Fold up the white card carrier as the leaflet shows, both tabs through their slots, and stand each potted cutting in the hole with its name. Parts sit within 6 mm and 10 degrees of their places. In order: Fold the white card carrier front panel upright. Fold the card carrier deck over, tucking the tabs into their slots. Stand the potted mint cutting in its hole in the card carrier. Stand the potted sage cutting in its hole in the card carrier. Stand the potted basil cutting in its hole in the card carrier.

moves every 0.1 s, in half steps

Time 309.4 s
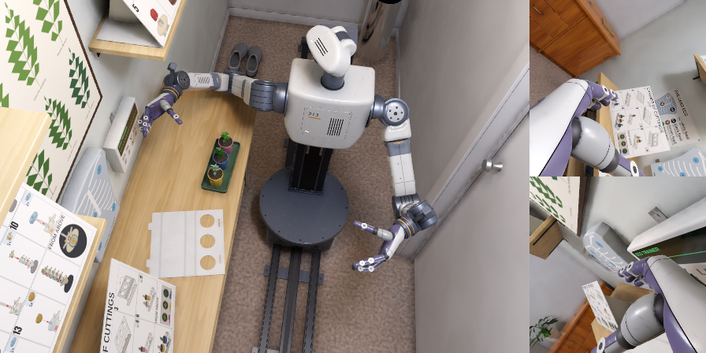C558 R425817497536498407407493464096t515488623i521606624m504606625r487607622l472604602e479870595 L574806388400496505506477597096t515512623i521394624m504394625r487393622l472396602e638872454

hold
R502506494503500503500
R504514484508500507500
R508528469516498515500
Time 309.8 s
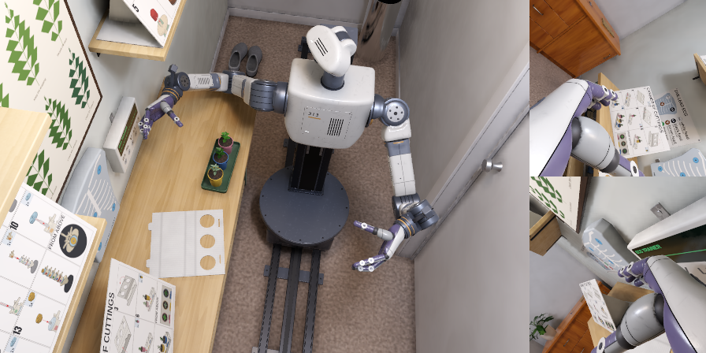C558 R425818495536501407407492464096t515488623i521606624m504606625r487607622l472604602e479870596 L574806388400496505506477597096t515512623i521394624m504394625r487393622l472396602e638872454

R516542450525498523500e478504485
R521560431534498533500e466498482
R525574415542496540500e455498473
R528580408545496544500e441486474
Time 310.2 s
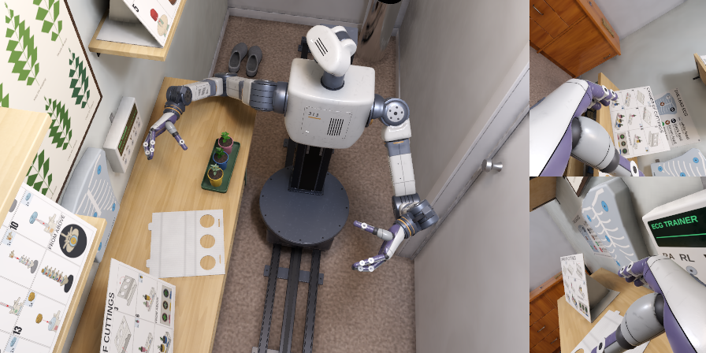C558 R430834480534536413412479457096t515488623i521606624m504606625r487607622l472604602e472869592 L574806388400496505506477597096t515512623i521394624m504394625r487393622l472396602e638872454

R529580406547496545500e429472472
R532584405549496545500
R532584405547496545500
R529576412541498542500
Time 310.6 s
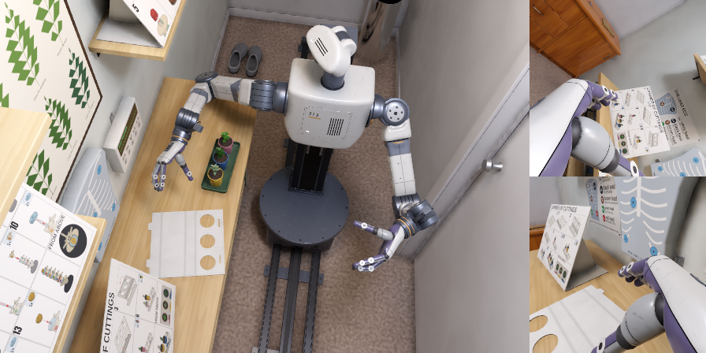C558 R436853460519571432422469445096t515488623i521606624m504606625r487607622l472604602e456863584 L574806388400496505506477597096t515512623i521394624m504394625r487393622l472396602e638872454

R524564423536498538500
R519550443529498529500
R513534462519500518500
R507518481511500511500
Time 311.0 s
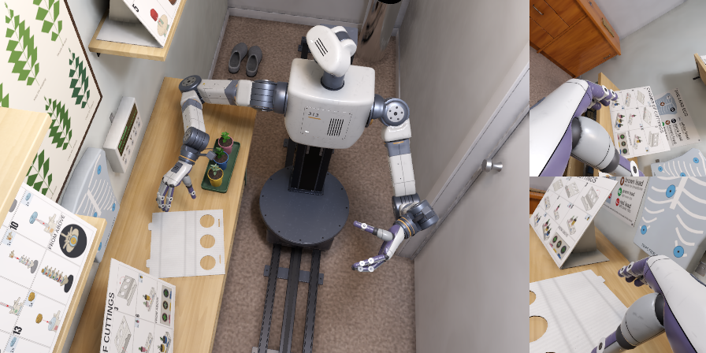C558 R439863450505584447429466439096t515488623i521606624m504606625r487607622l472604602e442856571 L574806388400496505506477597096t515512623i521394624m504394625r487393622l472396602e638872454

R503506493
hold
hold
hold
R500498500e499492504 L500498500
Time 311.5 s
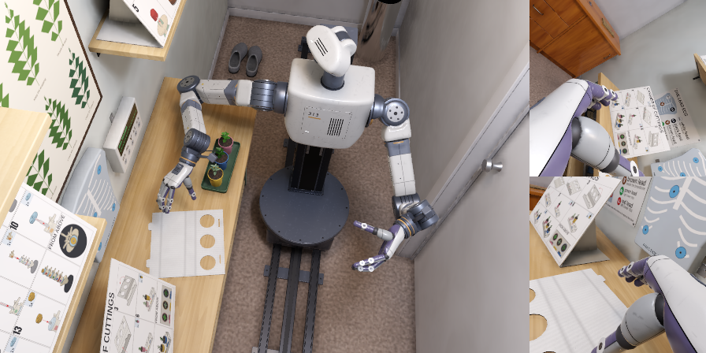C558 R439863449504585448429466438096t515488623i521606624m504606625r487607622l472604602e441855569 L574806388400496505506477597096t515512623i521394624m504394625r487393622l472396602e638872454

R500490500e498488506 L500492500
R500480500e499480502 L500482500e500482500
R500472500e500472500 L500472500e500472500
R500464500e499462502 L500462500e500462500
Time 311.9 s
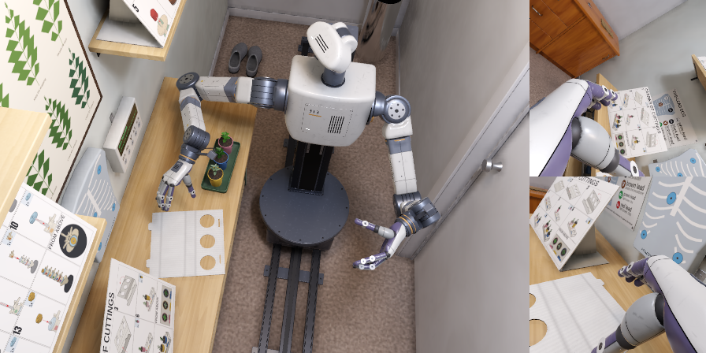C558 R439859449504585448429465438096t515488623i521606624m504606625r487607622l472604602e440851569 L574802388400496505506477597096t515512623i521394624m504394625r487393622l472396602e638868454

R500456500e500456500 L500456500e501456498
R500448500e498454499 L500448500e500452496
R500444500e497454497 L500444500e500450494
R500450500e498456499 L500450500e500454496
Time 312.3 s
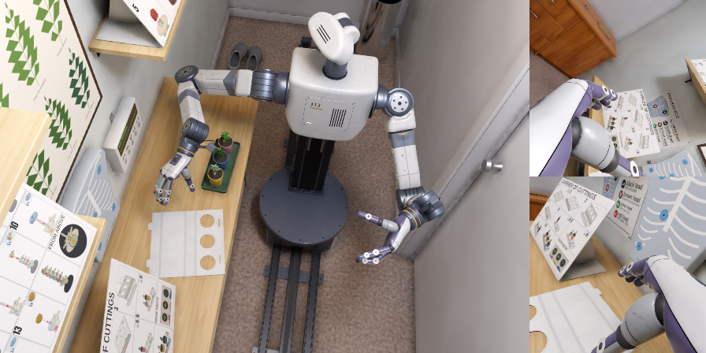C558 R439848449504585448429465438096t515488623i521606624m504606625r487607622l472604602e440842569 L574790388400496505506477597096t515512623i521394624m504394625r487393622l472396602e638858453

R500456500e500458500 L500458500e500458500
R500460500e502458501 L500460500e499460502
R500458500e502456501 L500456500e500456500
R500456500e500456500 L500456500e500456500
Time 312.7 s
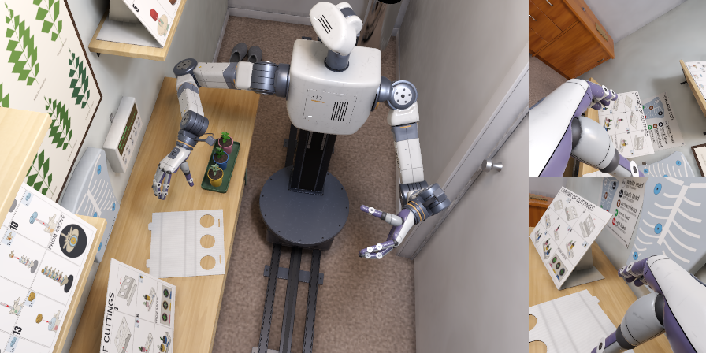C558 R439839449504585448429466438096t515488623i521606624m504606625r487607622l472604602e440833569 L574782388400496505506477597096t515512623i521394624m504394625r487393622l472396602e638849453

R500458500e501456503 L500456500e500456500
R500456500e502456501 L500456500e500456500
R500456500e500456500 L500456500e500456500
R500456500e500456500 L500458500e500458500
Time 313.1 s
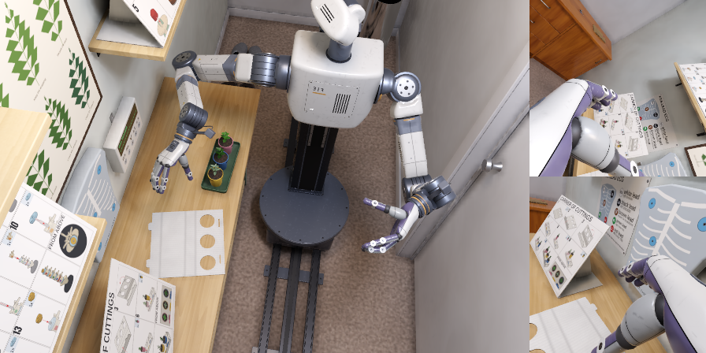C558 R439829449504585448429465438096t515488623i521606624m504606625r487607622l472604602e440823569 L574772388400496505506477597096t515512623i521394624m504394625r487393622l472396602e638840453

R500456500e500456500 L500456500e500458500
R500458500e501458503 L500458500e502458501
R500458500e500458500 L500456500e500458500
R500460500e502460501 L500460500e500460500
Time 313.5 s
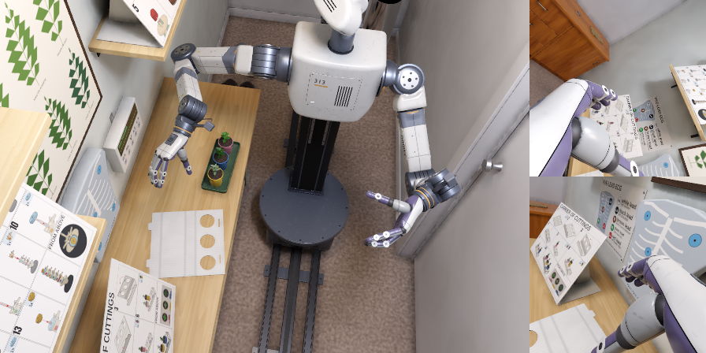C558 R439820449504585448429466438096t515488623i521606624m504606625r487607622l472604602e440814569 L574763388400496505506477597096t515512623i521394624m504394625r487393622l472396602e638831453

R500458500e500458500 L500458500e500458500
R500460500e500458500 L500460500e500460500
R500458500e500458500 L500458500e500458500
R500458500e502458501 L500458500e499458502
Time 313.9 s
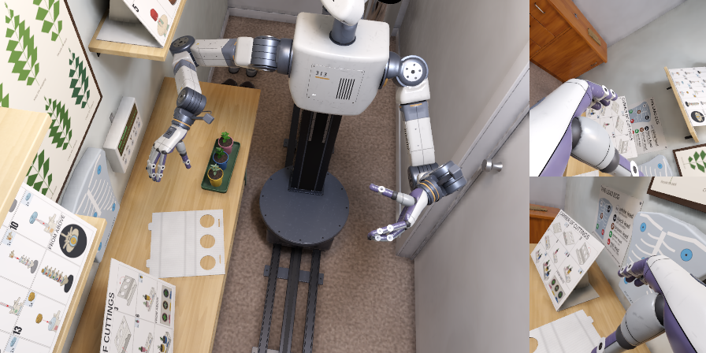C558 R439812449504585448429466438096t515488623i521606624m504606625r487607622l472604602e440805569 L574754388400496505506477597096t515512623i521394624m504394625r487393622l472396602e638822453

R500456500e502456501 L500458500e499456502
R500452500e500452500 L500452500e500454500
R500454500e499452502 L500452500e501454498
R500458500e499456502 L500456500e500456500
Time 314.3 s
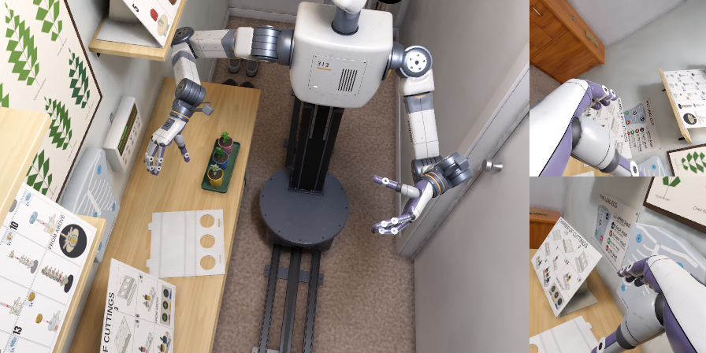C558 R439803449504585448429465438096t515488623i521606624m504606625r487607622l472604602e440796569 L574746388400496505506477597096t515512623i521394624m504394625r487393622l472396602e638812453

R500462500e501460503 L500464500e500462504
R500470500e505462504 L500470500e501466507
R500482500e503474503 L500482500e500478506
R500490500e501486503 L500490500
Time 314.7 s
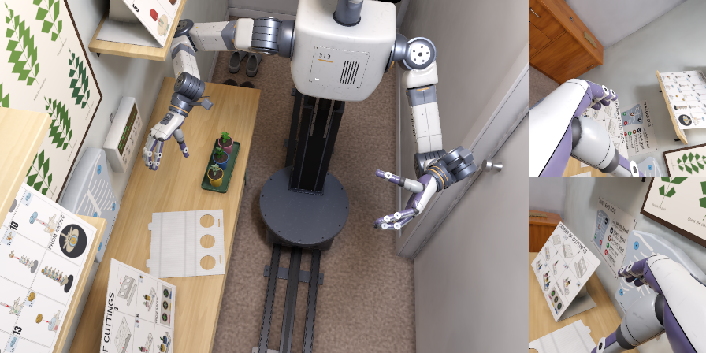C558 R439797450504585448429465438096t515488623i521606624m504606625r487607622l472604602e441788569 L574739388400496505506477597096t515512623i521394624m504394625r487393622l472396602e638805454

L500498500
hold
hold
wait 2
L500500500
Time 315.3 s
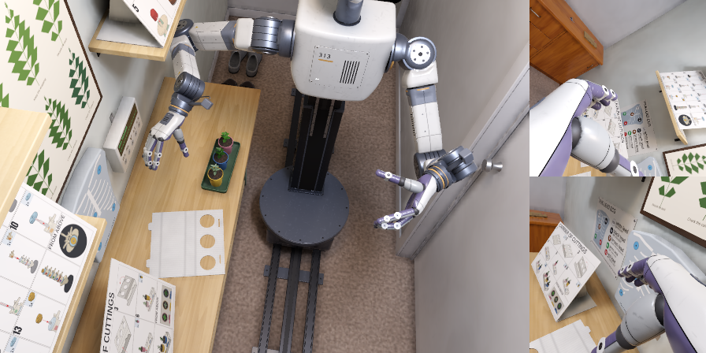C558 R439796449504585448429466438096t515488623i521606624m504606625r487607622l472604602e441788569 L574739388400496505506477597096t515512623i521394624m504394625r487393622l472396602e638805454

L497506497
L495516491498498499500e508508507
L493530486496496500500e514512514
L492542482496494500500e518518520
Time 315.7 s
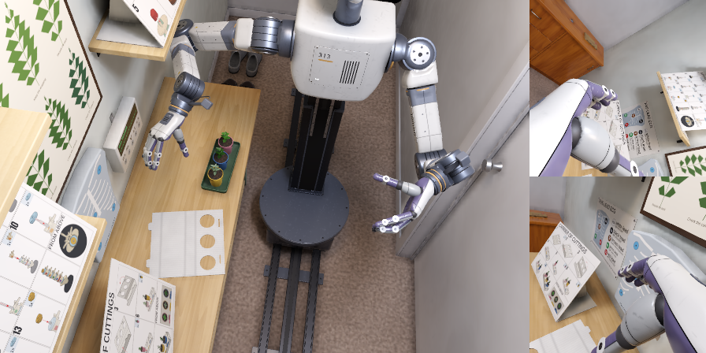C558 R439796449504585448429466438096t515488623i521606624m504606625r487607622l472604602e440788569 L573743386400496504504478598096t515512623i521394624m504394625r487393622l472396602e640807456

R500498500 L489556478494494498500e518522525
L489570478493492497500e522524530
L487584480490490498500e527528539
L488600480491490496500e531530547
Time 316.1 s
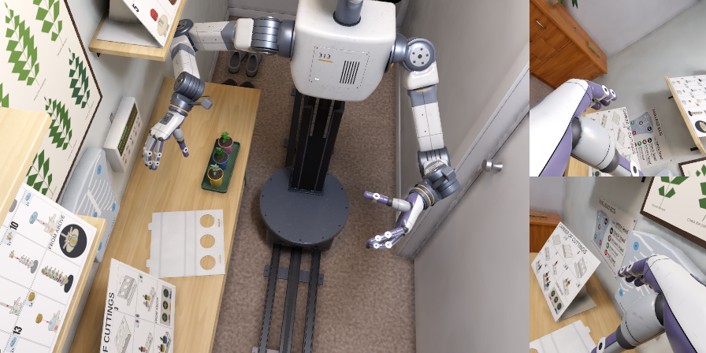C558 R439796449504585448429465438096t515488623i521606624m504606625r487607622l472604602e440788569 L571755382400498499500483598096t515512623i521394624m504394625r487393622l472396602e644812462

L489614485489488496500e532530549
L491628494488488493500e536528555
L493644506487488490500e539528563
L500650517487488490500e541524566
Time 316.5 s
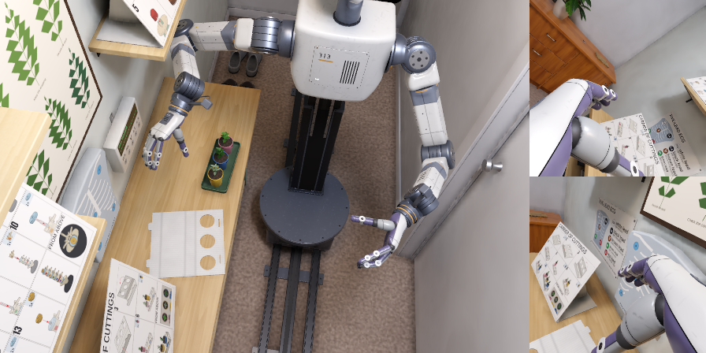C558 R439796449504585448429465438096t515488623i521606624m504606625r487607622l472604602e440788569 L569784380401502490490493599096t515512623i521394624m504394625r487393622l472396602e652818473

L504660532485486490500e543522571
L510666549484486487500e544516574
L516664569484488487500
L520660585484490485500
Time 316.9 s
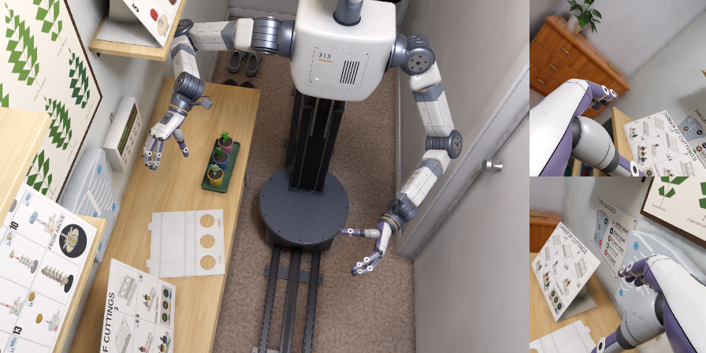C558 R439796449504585448429466438096t515488623i521606624m504606625r487607622l472604602e440788569 L570814387402508481481504598096t515512623i521394624m504394625r487393622l472396602e661821489

L526656601484492485500
L533642617484492485500e545492570
L539630628486494486500e544488567
L542616637486494486500e541484564
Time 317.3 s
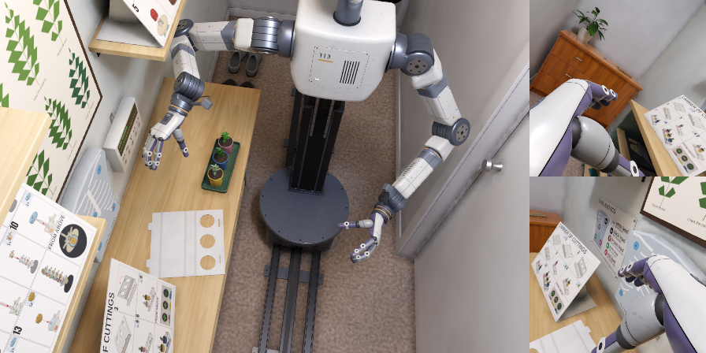C558 R439796449504585448429466438096t515488623i521606624m504606625r487607622l472604602e440788569 L577846409405517473476517596096t515512623i521394624m504394625r487393622l472396602e670820504

L545598641486496486500e537480558
L547582641487496488500e535476553
L549566640489498489500e533476548
L549550631490498492500e529476542
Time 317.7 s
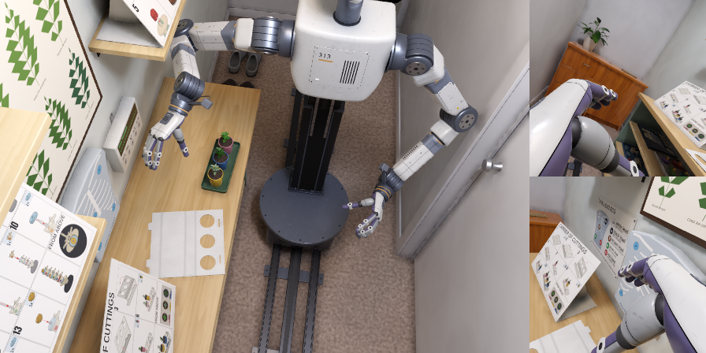C558 R439796449504585448429465438096t515488623i521606624m504606625r487607622l472604602e440788569 L588868443408524468475530592096t515512623i521394624m504394625r487393622l472396602e678816516

L545536624490498492500e525476536
L541524609492500493500e520478530
L538516595493500495500e518480525
L531510579495500496500e514484519
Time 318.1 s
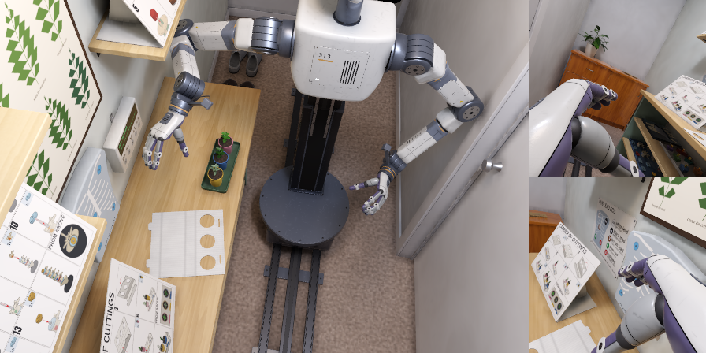C558 R439796449504585448429466438096t515488623i521606624m504606625r487607622l472604602e440788569 L597874466410527465476537590096t515512623i521394624m504394625r487393622l472396602e682811523

L527506562497500497500e512486513
L523502544496500499500e509490510
L518502524
hold
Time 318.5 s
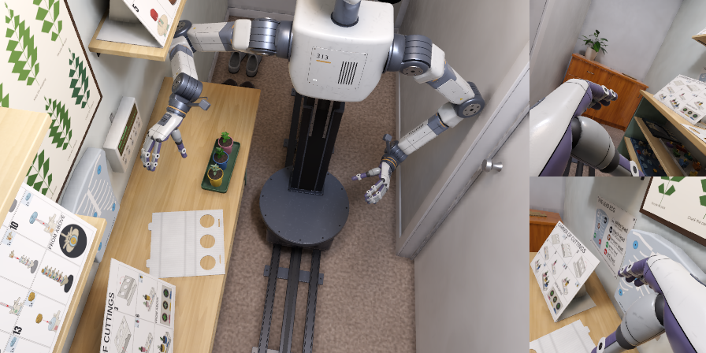C558 R437797449505585448429466438096t515488623i521606624m504606625r487607622l472604602e440788569 L600875476411528464476539589096t515512623i521394624m504394625r487393622l472396602e684809526

hold
hold
R510510506501504498500
R512530507504508495500
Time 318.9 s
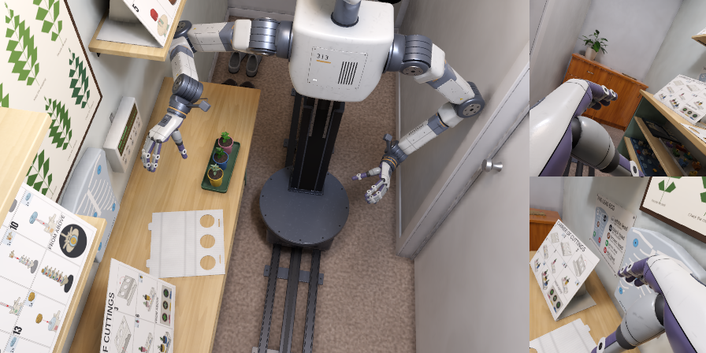C558 R438799449505585448428468439096t515488623i521606624m504606625r487607622l472604602e441788569 L600875476411528464476539589096t515512623i521394624m504394625r487393622l472396602e684809526

R513558510510516491500
R515584510514522486500e499510487
R525612514518528481500e500516478
R537626515521530480500 L509500504
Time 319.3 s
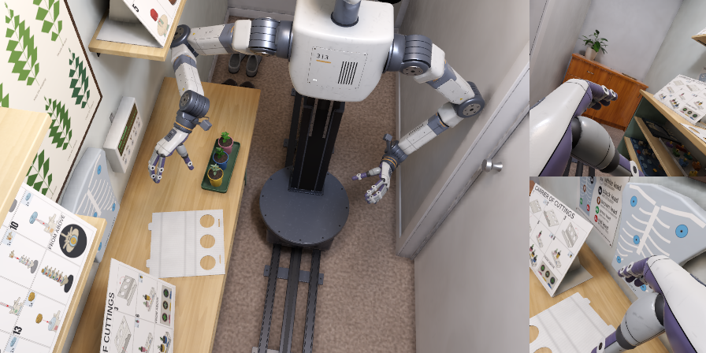C558 R440820451507590457415483450096t515488623i521606624m504606625r487607622l472604602e441791567 L600875476411528464476539589096t515512623i521394624m504394625r487393622l472396602e684809526

R556628516522530483500
R571624517521526485500
R588612518519522486500
R603606517517520490500e559582465
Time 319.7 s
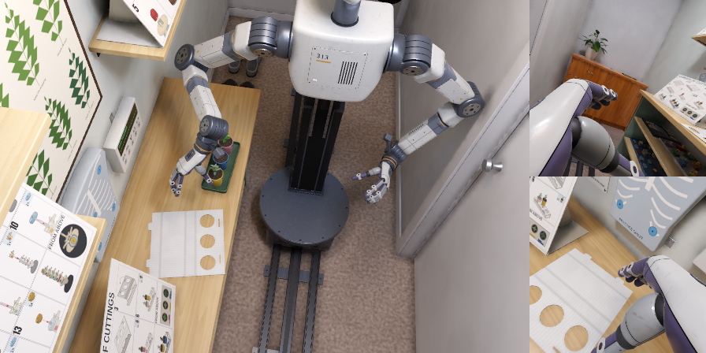C558 R452844454511594468407498464096t515488623i521606624m504606625r487607622l472604602e447805560 L600875476411528464476539589096t515512623i521394624m504394625r487393622l472396602e684809526

R617592514514516493500e569582467
R626584514511512494500e580580472
R636570516506510496500e588574479
R642556516503506499500e593564483
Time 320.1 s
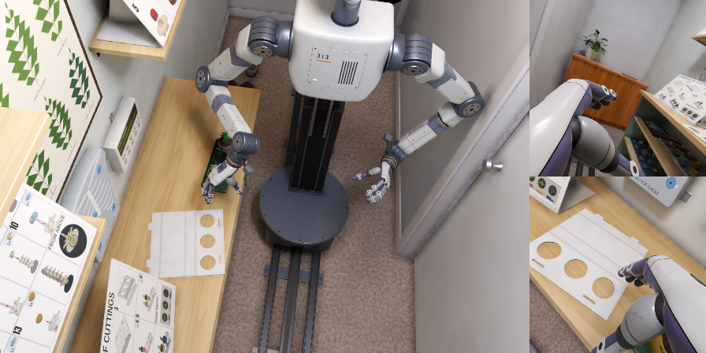C558 R476863457512596474404505474096t515488623i521606624m504606625r487607622l472604602e464821554 L600875476411528464476539589096t515512623i521394624m504394625r487393622l472396602e684809526

R647542516497504501500e595554488
R649532516495502502500e594546492
R654518519490500503500e594538497
R650506519486498503500e590528501
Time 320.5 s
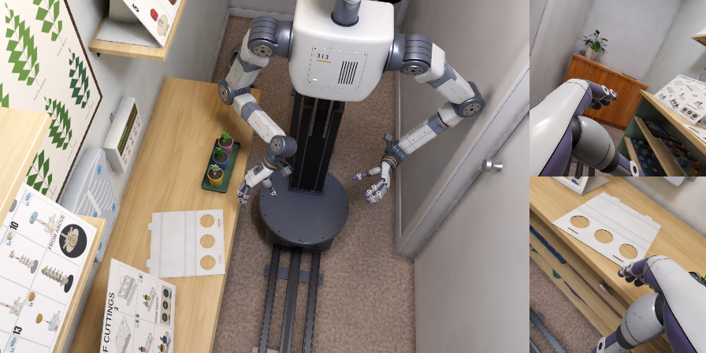C558 R510870460511594469403503475096t515488623i521606624m504606625r487607622l472604602e484831551 L600875476411528464476539589096t515512623i521394624m504394625r487393622l472396602e684809526

R639496519484498502500e579520506
R618490517484496502500e565512504
R585492514487498501500e543508504
R556494510491498501500
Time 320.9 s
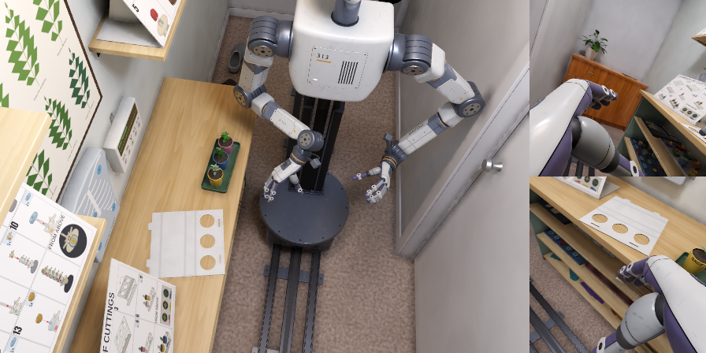C558 R531869462510591460404499474096t515488623i521606624m504606625r487607622l472604602e498835552 L600875476411528464476539589096t515512623i521394624m504394625r487393622l472396602e684809526

R530496506
hold
hold
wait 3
R510496502
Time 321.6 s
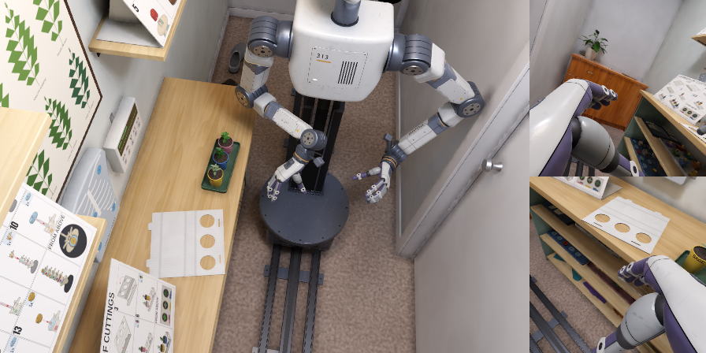C558 R532869462510591459404499473096t515488623i521606624m504606625r487607622l472604602e499835552 L600875476411528464476539589096t515512623i521394624m504394625r487393622l472396602e684809526

R514496503
R514496503
hold
hold
B500500499
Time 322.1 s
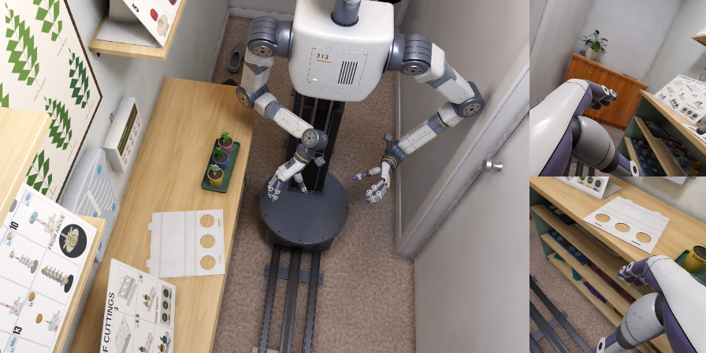C558 R533869463510591459404499473096t515488623i521606624m504606625r487607622l472604602e500835552 L600875476411528464476539589096t515512623i521394624m504394625r487393622l472396602e684809526

B503500495
B507500488
B512500479
B517500470
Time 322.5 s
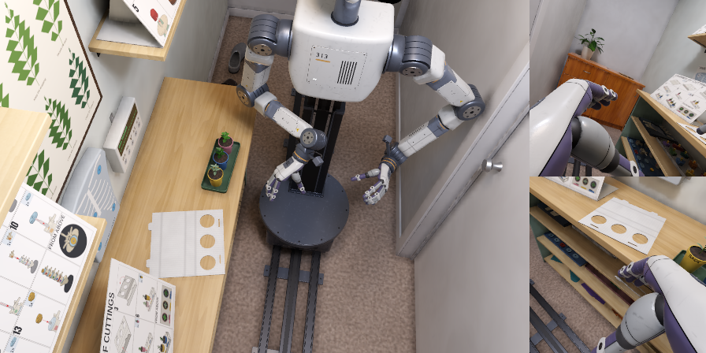C558 R531868463509590458403499475096t515488623i521606624m504606625r487607622l472604602e500835552 L599874475410527466478540589096t515512623i521394624m504394625r487393622l472396602e683809521

L505504493
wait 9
L506500502
hold
hold
hold
hold
L506500502
hold
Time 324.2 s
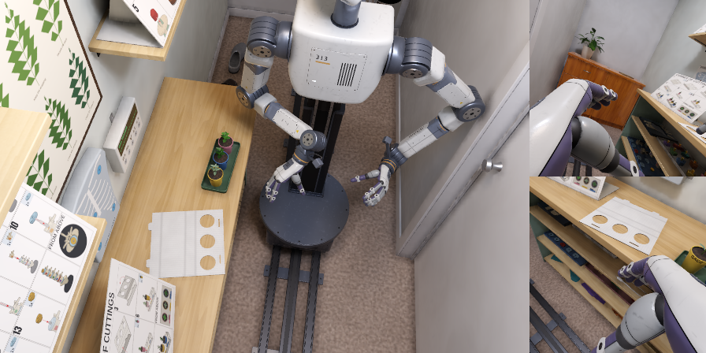C558 R531869462509591459403499475096t515488623i521606624m504606625r487607622l472604602e500835552 L598875473410528466478539589096t515512623i521394624m504394625r487393622l472396602e683809521

hold
L503500503
L497500503
L490500505
L486500503
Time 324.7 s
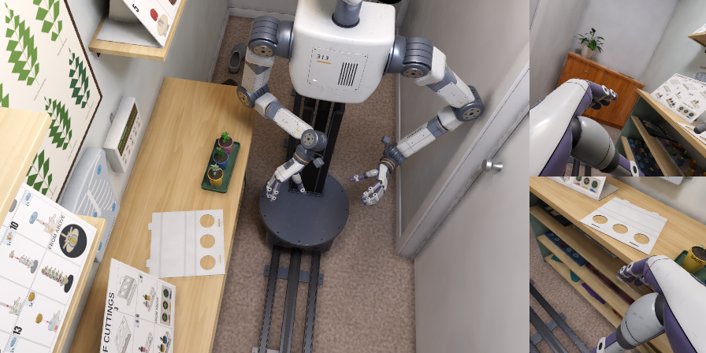C558 R532868462509591459403499475096t515488623i521606624m504606625r487607622l472604602e500835552 L597874474410527466478539589096t515512623i521394624m504394625r487393622l472396602e683809521

hold
L503500499
hold
hold
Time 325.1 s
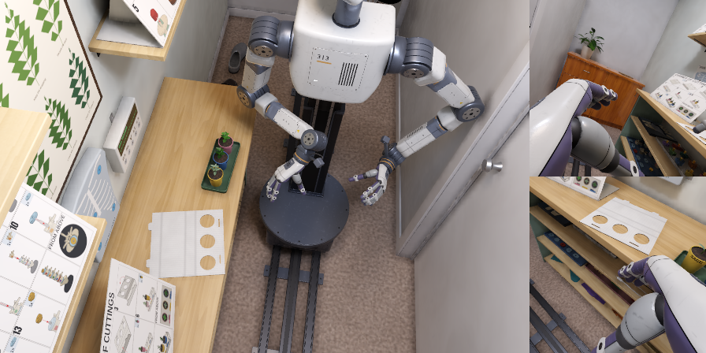C558 R532868462509591459403498475096t515488623i521606624m504606625r487607622l472604602e500835552 L597874474410527466478539589096t515512623i521394624m504394625r487393622l472396602e683810522

L500500500
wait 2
L482500502500496500500
L462500505500490500500
L433500507500482500500
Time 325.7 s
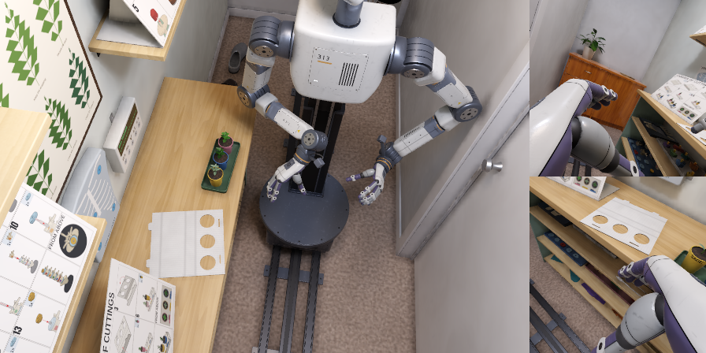C558 R532868462509591459403498475096t515488623i521606624m504606625r487607622l472604602e500835552 L593874474411527463476539589096t515512623i521394624m504394625r487393622l472396602e680812524

L417500510500478500500
L424500508500480500500
L449500506500486500500
L475500504
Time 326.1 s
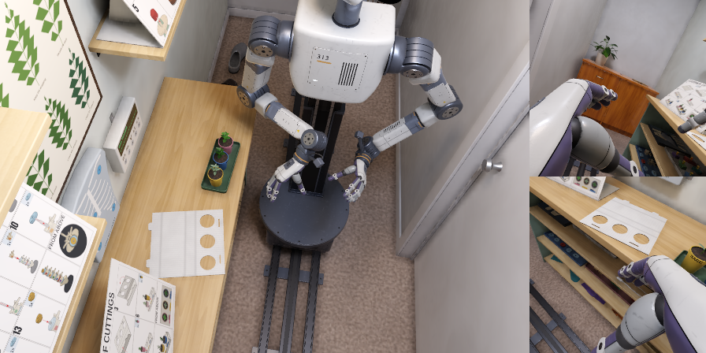C558 R532868462509591459403499475096t515488623i521606624m504606625r487607622l472604602e500835552 L579874476417527452464539584096t515512623i521394624m504394625r487393622l472396602e669820532

hold
hold
B501500498
B504500493
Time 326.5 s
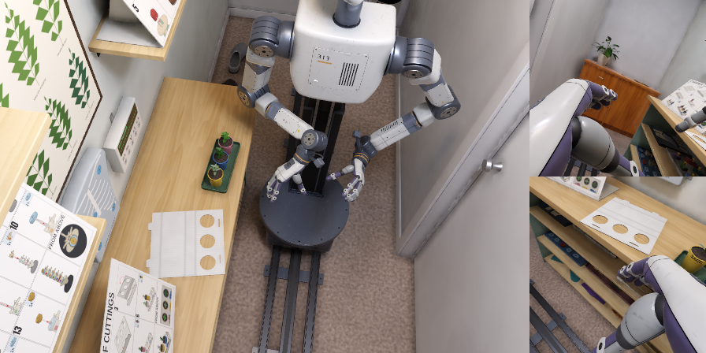C558 R532868462509591459403498476096t515488623i521606624m504606625r487607622l472604602e500835552 L578874476417527451463539584096t515512623i521394624m504394625r487393622l472396602e668820532

B508500486
B512500478
L499502496 B516501469
B521502462
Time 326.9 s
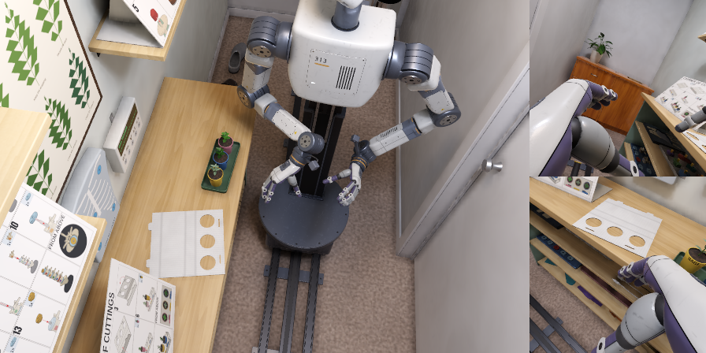C558 R526868460506591458402498482096t515488623i521606624m504606625r487607622l472604602e500835551 L573874470414527456468539586096t515512623i521394624m504394625r487393622l472396602e667821521

B526502455
B530503448
B534505441
B537507436
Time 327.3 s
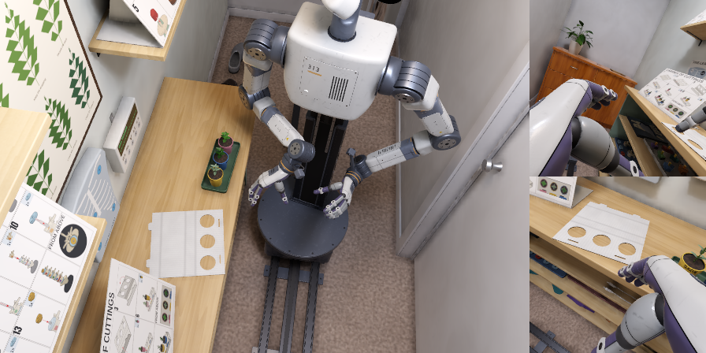C558 R513868454500591458400499496096t515488623i521606624m504606625r487607622l472604602e501835549 L561874458409527470482539590096t515512623i521394624m504394625r487393622l472396602e661821494

B541510431
B544513427
B547516423
B548519420
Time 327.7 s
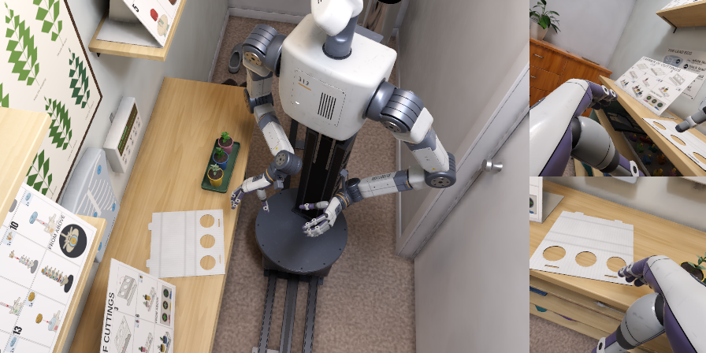C558 R499868449492591458401499515096t515488623i521606624m504606625r487607622l472604602e505835543 L546874443405527487499539592096t515512623i521394624m504394625r487393622l472396602e649821455

B547523419
B547527417
B547530415
B545533415
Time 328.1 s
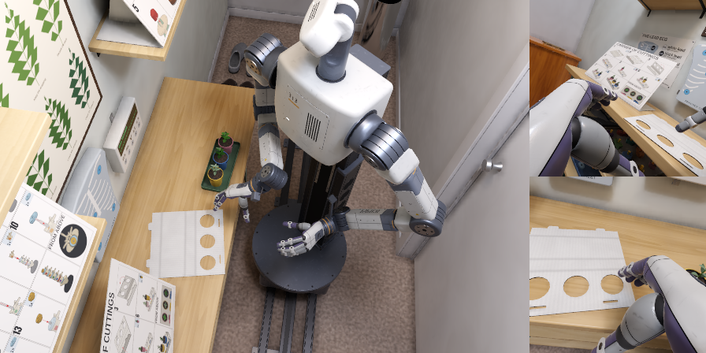C558 R481868443481591462409499541096t515488623i521606624m504606625r487607622l472604602e513835533 L525874424405527514524539589096t515512623i521394624m504394625r487393622l472396602e631821412

B542535416
B538536418
B535538419
B530538423
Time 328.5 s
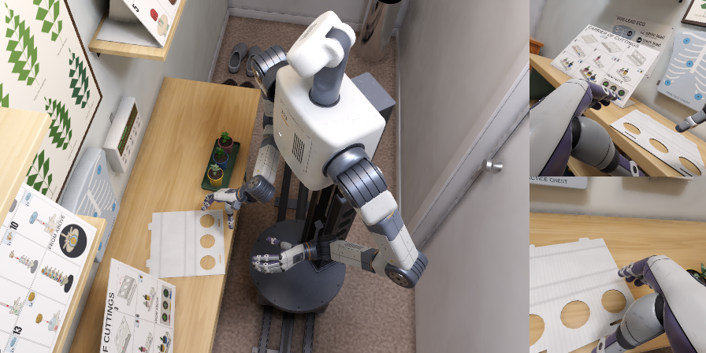C558 R470869440473591468422499562096t515488623i521606624m504606625r487607622l472604602e523835520 L509874412411527537545539580096t515512623i521394624m504394625r487393622l472396602e608821374

B527537425
B523535429
B519533435
B515531441
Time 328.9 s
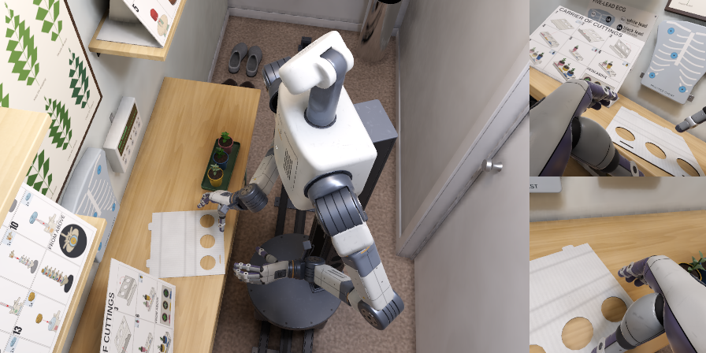C558 R465868440466591474437499577096t515488623i521606624m504606625r487607622l472604602e534835507 L497875404421527555561539569096t515512623i521394624m504394625r487393622l472396602e587821347

B512528447
B509524454
B507520460
B505516467
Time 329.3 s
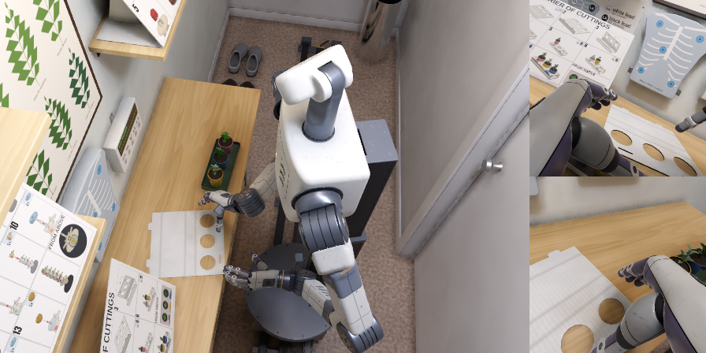C558 R465868441463591479447498585096t515488623i521606624m504606625r487607622l472604602e542835498 L491874401428527565569539561096t515512623i521394624m504394625r487393622l472396602e571821331

B503512475
B502509483
B502505491
hold
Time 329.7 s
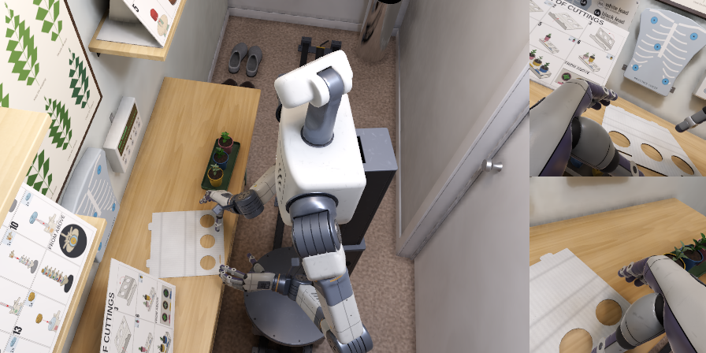C558 R465868442462591482453498589096t515488623i521606624m504606625r487607622l472604602e545835494 L489874401433527569573539556096t515512623i521394624m504394625r487393622l472396602e565821326

hold
hold
hold
hold
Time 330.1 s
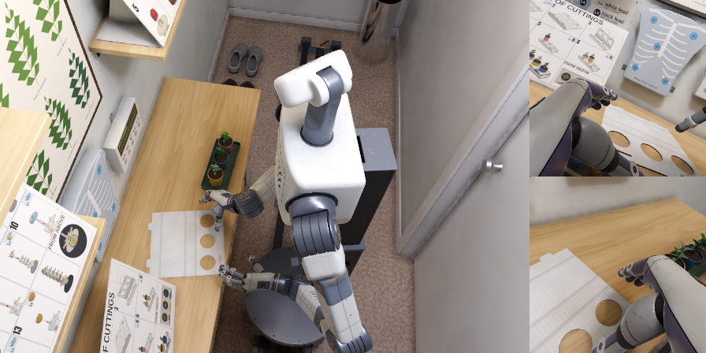C558 R465868442462591482453498589096t515488623i521606624m504606625r487607622l472604602e545835494 L489874401433527569573539555096t515512623i521394624m504394625r487393622l472396602e565821326

hold
hold
hold
hold
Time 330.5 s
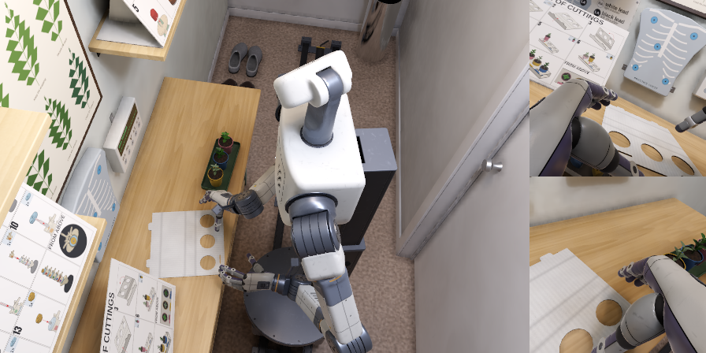C558 R465868442462591482453498589096t515488623i521606624m504606625r487607622l472604602e545835494 L488874401433527569573539556096t515512623i521394624m504394625r487393622l472396602e565821326

E508500
E530501
E563502
E597503
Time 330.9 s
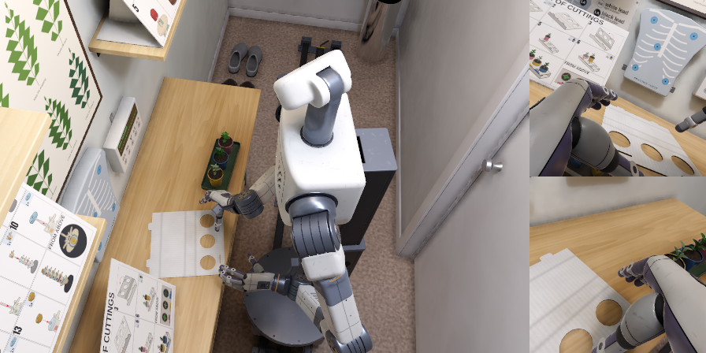C558 R465868442462591482453498589096t515488623i521606624m504606625r487607622l472604602e545835494 L488874401433527569573539556096t515512623i521394624m504394625r487393622l472396602e565821326

E621503
E631503
E623503
E601503
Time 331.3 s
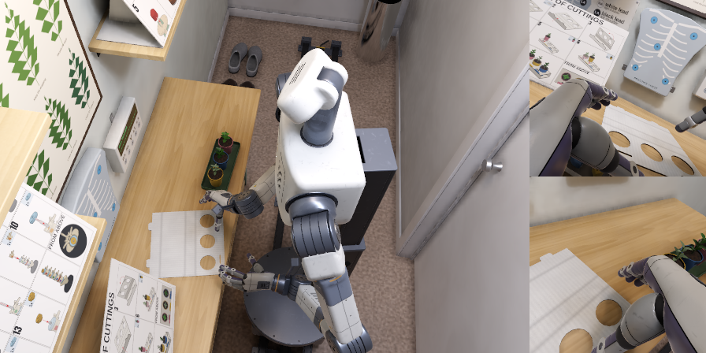C558 R465868442462591482453498589096t515488623i521606624m504606625r487607622l472604602e545835494 L488874401433527569573539556096t515512623i521394624m504394625r487393622l472396602e565821326

E566502
hold
hold
hold
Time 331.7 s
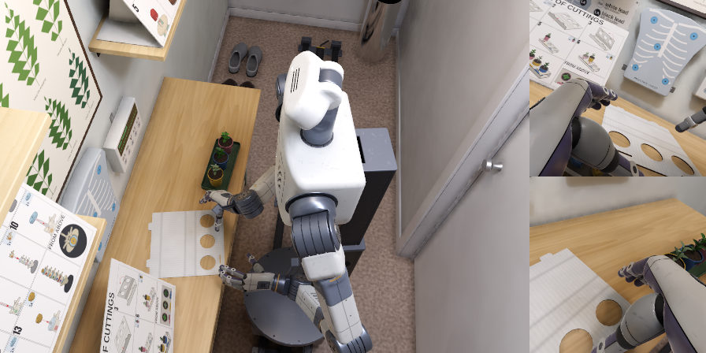C558 R465868442462591482453498589096t515488623i521606624m504606625r487607622l472604602e545835494 L488874401433527569573539556096t515512623i521394624m504394625r487393622l472396602e565821326

hold
hold
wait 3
Ri501500500m501500500r500484501l500495502
Ri502500500r500456492l502471507
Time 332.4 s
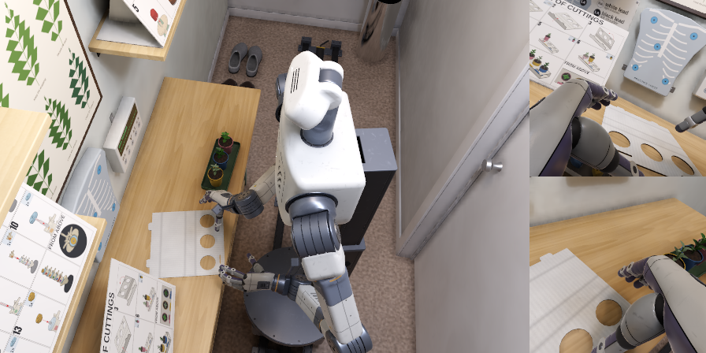C558 R465868442462591482453498589096t515488623i522606624m504606625r487597623l472601604e545835494 L488874401433527569573539556096t515512623i521394624m504394625r487393622l472396602e565821326

Ri502500500m502500500r502438465l506442491
Rr503452448l507442463
Rr502478458l505467455
Rl501493467
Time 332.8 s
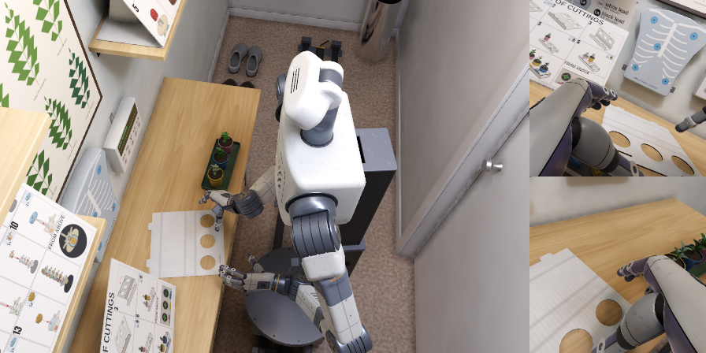C558 R465868442462591482454498589096t515488623i523606624m506606625r490539572l479538568e545835494 L488874401433527569573539556096t515512623i521394624m504394625r487393622l472396602e565821326

Rr500500495l500500489
Rr500500498l501500498
Rr500501496l500500498 Lt511493502i500495498m500498500
Lt543468499i502485493m500490498r499495498l499499499
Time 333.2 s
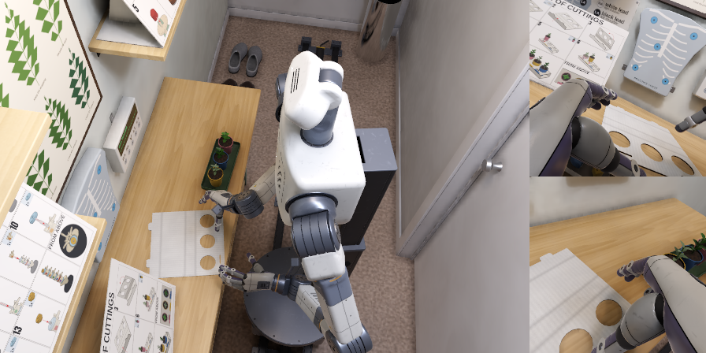C558 R465868442462591482453498589096t515488623i523606624m506606625r490540567l479539561e545835494 L488874401433527569573539556096t522509624i521392623m504393625r487393622l472396602e565821326

Rr500500498l500500498 Lt559437483i504470481m500476494r498486495l496494496
Rr500500499 Lt545415463i505471479m500462483r497472485l492487489
Lt501414453i504476479m500465480r496470480l491485487
Lt483444467i502489489m501483488l492487488
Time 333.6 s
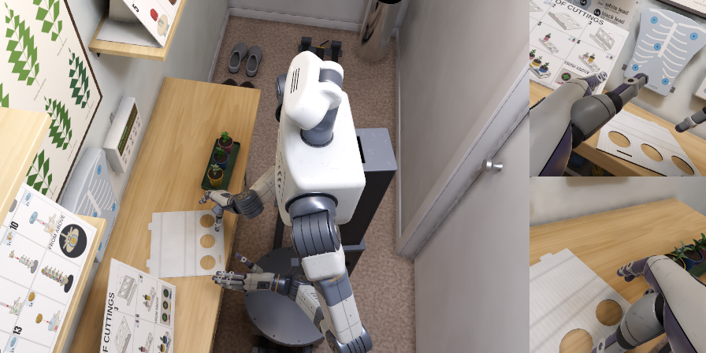C558 R465868442462591482453498589096t515488623i523606624m506606625r490540566l479539560e545835494 L488874401433527569573539556052t578425591i526362603m504355610r484366608l465386596e565821326

Lt483476485i501497497m501492492r498493494
Lt491495498i498507507m500502501l497496495
Lt496509507i492534524m499528516r501518513l499501500
Lt490523512i491566528m499582514r503562518l503532516
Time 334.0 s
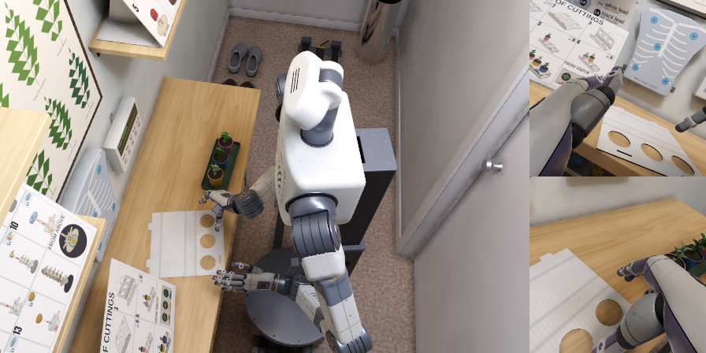C558 R465868442462591482453498589096t515488623i523606624m506606625r490540566l479539560e545835494 L488874401433527569573539556017t557404582i521378616m504367617r483369610l461383592e565821326

Lt480537509i494575518m502599475r506593488l512569503
Lt469544498i498559503m503572454r506578454l516575472
Lt475533493i499530497r504538449l511547457
Lt483521496l506513469
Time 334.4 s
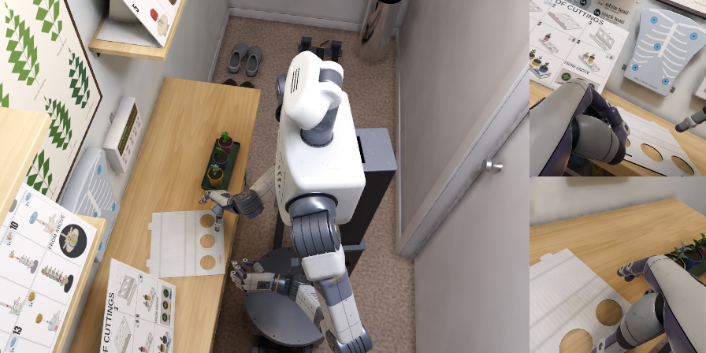C558 R465868442462591482453498589096t515488623i523606624m506606625r490540566l479539560e545835494 L488874401433527569573539556000t527450583i516446626m506456579r490460571l477462568e565821326

Lt493507499i500504499m500501494l503501490
Lt498503499i500502499r500500497l501500495
R498510496502506498500 L501504490500502500500t498502498i500502499l500499497
R493522489503514496500t500502501i501499501m500498500 L501508478500504500500i500503499m500500499
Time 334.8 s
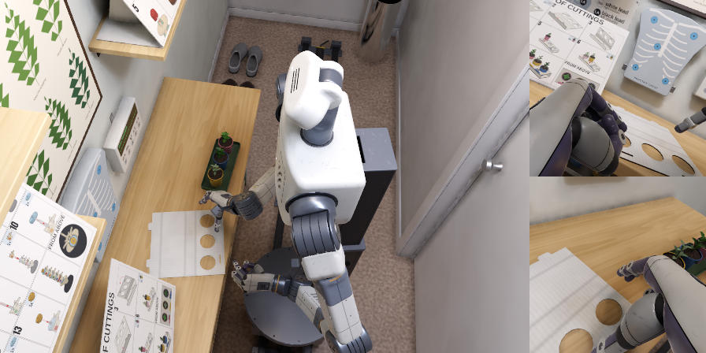C558 R464870442462591483456498590096t515488623i523606624m506606625r490540566l479539560e545835493 L489875399434527570574539555000t522455581i517450625m506457575r490460566l478461560e565820326

R485540480507526491500t500505501i500496501l500500499 L504516455500508500500i501504499
R478554472508534487500t500502501i500498501m500498500 L506522435500512500500
R481552474508532487500e456506425 L506528423500514500500i500501500
R487538479507524491500e450504456 L506528423500514500500
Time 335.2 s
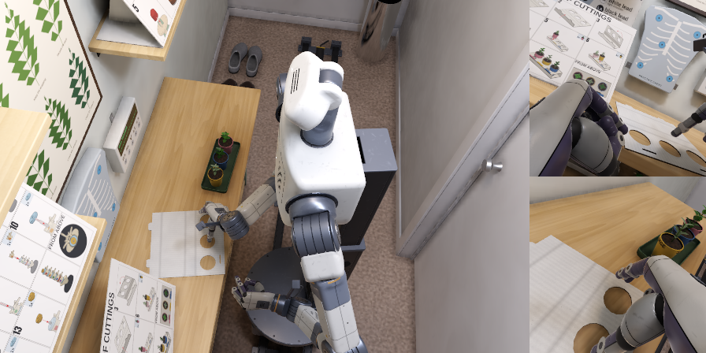C558 R461880437467594496476496597096t515490624i523602626m506604625r490540566l478539559e539837477 L490880386440527575578539548000t521456581i517453624m506456575r490460566l477461560e561816318

R493520491503514496500e465502482 L507522441500512500500
Rl500500501 L505514461500508500500
L504506481
hold
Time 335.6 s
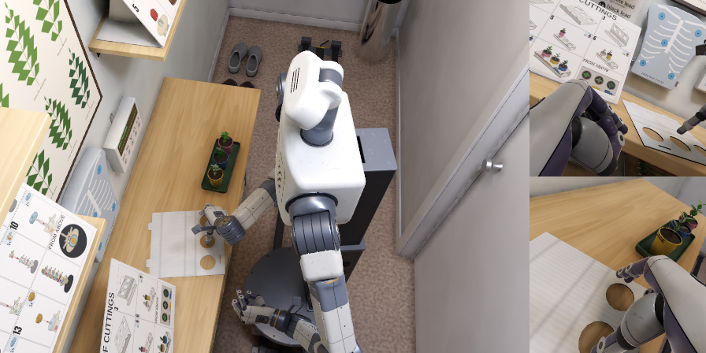C558 R460882437468595498480495598096t515490624i523602625m506604625r490540566l478539560e534837475 L491882379444527578581539544000t521456581i517452624m506456575r490460566l477461560e557814314

L500500500
hold
hold
L500500500
R500500502
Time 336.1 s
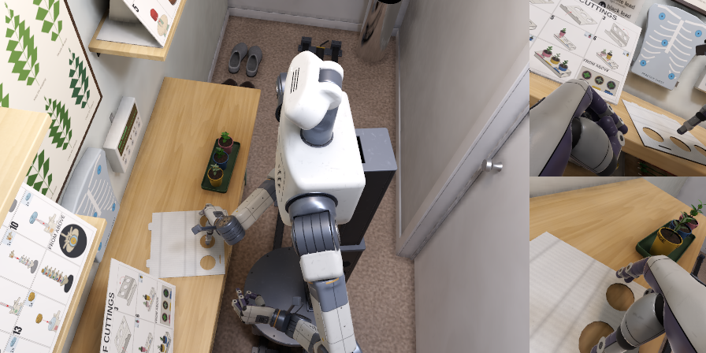C558 R460882436469595498480495598096t515490624i523602625m506604625r490540566l478539560e534837475 L491882379444527578581539544000t521456581i517452624m506456575r490460566l477461560e557814314

R499502504
R497502506
hold
hold
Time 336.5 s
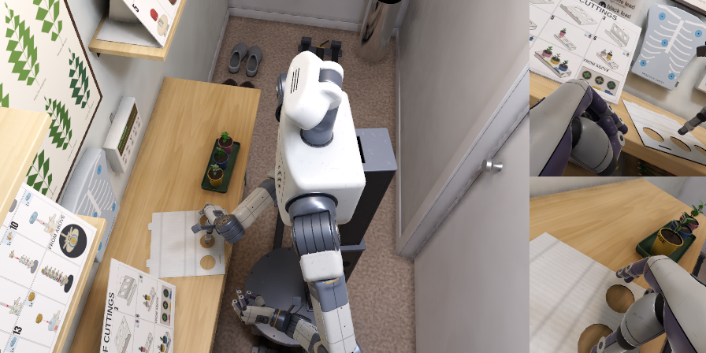C558 R460882437469595498480495598096t515490624i523602625m506604625r490540566l478539560e534837476 L491882379444527578581539544000t521456581i517452624m506456575r490460566l477461560e557814314

hold
R500506498
R502514498500502502500
R503524496501504504500e492500503
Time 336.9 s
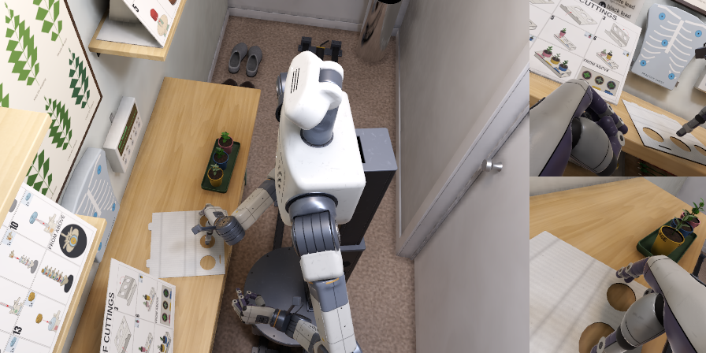C558 R460884437468595499481495598096t515490624i523602625m506604625r490540566l478539560e534837475 L491882379444527578581539544000t521456581i517452624m506456575r490460566l477461560e557814314

R503530496501504504500e490500503
R502528500
R506520501498498500500
R519510508498488500500
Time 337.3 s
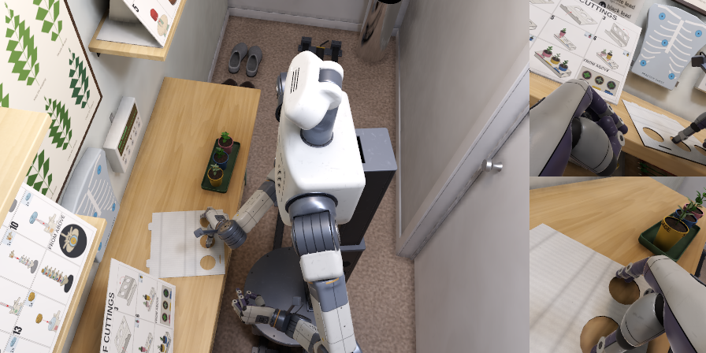C558 R461888437466594498481495598096t516490624i523602625m507605625r490540566l478539560e534837476 L491882379444527578581539545000t521456581i517452624m506456575r490460566l477461560e557814314

R532506514500478500500
R543506521500468500500m499499500
R548506526500460500500t498500500
R546506528500456498500t497501500e524488598
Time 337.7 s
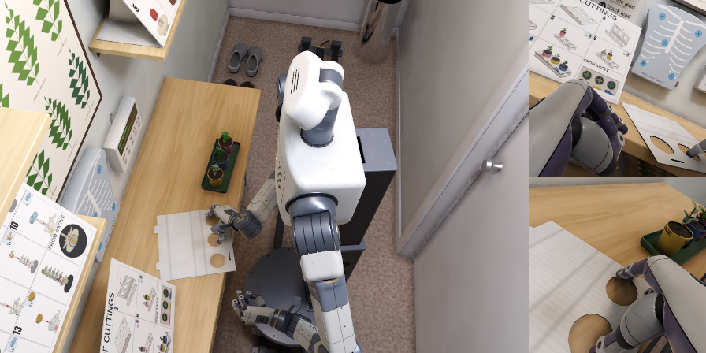C558 R469889441467594490458495591096t517489624i523602625m507604625r490540566l478539560e540836489 L491882379444527578581539544000t521456581i517452624m506456575r490460566l477461560e557814314

R538506527500452498500t496501500m498499501e513482601
R521506526500450500500e500478599
R507506525500450500500t496501500e488474594
R489506524500450498500t496501500e473472586
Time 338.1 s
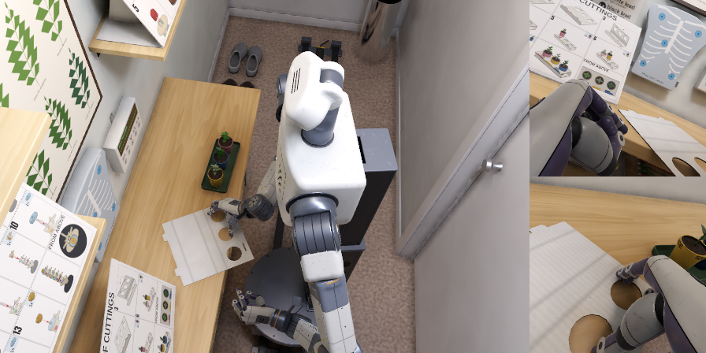C558 R473888445472594480430494571096t515490624i523603625m506601625r490540566l478539560e541832509 L491882379444527578581539545000t521456581i517452624m506456575r490460566l477461560e557814314

R472506520500448498500t497501500m498503501e460470582
R460508515500448498500t497501500e449470573
R451508510500448498500m499503500e440468566
R446508507498450498500m499503500e437468558
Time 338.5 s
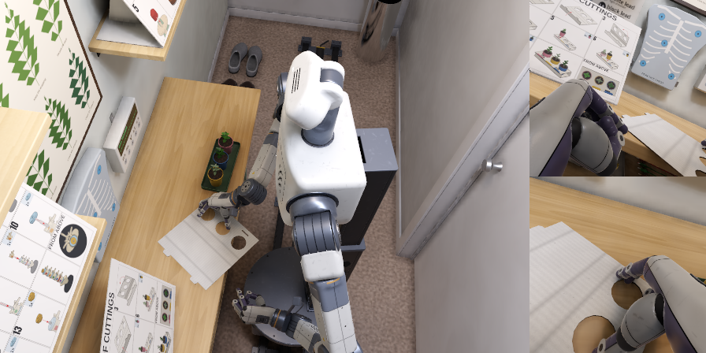C558 R465888447481594472409494541096t514488623i523603625m505603625r490540566l478539560e531826523 L491882379444527578581539544000t521456581i517452624m506456575r490460566l477461560e557814314

R448508503498448498500t498503501m500503500e434466553
R454508500500448498500t499504501
R459508495500448498500t499504501
R468508490500448498500t500503501m500501501
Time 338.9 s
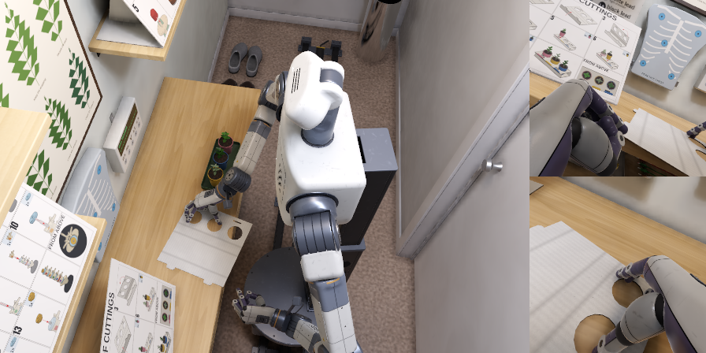C558 R457889446493594467400494506096t514490623i523603625m506605625r490540566l478539560e518820532 L491882379444527578581539544000t521456581i517452624m506456575r490460566l477461560e557814314

R476506487500450498500t500507502i500498501m501497501r500501499l501500499
R482506488500456498500t500506502m501496501r500500497l501500497
R489506489498468498500t499504501i500499500
R495502493t499502500m500499500r500500497
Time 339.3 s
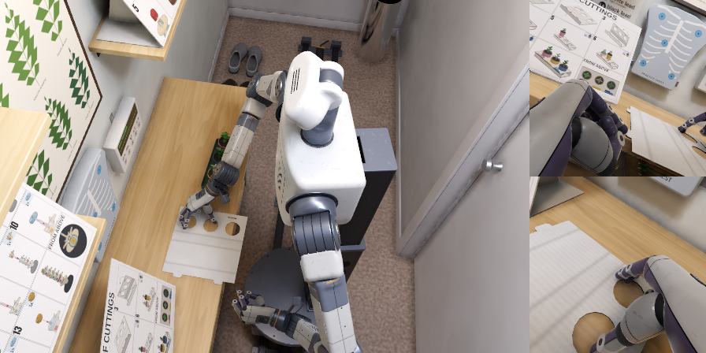C558 R454888444501594466402494481094t517492624i523600626m506602625r490540564l479539558e508814536 L491882379444527578581539545000t521456581i517452624m506456575r490460566l477461560e558814314

R499496496500496498500i500502499r500501498l500501499e486492502
R502482498500502500500t499499500m500501500r500501500e490492503
R500470498500504500500i500502500r500500501l500500501e495490507
R500470498t500497500i500502500m500502500r500500504l500500502
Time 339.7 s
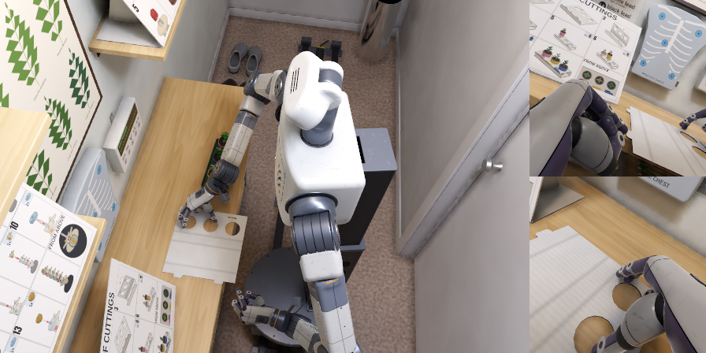C558 R454885443502594466402495481096t515491624i523603625m506603625r490541563l479540557e506812537 L491882379444527578581539544000t521456581i517452624m506456575r490460566l477461560e557814314

R500476500t500499500m500501500r500500502
R500488502r500500502l500500502
R500496500r500500501
hold
hold
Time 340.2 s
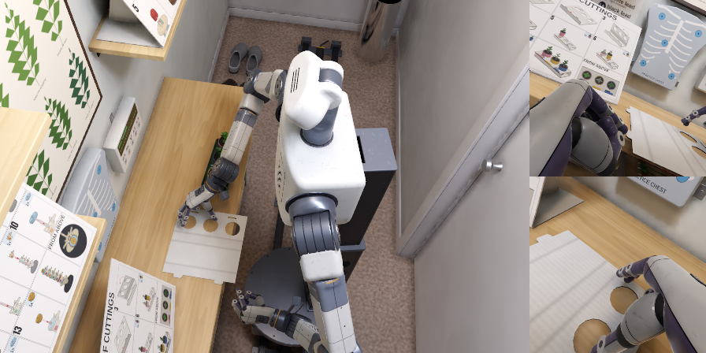C558 R454882443502594466402495481096t515491624i523604625m506604625r490540566l478539559e506811538 L491882379444527578581539544000t521456581i517452624m506456575r490460566l477461560e557814314

R500508500500504500500
R500518500500506500500
R500528500500506500500
R500532500500506502500
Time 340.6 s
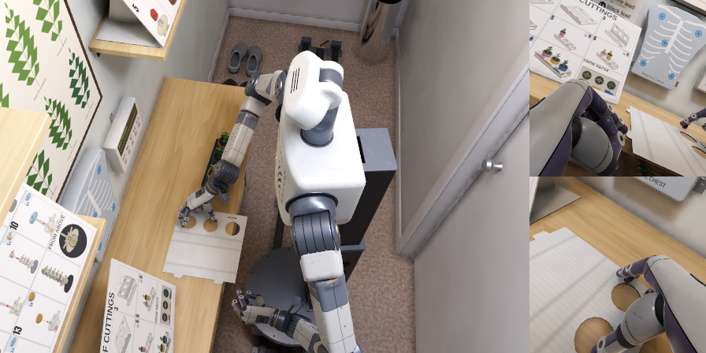C558 R454885443501594466401495484096t515490624i523604625m506604625r490540566l478539560e507813536 L491882379444527578581539544000t521456581i517452624m506456575r490460566l477461560e557814314

R500528500500502500500
R500516500500494500500
R500508500500486500500
R502508498500480500500t499500500m500501500
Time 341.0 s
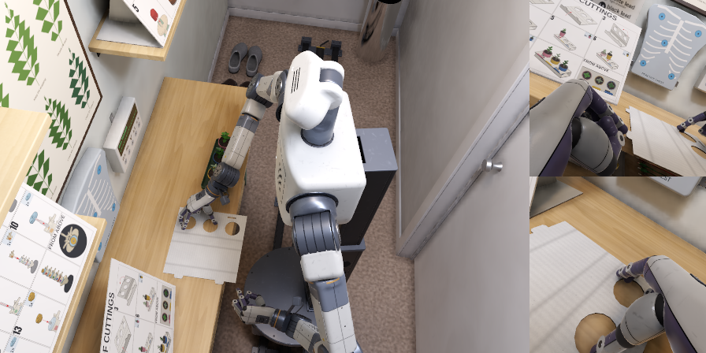C558 R454888443501594465402494483096t516490624i523604625m506603625r490540566l478539560e507814535 L491882379444527578581539544000t521456581i517452624m506456575r490460566l477461560e557814314

R504506498500476500500
R504506499500478500500t496500500
R504504499500486500500
R502498502502496500500t494499499
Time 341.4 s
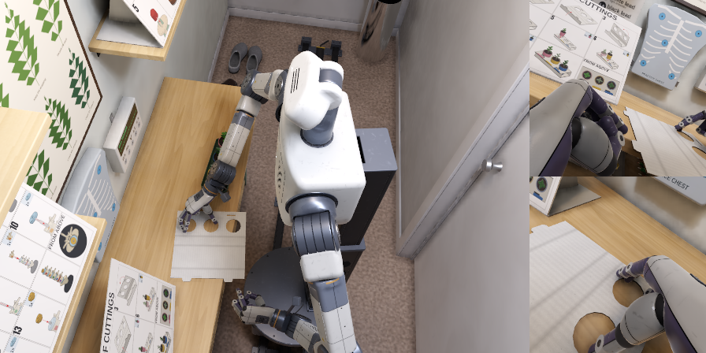C558 R454889442506594466405494468096t518491624i523604625m506604625r490540566l478539560e503811537 L491882379444527578581539545000t521456581i517452624m506456575r490460566l477461560e557814314

R502486502502504500500
R500470502500508500500t495499499
R500468500500508500500t500499500e499490510
R502474500500506500500t502500500
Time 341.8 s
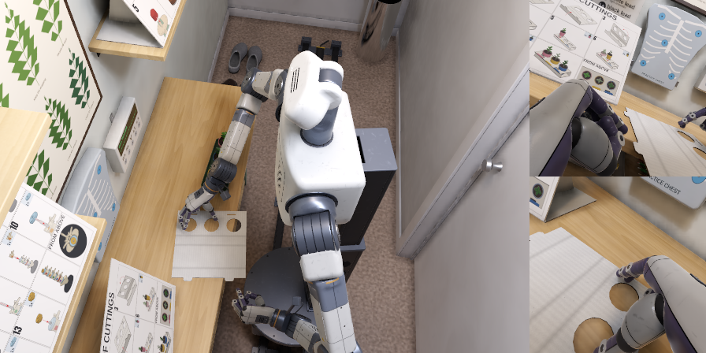C558 R454884442505594466404495472096t512489623i523604625m506604625r490540566l478539560e504810538 L491882379444527578581539544000t521456581i517452624m506456575r490460566l477461560e557814314

R500484498
hold
R500500500t501500500
hold
L500502500
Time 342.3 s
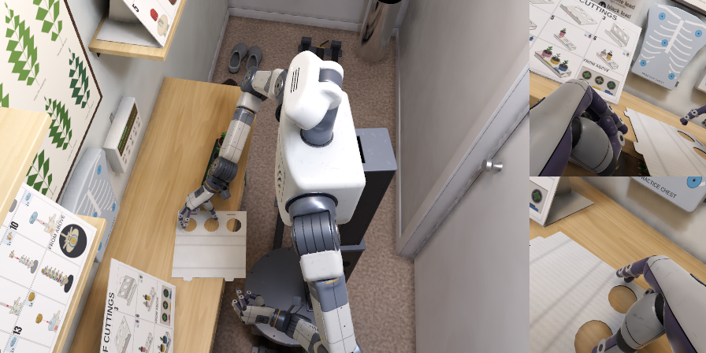C558 R454882442504594466404495474096t515490623i523604625m506604625r490540566l478539560e504810539 L491882379444527578581539544000t521456581i517452624m506456575r490460566l477461560e557814314

R503498494499498506500 L502510502
R508494483500498514500 L502520504502498500500
R518490465499496526500 L503536510504496499500
R526484452499494536500t500499500i500501500m500501500 L500550518504494499500
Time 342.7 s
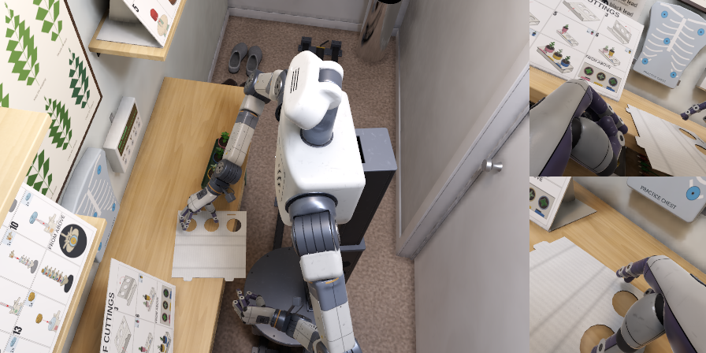C558 R456881439495594466405485472096t515490623i523604625m506604625r490540566l478539560e508813537 L491887380443526578580538546000t521456581i517452624m506456575r490460566l477461560e557817318

R535480439498492549500e570552461 L491556527504494499500
R538478431497492559500t500499500i500502499e578556450 L482554536504494498500
R539480427498492561500m500501500e577552442 L475538543
R537482427497492559500t500499500m500501500e563544440 L475522543
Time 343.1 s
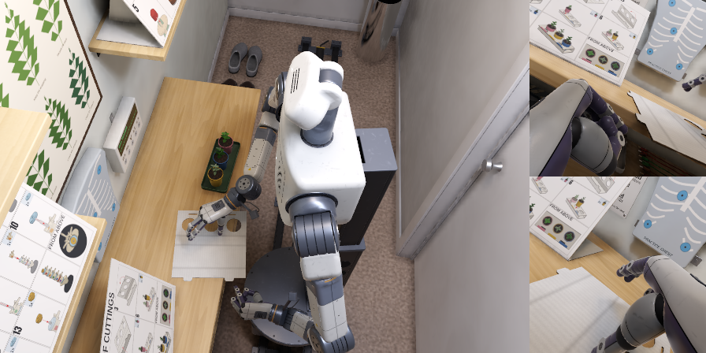C558 R462876425462585464420450467096t515488623i523605624m506605625r490540566l478539560e523824527 L488897387440524576579536550000t521456581i517452624m506456575r490460566l477461560e554826330

R534488435499492553500e537534445 L478510535
R527498446498494545500 L487504526
R518512464498496531500 L494500513
R511522478498496518500
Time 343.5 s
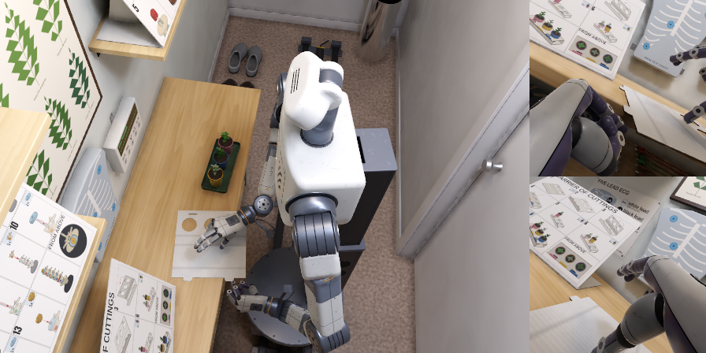C558 R467875413439569461441428465096t515488623i523606624m506606625r490540566l478539560e528830517 L485898392440525576579536550000t521456581i517452624m506456575r490460566l477461560e553828334

R505526491
R500526498
R500522500
R498524500
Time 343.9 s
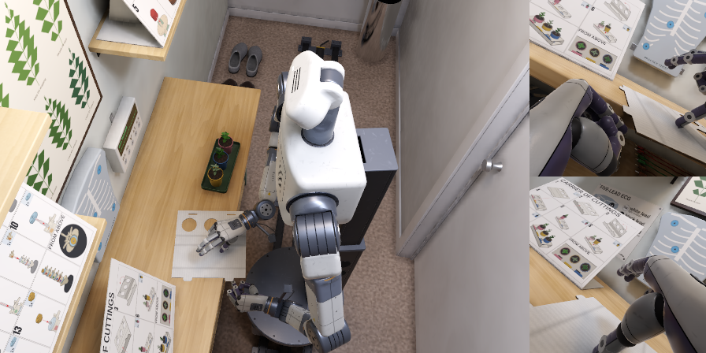C558 R468878412438567460443426464096t514491624i523606624m506606625r490540566l478539560e527830515 L485898392440525576579537550000t521456581i517452624m506456575r490460566l477461560e553828334

Rt502495499
Rt503493498
Rt504491497
Rt505491497
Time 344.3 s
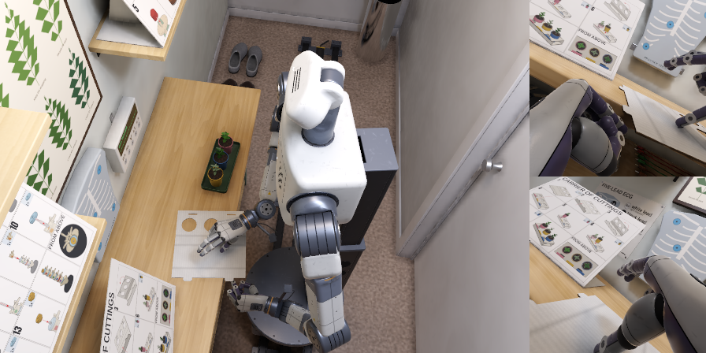C558 R468878412439568460442427464096t513493624i523606624m506606625r490540566l478539560e527830515 L486898393440525576579537550000t521456581i517452624m506456575r490460566l477461560e552828334

Rt505490497
Rt506489497
R492520499t505488497 L496500499
Rt506487496 L496502497
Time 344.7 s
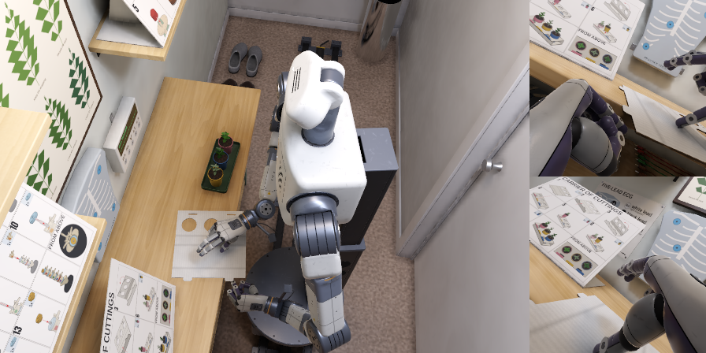C558 R468878412439568460442427464096t513493624i523606624m506606625r490540566l478539560e527830515 L485898393440525576579537550000t521456581i517452624m506456575r490460566l477461560e553828334

Rt507487495 L496502497
Rt507486495
Rt507485495 L496500501
hold
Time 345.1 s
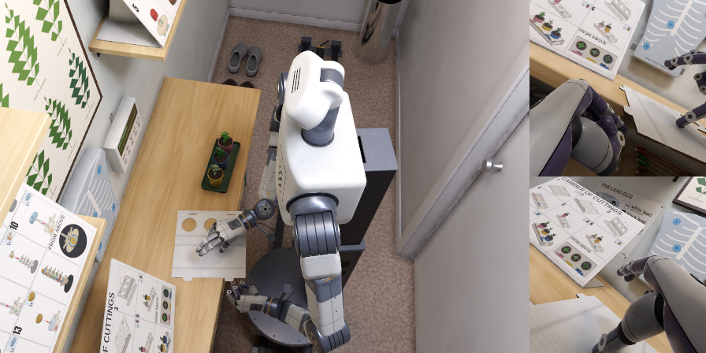C558 R468878412439568460442427464096t514491624i523606624m506606625r490540566l478539560e527830515 L485898392440525576579537550000t521456581i517452624m506456575r490460566l477461560e552828334

Rt507485494
Rt507484494
hold
Rt507483493
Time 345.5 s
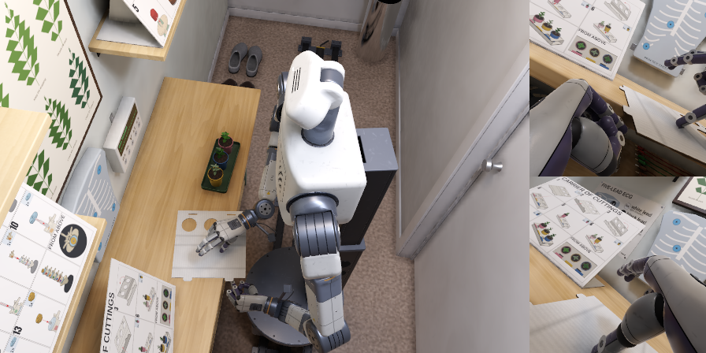C558 R467878412439568460442427463096t515491624i523606624m506606625r490540566l478539560e527830515 L485898392440525576579537550000t521456581i517452624m506456575r490460566l477461560e552828334

hold
Rt507483493
Rt507482493
hold
Rt507482492
Rt507482492 L498498498
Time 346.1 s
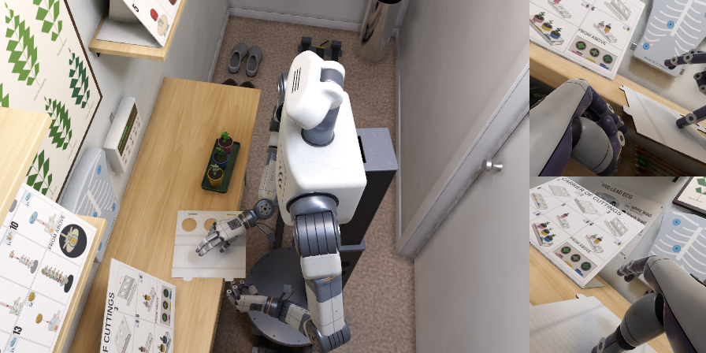C558 R467878412439568460442427463096t515490624i523606624m506606625r490540566l478539560e527830515 L485898392440525576579537550000t521456581i517452624m506456575r490460566l477461560e552828334

Rt507481492 L498494500
L498488500
L498482500498500502500
Rt507481492 L496476499494502503500
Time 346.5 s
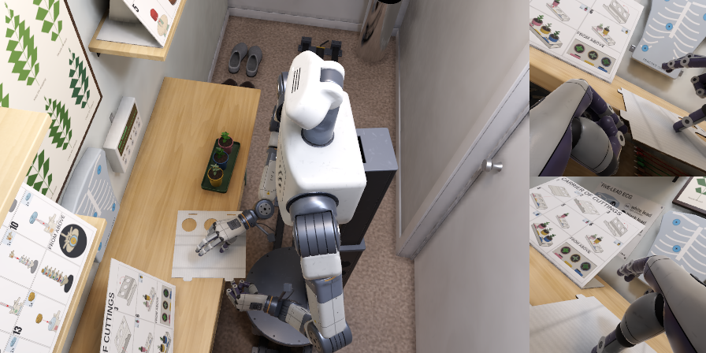C558 R467878412439568460443427464096t515489623i523606624m506606625r490540566l478539560e527830515 L485896393440525576578537550000t521456581i517452624m506456575r490460566l477461560e553827332

R500524500 L494476497488506503500
Rt507480491 L490474497482510504500i500499500
L486472500481512506500
L484470504479514509500
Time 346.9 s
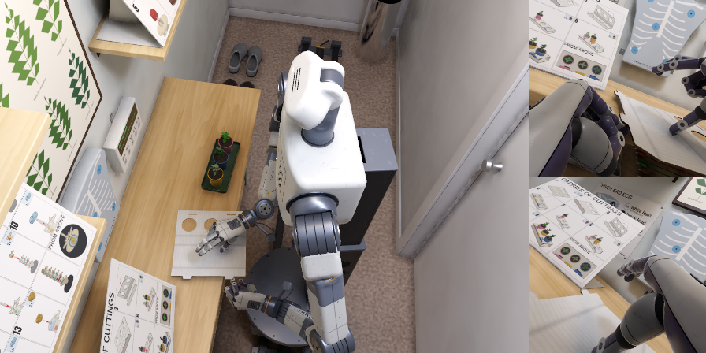C558 R467877412439568460443427464096t515489623i523606624m506606625r490540566l478539560e527830515 L484892392443531576580543542000t521456581i518455624m506456575r490460566l477461560e554824325

L485472508477514509500i500497501
L486472514477516507500t500499500i499497501e486480468
Rt508479491 L486474520477518507500i499496502
L487476526475518509500
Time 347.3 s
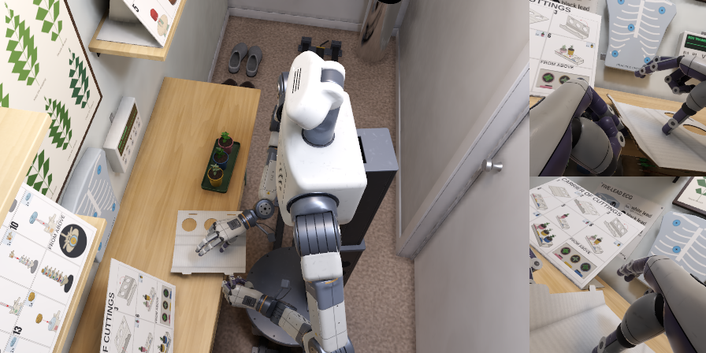C558 R467877412439568460443427463096t514489623i523606624m506606625r490540566l478539560e527830515 L483886394450542576581555522000t521457581i518457623m506456575r490460566l477461560e552820319

L490480532475518509500i499494502
Rt509479491 L493482537475520509500i498489504
Rt510479491 L493486543477520509500i498488504
L496492545479518507500i498487504
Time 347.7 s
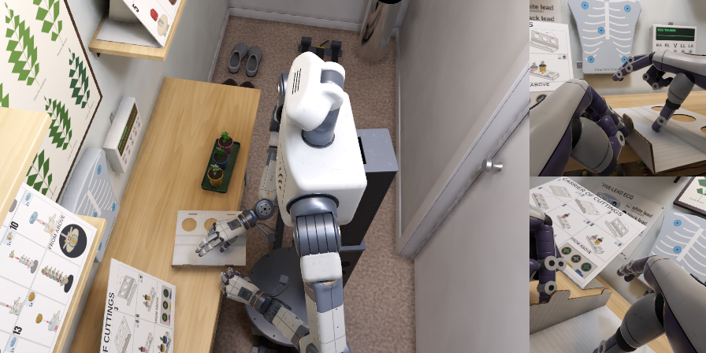C558 R467877412439568460442427463096t513488623i523606624m506606625r490540566l478539560e527830515 L482884398456552574578562503000t521456581i518458622m506456575r490460566l477461560e550817315

Rt511480491 L496498545479516507500i498486505
Rt510482492 L497506541479516507500i498488504
Rt510483492 L498512534479518507500i498487504
Rt509483492 L500520530478518505500
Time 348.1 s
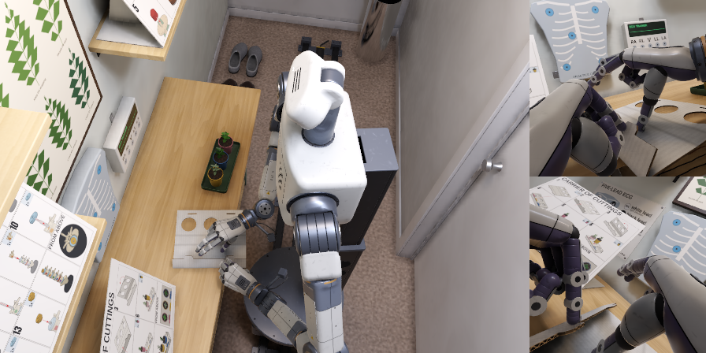C558 R467877412439568460442427463096t515487623i523606624m506606625r490540566l478539560e527830515 L482884405461560570574566484000t521456581i516447626m506456575r490460566l477461560e548818316

L501524524478518505500i499495501
Rt509484492 L501524520480518504500i500499500
Rt509484493 L500524514484514504500i500501500
L499522510490510501500i500502499
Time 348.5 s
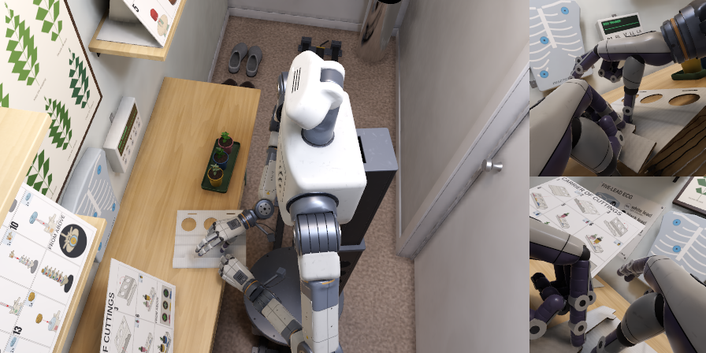C558 R467877412439568460443427463096t516487623i523606624m506606625r490540566l478539560e527830515 L482888409466569564567565465000t521456581i516443627m506456575r490460566l477461560e545819316

L501520506i500503499
Rt508484493 L501516504i501504499
Li501507499
Li501508498
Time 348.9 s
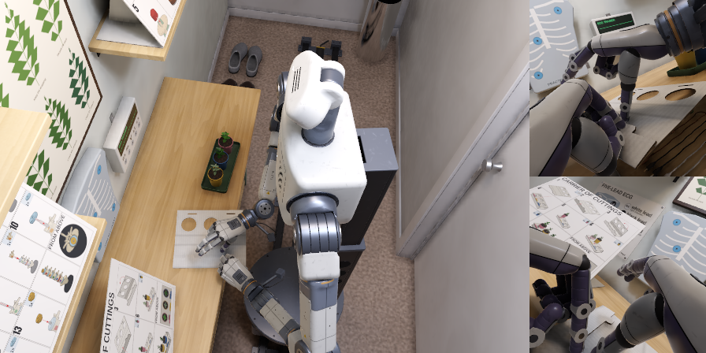C558 R467878412439568460442427463096t515488623i523606624m506606625r490540566l478539560e527830515 L482889410467570564566565462000t521456581i516443627m506456575r490460566l477461560e543819317

L502510502
Li501507498
L504508501498500496500i501508497
L506500499496498497500i502510497
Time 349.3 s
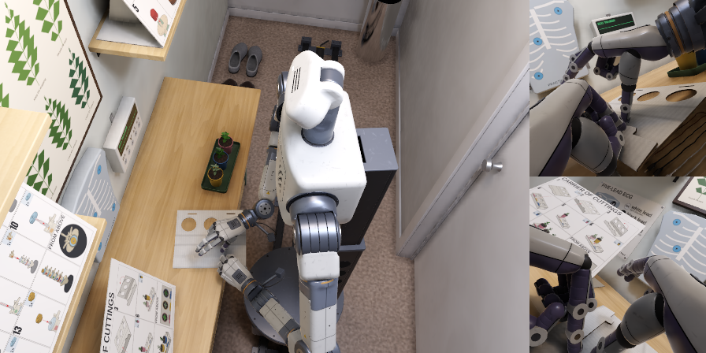C558 R467878412439568460442427463096t516488623i523606624m506606625r490540566l478539560e527830515 L482889410467570564566566462000t521456581i516447626m506456575r490460566l477461560e543819316

L506486497493498495500i502511496
L503468494491496495500
R500520498 L503456496487494496500
R500514498 L502452504485494496500i500501500
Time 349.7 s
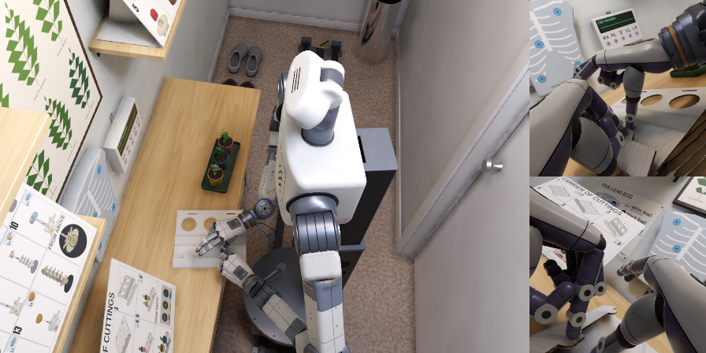C558 R467877412439568460442427463096t516488623i523606624m506606625r490540566l478539560e527830515 L482882409467575558568561460000t521457580i518457623m506456575r490460566l477461560e551816315

R500502500t507484493 L498456514485496496500
R502490500 L496466519485496496500i500498501
R509482505497500504500t505487494 L496478517483494496500i499497501
R516480518495500509500t501495497 L496490515481492496500i500498501
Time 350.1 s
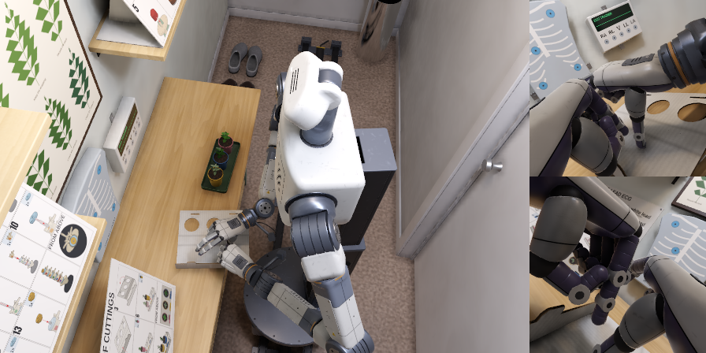C558 R467876412438568460443427463096t522475618i523606624m506606625r490540566l478539560e527830516 L482875412468581550571555456000t521456580i518455623m506456575r490460566l477461560e567818324

R533484536492500513500t495510504 L494498517481492496500i499498501
R551490556486498518500t493514506 L490502517481492494500e562518611
R563496571485496522500t494513506 L486508516483492494500i500498501e546516611
R570500578483494524500 L484514516483492494500e531516605
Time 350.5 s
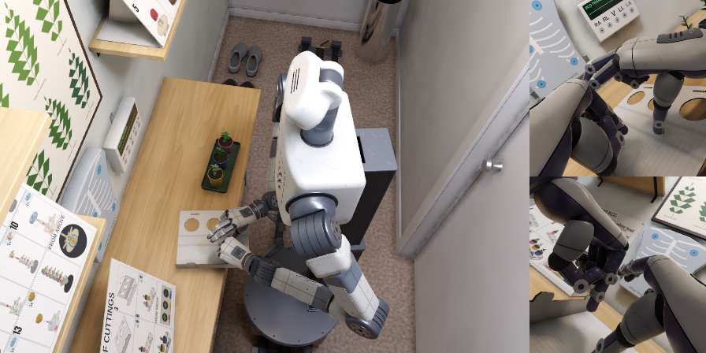C558 R477872423431556454453417469096t516485622i523606624m506606625r490540566l478539560e529825525 L480875415469588535576546453000t521456580i517453624m506456575r490460566l477461560e580822346

R572502578483494524500t499503501 L482520516483492494500e514516593
R575502579483496524500 L478526515485492494500e503514588
R572500578483496524500 L479532511487494496500
R570502576483496524500 L485536508492496497500
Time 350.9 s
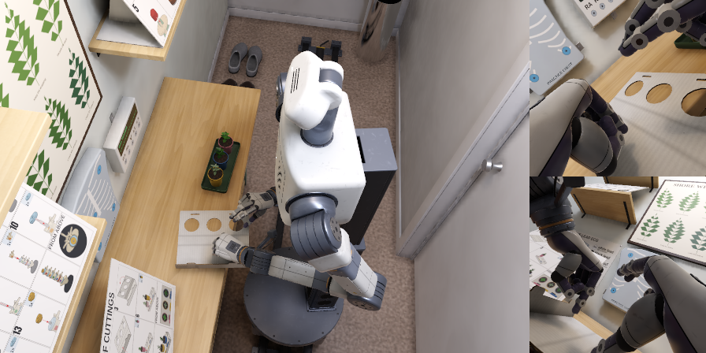C558 R491871437426539446468408477096t515488623i523606624m506606625r490540566l478539560e532821531 L476880417471592525580538453000t521456580i518452625m506456575r490460566l477461560e581825363

R558506563486496520500 L492540503
R542508543490498515500 L498542500498498498500
R527512525493500511500 L500538500
R515514510495500507500 L500528500
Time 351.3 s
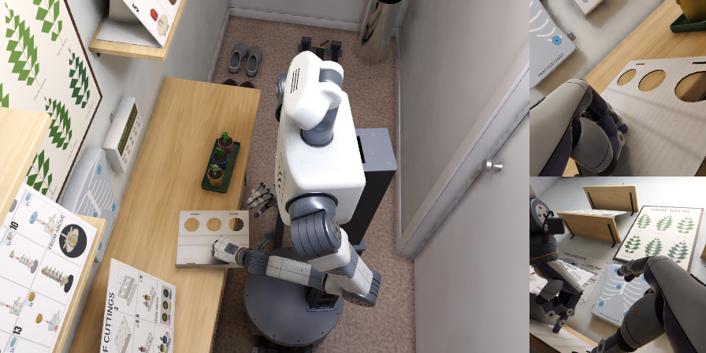C558 R503872449423523441482403486096t515488623i523606624m506606625r490540566l478539560e534821531 L475889418471593522581536453000t521456581i518453624m506456575r490460566l477461560e578827365

R506514503 L502520500i499500500
R502512500498502502500
R498508500 Li499499500
R498504500500500500500
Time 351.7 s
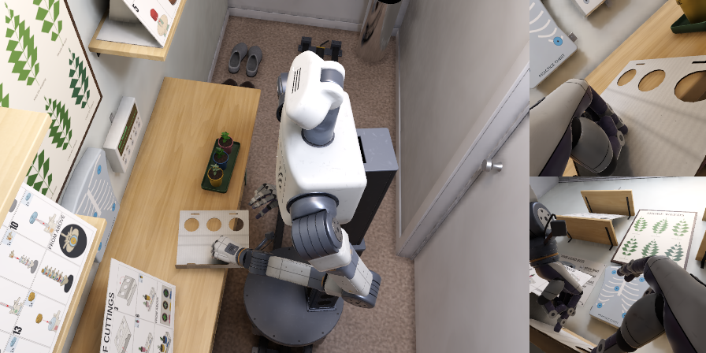C558 R504874449422520441484402488096t515488623i523606624m506606625r490540566l478539560e535823528 L475889418470593522581537454000t521456580i517453624m506456574r490460566l477461560e578827364

hold
R498500500 Li499497501
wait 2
Li499497501
R494500501 Li499497501
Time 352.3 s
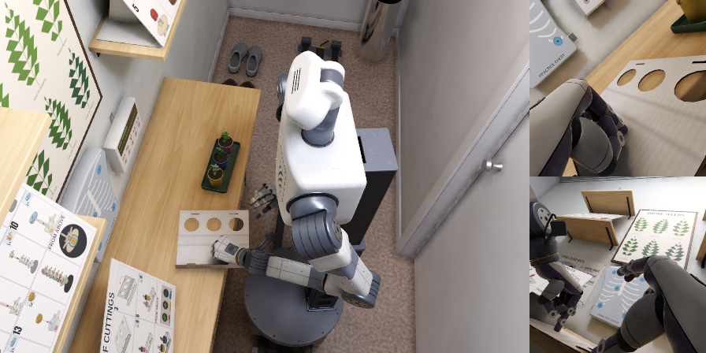C558 R504874449422521441484402487096t515488623i523606624m506606625r490540566l478539560e535823528 L475889418470593522581537454000t521456580i517453624m506456575r490460566l477461560e578827364

hold
Li499497501
Li499496501
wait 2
Li499495502
hold
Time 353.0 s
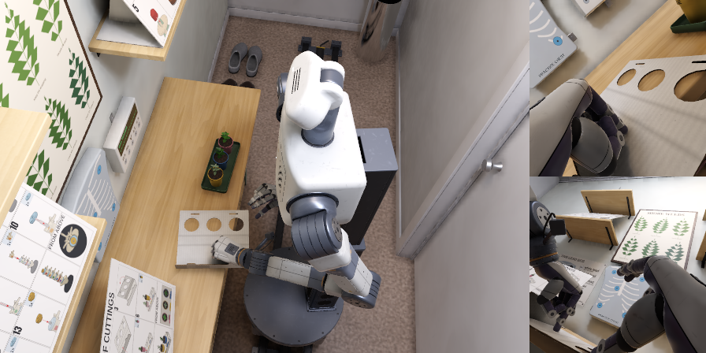C558 R504874449422521441484402487096t515488623i523606624m506606625r490540566l478539560e535823528 L475889418470593522581537454000t521456580i517453624m506456575r490460566l477461560e578827364

hold
Li499496501
Li499498501
hold
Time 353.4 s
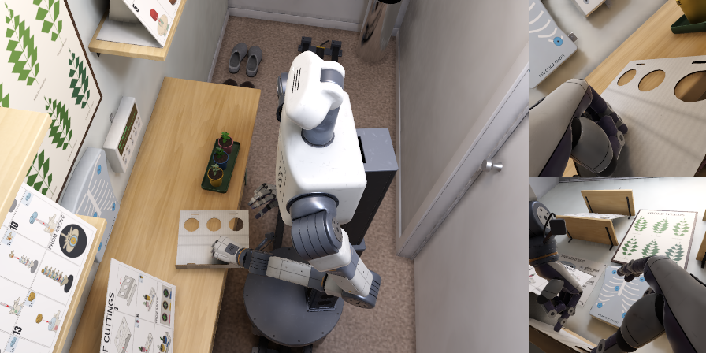C558 R504874449422521441484402487096t515488623i523606624m506606625r490540566l478539560e535823528 L475889418470593522581537454000t521456580i517453624m506456574r490460566l477461560e578827364

hold
Li499496501
hold
Li499495502
Li499494502
hold
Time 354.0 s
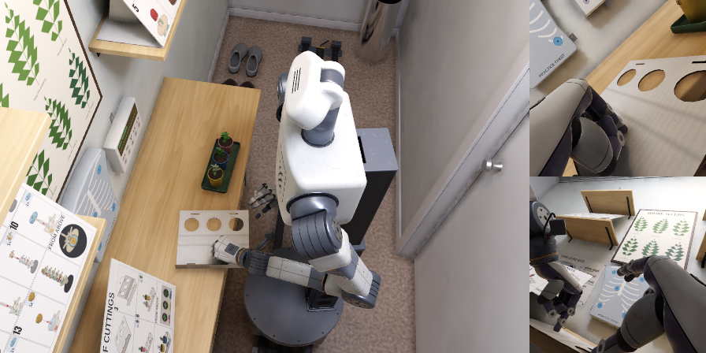C558 R504874449422521441484402487096t515488623i523606624m506606625r490540566l478539560e535823528 L475889418470593522581537454000t521456580i517453624m506456575r490460566l477461560e578827364

R496504499 L500520498i499495501
R496510501
R496520501 Li499497501
R496532501 Li498491503
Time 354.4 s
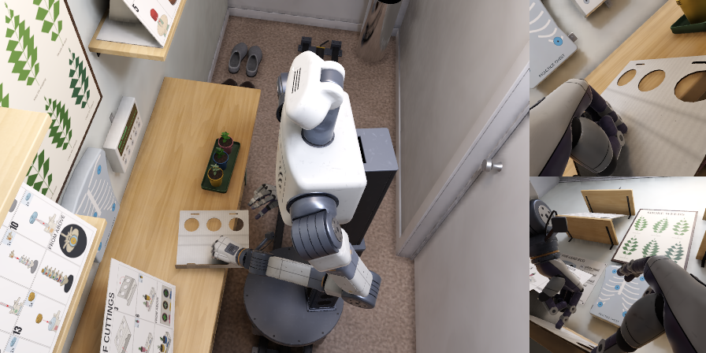C558 R504876449422520441484402488096t515488623i523606624m506606625r490540566l478539560e535824527 L475889418470593522581537454000t521456580i517452624m506456574r490460566l477461560e578827364

R490540499 Li499496502
R478536499
R464526499
R451512498 Li499498501
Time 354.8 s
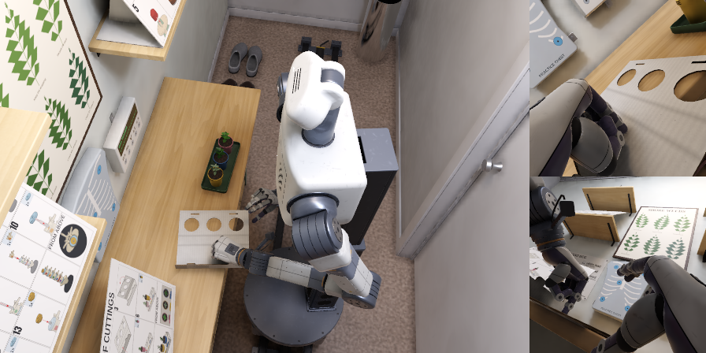C558 R500883449422520440484402488096t515488623i523606624m506606625r490540566l478539560e533828521 L475889418470593522581537454000t521456580i517452625m506456575r490460566l477461560e578827364

R449502498
R462494499500498498500
R474486499 Li499496501
R486476500502498498500
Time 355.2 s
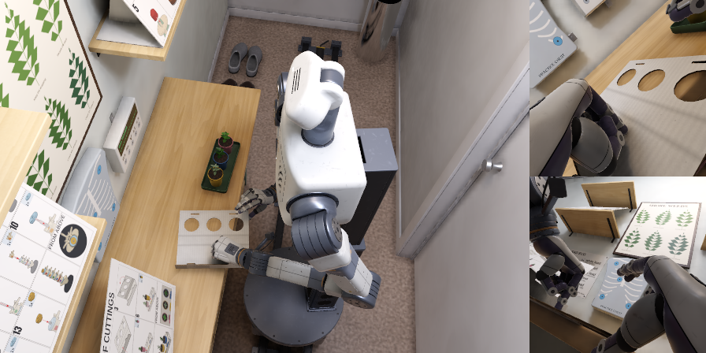C558 R492882449423521440483402488096t515488623i523606624m506606625r490540566l478539560e529827522 L475889418470593522581537454000t521456580i517453624m506456574r490460566l477461560e578827364

R492464497503498496500 Li499495502
R495450495505494493500 Li499494502
R495440489507492493500 Li499495502
R493436479509490491500
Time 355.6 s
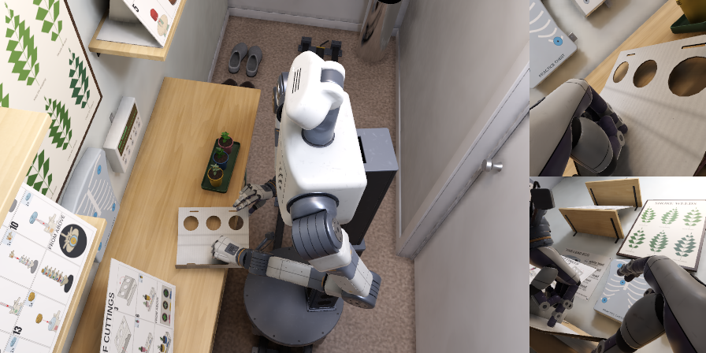C558 R491874448425525438480403484096t516486622i523606624m506606625r490540566l478539560e528820532 L475889418470593522581537454000t521456580i517452625m506456575r490460566l477461560e578827364

R492434467509490491500t499503501
R494436454509490489500t499504501 Li499495501
R495442446509490489500t499505501 Li499497501
R495450444509490491500t499506502 Li499498501
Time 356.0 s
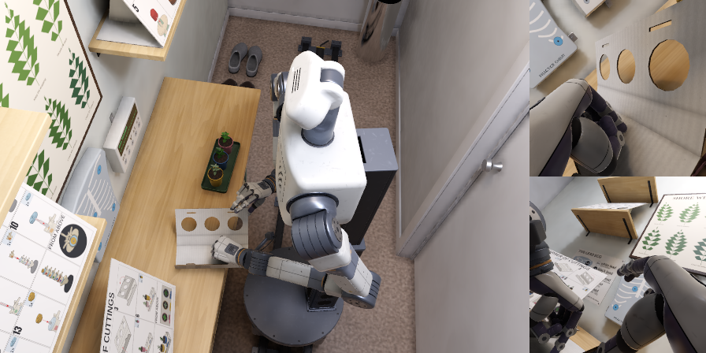C558 R491860439433536436474407475096t514485622i523606624m506606625r490540566l478539560e526814540 L475889418470593522581537454000t521456580i517450625m506456575r490460566l477461560e578827364

R493460446507490493500t501507502
R494472452505492493500
R495482460t503508502 Li500499500
R498490472502498498500t503508502
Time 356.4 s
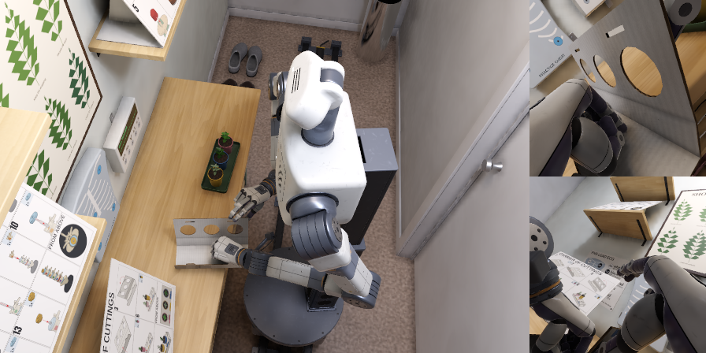C558 R490854429438542434471409469096t513487622i523606624m506606625r490540566l478539560e524814539 L475889418470593522581537454000t521456580i517450625m506456575r490460566l477461560e578827364

R498494482500498498500
R497498490t503504501
R498500496t503502500 Li499500500
Rt503501500
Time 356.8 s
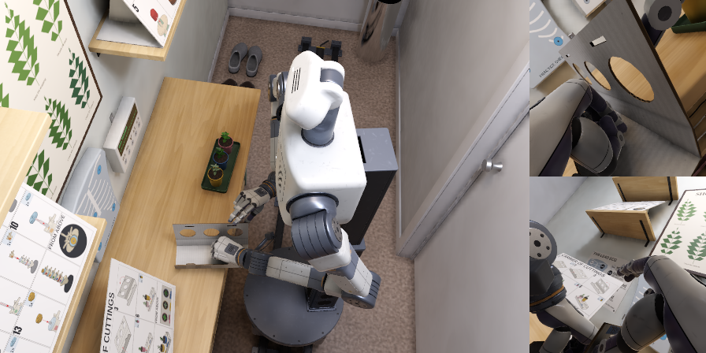C558 R490853426439543434471410469096t514491623i523606624m506606625r490540566l478539560e524815539 L475889418470593522581537454000t521456580i517450625m506456575r490460566l477461560e578827364

Rt503501500 Li500501500
Rt504501500 Li500502500
Rt504502501 Li500503499
Rt505503501 Li500501499
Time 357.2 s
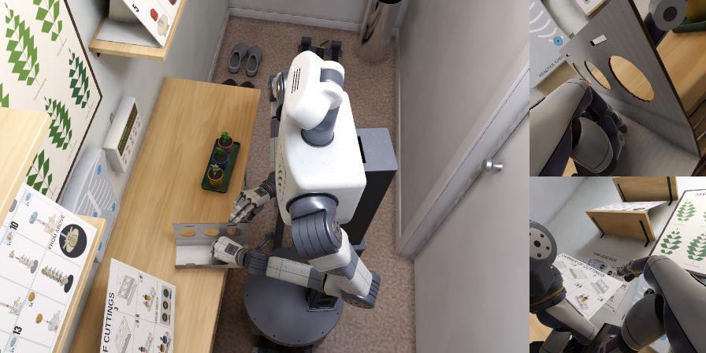C558 R490853426439543433471410469096t514490622i523606624m506606625r490540566l478539560e524815539 L475889418470593522581537454000t521456580i517452625m506456574r490460566l477461560e578827364

Li500499500
Li500499500
Rt504502501
Li500499500
hold
Rt504501500
hold
Rt504501500
Li499499500
hold
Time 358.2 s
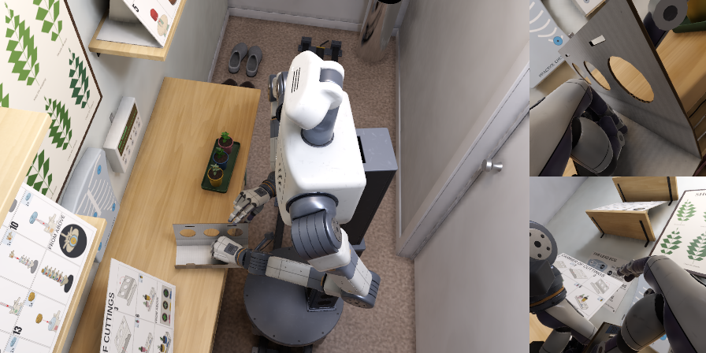C558 R490853427439543433471410469096t516490623i523606624m506606625r490540566l478539560e524815539 L474889418470593522581537454000t521456580i517453624m506456575r490460566l477461560e578827364

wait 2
Li499498501
R499502504
R498504516498502500500
R499504520496502502500 Li499498501
Le487504473
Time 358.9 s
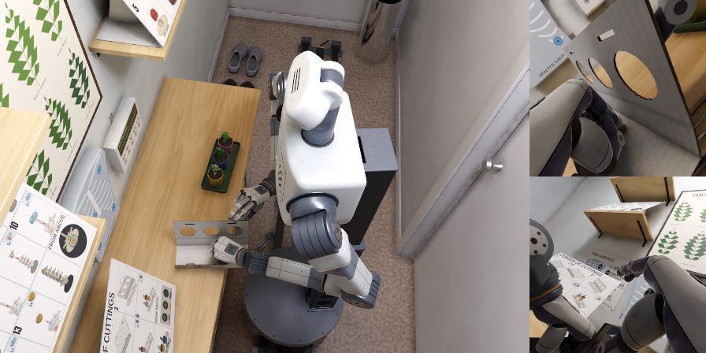C558 R490853429438542434472409469096t516490623i523606624m506606625r490540566l478539560e524814540 L475889418470593522581537454000t521456581i517452625m506456575r490460566l477461560e578827364

R496500502 Le478506456
Le476508455
Li499500500e477506461
Rt502502500 L502520500e475506461
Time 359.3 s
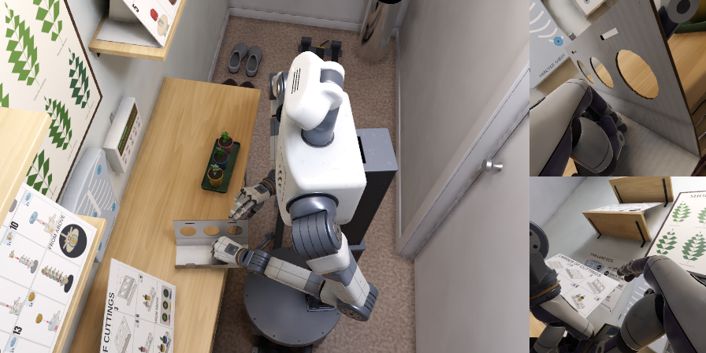C558 R490853430438541433472409470096t517490623i523606624m506606625r490540566l478539560e524814540 L475889418470593522581537454000t521456580i517451625m506456574r490460566l477461560e574828355

Li500501500e473504463
Rt501502500 Le473504463
Le471502465
Rt500501501 Le469502466
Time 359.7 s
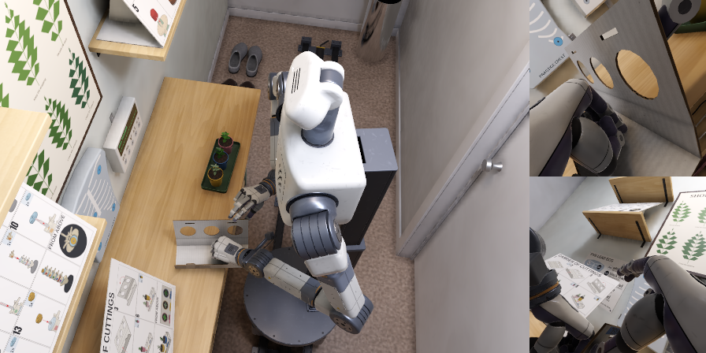C558 R490853430438541433472409470096t517491622i523606624m506606625r490540566l478539560e524814540 L475889418470593522580537454000t521456580i517451625m506456575r490460566l477461560e569828347

Le467502464
Li500501500e463502462
Le459500461
Rt501502500 Le455500461
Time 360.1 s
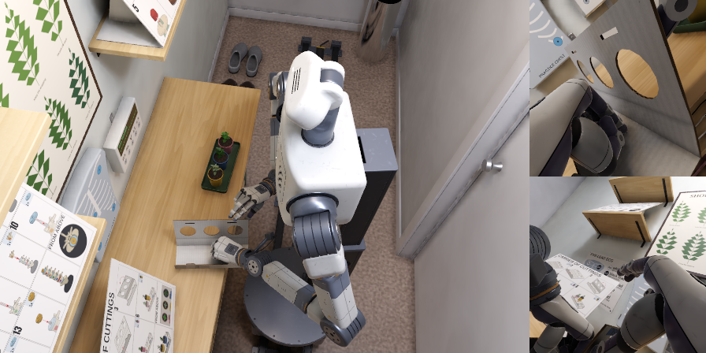C558 R490853430438541433472409470096t516490623i523606624m506606625r490540566l478539560e524814540 L475889418470593522580537453000t521456580i517452625m506456574r490460566l477461560e562828339

R498508516498502502500 L502518500e462498469
R496522549493506507500t501502500 L504514499e478498483
R497540571489510509500t500503501 L504506499e491498491
R499558575487512512500 L504492499e493496489
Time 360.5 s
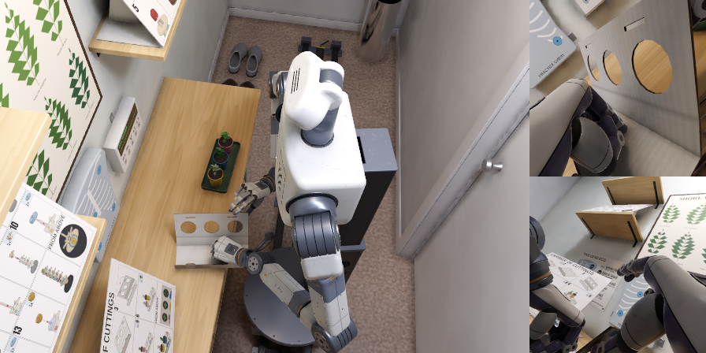C558 R490856436435537434474407473096t516491623i523606624m506606625r490540566l478539560e525813541 L475889418471593522581537453000t521456580i517451625m506456575r490460566l477461560e557827334

R502568564487512512500 L502476502e494496487
R502574550489512511500t500498500 L502466502500498500500e497496490
R503572536493510509500t499496500 L508470513498492500500
R501564522495508507500 L516482528496484499500
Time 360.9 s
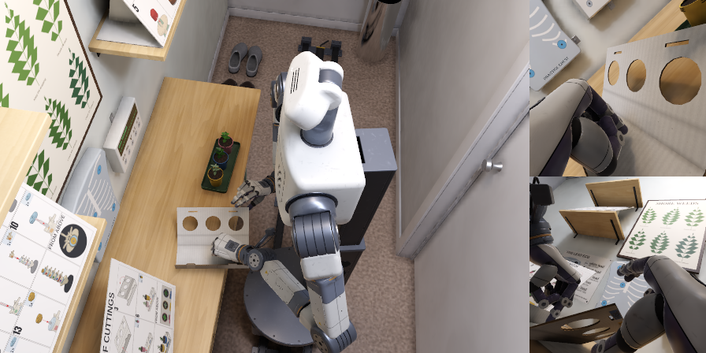C558 R490871449426525437481403484096t516490623i523606624m506606625r490540566l478539560e527819534 L476883419471594520582535455000t521456580i517453624m506456574r490460566l477461560e557827333

R500554516495506507500t500498500 L519494540494478499500
R501544510497504504500t500499500 L519504540494478499500
R503532506498504502500 L514516532496484499500
R500522502 L507524523498492500500
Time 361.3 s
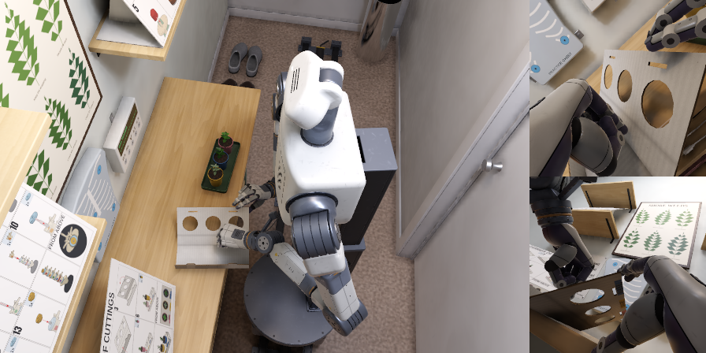C558 R490880452424520439484402488096t515488623i523606624m506606625r490540566l478539560e528825526 L479884426470594512588533466000t521456580i517453624m506456574r490460566l477461560e566830348

R500512500 L502530514
R498504500 L499532508
R500498500 L499530506
R500492500 L500526502e495504507
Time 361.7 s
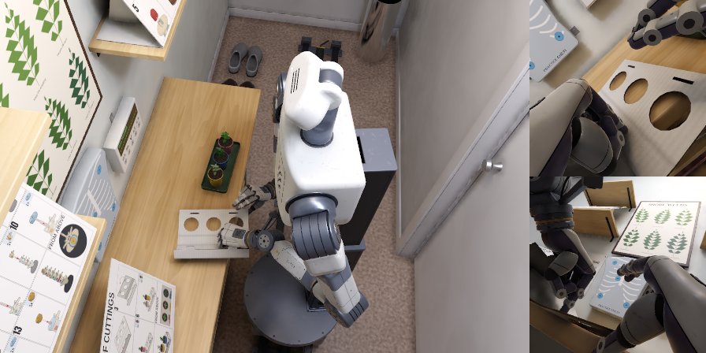C558 R490882452423521439484402487096t515487623i523606624m506606625r490540566l478539560e528826524 L479889429469594512588534467000t521456580i518454624m506456575r490460566l477461560e567830353

R500482498502498498500 L504528501e494504503
R496474497503498496500 L502528502498500496500
R493466493503496496500t500502501 L501530504i500497501
R495460489505494493500 L501532504
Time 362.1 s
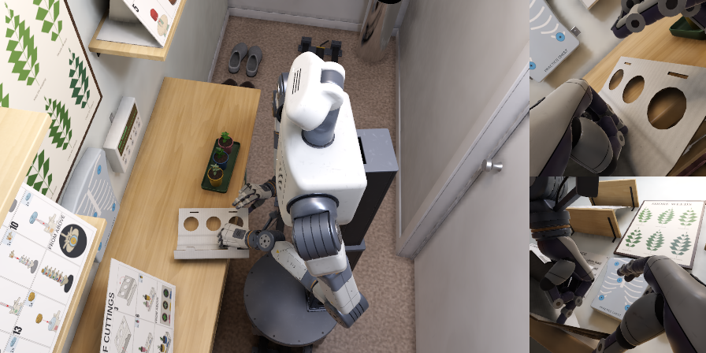C558 R490877451425524439482403485096t515485622i523606624m506606625r490540566l478539560e527822530 L479889429468594512588535467000t521456580i518454624m506456575r490460566l477461560e567830353

R496458482505492491500t500505501
R495460476507492491500t500505502
R494464470507490491500t500506502 Li499496501
R494466467507490491500
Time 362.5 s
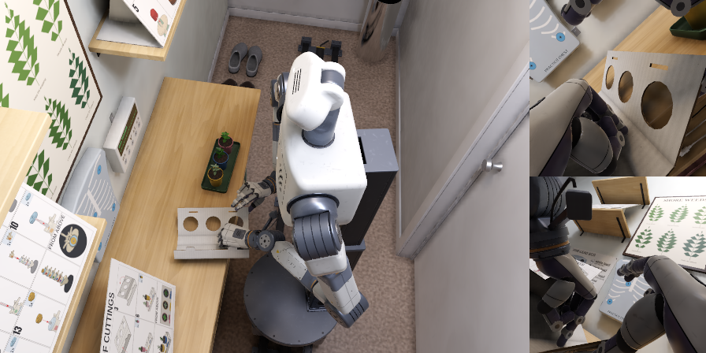C558 R490869445430531436477405479096t514485622i523606624m506606625r490540566l478539560e525817537 L479889429468594512588535467000t521456580i518454624m506456575r490460566l477461560e567831353

R493472463507492491500t501506502
R493478461507492491500t501506502 L502530504i499495502
R493484461507492491500t501506502 L502528504
R493490461507492493500 L502528502
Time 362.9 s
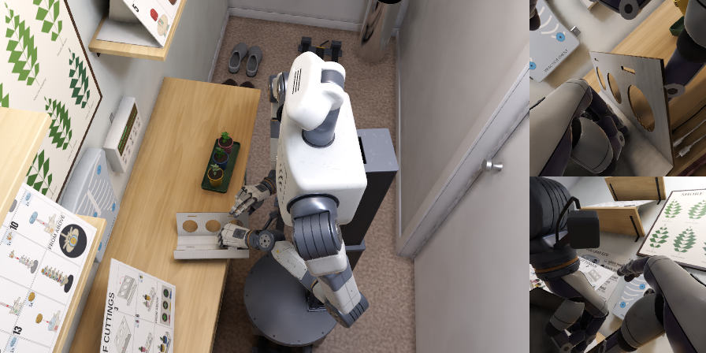C558 R490864437436539434473408472096t512486622i523606624m506606625r490540566l478539560e524815539 L479889429468594512588535467000t521456580i517454624m506456575r490460566l477461560e567831353

R494494467505494493500t504507502 L502526502i499495502
R493498477503496496500t505507503 Li499494502
R494500485t506507502 L500526502
R495500493498498498500
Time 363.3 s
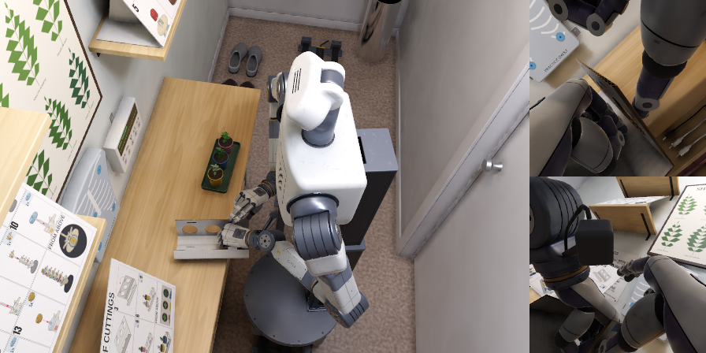C558 R490863432439544434471410467096t513487623i523606624m506606625r490540566l478539560e523815538 L479889429468594512588534467000t521456580i517453624m506456575r490460566l477461560e567830353

Rt506507502
R496502501498500500500
Rt506507502e508502497
hold
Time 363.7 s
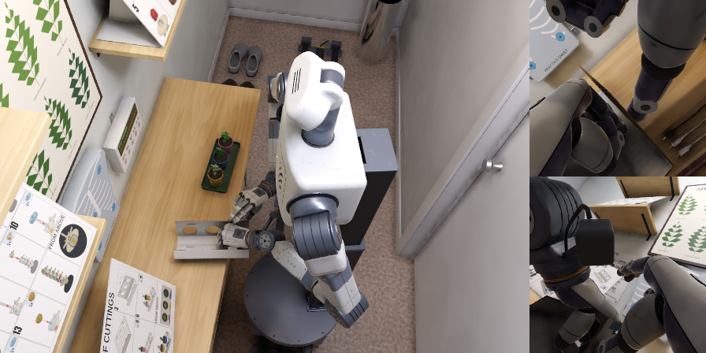C558 R490863432440544433471410467096t515488623i523606624m506606625r490540566l478539560e523815538 L479889429468594512588534467000t521456580i517453624m506456574r490460566l477461560e567830353

Li499494502
R496502499
Rt505506502
hold
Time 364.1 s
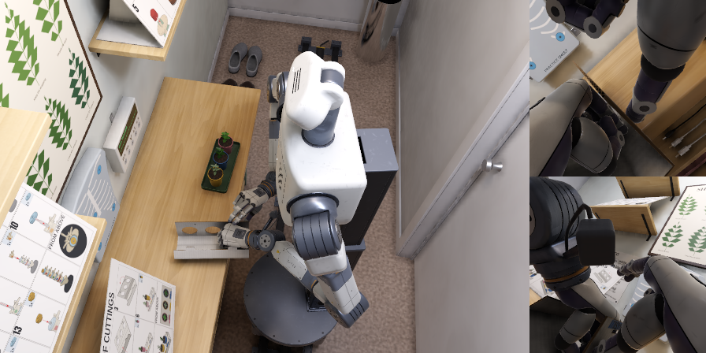C558 R490863432440543433472410467096t515489623i523606624m506606625r490540566l478539560e523815538 L479889429468594512588534467000t521456580i517453624m506456574r490460566l477461560e567830353

Rt505505501
Rt505503500 Li499493502
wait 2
Rt506503500
hold
Rt506502501
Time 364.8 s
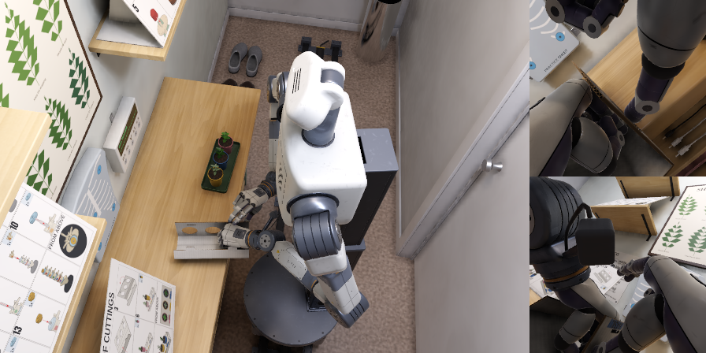C558 R490863432440543433472410467096t516490622i523606624m506606625r490540566l478539560e523815538 L479889429468594512588534467000t521456580i517453624m506456574r490460566l477461560e567830353

hold
Rt504503501 Li499493502
hold
hold
Rt503503501
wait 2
R497504504t503503501 Li499492502
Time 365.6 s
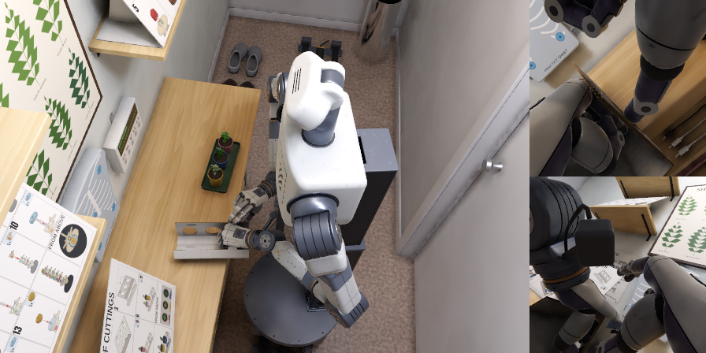C558 R490863432440543433472410467096t516489623i523606624m506606625r490540566l478539560e523815538 L479889429468594512588534467000t521456580i517452624m506456575r490460566l477461560e567830353

R497506510496502501500
R500508518494506503500
R502510528494508503500t502503500 L498522502i499491502
R502510528495508505500t502502500 L500518500
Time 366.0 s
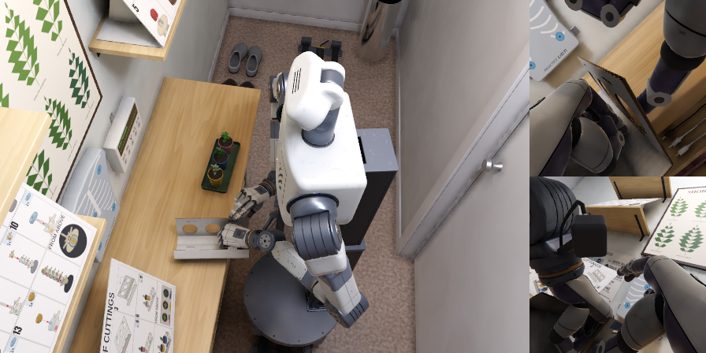C558 R490864435437541434472409470096t516491623i523606624m506606625r490540566l478539560e524815538 L479889429468594512588534467000t521456580i517453624m506456575r490460566l477461560e567830353

R501510524495506505500 L500508500
R500508516 L502500498
L501490496
Rt501501500 L501482492500500500500i499492502
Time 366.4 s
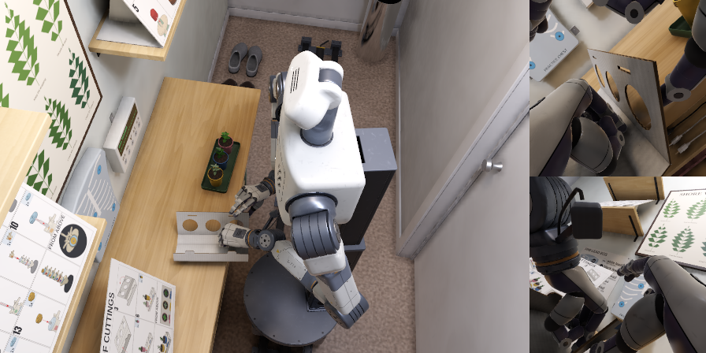C558 R490865439434538435473407473096t518491623i523606624m506606625r490540566l478539560e525815538 L480887428469594512588533467000t521456580i517449626m506456575r490460566l477461560e567830352

L500482488i499494501
R502500500498502500500t498497500 L500486484505496507500i500502499
L499488480510494517500i500505499
R502500502496502502500t498497500 L503492479513492523500e548480510
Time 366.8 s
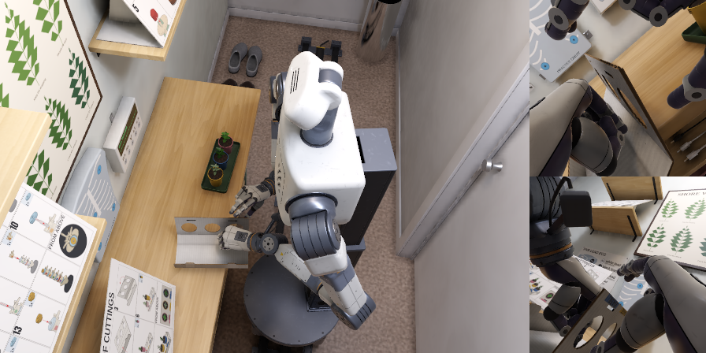C558 R490864439434537435473407475096t516489623i523606624m506606625r490540566l478539560e525816538 L479884424462591515586541471000t521456580i517452625m506456575r490460566l477461560e572828351

R502498504494504503500 L505498477513490527500e530484500
R504496503492506503500 L503502477516490528500e499494476
R504494503492506503500 L501508480515492526500e468504454
R504492503491508505500 L500514482513492525500i500501500e454510455
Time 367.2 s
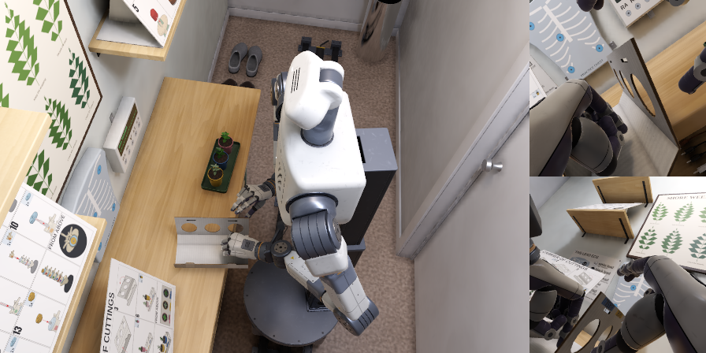C558 R491863440430532436475405481096t515488623i523606624m506606625r490540566l478539560e527817537 L480884420444580521579559482000t521456580i517451625m506456575r490460566l477461560e573826346

R504492503489508505500 L500524488510494517500
R507492505489508505500 L499532496
R505494505491506505500 L496532502
R501496504492506503500 L492524503
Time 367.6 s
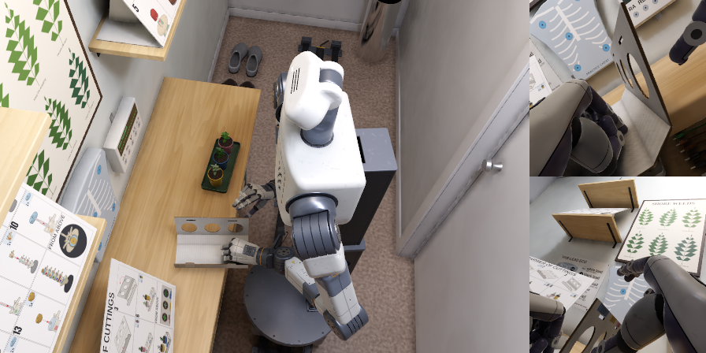C558 R492861441426524437478403489096t515488623i523606624m506606625r490540566l478539560e529819534 L479889419439576522575564486000t521456580i517453624m506456575r490460566l477461560e566828344

R488498503 L480516503i500499500
R474500503498502500500 L464516505
R454500506 L446516507
R442502507 L436518506
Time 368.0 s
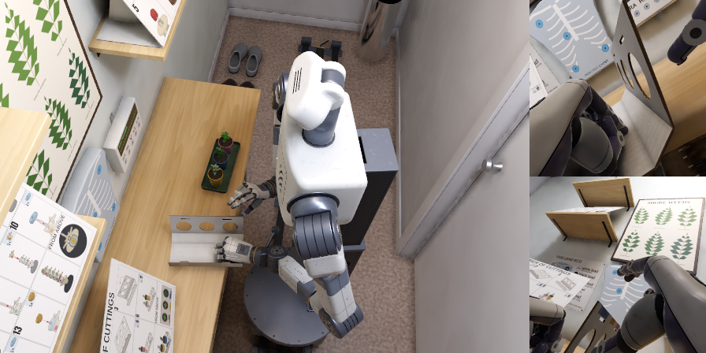C558 R488861441425522438478403491096t515488623i523606624m506606625r490540566l478539560e527819534 L474889420439576523575565486000t521456580i518455624m506456575r490460566l477461560e562830346

R441502510 L438518506
R447502509 L446516503
R458500505 L462508501
R472500504 L476500499
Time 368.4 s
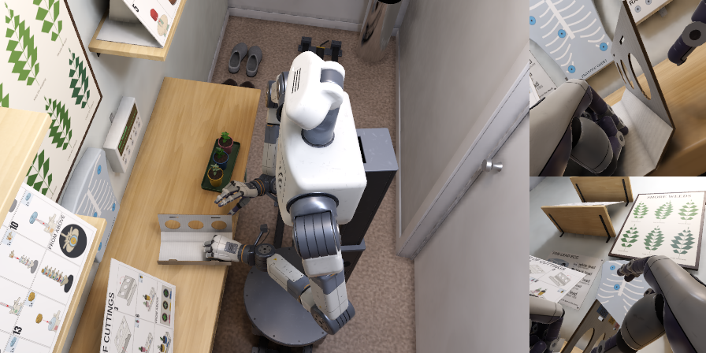C558 R477861443425522438478403491096t515488623i523606624m506606625r490540566l478539560e522819534 L464889422439576523575564486000t521456580i518455624m506456574r490460566l477461560e557833348

R486500502 L492486499501498504500i499496501
R494500501 L508474497503496512500
L532476496511490527500
L552488493519484540500i500498501
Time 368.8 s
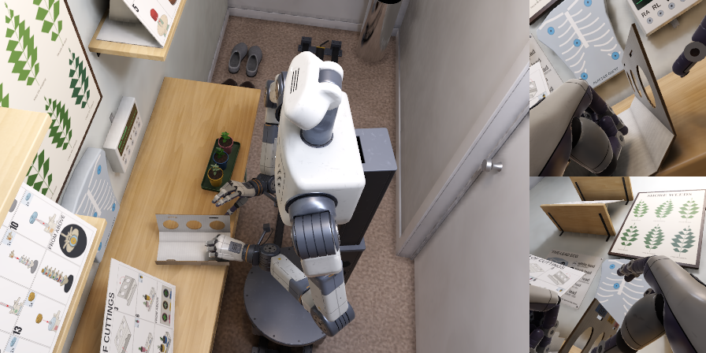C558 R475861443425523438478403491096t515488623i523606624m506606625r490540566l478539560e522818535 L465885421432570523570571491000t521456580i518454624m506456574r490460566l477461560e558832347

L563498492525480551500
L566504494527480555500
L560508496527482551500
L548512498521484542500e468518579
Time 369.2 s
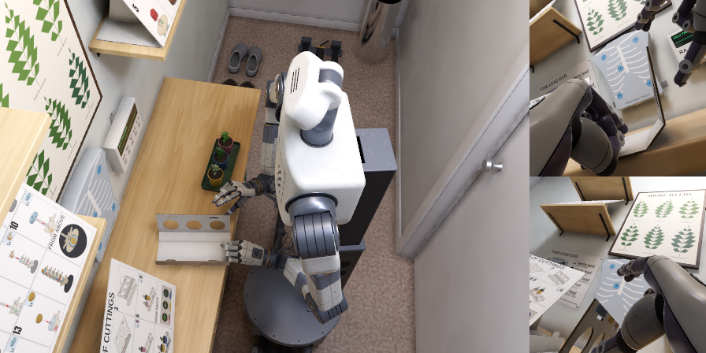C558 R475861443425523438478403491096t515488623i523606624m506606625r490540566l478539560e522818535 L477884419409536522540591513000t521456581i518452625m506456574r490460566l477461560e554835356

L530510498514490529500e467512561
L512508498506494513500
L502504498502496504500
hold
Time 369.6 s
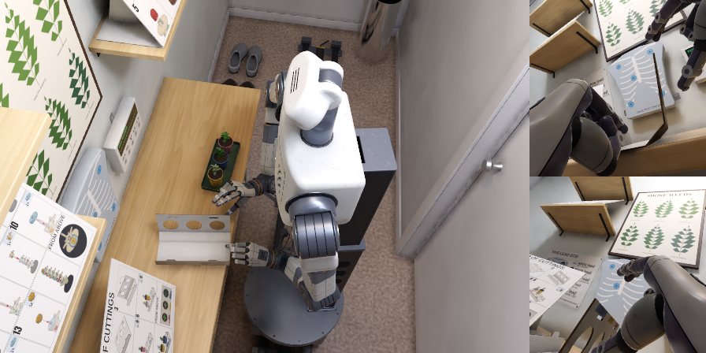C558 R475861443425523438478403491096t515488623i523606624m506606625r490540566l478539560e522818534 L481885419404522519526594521000t521456581i518452625m506456574r490460566l477461560e550836365

hold
L500502500500500500500
hold
R500500500
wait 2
R502500500
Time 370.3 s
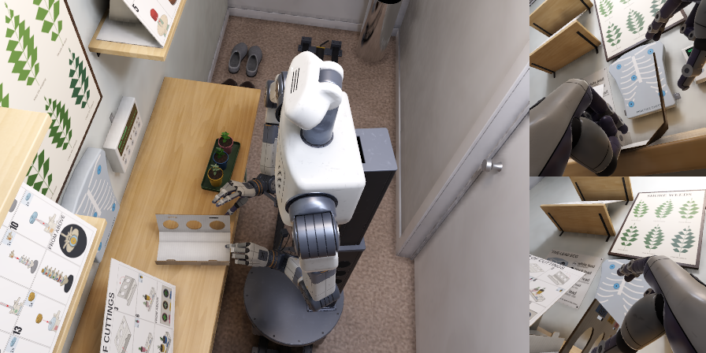C558 R475861443425523438478403491096t515488623i523606624m506606625r490540566l478539560e522818534 L481885419404522519526594521000t521456581i518452625m506456574r490460566l477461560e550836365

R504500499 L502500502
hold
hold
hold
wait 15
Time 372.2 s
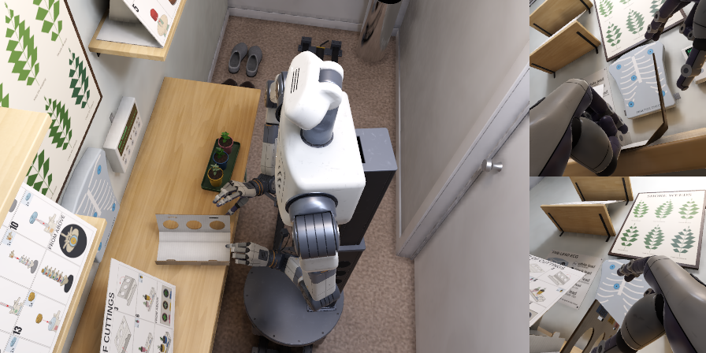C558 R476861443425523438478403491096t515488623i523606624m506606625r490540566l478539560e522818534 L482885419404522519526594521000t521456581i518452625m506456574r490460566l477461560e550836365

R499502496 L498506498
R501502492 L494512497500502500500
R502504486500502500500 L487522496
R504506481 L485528494500504500500
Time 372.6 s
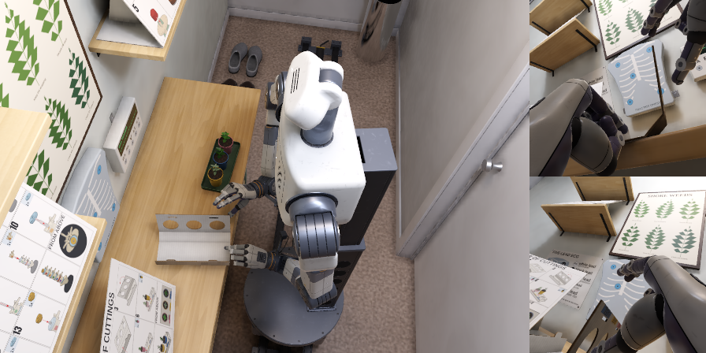C558 R476861441424523439478403491096t515488623i523606624m506606625r490540566l478539560e522819533 L480888418405522520526594521000t521456581i518452625m506456574r490460566l477461560e548837367

R503506479500502500500 L494530497
R503506479500502500500 L502528498
R501504478 L506526499i500502499
R499502476502500498500 L502522498i500505499
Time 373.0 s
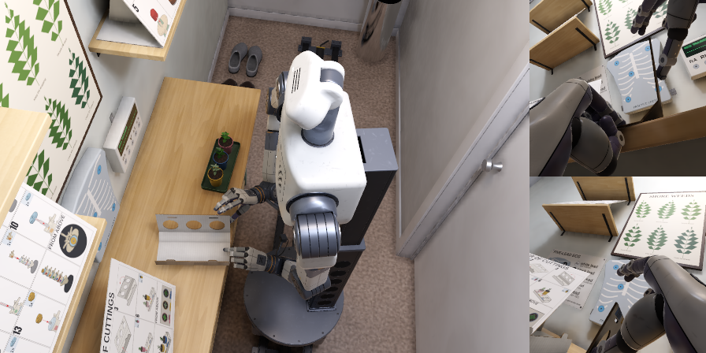C558 R477862436424522439478403492096t515488623i523606624m506606625r490540566l478539560e523822530 L481893419405521522525594521000t521456581i516441627m506456574r490460566l477461560e544837374

R497500474 Li500507498
R496500472503500496500 L497512494i501511497
R497500474 Li501515496
R499500476502500498500 Li502518495
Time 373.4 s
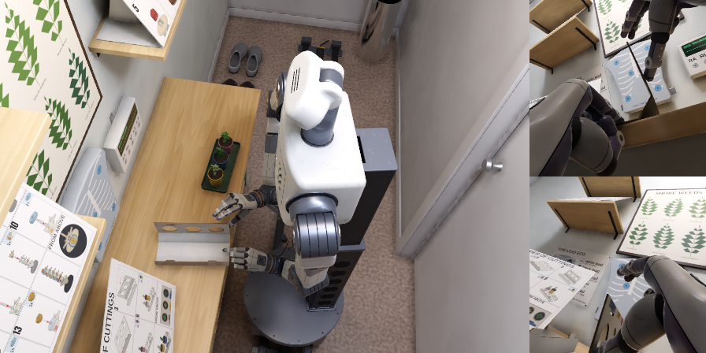C558 R476862431424525440476404489096t513489623i523606624m506606625r490540566l478539560e523824528 L481893418405521522526594521000t521456581i515438628m506456574r490460566l477461560e543837376

R497502478502500498500 Li502519495
R497504476501500496500t503499500 Li503521494
R495504476501500496500t504499499 Li503522494
R495504476t505498499 Li504523493
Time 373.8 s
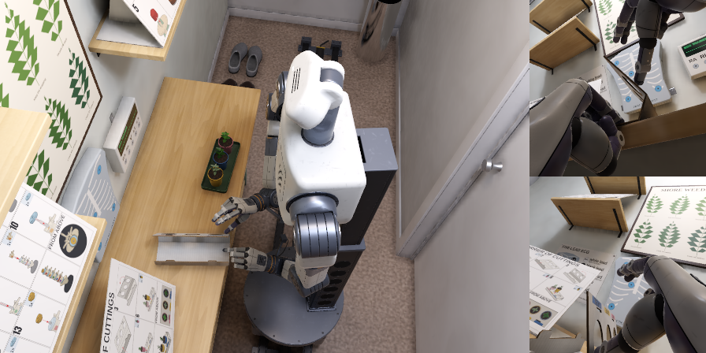C558 R476863427425528441474404488096t512490623i523606624m506606625r490540566l478539560e523825525 L481893419405521522525594521000t521456581i515439628m506456574r490460566l477461560e543837375

R496504482502500498500t506497499 Li504524492
R496504486t507499500 Li504525492
Rt507500500 Li504527491
Rt507501501 Li505528490
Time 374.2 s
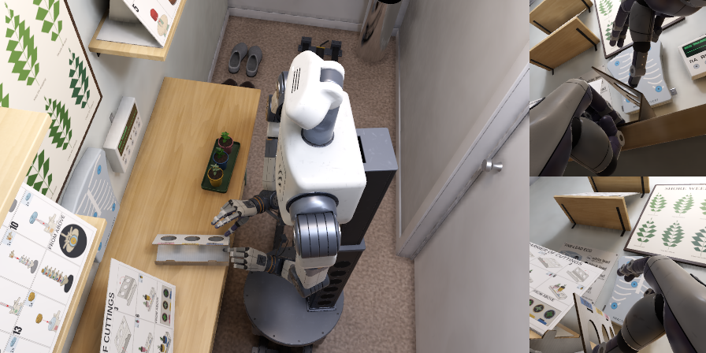C558 R476863425425530441473405487096t514491623i523606624m506606625r490540566l478539560e523826524 L480893418404520521525594521000t521456581i518441628m506456574r490460566l477461560e543837375

R498502496t506502501
Rt506501501 Li503529489
hold
Li505530489
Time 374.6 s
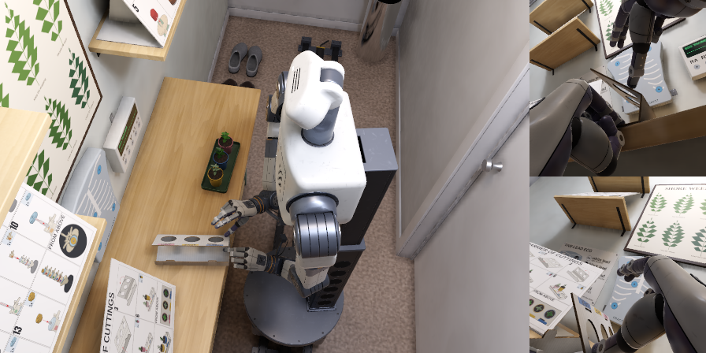C558 R476863425425530441473405487096t516493624i523606624m506606625r490540566l478539560e523826524 L480893418404520521525594522000t521456581i516442627m506456574r490460566l477461560e543837375

hold
Li506529489
Li506529488
Rt505499499 Li506530488
hold
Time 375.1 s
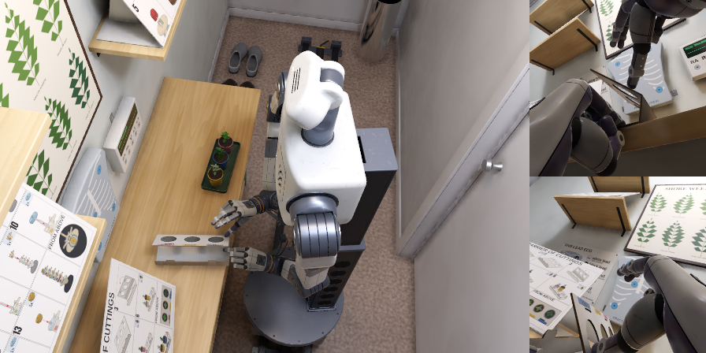C558 R476863425425530441473405487096t516493624i523606624m506606625r490540566l478539560e523826524 L480892418404520521524594522000t521456581i516443627m506456574r490460566l477461560e543837375

Li506531487
Rt507499500
Li507532486
Rt507500501
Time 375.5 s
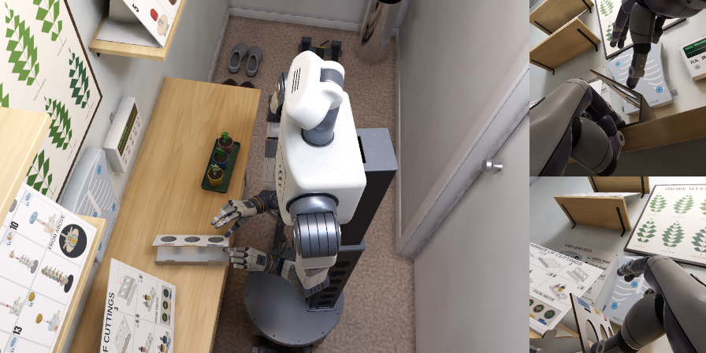C558 R476863425425529441473405487096t517493623i523606624m506606625r490540566l478539560e523826524 L480892418404520521524594522000t521456581i516443627m506456574r490460566l477461560e543837375

Rt505500500 Li507533485
Rt504500500 Li507532486
Rt504499499
Rt503499499 Li507532485
Rt503499500
Rt502499500
Li507533484
hold
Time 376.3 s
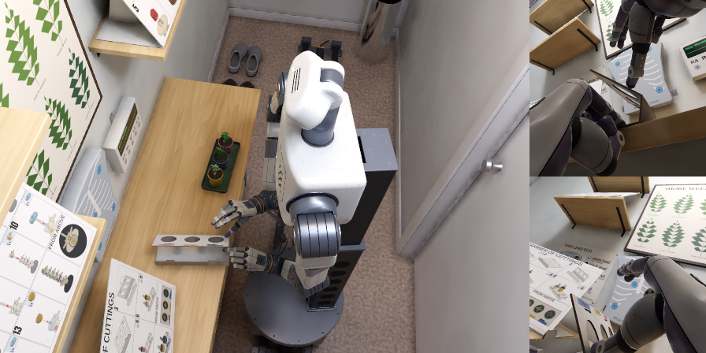C558 R476863425425529441473405487096t517493623i523606624m506606625r490540566l478539560e523826524 L480892418404520521524595522000t521456581i516443627m506456574r490460566l477461560e543837375

Rt502500500 Li508534484
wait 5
R497504494 Li508534483
R497506492
R497508488
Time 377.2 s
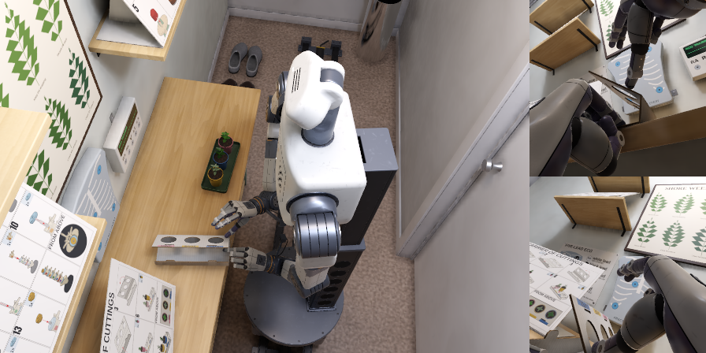C558 R476864425425530441473405487096t516494623i523606624m506606625r490540566l478539560e523826523 L480892418404520521524595522000t521456581i516443627m506456574r490460566l477461560e543837375

R496510484
R496512482
R496512482 Li508534484
R496512486
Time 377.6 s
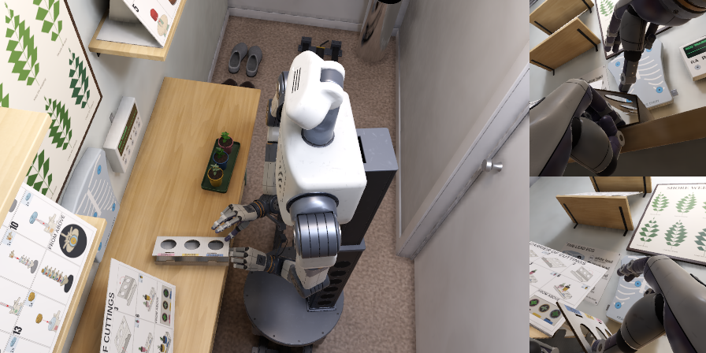C558 R476865422425530441473405487095t517495624i523606624m506606625r490540566l478539560e523828521 L480892418404520521524595522000t521456581i516444627m506456574r490460566l477461560e543837375

R495510491
R495506493
hold
R496504499
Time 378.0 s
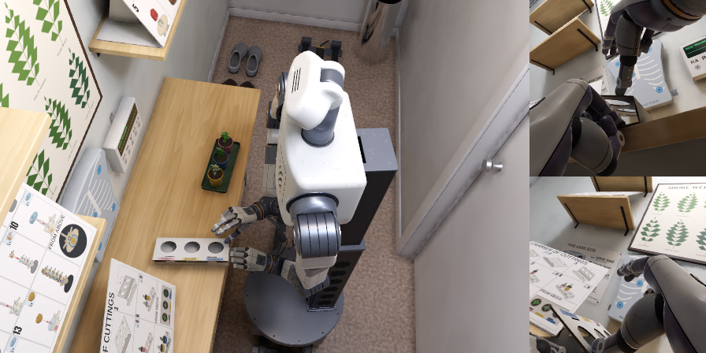C558 R476866420425529441473405487094t517497624i523606624m506606625r490540566l478539560e523828519 L480892418404520521524594522000t521456581i516443627m506456574r490460566l477461560e543837375

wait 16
Li508534483
hold
hold
hold
hold
hold
hold
Li507534484
hold
hold
hold
hold
hold
R496506499
R496508499
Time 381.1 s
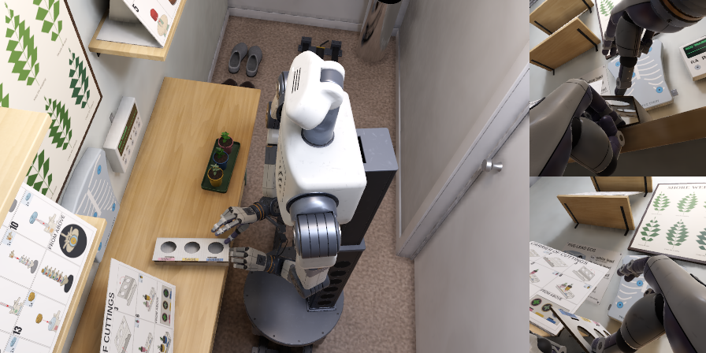C558 R476866420425529441473405487093t517497624i523606624m506606625r490540566l478539560e523828519 L480892418404520521524594522000t521456581i516444627m506456574r490460566l477461560e543837375

R496510501
R498510500t501495499
R498510500
R496510501
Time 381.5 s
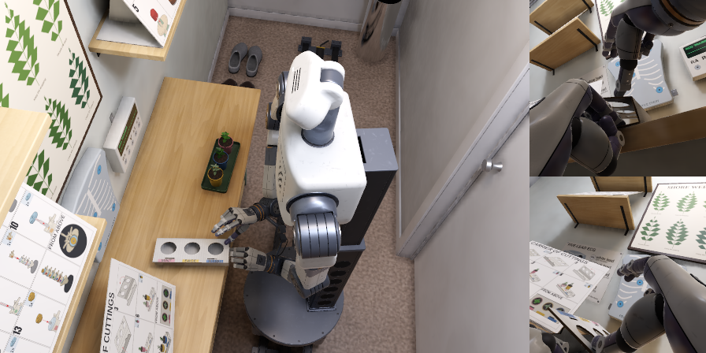C558 R476867420425529441473405487091t518500624i523606624m506606625r490540566l478539560e523829518 L480892418404520521524594522000t521456581i516444627m506456574r490460566l477461560e543837375

R496508501
hold
hold
hold
Rt499493499
hold
hold
hold
Rt499493499
hold
hold
hold
Rt498493499
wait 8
Rt498493499
hold
hold
hold
hold
hold
hold
R496508502
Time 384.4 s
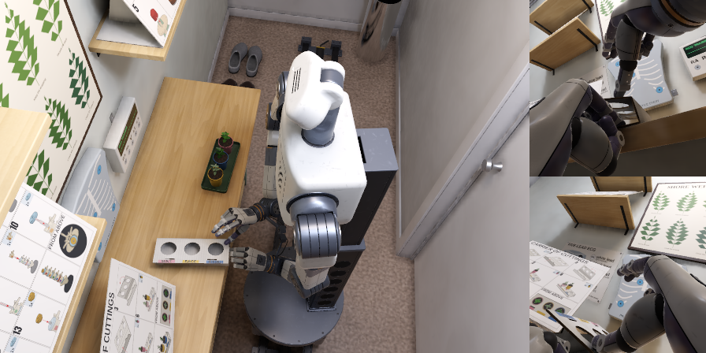C558 R476868420425529441473405488091t518500625i523606624m506606625r490540566l478539560e523829518 L480892418404520521524594522000t521456581i516444627m506456574r490460566l477461560e543837375

hold
R496508502
R494508503
Rt497492498
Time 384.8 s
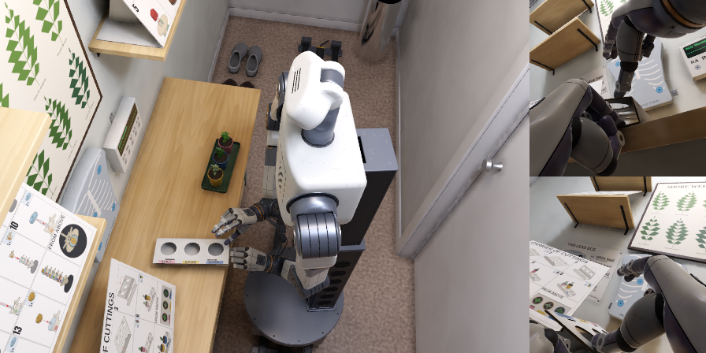C558 R476868420425529440473405488090t519501625i523606624m506606625r490540566l478539560e523829518 L480892418404520521524594522000t521456581i516444627m506456574r490460566l477461560e543837375

hold
hold
hold
Rt497492499
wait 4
Rt496492499
hold
hold
hold
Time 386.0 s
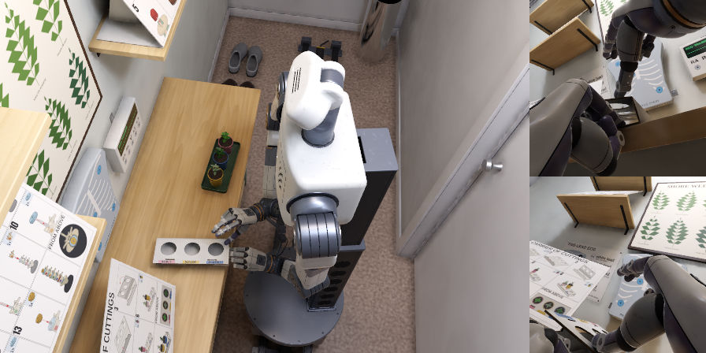C558 R476868420425529440473405488090t518501625i523606624m506606625r490540566l478539560e523829518 L480892418404520521524594522000t521456581i516444627m506456574r490460566l477461560e543837375

hold
hold
hold
hold
hold
hold
Rt496492498
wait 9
R496506501
R496508501
Rt498492499
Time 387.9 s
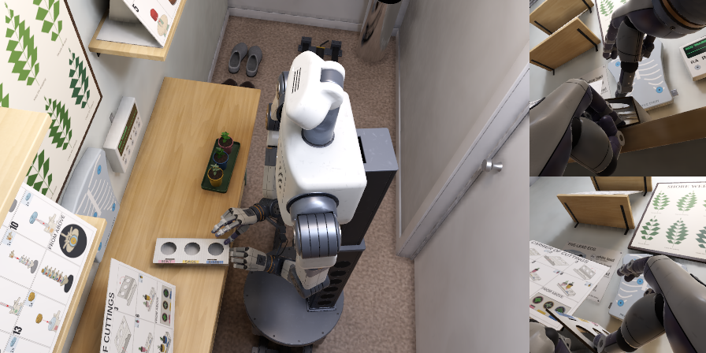C558 R476868420425529441473405488089t517502624i523606624m506606625r490540566l478539560e523829518 L480892418404520521524594522000t521456581i516444627m506456574r490460566l477461560e543837375

R496510502
R495512505
R495512505
R495512507
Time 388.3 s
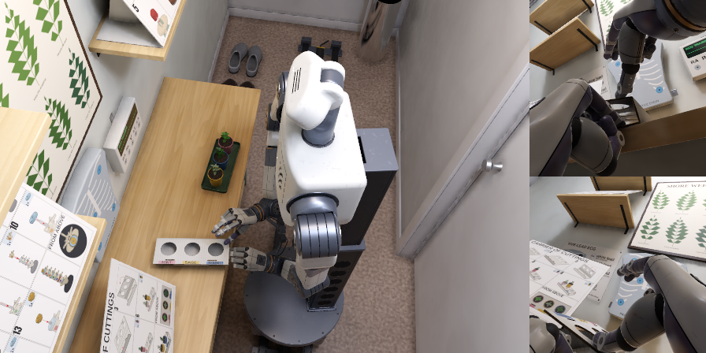C558 R476869421425529440473405488087t518504625i523606624m506606625r490540566l478539560e523829517 L480892418404520521524594522000t521456581i516444627m506456574r490460566l477461560e543837375

R495512509t497489498
R495512509
R495512507
hold
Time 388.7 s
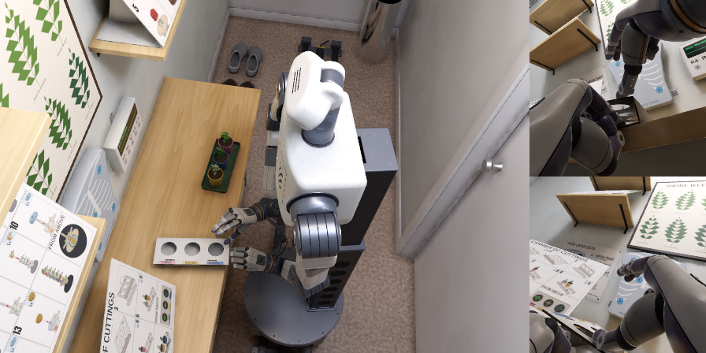C558 R476870421425529440473405488085t520506625i523606624m506606625r490540566l478539560e523829518 L480892418404520521524594522000t521456581i516444627m506456574r490460566l477461560e543837375

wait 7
Rt494487498
hold
hold
hold
Rt494487499
hold
hold
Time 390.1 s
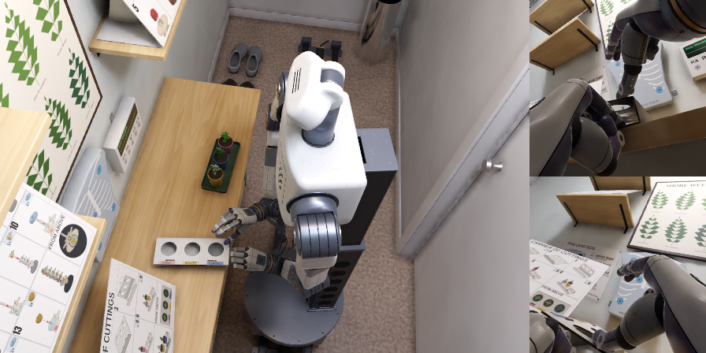C558 R476870421425529440473405488085t520506625i523606624m506606625r490540566l478539560e523829517 L480892418404520521524594522000t521456581i516444627m506456574r490460566l477461560e543837375

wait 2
Rt494487497
Rt493487497
Rt493487498
hold
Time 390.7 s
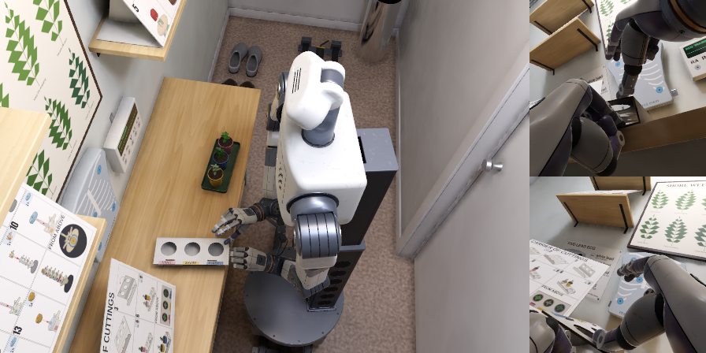C558 R476870421425529440473405488085t519506625i523606624m506606625r490540566l478539560e523829517 L480892418404520521524594522000t521456581i516444627m506456574r490460566l477461560e543837375

hold
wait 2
Rt493487497
R495508505
Rt493486497
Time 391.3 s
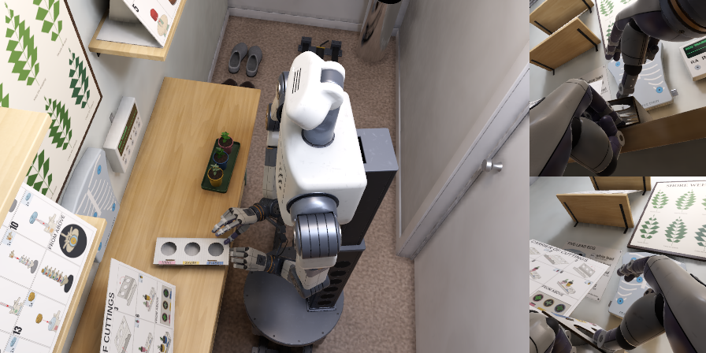C558 R476870421425529440473405488084t518506625i523606624m506606625r490540566l478539560e523829517 L480892418404520521524594522000t521456581i516444627m506456574r490460566l477461560e543837375

hold
hold
hold
hold
hold
hold
hold
Rt493487498
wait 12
R495510505
hold
R495512507
hold
R495514507 L499516496
R495516507 L499512496
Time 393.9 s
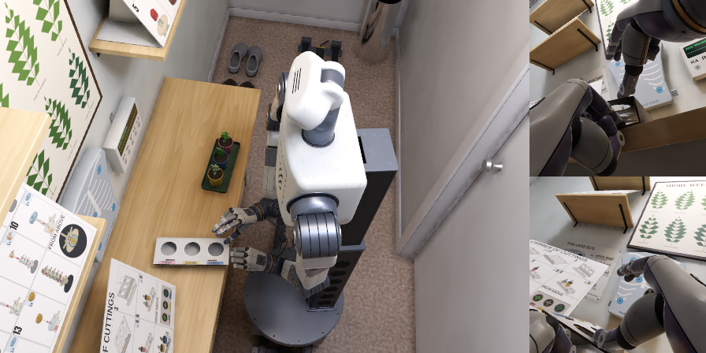C558 R476870422425529440473405489083t519508625i523606624m506606625r490540566l478539560e523829517 L480892418404520521524594522000t521456581i516444627m506456574r490460566l477461560e543837375

R495518507t492485497 L499500494
R495516507 L501488494i507533483
R495516507 L523488491i508532482
L545492492498502496500i507527484
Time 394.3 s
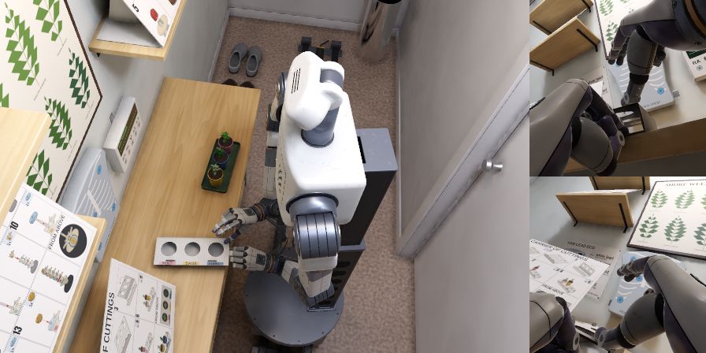C558 R477871422425529440472405489081t518510625i523606624m506606625r490540566l478539560e523829517 L481889417405521521526594521000t521456580i518459622m506457574r490460566l477461560e547837368

R493516507 L554498493
Rt492482497 L543498492i502509495
Rt492481497 L522498497i498490506
Li497487506
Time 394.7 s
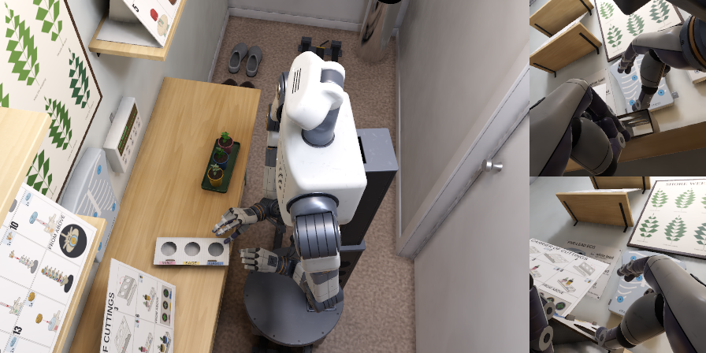C558 R477871422425529440472405488081t518510625i523606624m506606625r490540566l478539560e523829517 L490889416405523522527594520000t521458581i520465619m506457574r490460566l477461560e552836364

Rt492481497 Li498491504
Rt492480497 Li499495502
Li499496502
Rt492479496
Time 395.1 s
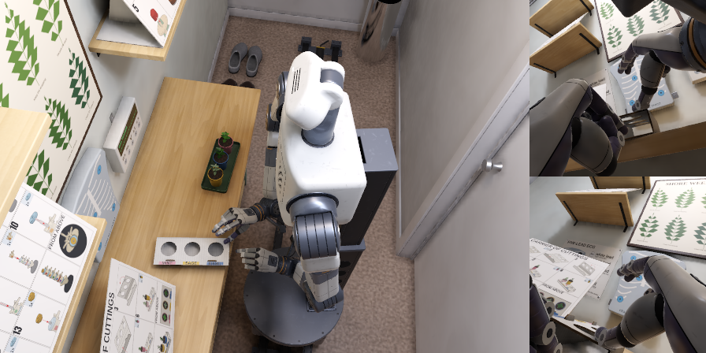C558 R476871422425529440472405489081t518510625i523606624m506606625r490540566l478539560e523829517 L490888416405523522527594520000t521456581i517454624m506457574r490460566l477461560e552836364

Rt492478496
L496502501
Rt493477495
Rt492477495
Rt492476495
Rt492475495
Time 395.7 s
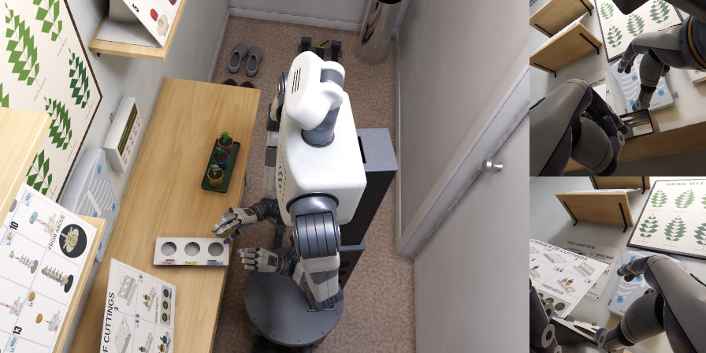C558 R476871422425529440472405489082t517509625i523606624m506606625r490540566l478539560e523829517 L490889416405522522527594520000t521456581i517453624m506457574r490460566l477461560e552836364

Rt492475494
Rt492474494
Rt492472493
Rt493471493
Rt492470492
Rt492469491
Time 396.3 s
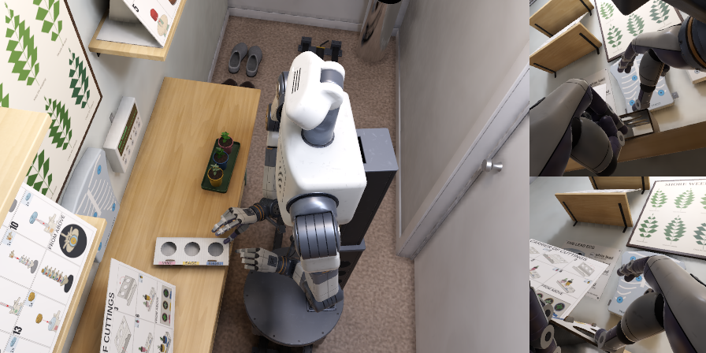C558 R476871422425529440472405489083t517508625i523606624m506606625r490540566l478539560e523829517 L490889416405522522527594520000t521456580i517453624m506457574r490460566l477461560e552836364

Rt492468491
Rt491467490
Rt491467490
Rt493465489
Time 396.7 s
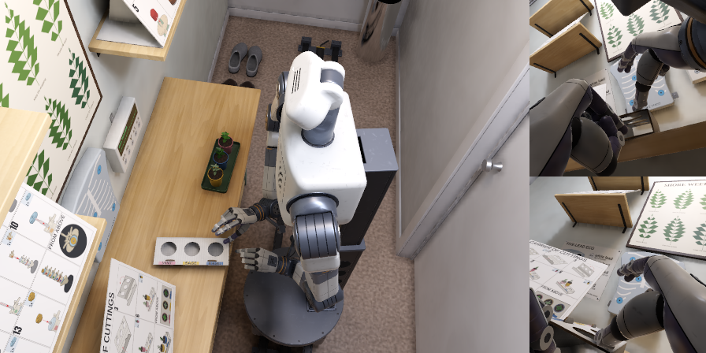C558 R476870422425528440473404489084t517507625i523606624m506606625r490540566l478539560e523829517 L490889416405522522527594520000t521456580i517453624m506457574r490460566l477461560e552836364

Rt491464488
R497522506t492461486
Rt489459484
Rt489457482
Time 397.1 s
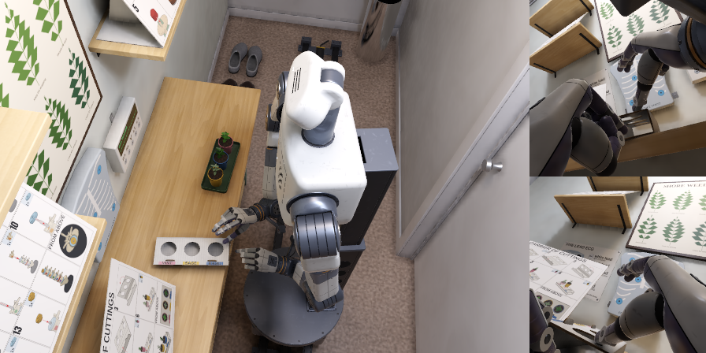C558 R476870422425528440473404490084t516506627i523606624m506606625r490540566l478539560e523829517 L490889416405522522527594520000t521456580i517453624m506457574r490460566l477461560e552836364

Rt486455479
Rt490453478 L496500501
hold
Rt492453478
hold
Rt493453478
hold
Rt493453478
Rt494453478
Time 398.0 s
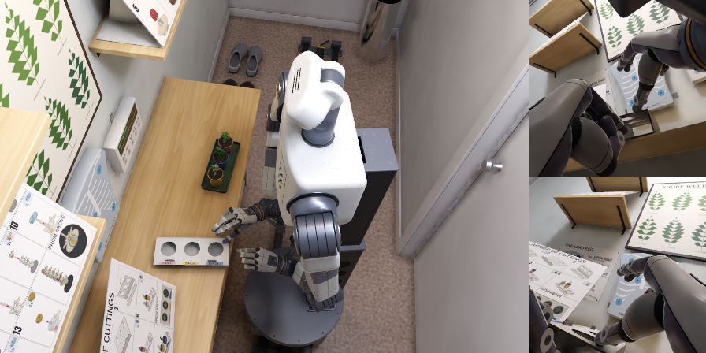C558 R476870422425527440473404490085t515506627i523606624m506606625r490540566l478539560e523829517 L490889416405522522527594520000t521456580i517453624m506457574r490460566l477461560e552836364

hold
Rt494453478
Rt494453478
hold
Rt495453479
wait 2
Rt495453479
Rt495453479
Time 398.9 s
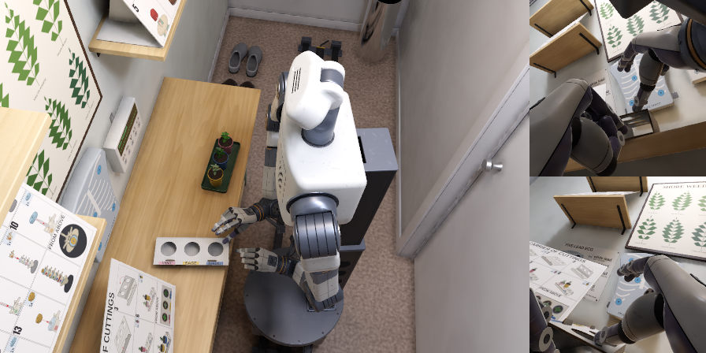C558 R476870422425527440474404490085t516506627i523606624m506606625r490540566l478539560e523829517 L490889416405522522527594520000t521456580i517453624m506457574r490460566l477461560e552836364

hold
Rt496453479
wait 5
Rt496453478
hold
hold
hold
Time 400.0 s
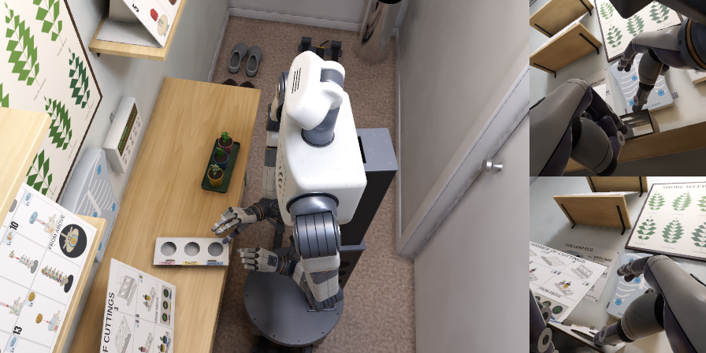C558 R476870422425527440474404490086t517505627i523606624m506606625r490540566l478539560e523829517 L490888416405522522527594520000t521456580i517453624m506457574r490460566l477461560e552836364

hold
hold
Rt497453478
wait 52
Rt496453478
hold
hold
hold
hold
hold
hold
hold
hold
hold
hold
hold
hold
hold
hold
hold
hold
hold
hold
hold
hold
hold
hold
hold
hold
hold
hold
hold
hold
hold
hold
hold
hold
hold
hold
hold
hold
hold
hold
Rt495453478
hold
hold
hold
hold
hold
hold
Rt496453478
hold
hold
hold
hold
hold
hold
hold
hold
hold
hold
hold
hold
R499518504 L503500496
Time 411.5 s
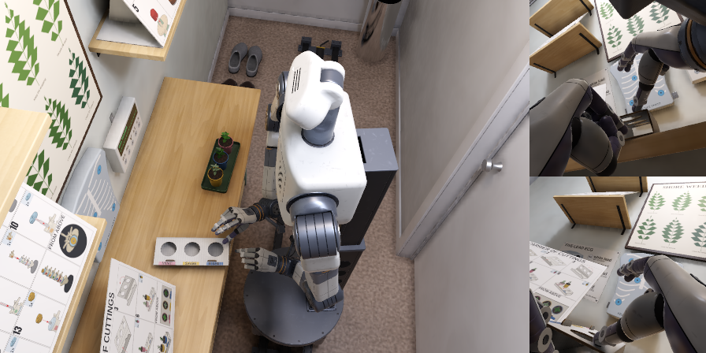C558 R476870422425527440474404490086t517505627i523606624m506606625r490540566l478539560e522829517 L490888416405522522527594520000t521456580i517453624m506457574r490460566l477461560e552836364

R498510502 L511496491
R500494500 L522492483
R502480502506500497500t495458479 L531488476
R503472512501502492500t496463480 L539484461498500498500
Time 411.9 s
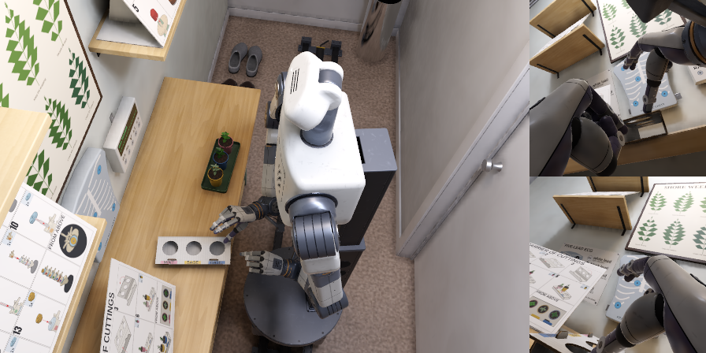C558 R475865422425528441472404489096t515483621i523606624m506606625r490540566l478539560e522828519 L495886412405523522527594520000t521456580i517453624m506457574r490460566l477461560e555835360

R503468524496504486500t497473484i500498501m500498500 L544476446496502497500
R501468542491510477500t498483489 L543468424491504491500e548462399
R497470559486516466500t500508505i500495501m500495500e535468552 L539462406486506488500e547444377
R493470573478520454500t501521512 L534454389482508484500
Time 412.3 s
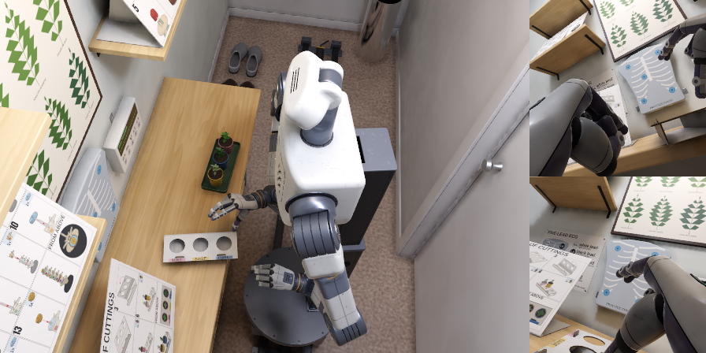C558 R475858431427539444453412500096t513470614i523602625m506602625r490540566l478539560e527823528 L504880395408532523535593511000t521456580i517453624m506457574r490460566l477461560e565827339

R490474582473524449500t502524512i500495500m500495500 L531450379479510480500
R489476588473526447500t501517507 L530448373477510479500
R489476588473526447500t501512503i500495500m500495500 L527450378479510480500
R489476588473524447500 L524456390482510482500
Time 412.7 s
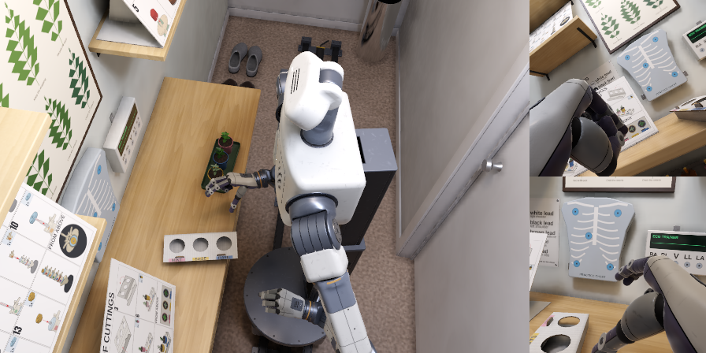C558 R473853450436555447425439527089t515493624i523596625m506597625r490540566l478539560e533812542 L510869369416550523549587494000t521456580i517453624m506457574r490460566l477461560e567806309

R489478590473526445500i500495500m500495500 L520462407484508484500
R489478588473526445500t500503500m500496500 L514474434489504489500
R489478588475526447500t500507499i500496500m500495500 L509482457491502495500
R490480578478522452500t500501500i500497500 L504492481496502499500
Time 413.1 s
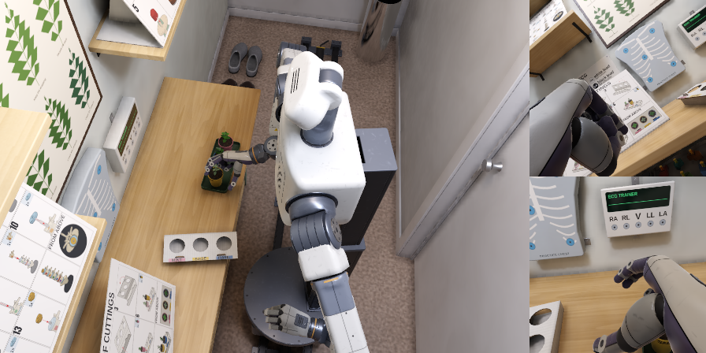C558 R472849468451567445416478549077t515500624i523591625m506592625r490540566l478539560e531794555 L513864356421557521555582485000t521456580i517453624m506457574r490460566l477461560e563790297

R490484568481518460500t500514501i500489500m500490499r500500498l501500498
R494488547486514471500t500503500i500498500m500498500r500499500l501500500 L500502500
R496492531492510481500t500514500i500495501m500495500r500500499l501500499
R498498514495504491500t500497499i500505500m500504501r500500501l500500501
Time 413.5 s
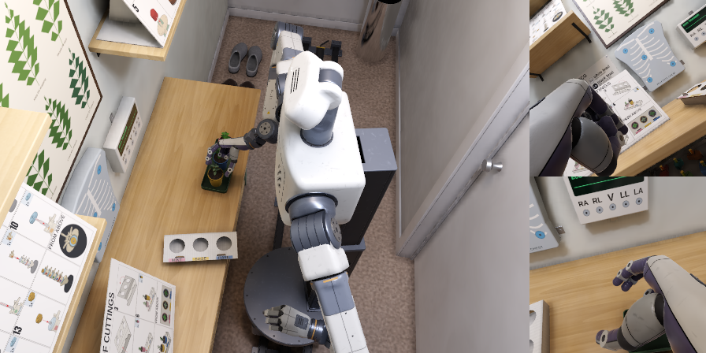C558 R471847477458570442418499557064t515507625i523586626m506587625r490540565l479539559e527779562 L513864356421557522555582485000t521456580i517453624m506457574r490460566l477461560e562789296

hold
hold
R500500500
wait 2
L502500500
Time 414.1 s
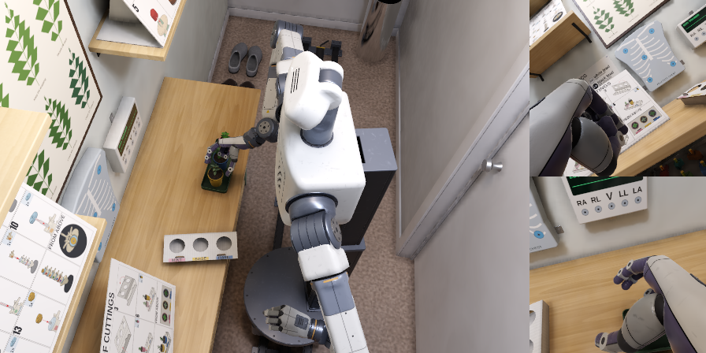C558 R471847477459570442418500557071t515504625i523590625m506590626r490540566l479539559e527778562 L513864356421557522555582485000t521456580i517453624m506457574r490460566l477461560e563789297

L504500499
hold
hold
hold
B500500497
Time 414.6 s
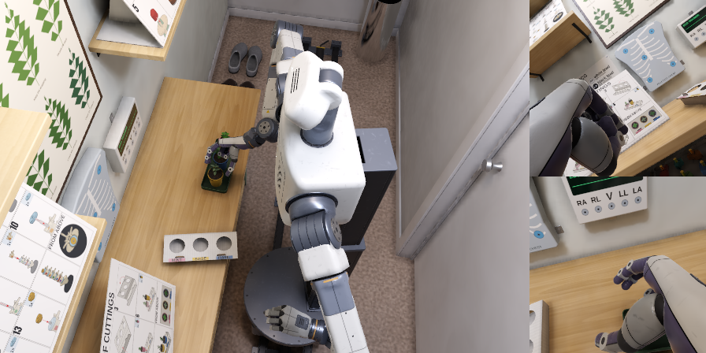C558 R471847477459570442418500557071t515504625i523590625m506590626r490540566l479539559e527778562 L513864356421557522555582485000t521456580i517453624m506457574r490460566l477461560e563789297

B500502487
B500503473
B501505459
B501506447
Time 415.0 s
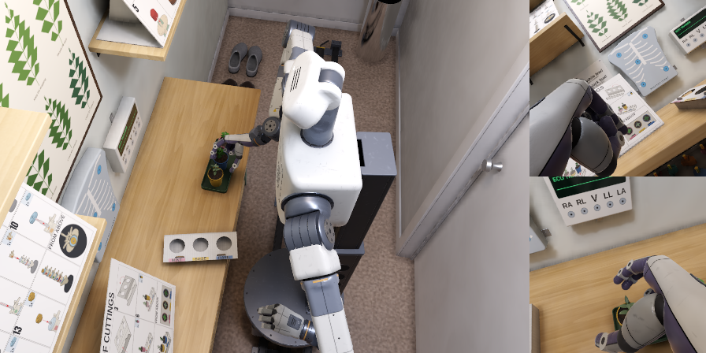C558 R476847483454570446424500565071t515504625i523590625m506590626r490540566l479539559e536778563 L507864358423557529553582480000t521456580i517453624m506457574r490460566l477461560e553789295

B501508438
B501508431
B501509427
B500509424
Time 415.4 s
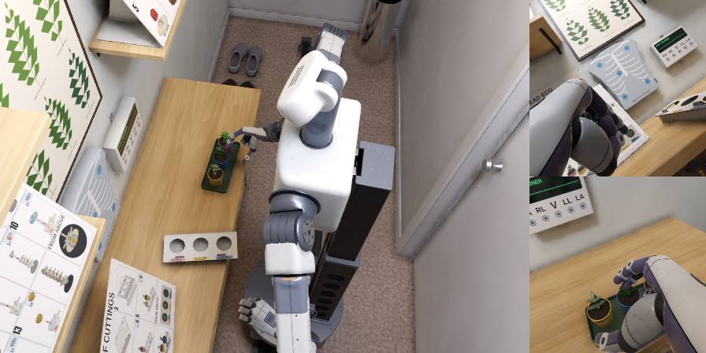C558 R489847494444570457439500579071t515504625i523590625m506590626r490540566l479539559e564778559 L493864365431557544548582469000t521456580i517453624m506457574r490460566l477461560e527789293

B499509427
B499508431
B499507438
B499506446
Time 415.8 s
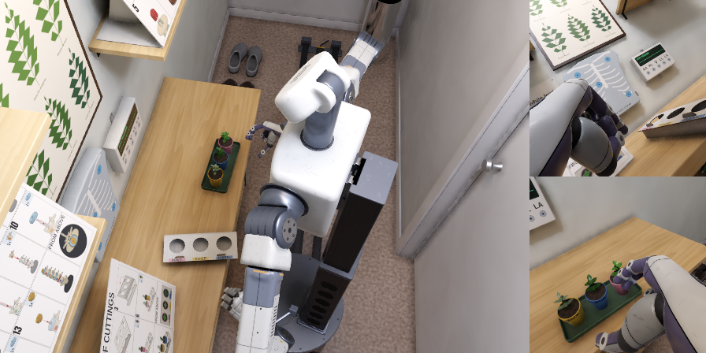C558 R504847501436570469456500590071t515504625i523590625m506590626r490540566l479539559e591778550 L483864374441557557541582460000t521456580i517453624m506457574r490460566l477461560e500789297

B499505458
B499503472
B499501487
hold
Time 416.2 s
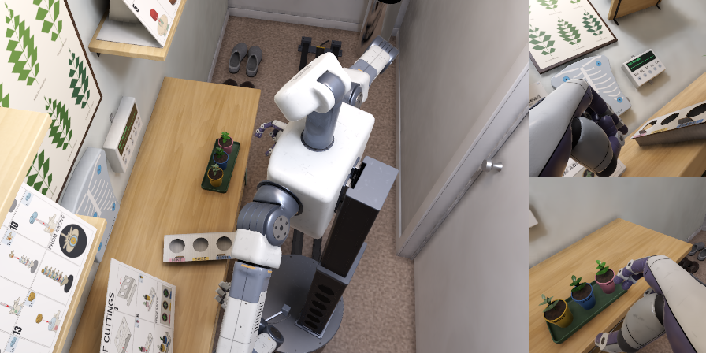C558 R510847503434570473462500593071t515504625i523590625m506590626r490540566l479539559e603778544 L480864377445557561538582457000t521456580i517453624m506457574r490460566l477461560e489789301

hold
hold
hold
hold
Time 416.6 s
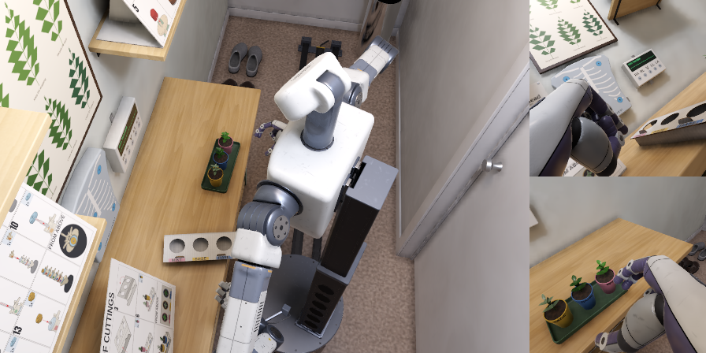C558 R510847503434570473462500593071t515504625i523590625m506590626r490540566l479539559e603778544 L480865377445557561538582457000t521456580i517453624m506457574r490460566l477461560e490789301

hold
R492506509 L507504512
R480514522500498500500 L516512528
R462528542500494500500 L531522552
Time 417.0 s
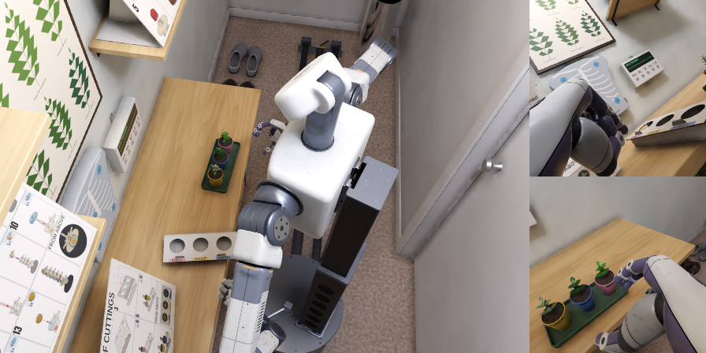C558 R508848505434570473462500592071t515504625i523590625m506590626r490540566l479539559e602778544 L482866380445557561538582457000t521456580i517453624m506457574r490460566l477461560e491791302

R447540558500492500500 L545532572
R432550575500492500500 L554540593
R424554584500492500500 L556546607
R426552583502492499500 L542548613
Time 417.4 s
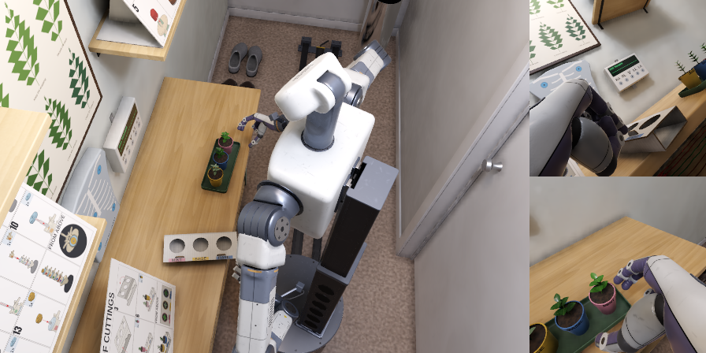C558 R494858519436570469456500590071t515504625i523590625m506590626r490540566l479539559e598783545 L492874398445557561538582458000t521456580i517453624m506457574r490460566l477461560e502806310

R438544570502492499500 L522544604
R456532550500494500500e473522502 L498536588
R472520532 L481526565
R486508514 L470514536
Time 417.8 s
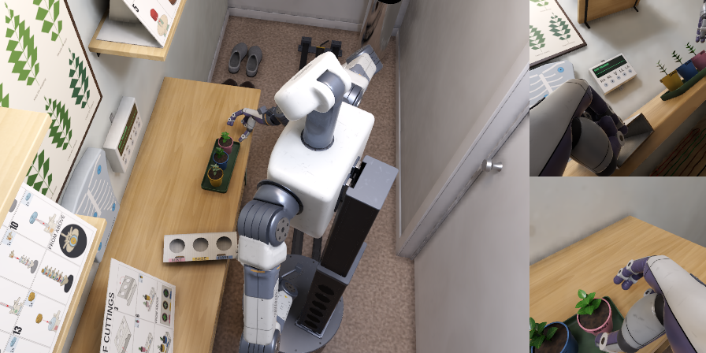C558 R484866530437570466452500588071t515504625i523590625m506590626r490540566l479539559e592788545 L493881417445557561538582458000t521456580i517453624m506457574r490460566l477461560e507818322

R497502503502500499500 L466506513
L464502501
L466500497
L471500496
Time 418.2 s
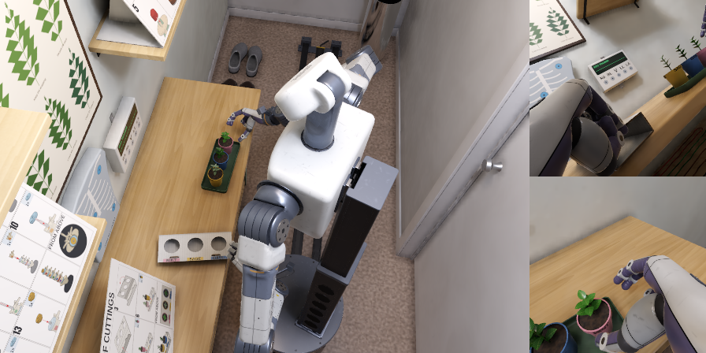C558 R484866531438571466452500588071t515504625i523590625m506590626r490540566l479539559e592789545 L485882419445557561538582457000t521456580i517453624m506457574r490460566l477461560e503818322

L475500498
L480500498
R500500500 L489500499
hold
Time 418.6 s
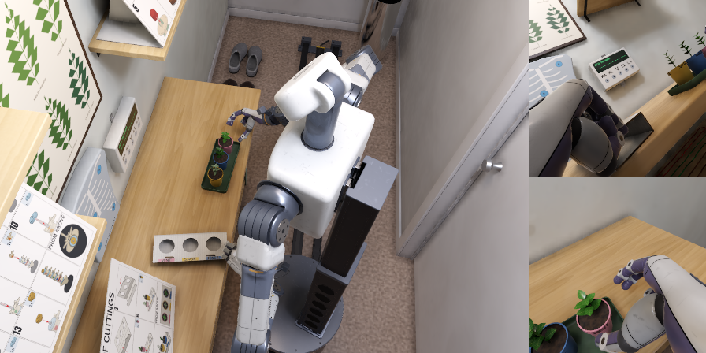C558 R484866531438571466452500588071t515504625i523590625m506590626r490540566l479539559e592789545 L482882418445557561538582457000t521456580i517453624m506457574r490460566l477461560e501818322

hold
hold
R493508495 L510498499
R485516492t500501500i500499500m500499500 L519496495
R477526488t500506500i500497500m500497499r500500499l500500499 L525488474
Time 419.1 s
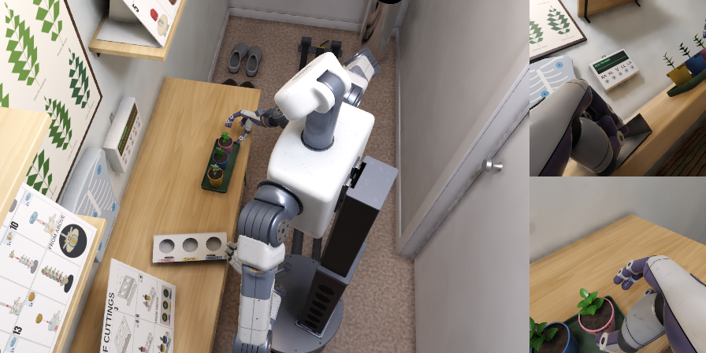C558 R482868530438571466452500588070t515504625i523589625m506589626r490540566l479539559e591791544 L484882418445557561538582457000t521456580i517453624m506457574r490460566l477461560e502818321

R472532485t500502500m500498500r500500501l501500500 L522476445
R469534482t500504500m500498500r500500499 L511460410
R473532483t500499500r500500501l500500501 L496452386
R478524487 L488448380
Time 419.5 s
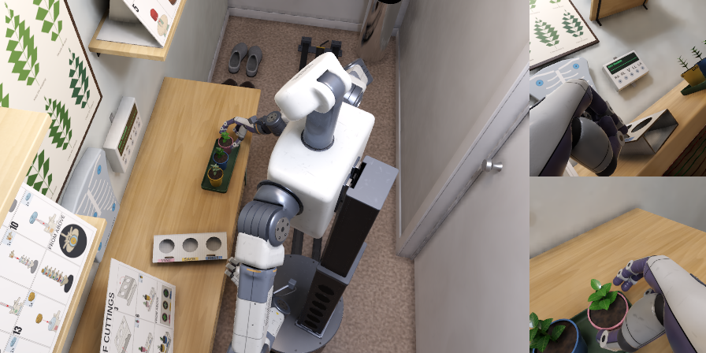C558 R476875526438571466452500588064t515508625i523587625m506587625r490540566l479539560e586799541 L486873398445558561538582457000t521456580i517453624m506457574r490460566l477461560e499807311

R485516492t500499500 L488450385
R492508496 L489460412
Rt500504500i500495500m500495500 L492476444
L495488473
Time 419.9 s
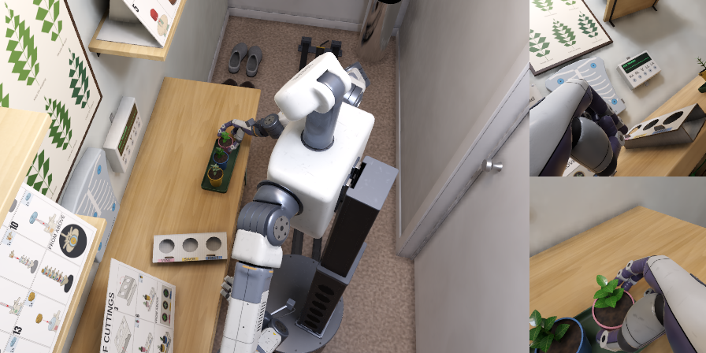C558 R474877525438571466452500588061t515508625i523584625m506584625r490540566l478539560e585802539 L484866382445557561538582457000t521456580i517453624m506457574r490460566l477461560e492793302

R501500502t500504500i500495500m500495500 L499496490
Rt500504500i500495500m500495500
Rt500504500i500495500m500495500
Rt500499500i501500500m500495500
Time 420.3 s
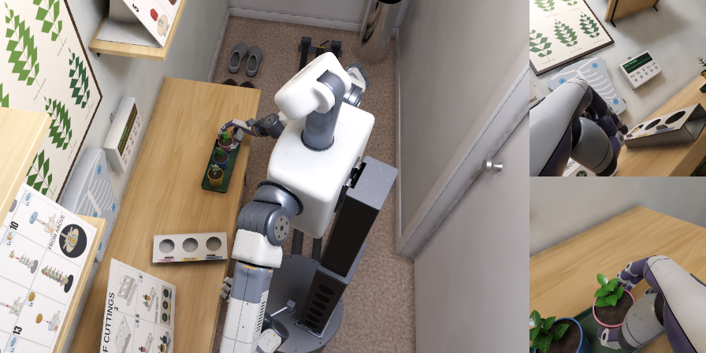C558 R475877526438571466452500588054t515511625i523580625m506579626r490540566l478539560e585802539 L484866381445557561538582457000t521456580i517453624m506457574r490460566l477461560e491792302

Rt500501500i500499500m500499500
Rt500506500i500498500m500499500r500500499l500500499
Rt500512499i499495500m500497499r500500497l501500497
Rt500513499i500494500m500495499
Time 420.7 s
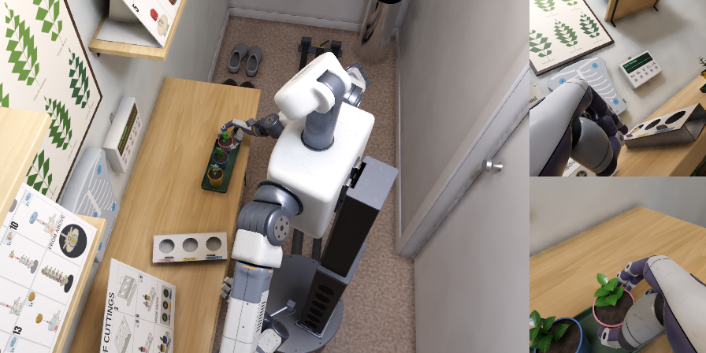C558 R475877526438571466452500588052t515512625i524580626m506579626r490540565l479539558e585802539 L484866381445557561538582457000t521456580i517453624m506457574r490460566l477461560e492792302

Rr500500497
Rt501512499i500492499m500493499r500500497l501500497
Rr500500497
Ri499493499r500500497
Rr500500497l500500498
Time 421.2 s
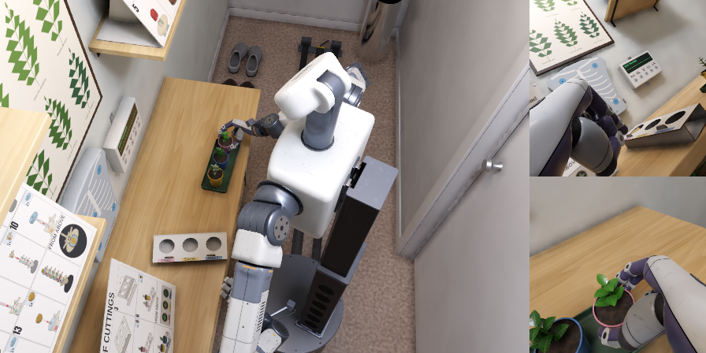C558 R475877526438571466452500588051t515512625i524579626m506578626r490540561l479539555e585802539 L484866381445557561538582457000t521456580i517453624m506457574r490460566l477461560e492792302

R500498500
R500490500r500501497l500500498
R500476500
R500454500
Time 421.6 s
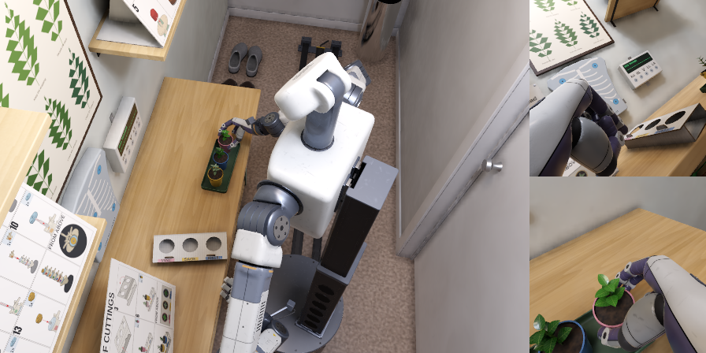C558 R475874526438571466452500588051t515512625i524579625m506578626r491540558l479539553e585801540 L484866381445557561538582457000t521456580i517453624m506457574r490460566l477461560e492792302

R500434500r499501499l500501499e503456529
R500418500e504444533
R499406498500498500500e506440532
R497408487r500502499l500501499e505450525
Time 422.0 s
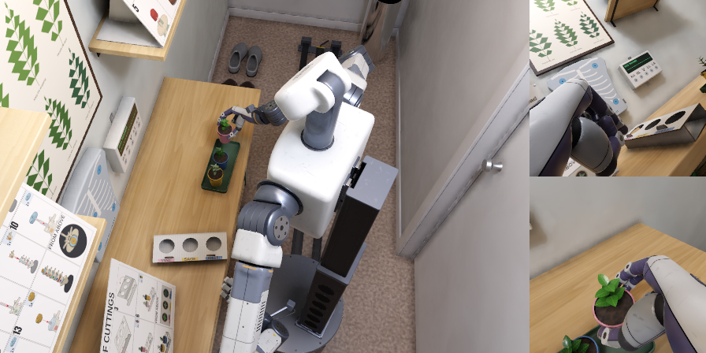C558 R475858526438571466452500588051t515512625i524579625m506578626r490541557l479540552e586790546 L484866381445557561538582457000t521456580i517453624m506457574r490460566l477461560e492792302

R493418470500496500500
R485436445500492500500
R478452424500488500500
R470466402498484501500
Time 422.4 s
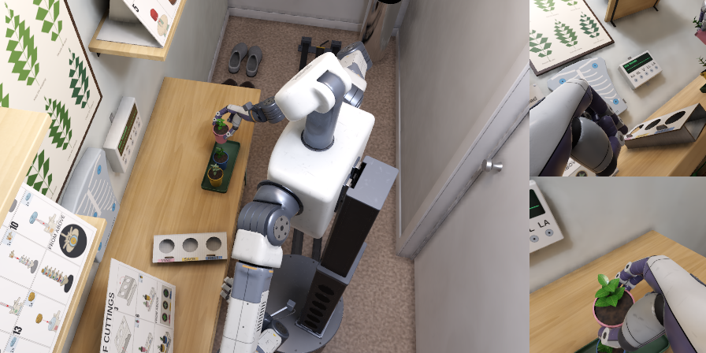C558 R471843512440571462446500584051t515512625i524579625m506578626r490543556l478541551e584788548 L484866381445557561538582457000t521456580i517453624m506457574r490460566l477461560e491792302

R466478388498482501500e446554485
R461488379500482500500e431566477
R457496380500482500500e425572466
R454506382500482500500e422576456
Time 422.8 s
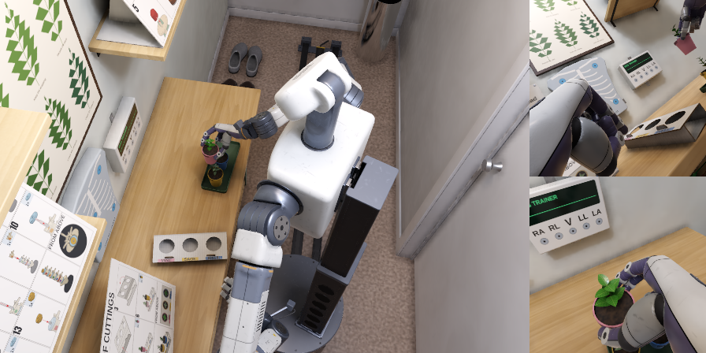C558 R463841487446571455436500577051t515512625i524579625m506578626r490543556l478541551e571801543 L484866381445557561538582457000t521456580i517453624m506457574r490460566l477461560e492792302

R454516385500484500500e421572449
R451520385498484501500e419564443
R449524386498482501500e417556439
R448526387500482500500e419550435
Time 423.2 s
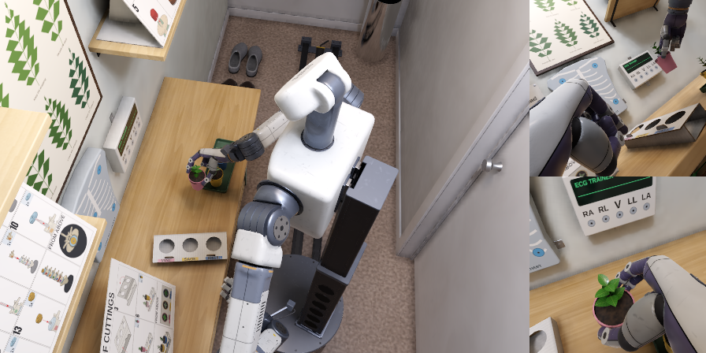C558 R452846463451570448427500568051t515512625i524579625m506578626r490543556l478541551e554815532 L484866381445557561538582457000t521456580i517453624m506457574r490460566l477461560e491792302

R446528386500484500500e420542429
R445532390500484500500e424534428
R443536394500484500500e426526427
R441542398500484500500e427520425
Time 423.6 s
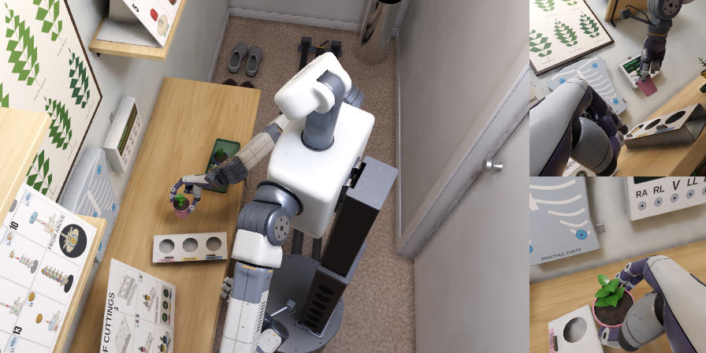C558 R440853440458571443419500559051t515512625i524579625m506578626r490543556l478541551e538822517 L484866381445557561538582457000t521456580i517453624m506457574r490460566l477461560e492792302

R441544401500484500500e432514424
R445540413500488500500e441508429
R454534423500490500500e450504437
R469524448500492500500
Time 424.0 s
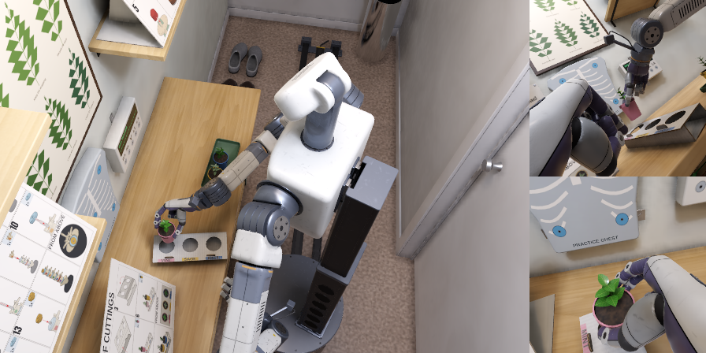C558 R431860423463571440415500552051t515512625i524579625m506578626r490543556l478541551e525824502 L484866381445557561538582457000t521456580i517453624m506457574r490460566l477461560e492792302

R482516469
R491508489500498500500
hold
hold
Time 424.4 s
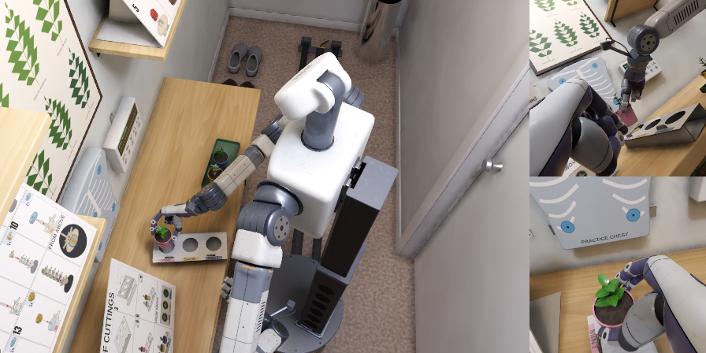C558 R428862419465571439413500550051t515512625i524579625m506578626r490543556l478541551e522825498 L484866381445557561538582457000t521456580i517453624m506457574r490460566l477461560e491792302

hold
R500508500
R502518499
R502530499t502513498m500494498l500501500
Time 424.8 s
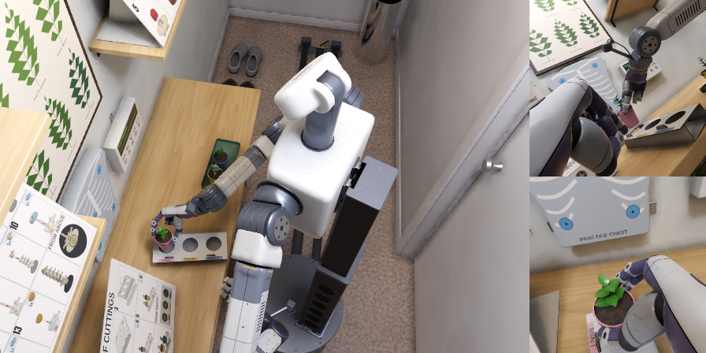C558 R428865419465571439413500550051t515512625i524579625m506578626r490543556l478541551e522825497 L484866381445557561538582457000t521456580i517453624m506457574r490460566l477461560e491792302

R500538500499502498500
R501542502e505506488
R502540499
R502534499
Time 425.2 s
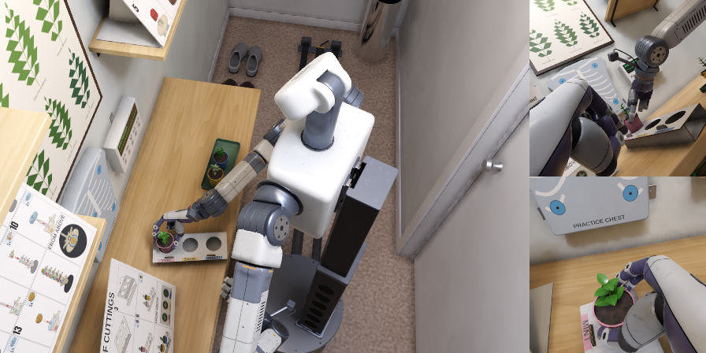C558 R428873419465571439414501551051t516512624i524579625m506577625r490543556l478542551e524826495 L484866381445557561538582457000t521456580i517453624m506457574r490460566l477461560e491792302

R500526500
R500518500
R500512500t501510499i499495499m500496499
Rt500503500i500498500m500499500
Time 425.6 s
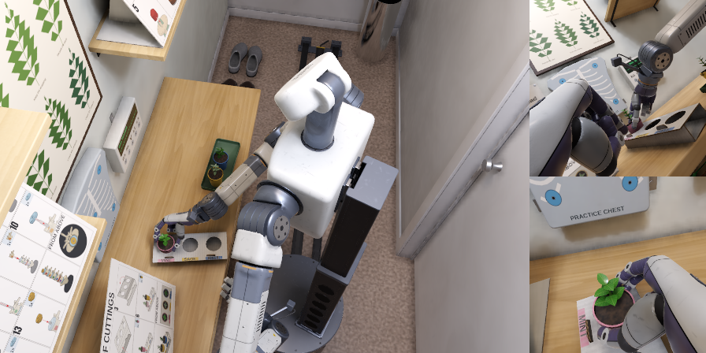C558 R428877419464571439414501551052t516512624i524579625m506577625r490543556l478542551e525828493 L484866381445557561538582457000t521456580i517453624m506457574r490460566l477461560e491792302

R500502500t500499500i500501500m500501500
Rt500497500i500503500m500503500
Rt500495500i500505500m500505500
Rt500495500i500506500m500508500r500498504l501498502
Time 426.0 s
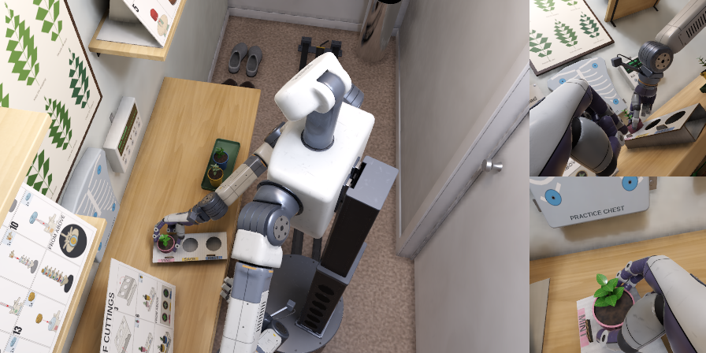C558 R428877419464571439414500551058t516508624i524582625m506580625r490543556l478542551e525828492 L484866381445557561538582457000t521456580i517453624m506457574r490460566l477461560e491792302

Rt499498500m500506500r500499504l500499503
Rt499501500m500503500r500498507l500499504
Rl500499503
Rr500500503l501497504
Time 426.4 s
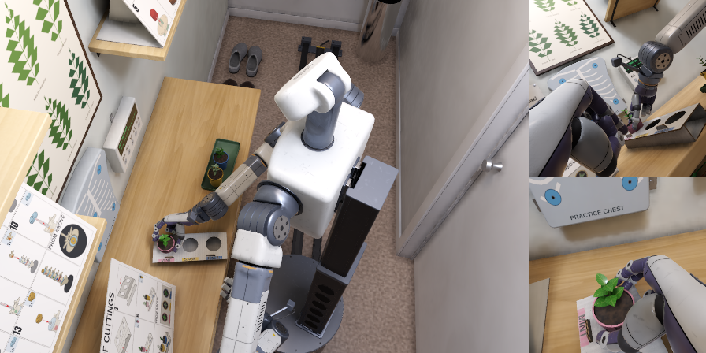C558 R428877419464571439414501551064t515507624i524586625m506586625r490541563l478539556e525828492 L484866381445557561538582457000t521456580i517453624m506457574r490460566l477461560e491792302

Rr500500502l501498503
Rr500500502l501500504
Rl500500502
R500500503r500500502l500500501
R502496506
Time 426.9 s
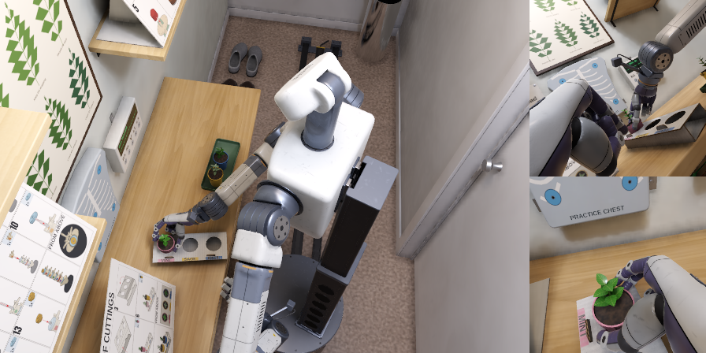C558 R428877419464571439414501551064t515507624i524586625m506586625r490541565l479539559e525828493 L484866381445557561538582457000t521456580i517453624m506457574r490460566l477461560e491792302

R506488510
R511476519
R517464533501498502500t500499500i500501500m500501500e509490548
R525454552503494500500e510478575
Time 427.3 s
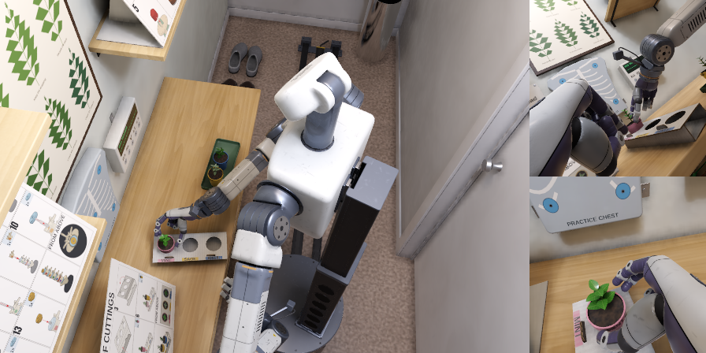C558 R430874422464571439414500551064t515507624i524586625m506586625r490541566l478539559e527827499 L484866381445557561538582457000t521456580i517453624m506457574r490460566l477461560e491792302

R534448568506488501500t500498500i500502500m500502500e514466595
R540450589512480498500e514448616
R545458601517472499500e511428626
R547466612522464498500m500501500e511404632
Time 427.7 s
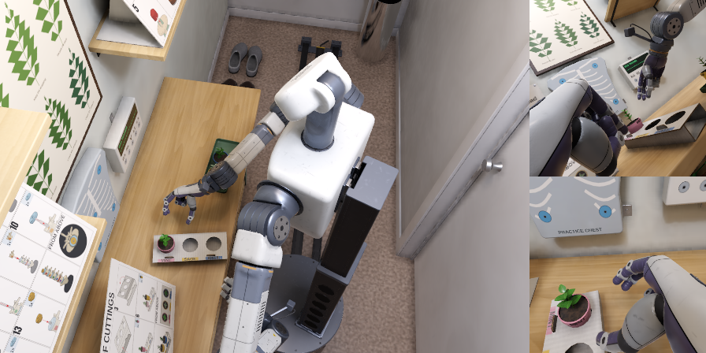C558 R439863440472576441408497539067t515506624i524588625m506588625r490541566l478539559e530817521 L484866381445557561538582457000t521456580i517453624m506457574r490460566l477461560e491792302

R546472615525458495500t500499500e509384626
R547476619526456497500e507368614
R547478619526454497500i500501500m500501500
R547478619526454497500
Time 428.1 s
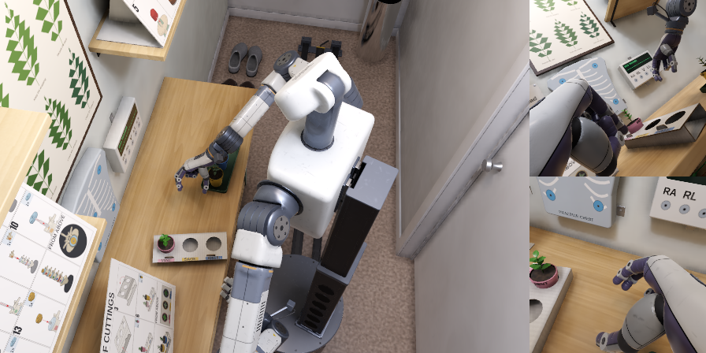C558 R450858465491586451401494508069t515505624i524588625m506589625r490541566l478539559e532791545 L484866381445557561538582457000t521456580i517453624m506457574r490460566l477461560e491792302

R546478615526456497500t500499500m500501500
R546488605525460495500
R540500592523464496500
R531514568519472497500
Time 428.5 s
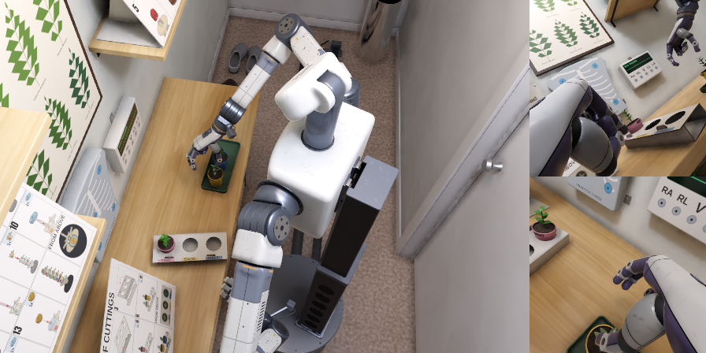C558 R459855485503593464402497482070t515504624i524589625m506589625r490541566l478539559e531763554 L484866381445557561538582457000t521456580i517453624m506457574r490460566l477461560e492792302

R523524546513480497500
R514530520506488498500
R505528503
R503518497502498499500
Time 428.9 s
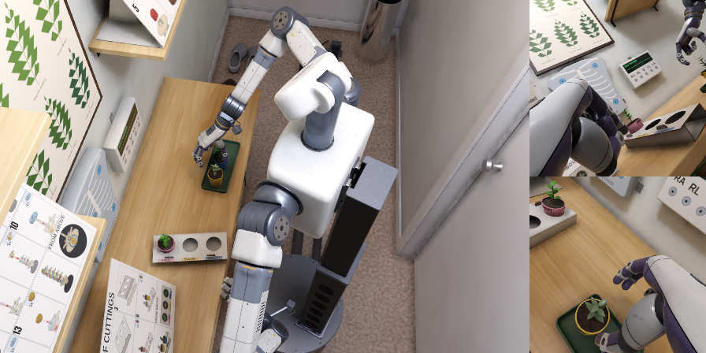C558 R464861493509595472405500470070t515504624i524589625m506589625r490541566l478539559e528759553 L484866381445557561538582457000t521456580i517453624m506457574r490460566l477461560e491792302

hold
hold
hold
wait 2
R497500500
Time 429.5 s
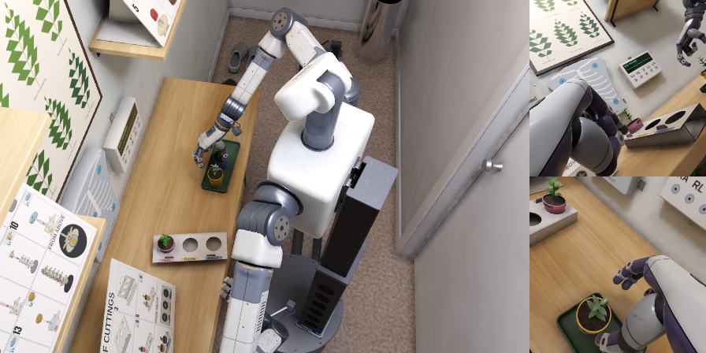C558 R464862492509596472405500469070t515504624i524589625m506589625r490541566l478539559e527759552 L484866381445557561538582457000t521456580i517453624m506457574r490460566l477461560e491792302

hold
hold
hold
R503510497
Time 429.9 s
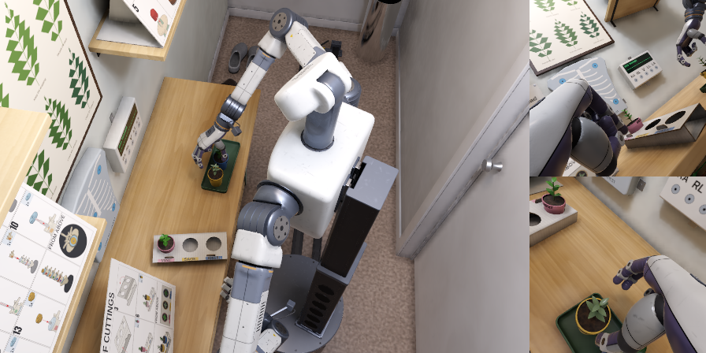C558 R464862492509596472405500469070t515504624i524589625m506589625r490541566l478539559e527759552 L484866381445557561538582457000t521456580i517453624m506457574r490460566l477461560e491792302

R503522495t500501500m500499500
R504536489
R503544487t500502500
R506548485t500506500i499497500m500498500r500500499l500501500
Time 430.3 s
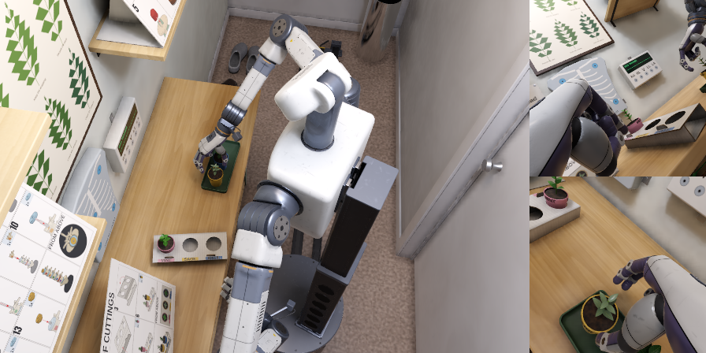C558 R465868490509596472405500469069t515505624i524589625m506589625r490541566l478539559e527766551 L484866381445557561538582457000t521456580i517453624m506457574r490460566l477461560e491792302

R505542488t500502500i500497500r500499500
R504532489t500505500m500497500r500500499
R502524493t500499500m500499500r499500500
Rr499500500
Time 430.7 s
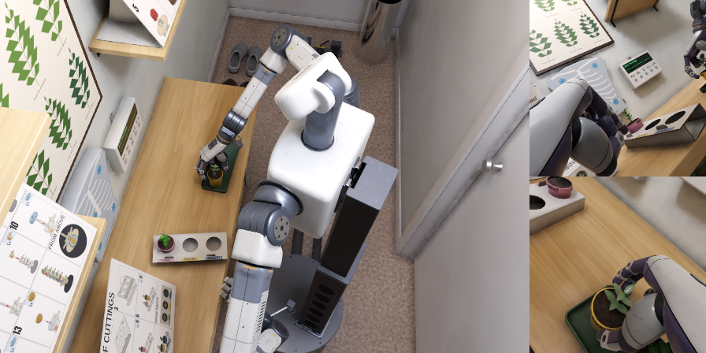C558 R465876488509596472405500469062t515509624i524586625m506586625r490540566l478539559e528774550 L484866381445557561538582457000t521456580i517453624m506457574r490460566l477461560e491792302

Rt500498500r500500501
hold
R500500500t500505500i500495500m500495500
hold
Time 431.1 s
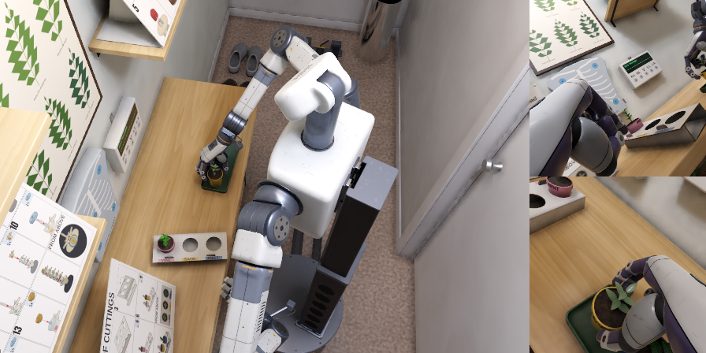C558 R465876488509596472405500469062t515508624i524585625m506585625r490540566l478539559e528775550 L484866381445557561538582457000t521456580i517453624m506457574r490460566l477461560e491792302

Rt500505500i500495500m500495500
Rt500505500i500495500m500495500
Rt500499500i500495500m500495500
Rt500502500i499499500m500499500r500500499
Rt501507500i499499500m500499500r500500498l501500499
Rt501513499i499497499m500498499r500500497l501500497
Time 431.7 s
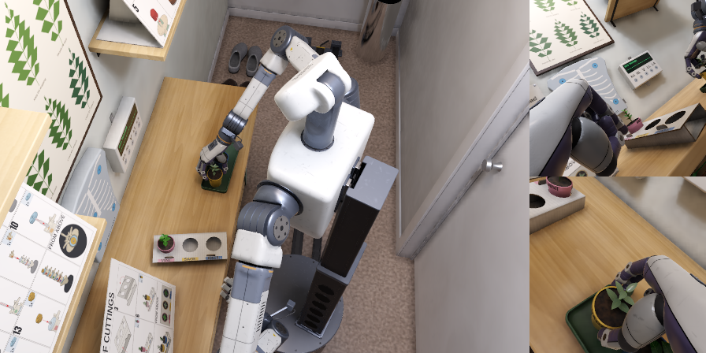C558 R465876488509596472405500469054t515511624i524580626m506580625r490540566l478540559e528775550 L484866381445557561538582457000t521456580i517453624m506457574r490460566l477461560e491792302

Rt501513499i500495500m500496499r500500497
Rt500512499i500493500m500494499r500500497
Rm500493499r500500497l501500498
Ri499493499r500500497l501501498
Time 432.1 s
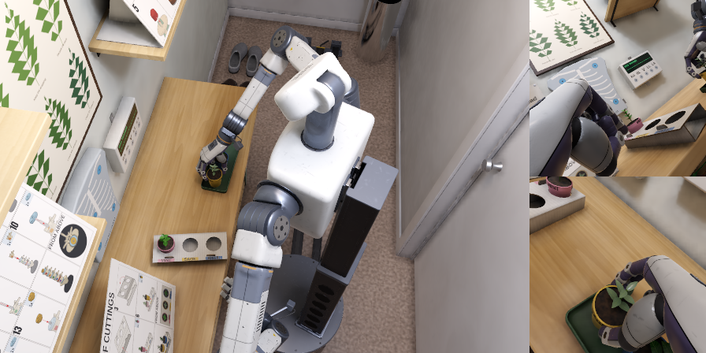C558 R465876488509596472405500469052t515513624i524580626m506580625r490540562l479540555e528775550 L484866381445557561538582457000t521456580i517453624m506457574r490460566l477461560e491792302

Rt501512499r500500497l500500498
Rr500500497l500500498
R500490500
R500478500r500501498l500501498
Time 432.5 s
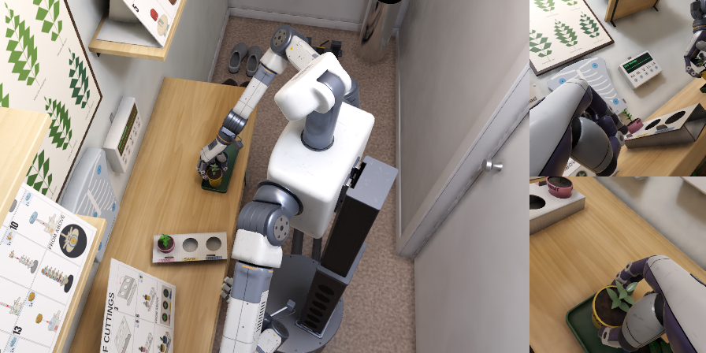C558 R465875488509596472405500469052t515513624i524580625m506580625r490540559l479540553e528774550 L484866381445557561538582457000t521456580i517453624m506457574r490460566l477461560e491792302

R499458498
R498444491500504500500e503462510
R494436471500510500500r500501499l500501499
R489442449500516500500
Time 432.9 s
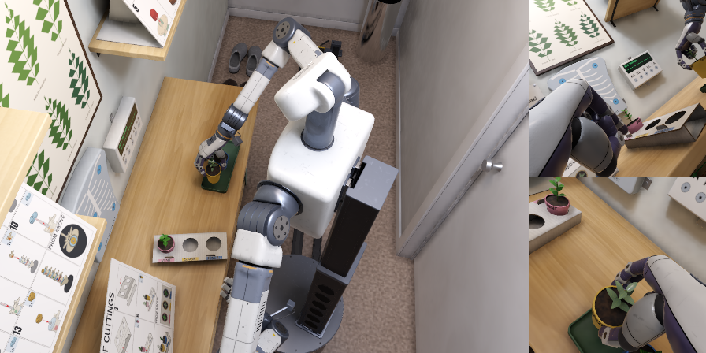C558 R464863484508596472403500474052t515513624i524580625m506580625r490541557l478541552e530768552 L484866381445557561538582457000t521456580i517453624m506457574r490460566l477461560e492792302

R481456422500526500500
R478472401500534500500r499501499e488582471
R473482387500540500500e463594450
R468488381498542501500e444596430
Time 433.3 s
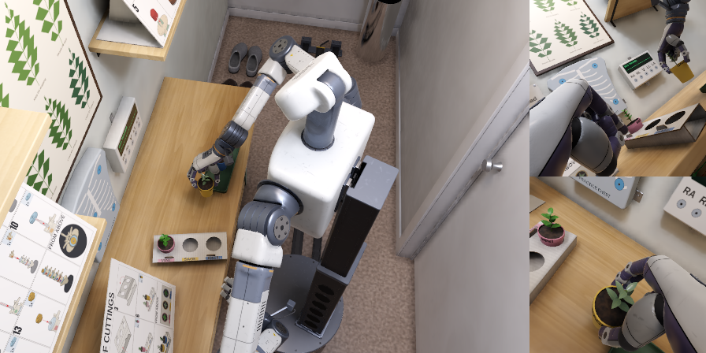C558 R459858463501596471400500499052t515513624i524580625m506580625r490542556l478542551e527783547 L484866381445557561538582457000t521456580i517453624m506457574r490460566l477461560e492792302

R470496377498544501500e432596409
R471500375501544502500e427588391
R473508377501542502500e430582373
R472514380500542500500e438574364
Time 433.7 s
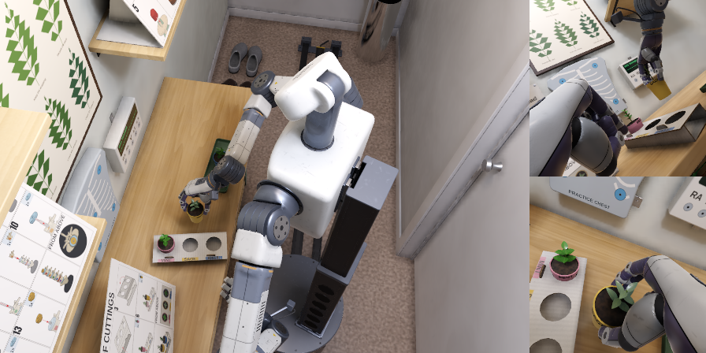C558 R452858438491596472405500530052t515513624i524580625m506580625r490542556l478542551e513801525 L484866381445557561538582457000t521456580i517453624m506457574r490460566l477461560e492792302

R474518391500538500500e452562368
R478518409501530502500e467544382
R486514436501522502500
R494508461500514500500
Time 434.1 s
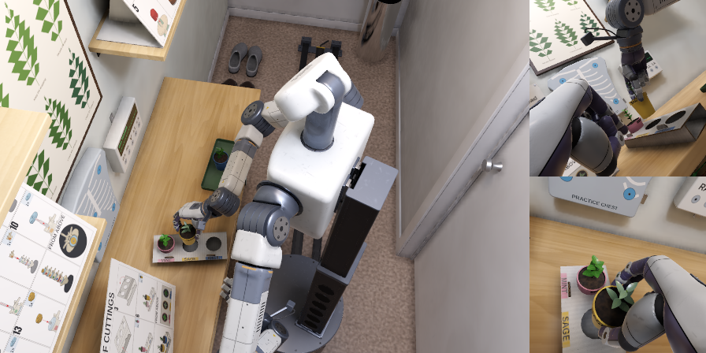C558 R448861421485596474413500549052t515513624i524580625m506580625r490542556l478542551e506811501 L484866381445557561538582457000t521456580i517453624m506457574r490460566l477461560e491792302

R497504481
hold
hold
hold
R502508499
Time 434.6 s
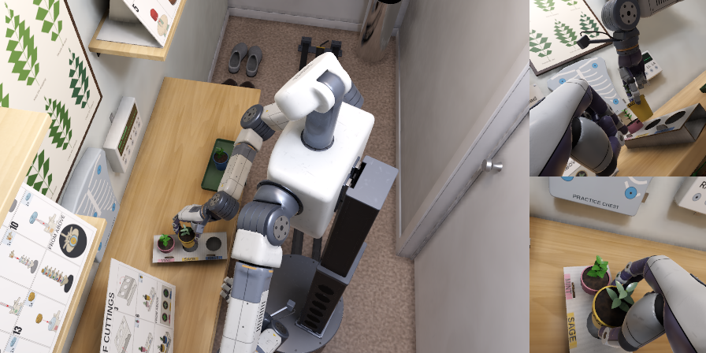C558 R448862420485596475414500550052t515513624i524580625m506580625r490542556l478542551e505812498 L484866381445557561538582457000t521456580i517453624m506457574r490460566l477461560e492792302

R503518500
R503530500
R501538502
R501542502e506508495
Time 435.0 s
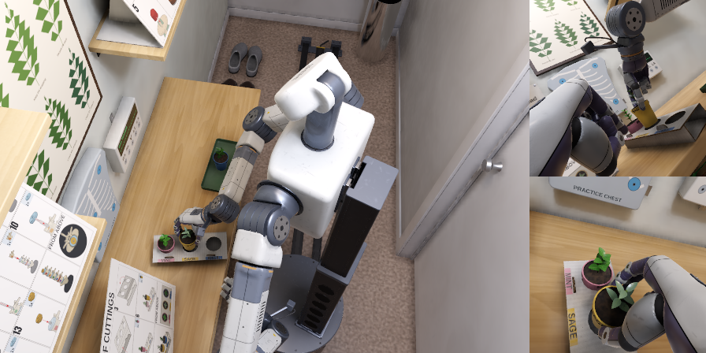C558 R448868420485596475413500550052t515513624i524580625m506580625r490542556l478542551e507814497 L484866381445557561538582457000t521456580i517453624m506457574r490460566l477461560e492792302

R501540502e505506493
R500534500e505508493
R502526499e505508493
R500518500
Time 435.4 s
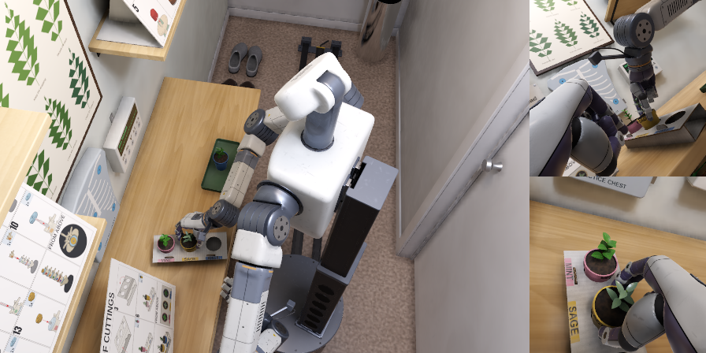C558 R448875420485596475413500550052t515513624i524580625m506580625r490542556l478542551e508816496 L484866381445557561538582457000t521456580i517453624m506457574r490460566l477461560e491792302

R500512500t501510499i500496500m500496499
Rt500503500i500499500m500499500
Rt500499500i500501500m500501500
Rt500496500i500503500m500503500
Rt500495500i500505500m500505500
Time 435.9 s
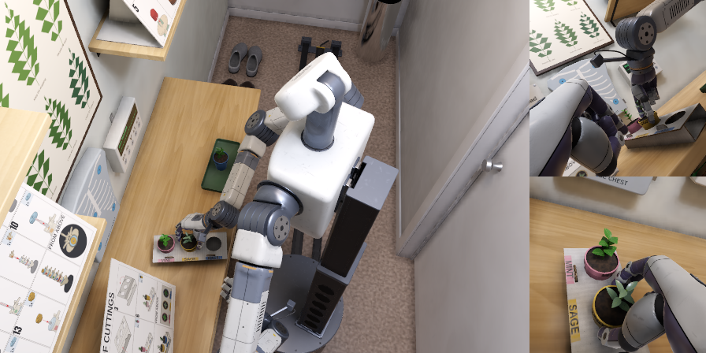C558 R448877420485596474413500550055t515511624i524582625m506581625r490542556l478542551e508816496 L484866381445557561538582457000t521456580i517453624m506457574r490460566l477461560e491792302

R500502500t500495500i500505500m500506500r500500503l501498502
Rt500498500m500503500r500499504l501497503
Ri500501500r500498507l500498505
Rr500499505
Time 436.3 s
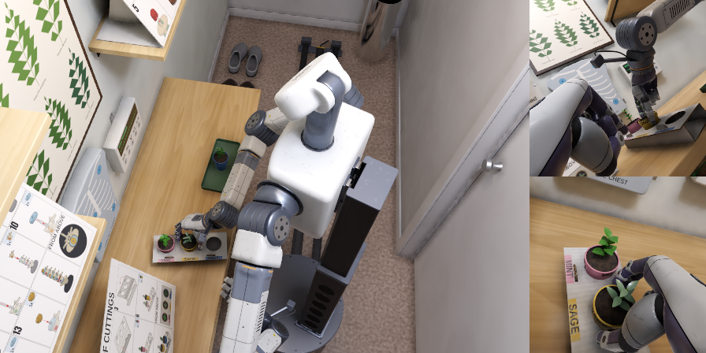C558 R448877420485596475413500550064t515507624i524586625m506586625r490541561l479539554e508816496 L484866381445557561538582457000t521456580i517453624m506457574r490460566l477461560e491792302

Rr500499505l500500503
Rr500500502
Rr500500502l501500502
hold
Rl501500502
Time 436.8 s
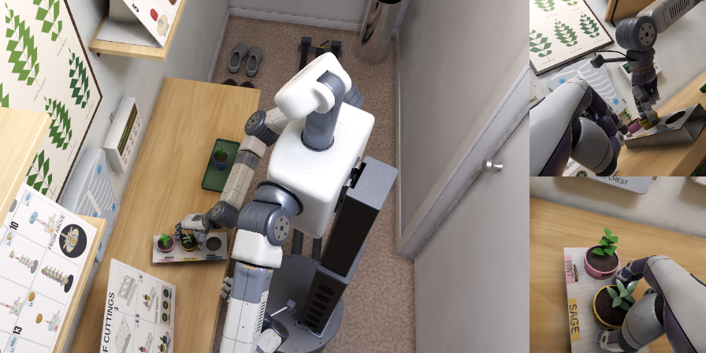C558 R448877420485596475413500550064t515507624i524586625m506586625r490540566l479539558e508816495 L484866381445557561538582457000t521456580i517453624m506457574r490460566l477461560e491792302

R501494502
R501484504l500500501
R503466510
R507450515t500499500m500501500e494484524
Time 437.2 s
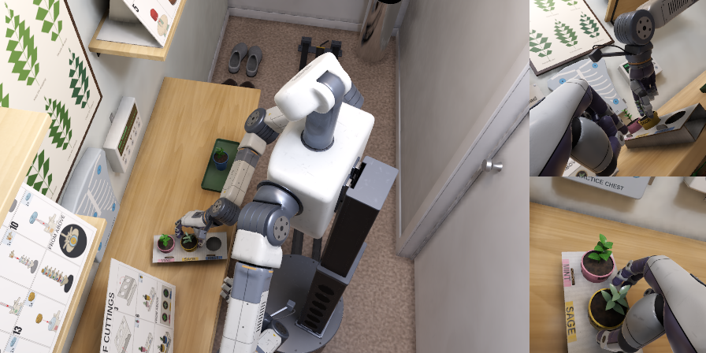C558 R449872421485596475414500550064t515507624i524586625m506586625r490540566l479539560e508816497 L484866381445557561538582457000t521456580i517453624m506457574r490460566l477461560e491792302

R515434527500502500500e497480537
R525426539497506503500i500501500e504482549
R537434560495510507500e523488565
R548448577492514509500t500499500m500501500e544492578
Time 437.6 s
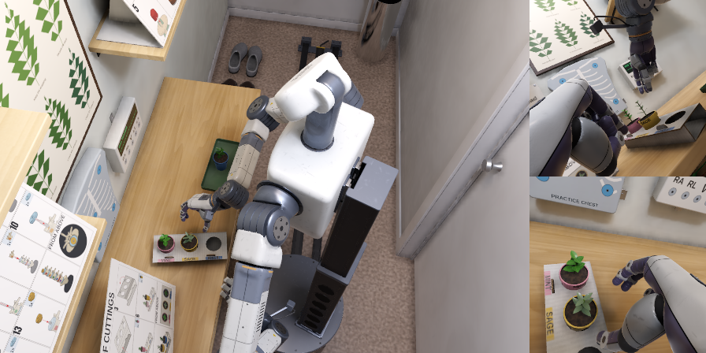C558 R455858431481594473416498555065t515507624i524587626m506587625r490540566l479539560e510812508 L484866381445557561538582457000t521456580i517453624m506457574r490460566l477461560e491792302

R563468594489518512500e570496590
R573486606486520514500i500501500e594496596
R578496612487524516500e611492595
R578498615486524517500t500499500m500501500e622482591
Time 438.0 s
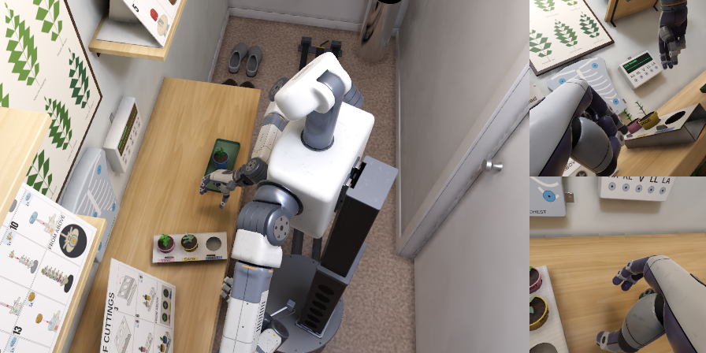C558 R469854453466589469426495567067t515506624i524588626m506588625r490540566l479539560e528811527 L484866381445557561538582457000t521456580i517453624m506457574r490460566l477461560e491792302

R571500613486524517500e626468585
R565504618484526516500i500501500e629456577
R553510620484526516500e625444565
R543518623486526517500t500499500m500501500e616438554
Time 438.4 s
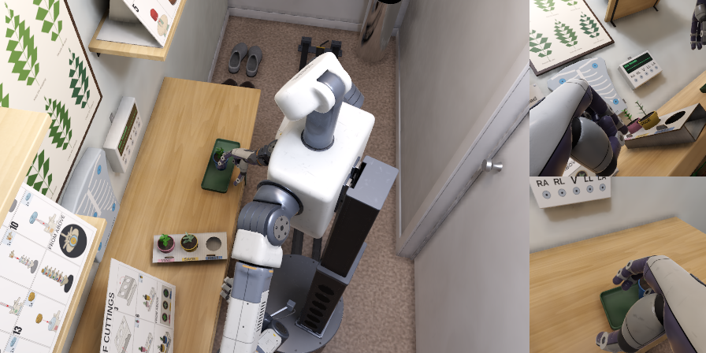C558 R481855478450580467440495580068t515505625i524588626m506588625r490540566l479539560e555802543 L484866381445557561538582457000t521456580i517453624m506457574r490460566l477461560e491792302

R535522627484526518500e604436541
R528524627484526518500i499501500e591438531
R519528620486524517500e568450519
R511532600489522515500i500501500e549474506
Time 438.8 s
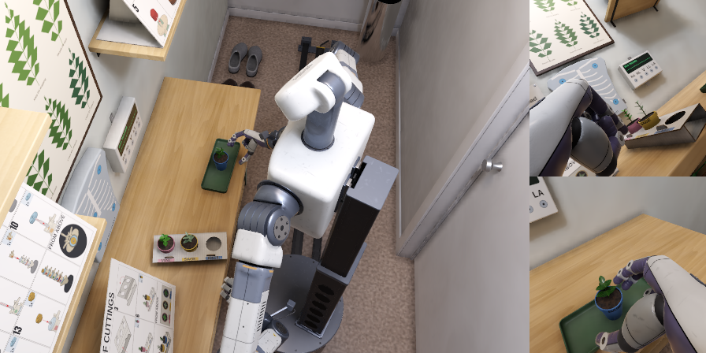C558 R486860503435569469456498590069t515505625i523589626m506589625r490540566l479539560e573790550 L484866381445557561538582457000t521456580i517453624m506457574r490460566l477461560e491792302

R496534576491518511500e533500493
R484534547494512508500e521522485
R480530519497506505500e507530484
R481522503498504501500e498528486
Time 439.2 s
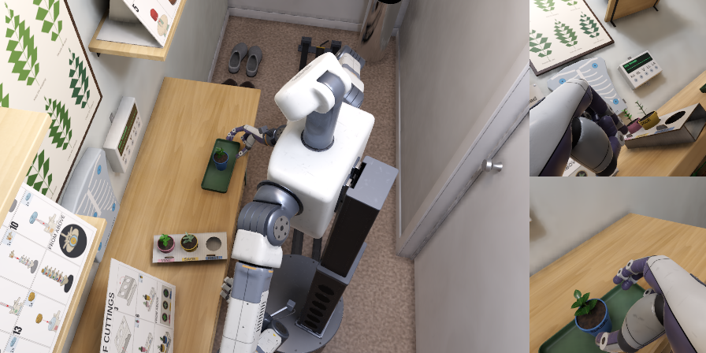C558 R483866512429564471462500593070t515505625i524590626m506589625r490540566l479539560e578792548 L484866381445557561538582457000t521456580i517453624m506457574r490460566l477461560e491792302

R487510497
hold
hold
hold
R492508496
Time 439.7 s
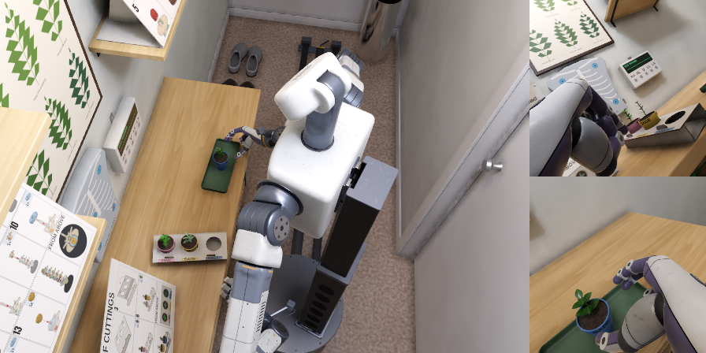C558 R482867512429564472463500593070t515505625i524590626m506589625r490540566l479539560e578794547 L484866381445557561538582457000t521456580i517453624m506457574r490460566l477461560e491792302

R484516493e493522488
R473524489i500499500e493534480
R467530486i500501500e491542474
R466530484t501504500i500498500m500498500l500500499e490544472
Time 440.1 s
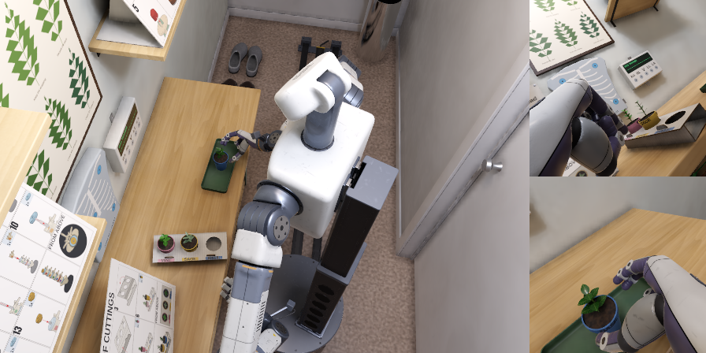C558 R477871510429564472463500593069t515505625i524589626m506589625r490540566l479539560e576801543 L484866381445557561538582457000t521456580i517453624m506457574r490460566l477461560e492792302

R470528486t500502500i500497500m500497500l501500500e491540471
R475522489t500504500i500498500m500498500e495532475
R482514494t500499500i500501500e497522481
R492508496t500499500i500499500
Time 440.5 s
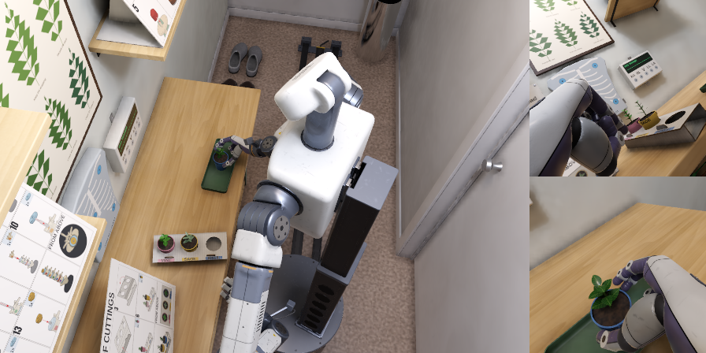C558 R471876507429565472463500593065t515508625i524588626m506587625r490540566l479539559e574808538 L484866381445557561538582457000t521456580i517453624m506457574r490460566l477461560e492792302

Rt500499500i500499500
hold
Rt500504500i500495500m500495500
hold
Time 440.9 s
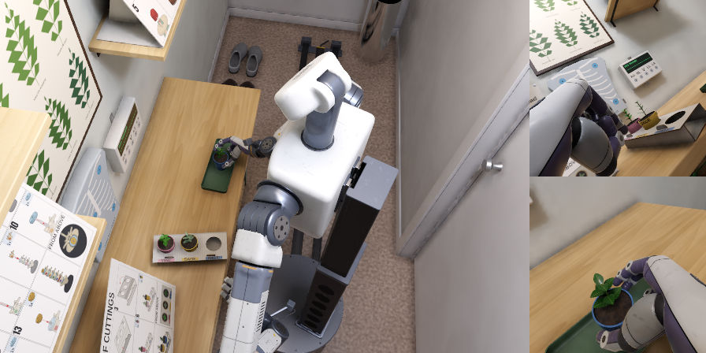C558 R471877507429564472463500593061t515508625i524584626m506585625r490540566l479539559e574808537 L484866381445557561538582457000t521456580i517453624m506457574r490460566l477461560e492792302

Rt500504500i500495500m500495500
Rt500504500i500495500m500495500
Rt500504500i500495500m500495500
Rt500499500i500495500m500495500
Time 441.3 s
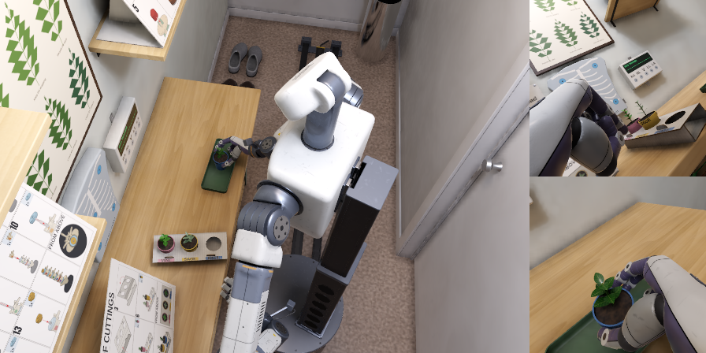C558 R471877507429564472463500593054t515511625i524580626m506579625r490540566l479539559e574808537 L484866381445557561538582457000t521456580i517453624m506457574r490460566l477461560e492792302

Ri500501500m500495500
Rt500504500i500499500m500499500
Rt501511499i499497499m500499499r500500498l500500498
Rt501515498i499494499m500497498r500500497l500500497
Rt501512499m500495498
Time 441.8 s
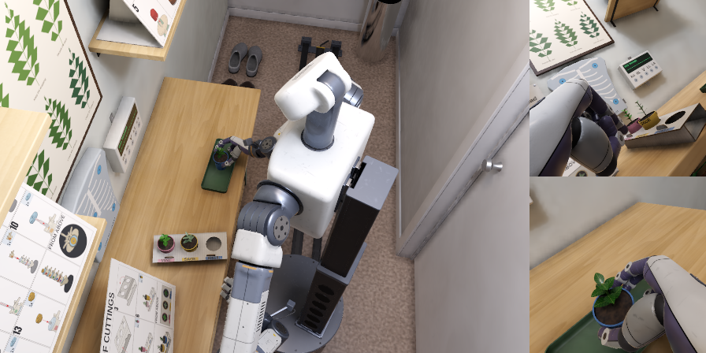C558 R471877507429564472463500593052t515512624i524579625m506578625r490540565l479539558e574808537 L484866381445557561538582457000t521456580i517453624m506457574r490460566l477461560e492792302

Rt501512499i500492499m500493499r500500497l501500497
Rr500500497
Rl501501498
Rr500500497l500501498
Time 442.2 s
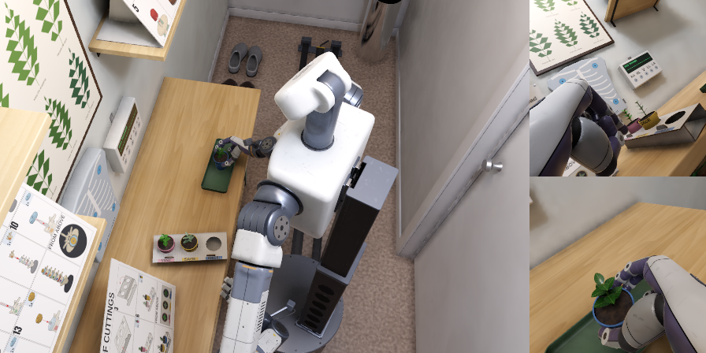C558 R471877507429564472463500593051t515512624i524579625m506577625r490540561l479539555e574808537 L484866381445557561538582457000t521456580i517453624m506457574r490460566l477461560e492792302

R500498500
R500490500r500501497l500500498
R500478500e514496501
R500458497500498500500r500501498l500501498e521492503
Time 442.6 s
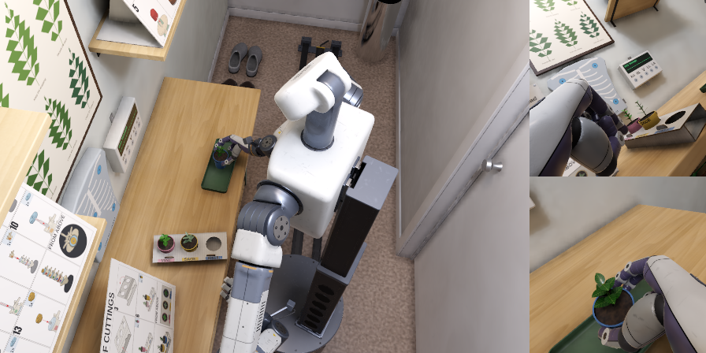C558 R471874507429565472463500593051t515512624i524579625m506577625r490541558l479540552e575808537 L484866381445557561538582457000t521456580i517453624m506457574r490460566l477461560e492792302

R501442489
R500436472498496501500
R499442449500494500500r500501499l500501499
R496458420501490502500e484518490
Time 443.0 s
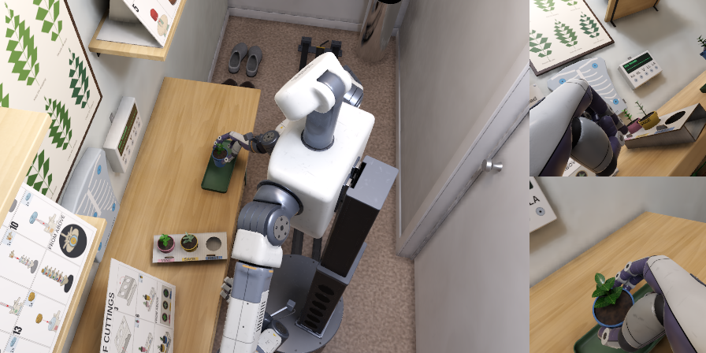C558 R471861499430565469460500592051t515512624i524579625m506577625r490542556l478541551e577806538 L484866381445557561538582457000t521456580i517453624m506457574r490460566l477461560e491792302

R494474396501486502500e475534476
R495484382500484500500r499502499e471546462
R497490375500484500500e469550453
R497494375498482501500e466552447
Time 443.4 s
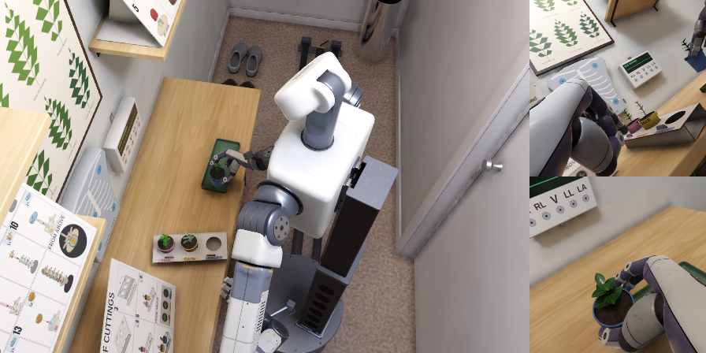C558 R470858477433565463451500587051t515512624i524579625m506577625r490543556l478542550e571815531 L484866381445557561538582457000t521456580i517453624m506457574r490460566l477461560e492792302

R496496376498482501500e464552441
R496500376500484500500e462552436
R496504373500484500500e459548430
R497510375500482500500e461542428
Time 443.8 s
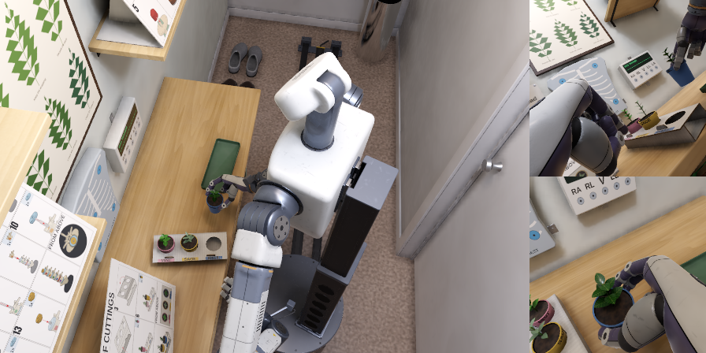C558 R469858451438564455441500581051t515512624i524579625m506577625r490543555l478542550e563826518 L484866381445557561538582457000t521456580i517453624m506457574r490460566l477461560e491792302

R497514378500482500500e463538427
R496516392500486500500e468530433
R497516409499488498500e474522441
R499512436499490498500e483514457
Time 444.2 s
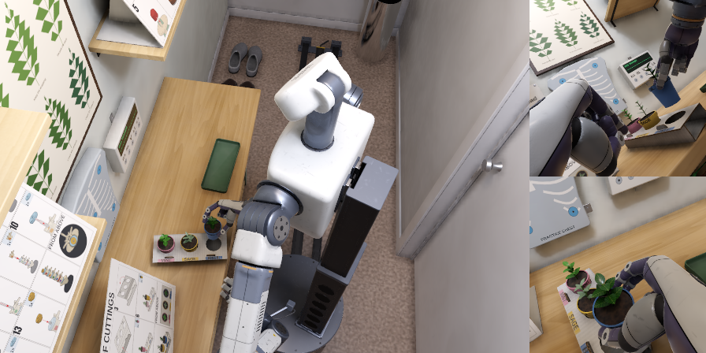C558 R468861427443564449433500574051t515512624i524579625m506577625r490543555l478542550e556832504 L484866381445557561538582457000t521456580i517453624m506457574r490460566l477461560e492792302

R501508460e489508475
R502504483
R501500494
hold
hold
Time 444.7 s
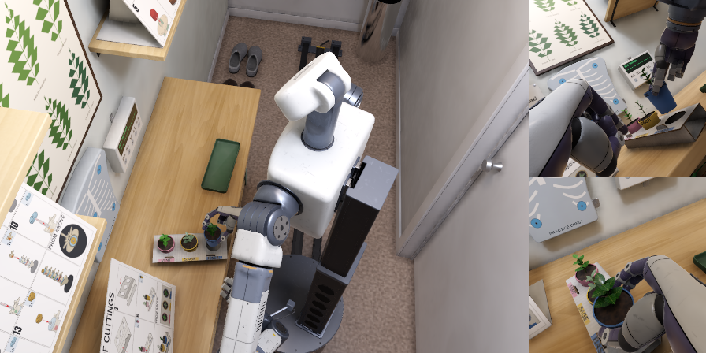C558 R469863422445564447431500572051t515512624i524579625m506577625r490543555l478542550e555833500 L484866381445557561538582457000t521456580i517453624m506457574r490460566l477461560e492792302

R500508500
R500518500
R500530500
R502538499
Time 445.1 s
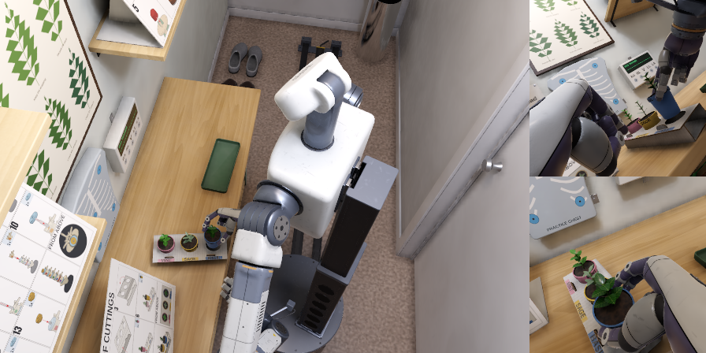C558 R468867422445564447431500572051t515512624i524579625m506577625r490543555l478542550e555834499 L484866381445557561538582457000t521456580i517453624m506457574r490460566l477461560e492792302

R502542499500498500500e499502498
R500538500e497500500
R500534503500500500500e497500497
R500528500
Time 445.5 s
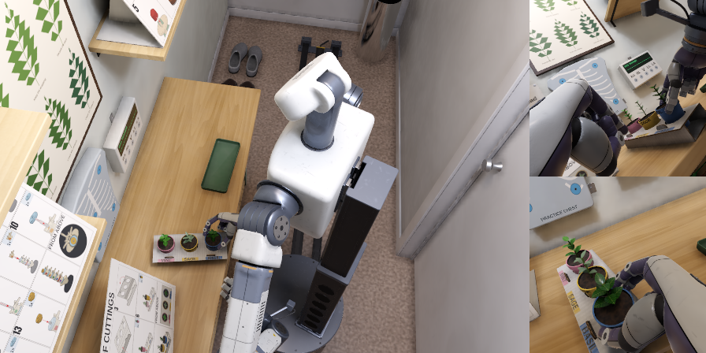C558 R468875422445564447431500572051t515512624i524579625m506577625r490543555l478542550e555834499 L484866381445557561538582457000t521456580i517453624m506457574r490460566l477461560e492792302

R502518499
R502512499t501509500i499495500m500496499
Rt500503500i500498500m500498500
Rt500499500i500501500m500501500
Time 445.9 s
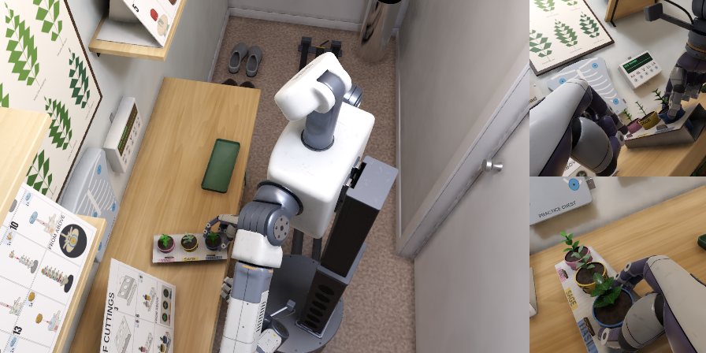C558 R469877421445564447431500572053t515511624i524579625m507578626r490543555l478542550e556834498 L484866381445557561538582457000t521456580i517453624m506457574r490460566l477461560e492792302

Rt500497500i500503500m500503500
Rt500495500i500505500m500505500
Rt500495500i500506500m500508500r500498504l500499504
Rt500498500l500499503
Rt500501500i499502500r500498507l501498506
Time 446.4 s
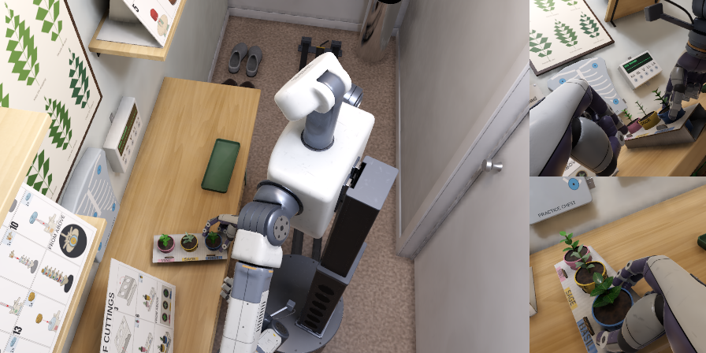C558 R469877421445564447431500572064t515506624i524586625m507585625r490542559l478541553e556834498 L484866381445557561538582457000t521456580i517453624m506457574r490460566l477461560e492792302

Rm500501500r500499504l500499502
Rl501498503
Rr500500502l501499503
hold
Rr500500502
Rr500500502l500500501
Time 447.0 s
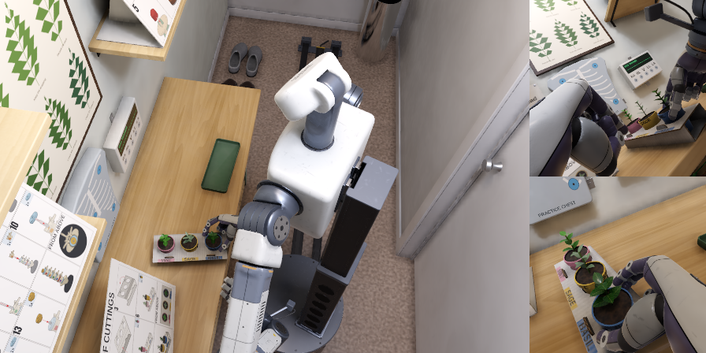C558 R469877421445564447431500572064t515508624i523586625m507586625r490541564l479539559e556834498 L484866381445557561538582457000t521456580i517453624m506457574r490460566l477461560e492792302

R504496505
R508490509
R517480517
R526468525t500498500i500501500m500501500
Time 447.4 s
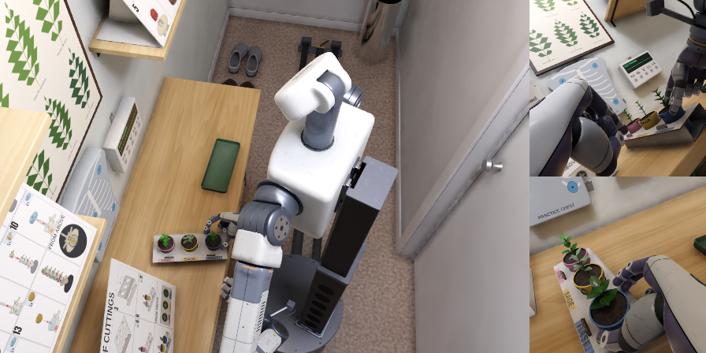C558 R470875423445564447431500572064t515508624i523586625m507586625r490541566l478538559e557833500 L484866381445557561538582457000t521456580i517453624m506457574r490460566l477461560e492792302

R538460539e530484545
R545454551t500497500i500503500m500503500e536478559
R553454563i500503500e545470567
R556458570t500497500i500504500m500504500e552460571
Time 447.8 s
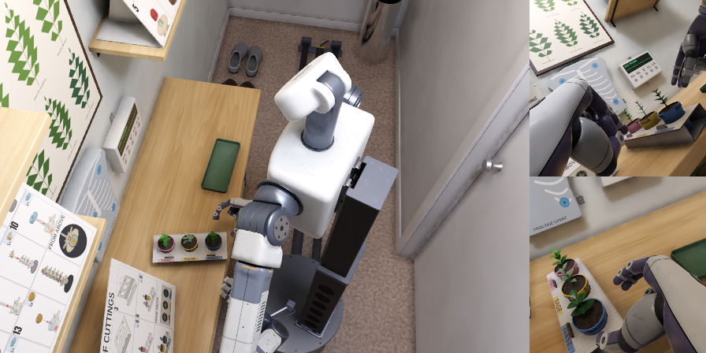C558 R480866434445564447431500572069t515505624i523589625m507589625r490541566l478538559e565829512 L484866381445557561538582457000t521456580i517453624m506457574r490460566l477461560e491792302

R552468569e551456567
R543478558t500497500i500502500e542458556
R530486542
R517490527t500499500
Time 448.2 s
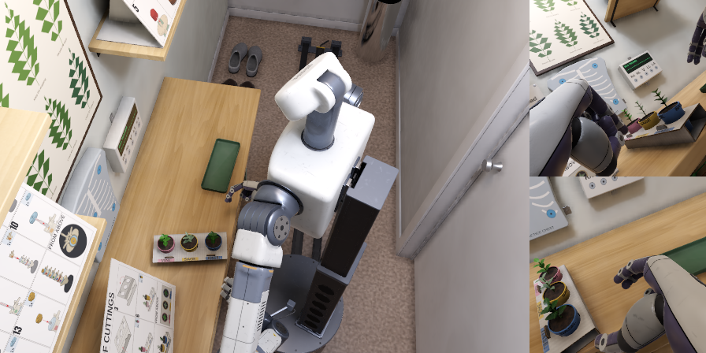C558 R489861445445564447431500572074t515502625i524591625m507591625r490541566l478538559e574820524 L484866381445557561538582457000t521456580i517453624m506457574r490460566l477461560e491792302

R507496512
R503500503
hold
hold
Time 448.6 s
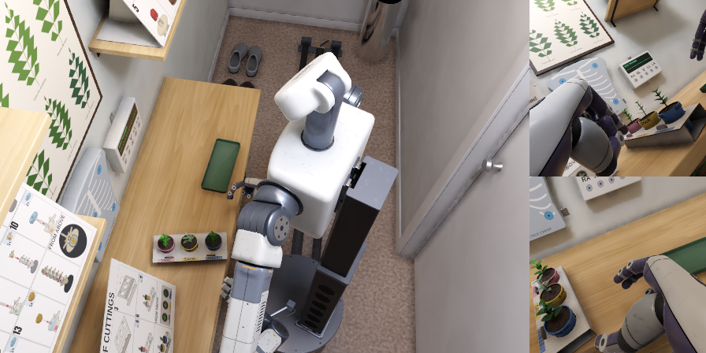C558 R490860447445564447431500572074t515502625i524591625m507591625r490541566l478538559e576819525 L484866381445557561538582457000t521456580i517453624m506457574r490460566l477461560e492792302

hold
hold
hold
hold
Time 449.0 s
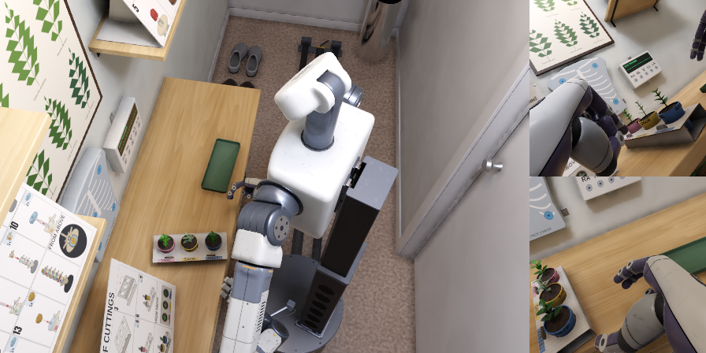C558 R490860447445564447431500572074t515502625i524591625m507591625r490541566l478538559e576819525 L484866381445557561538582457000t521456580i517453624m506457574r490460566l477461560e492792302

hold
hold
hold
hold
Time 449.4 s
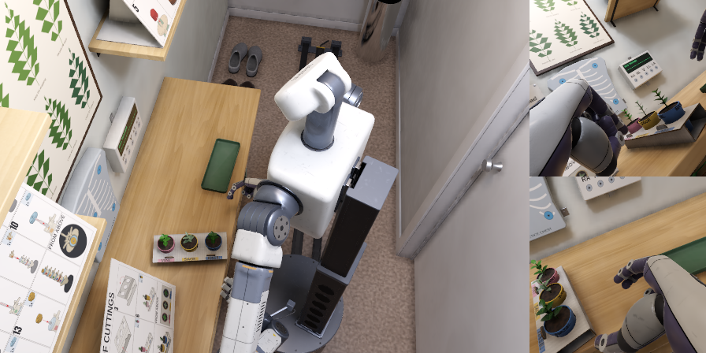C558 R490860447445564447431500572074t515502625i524591625m507591625r490541566l478538559e576819525 L484866381445557561538582457000t521456580i517453624m506457574r490460566l477461560e492792302

done
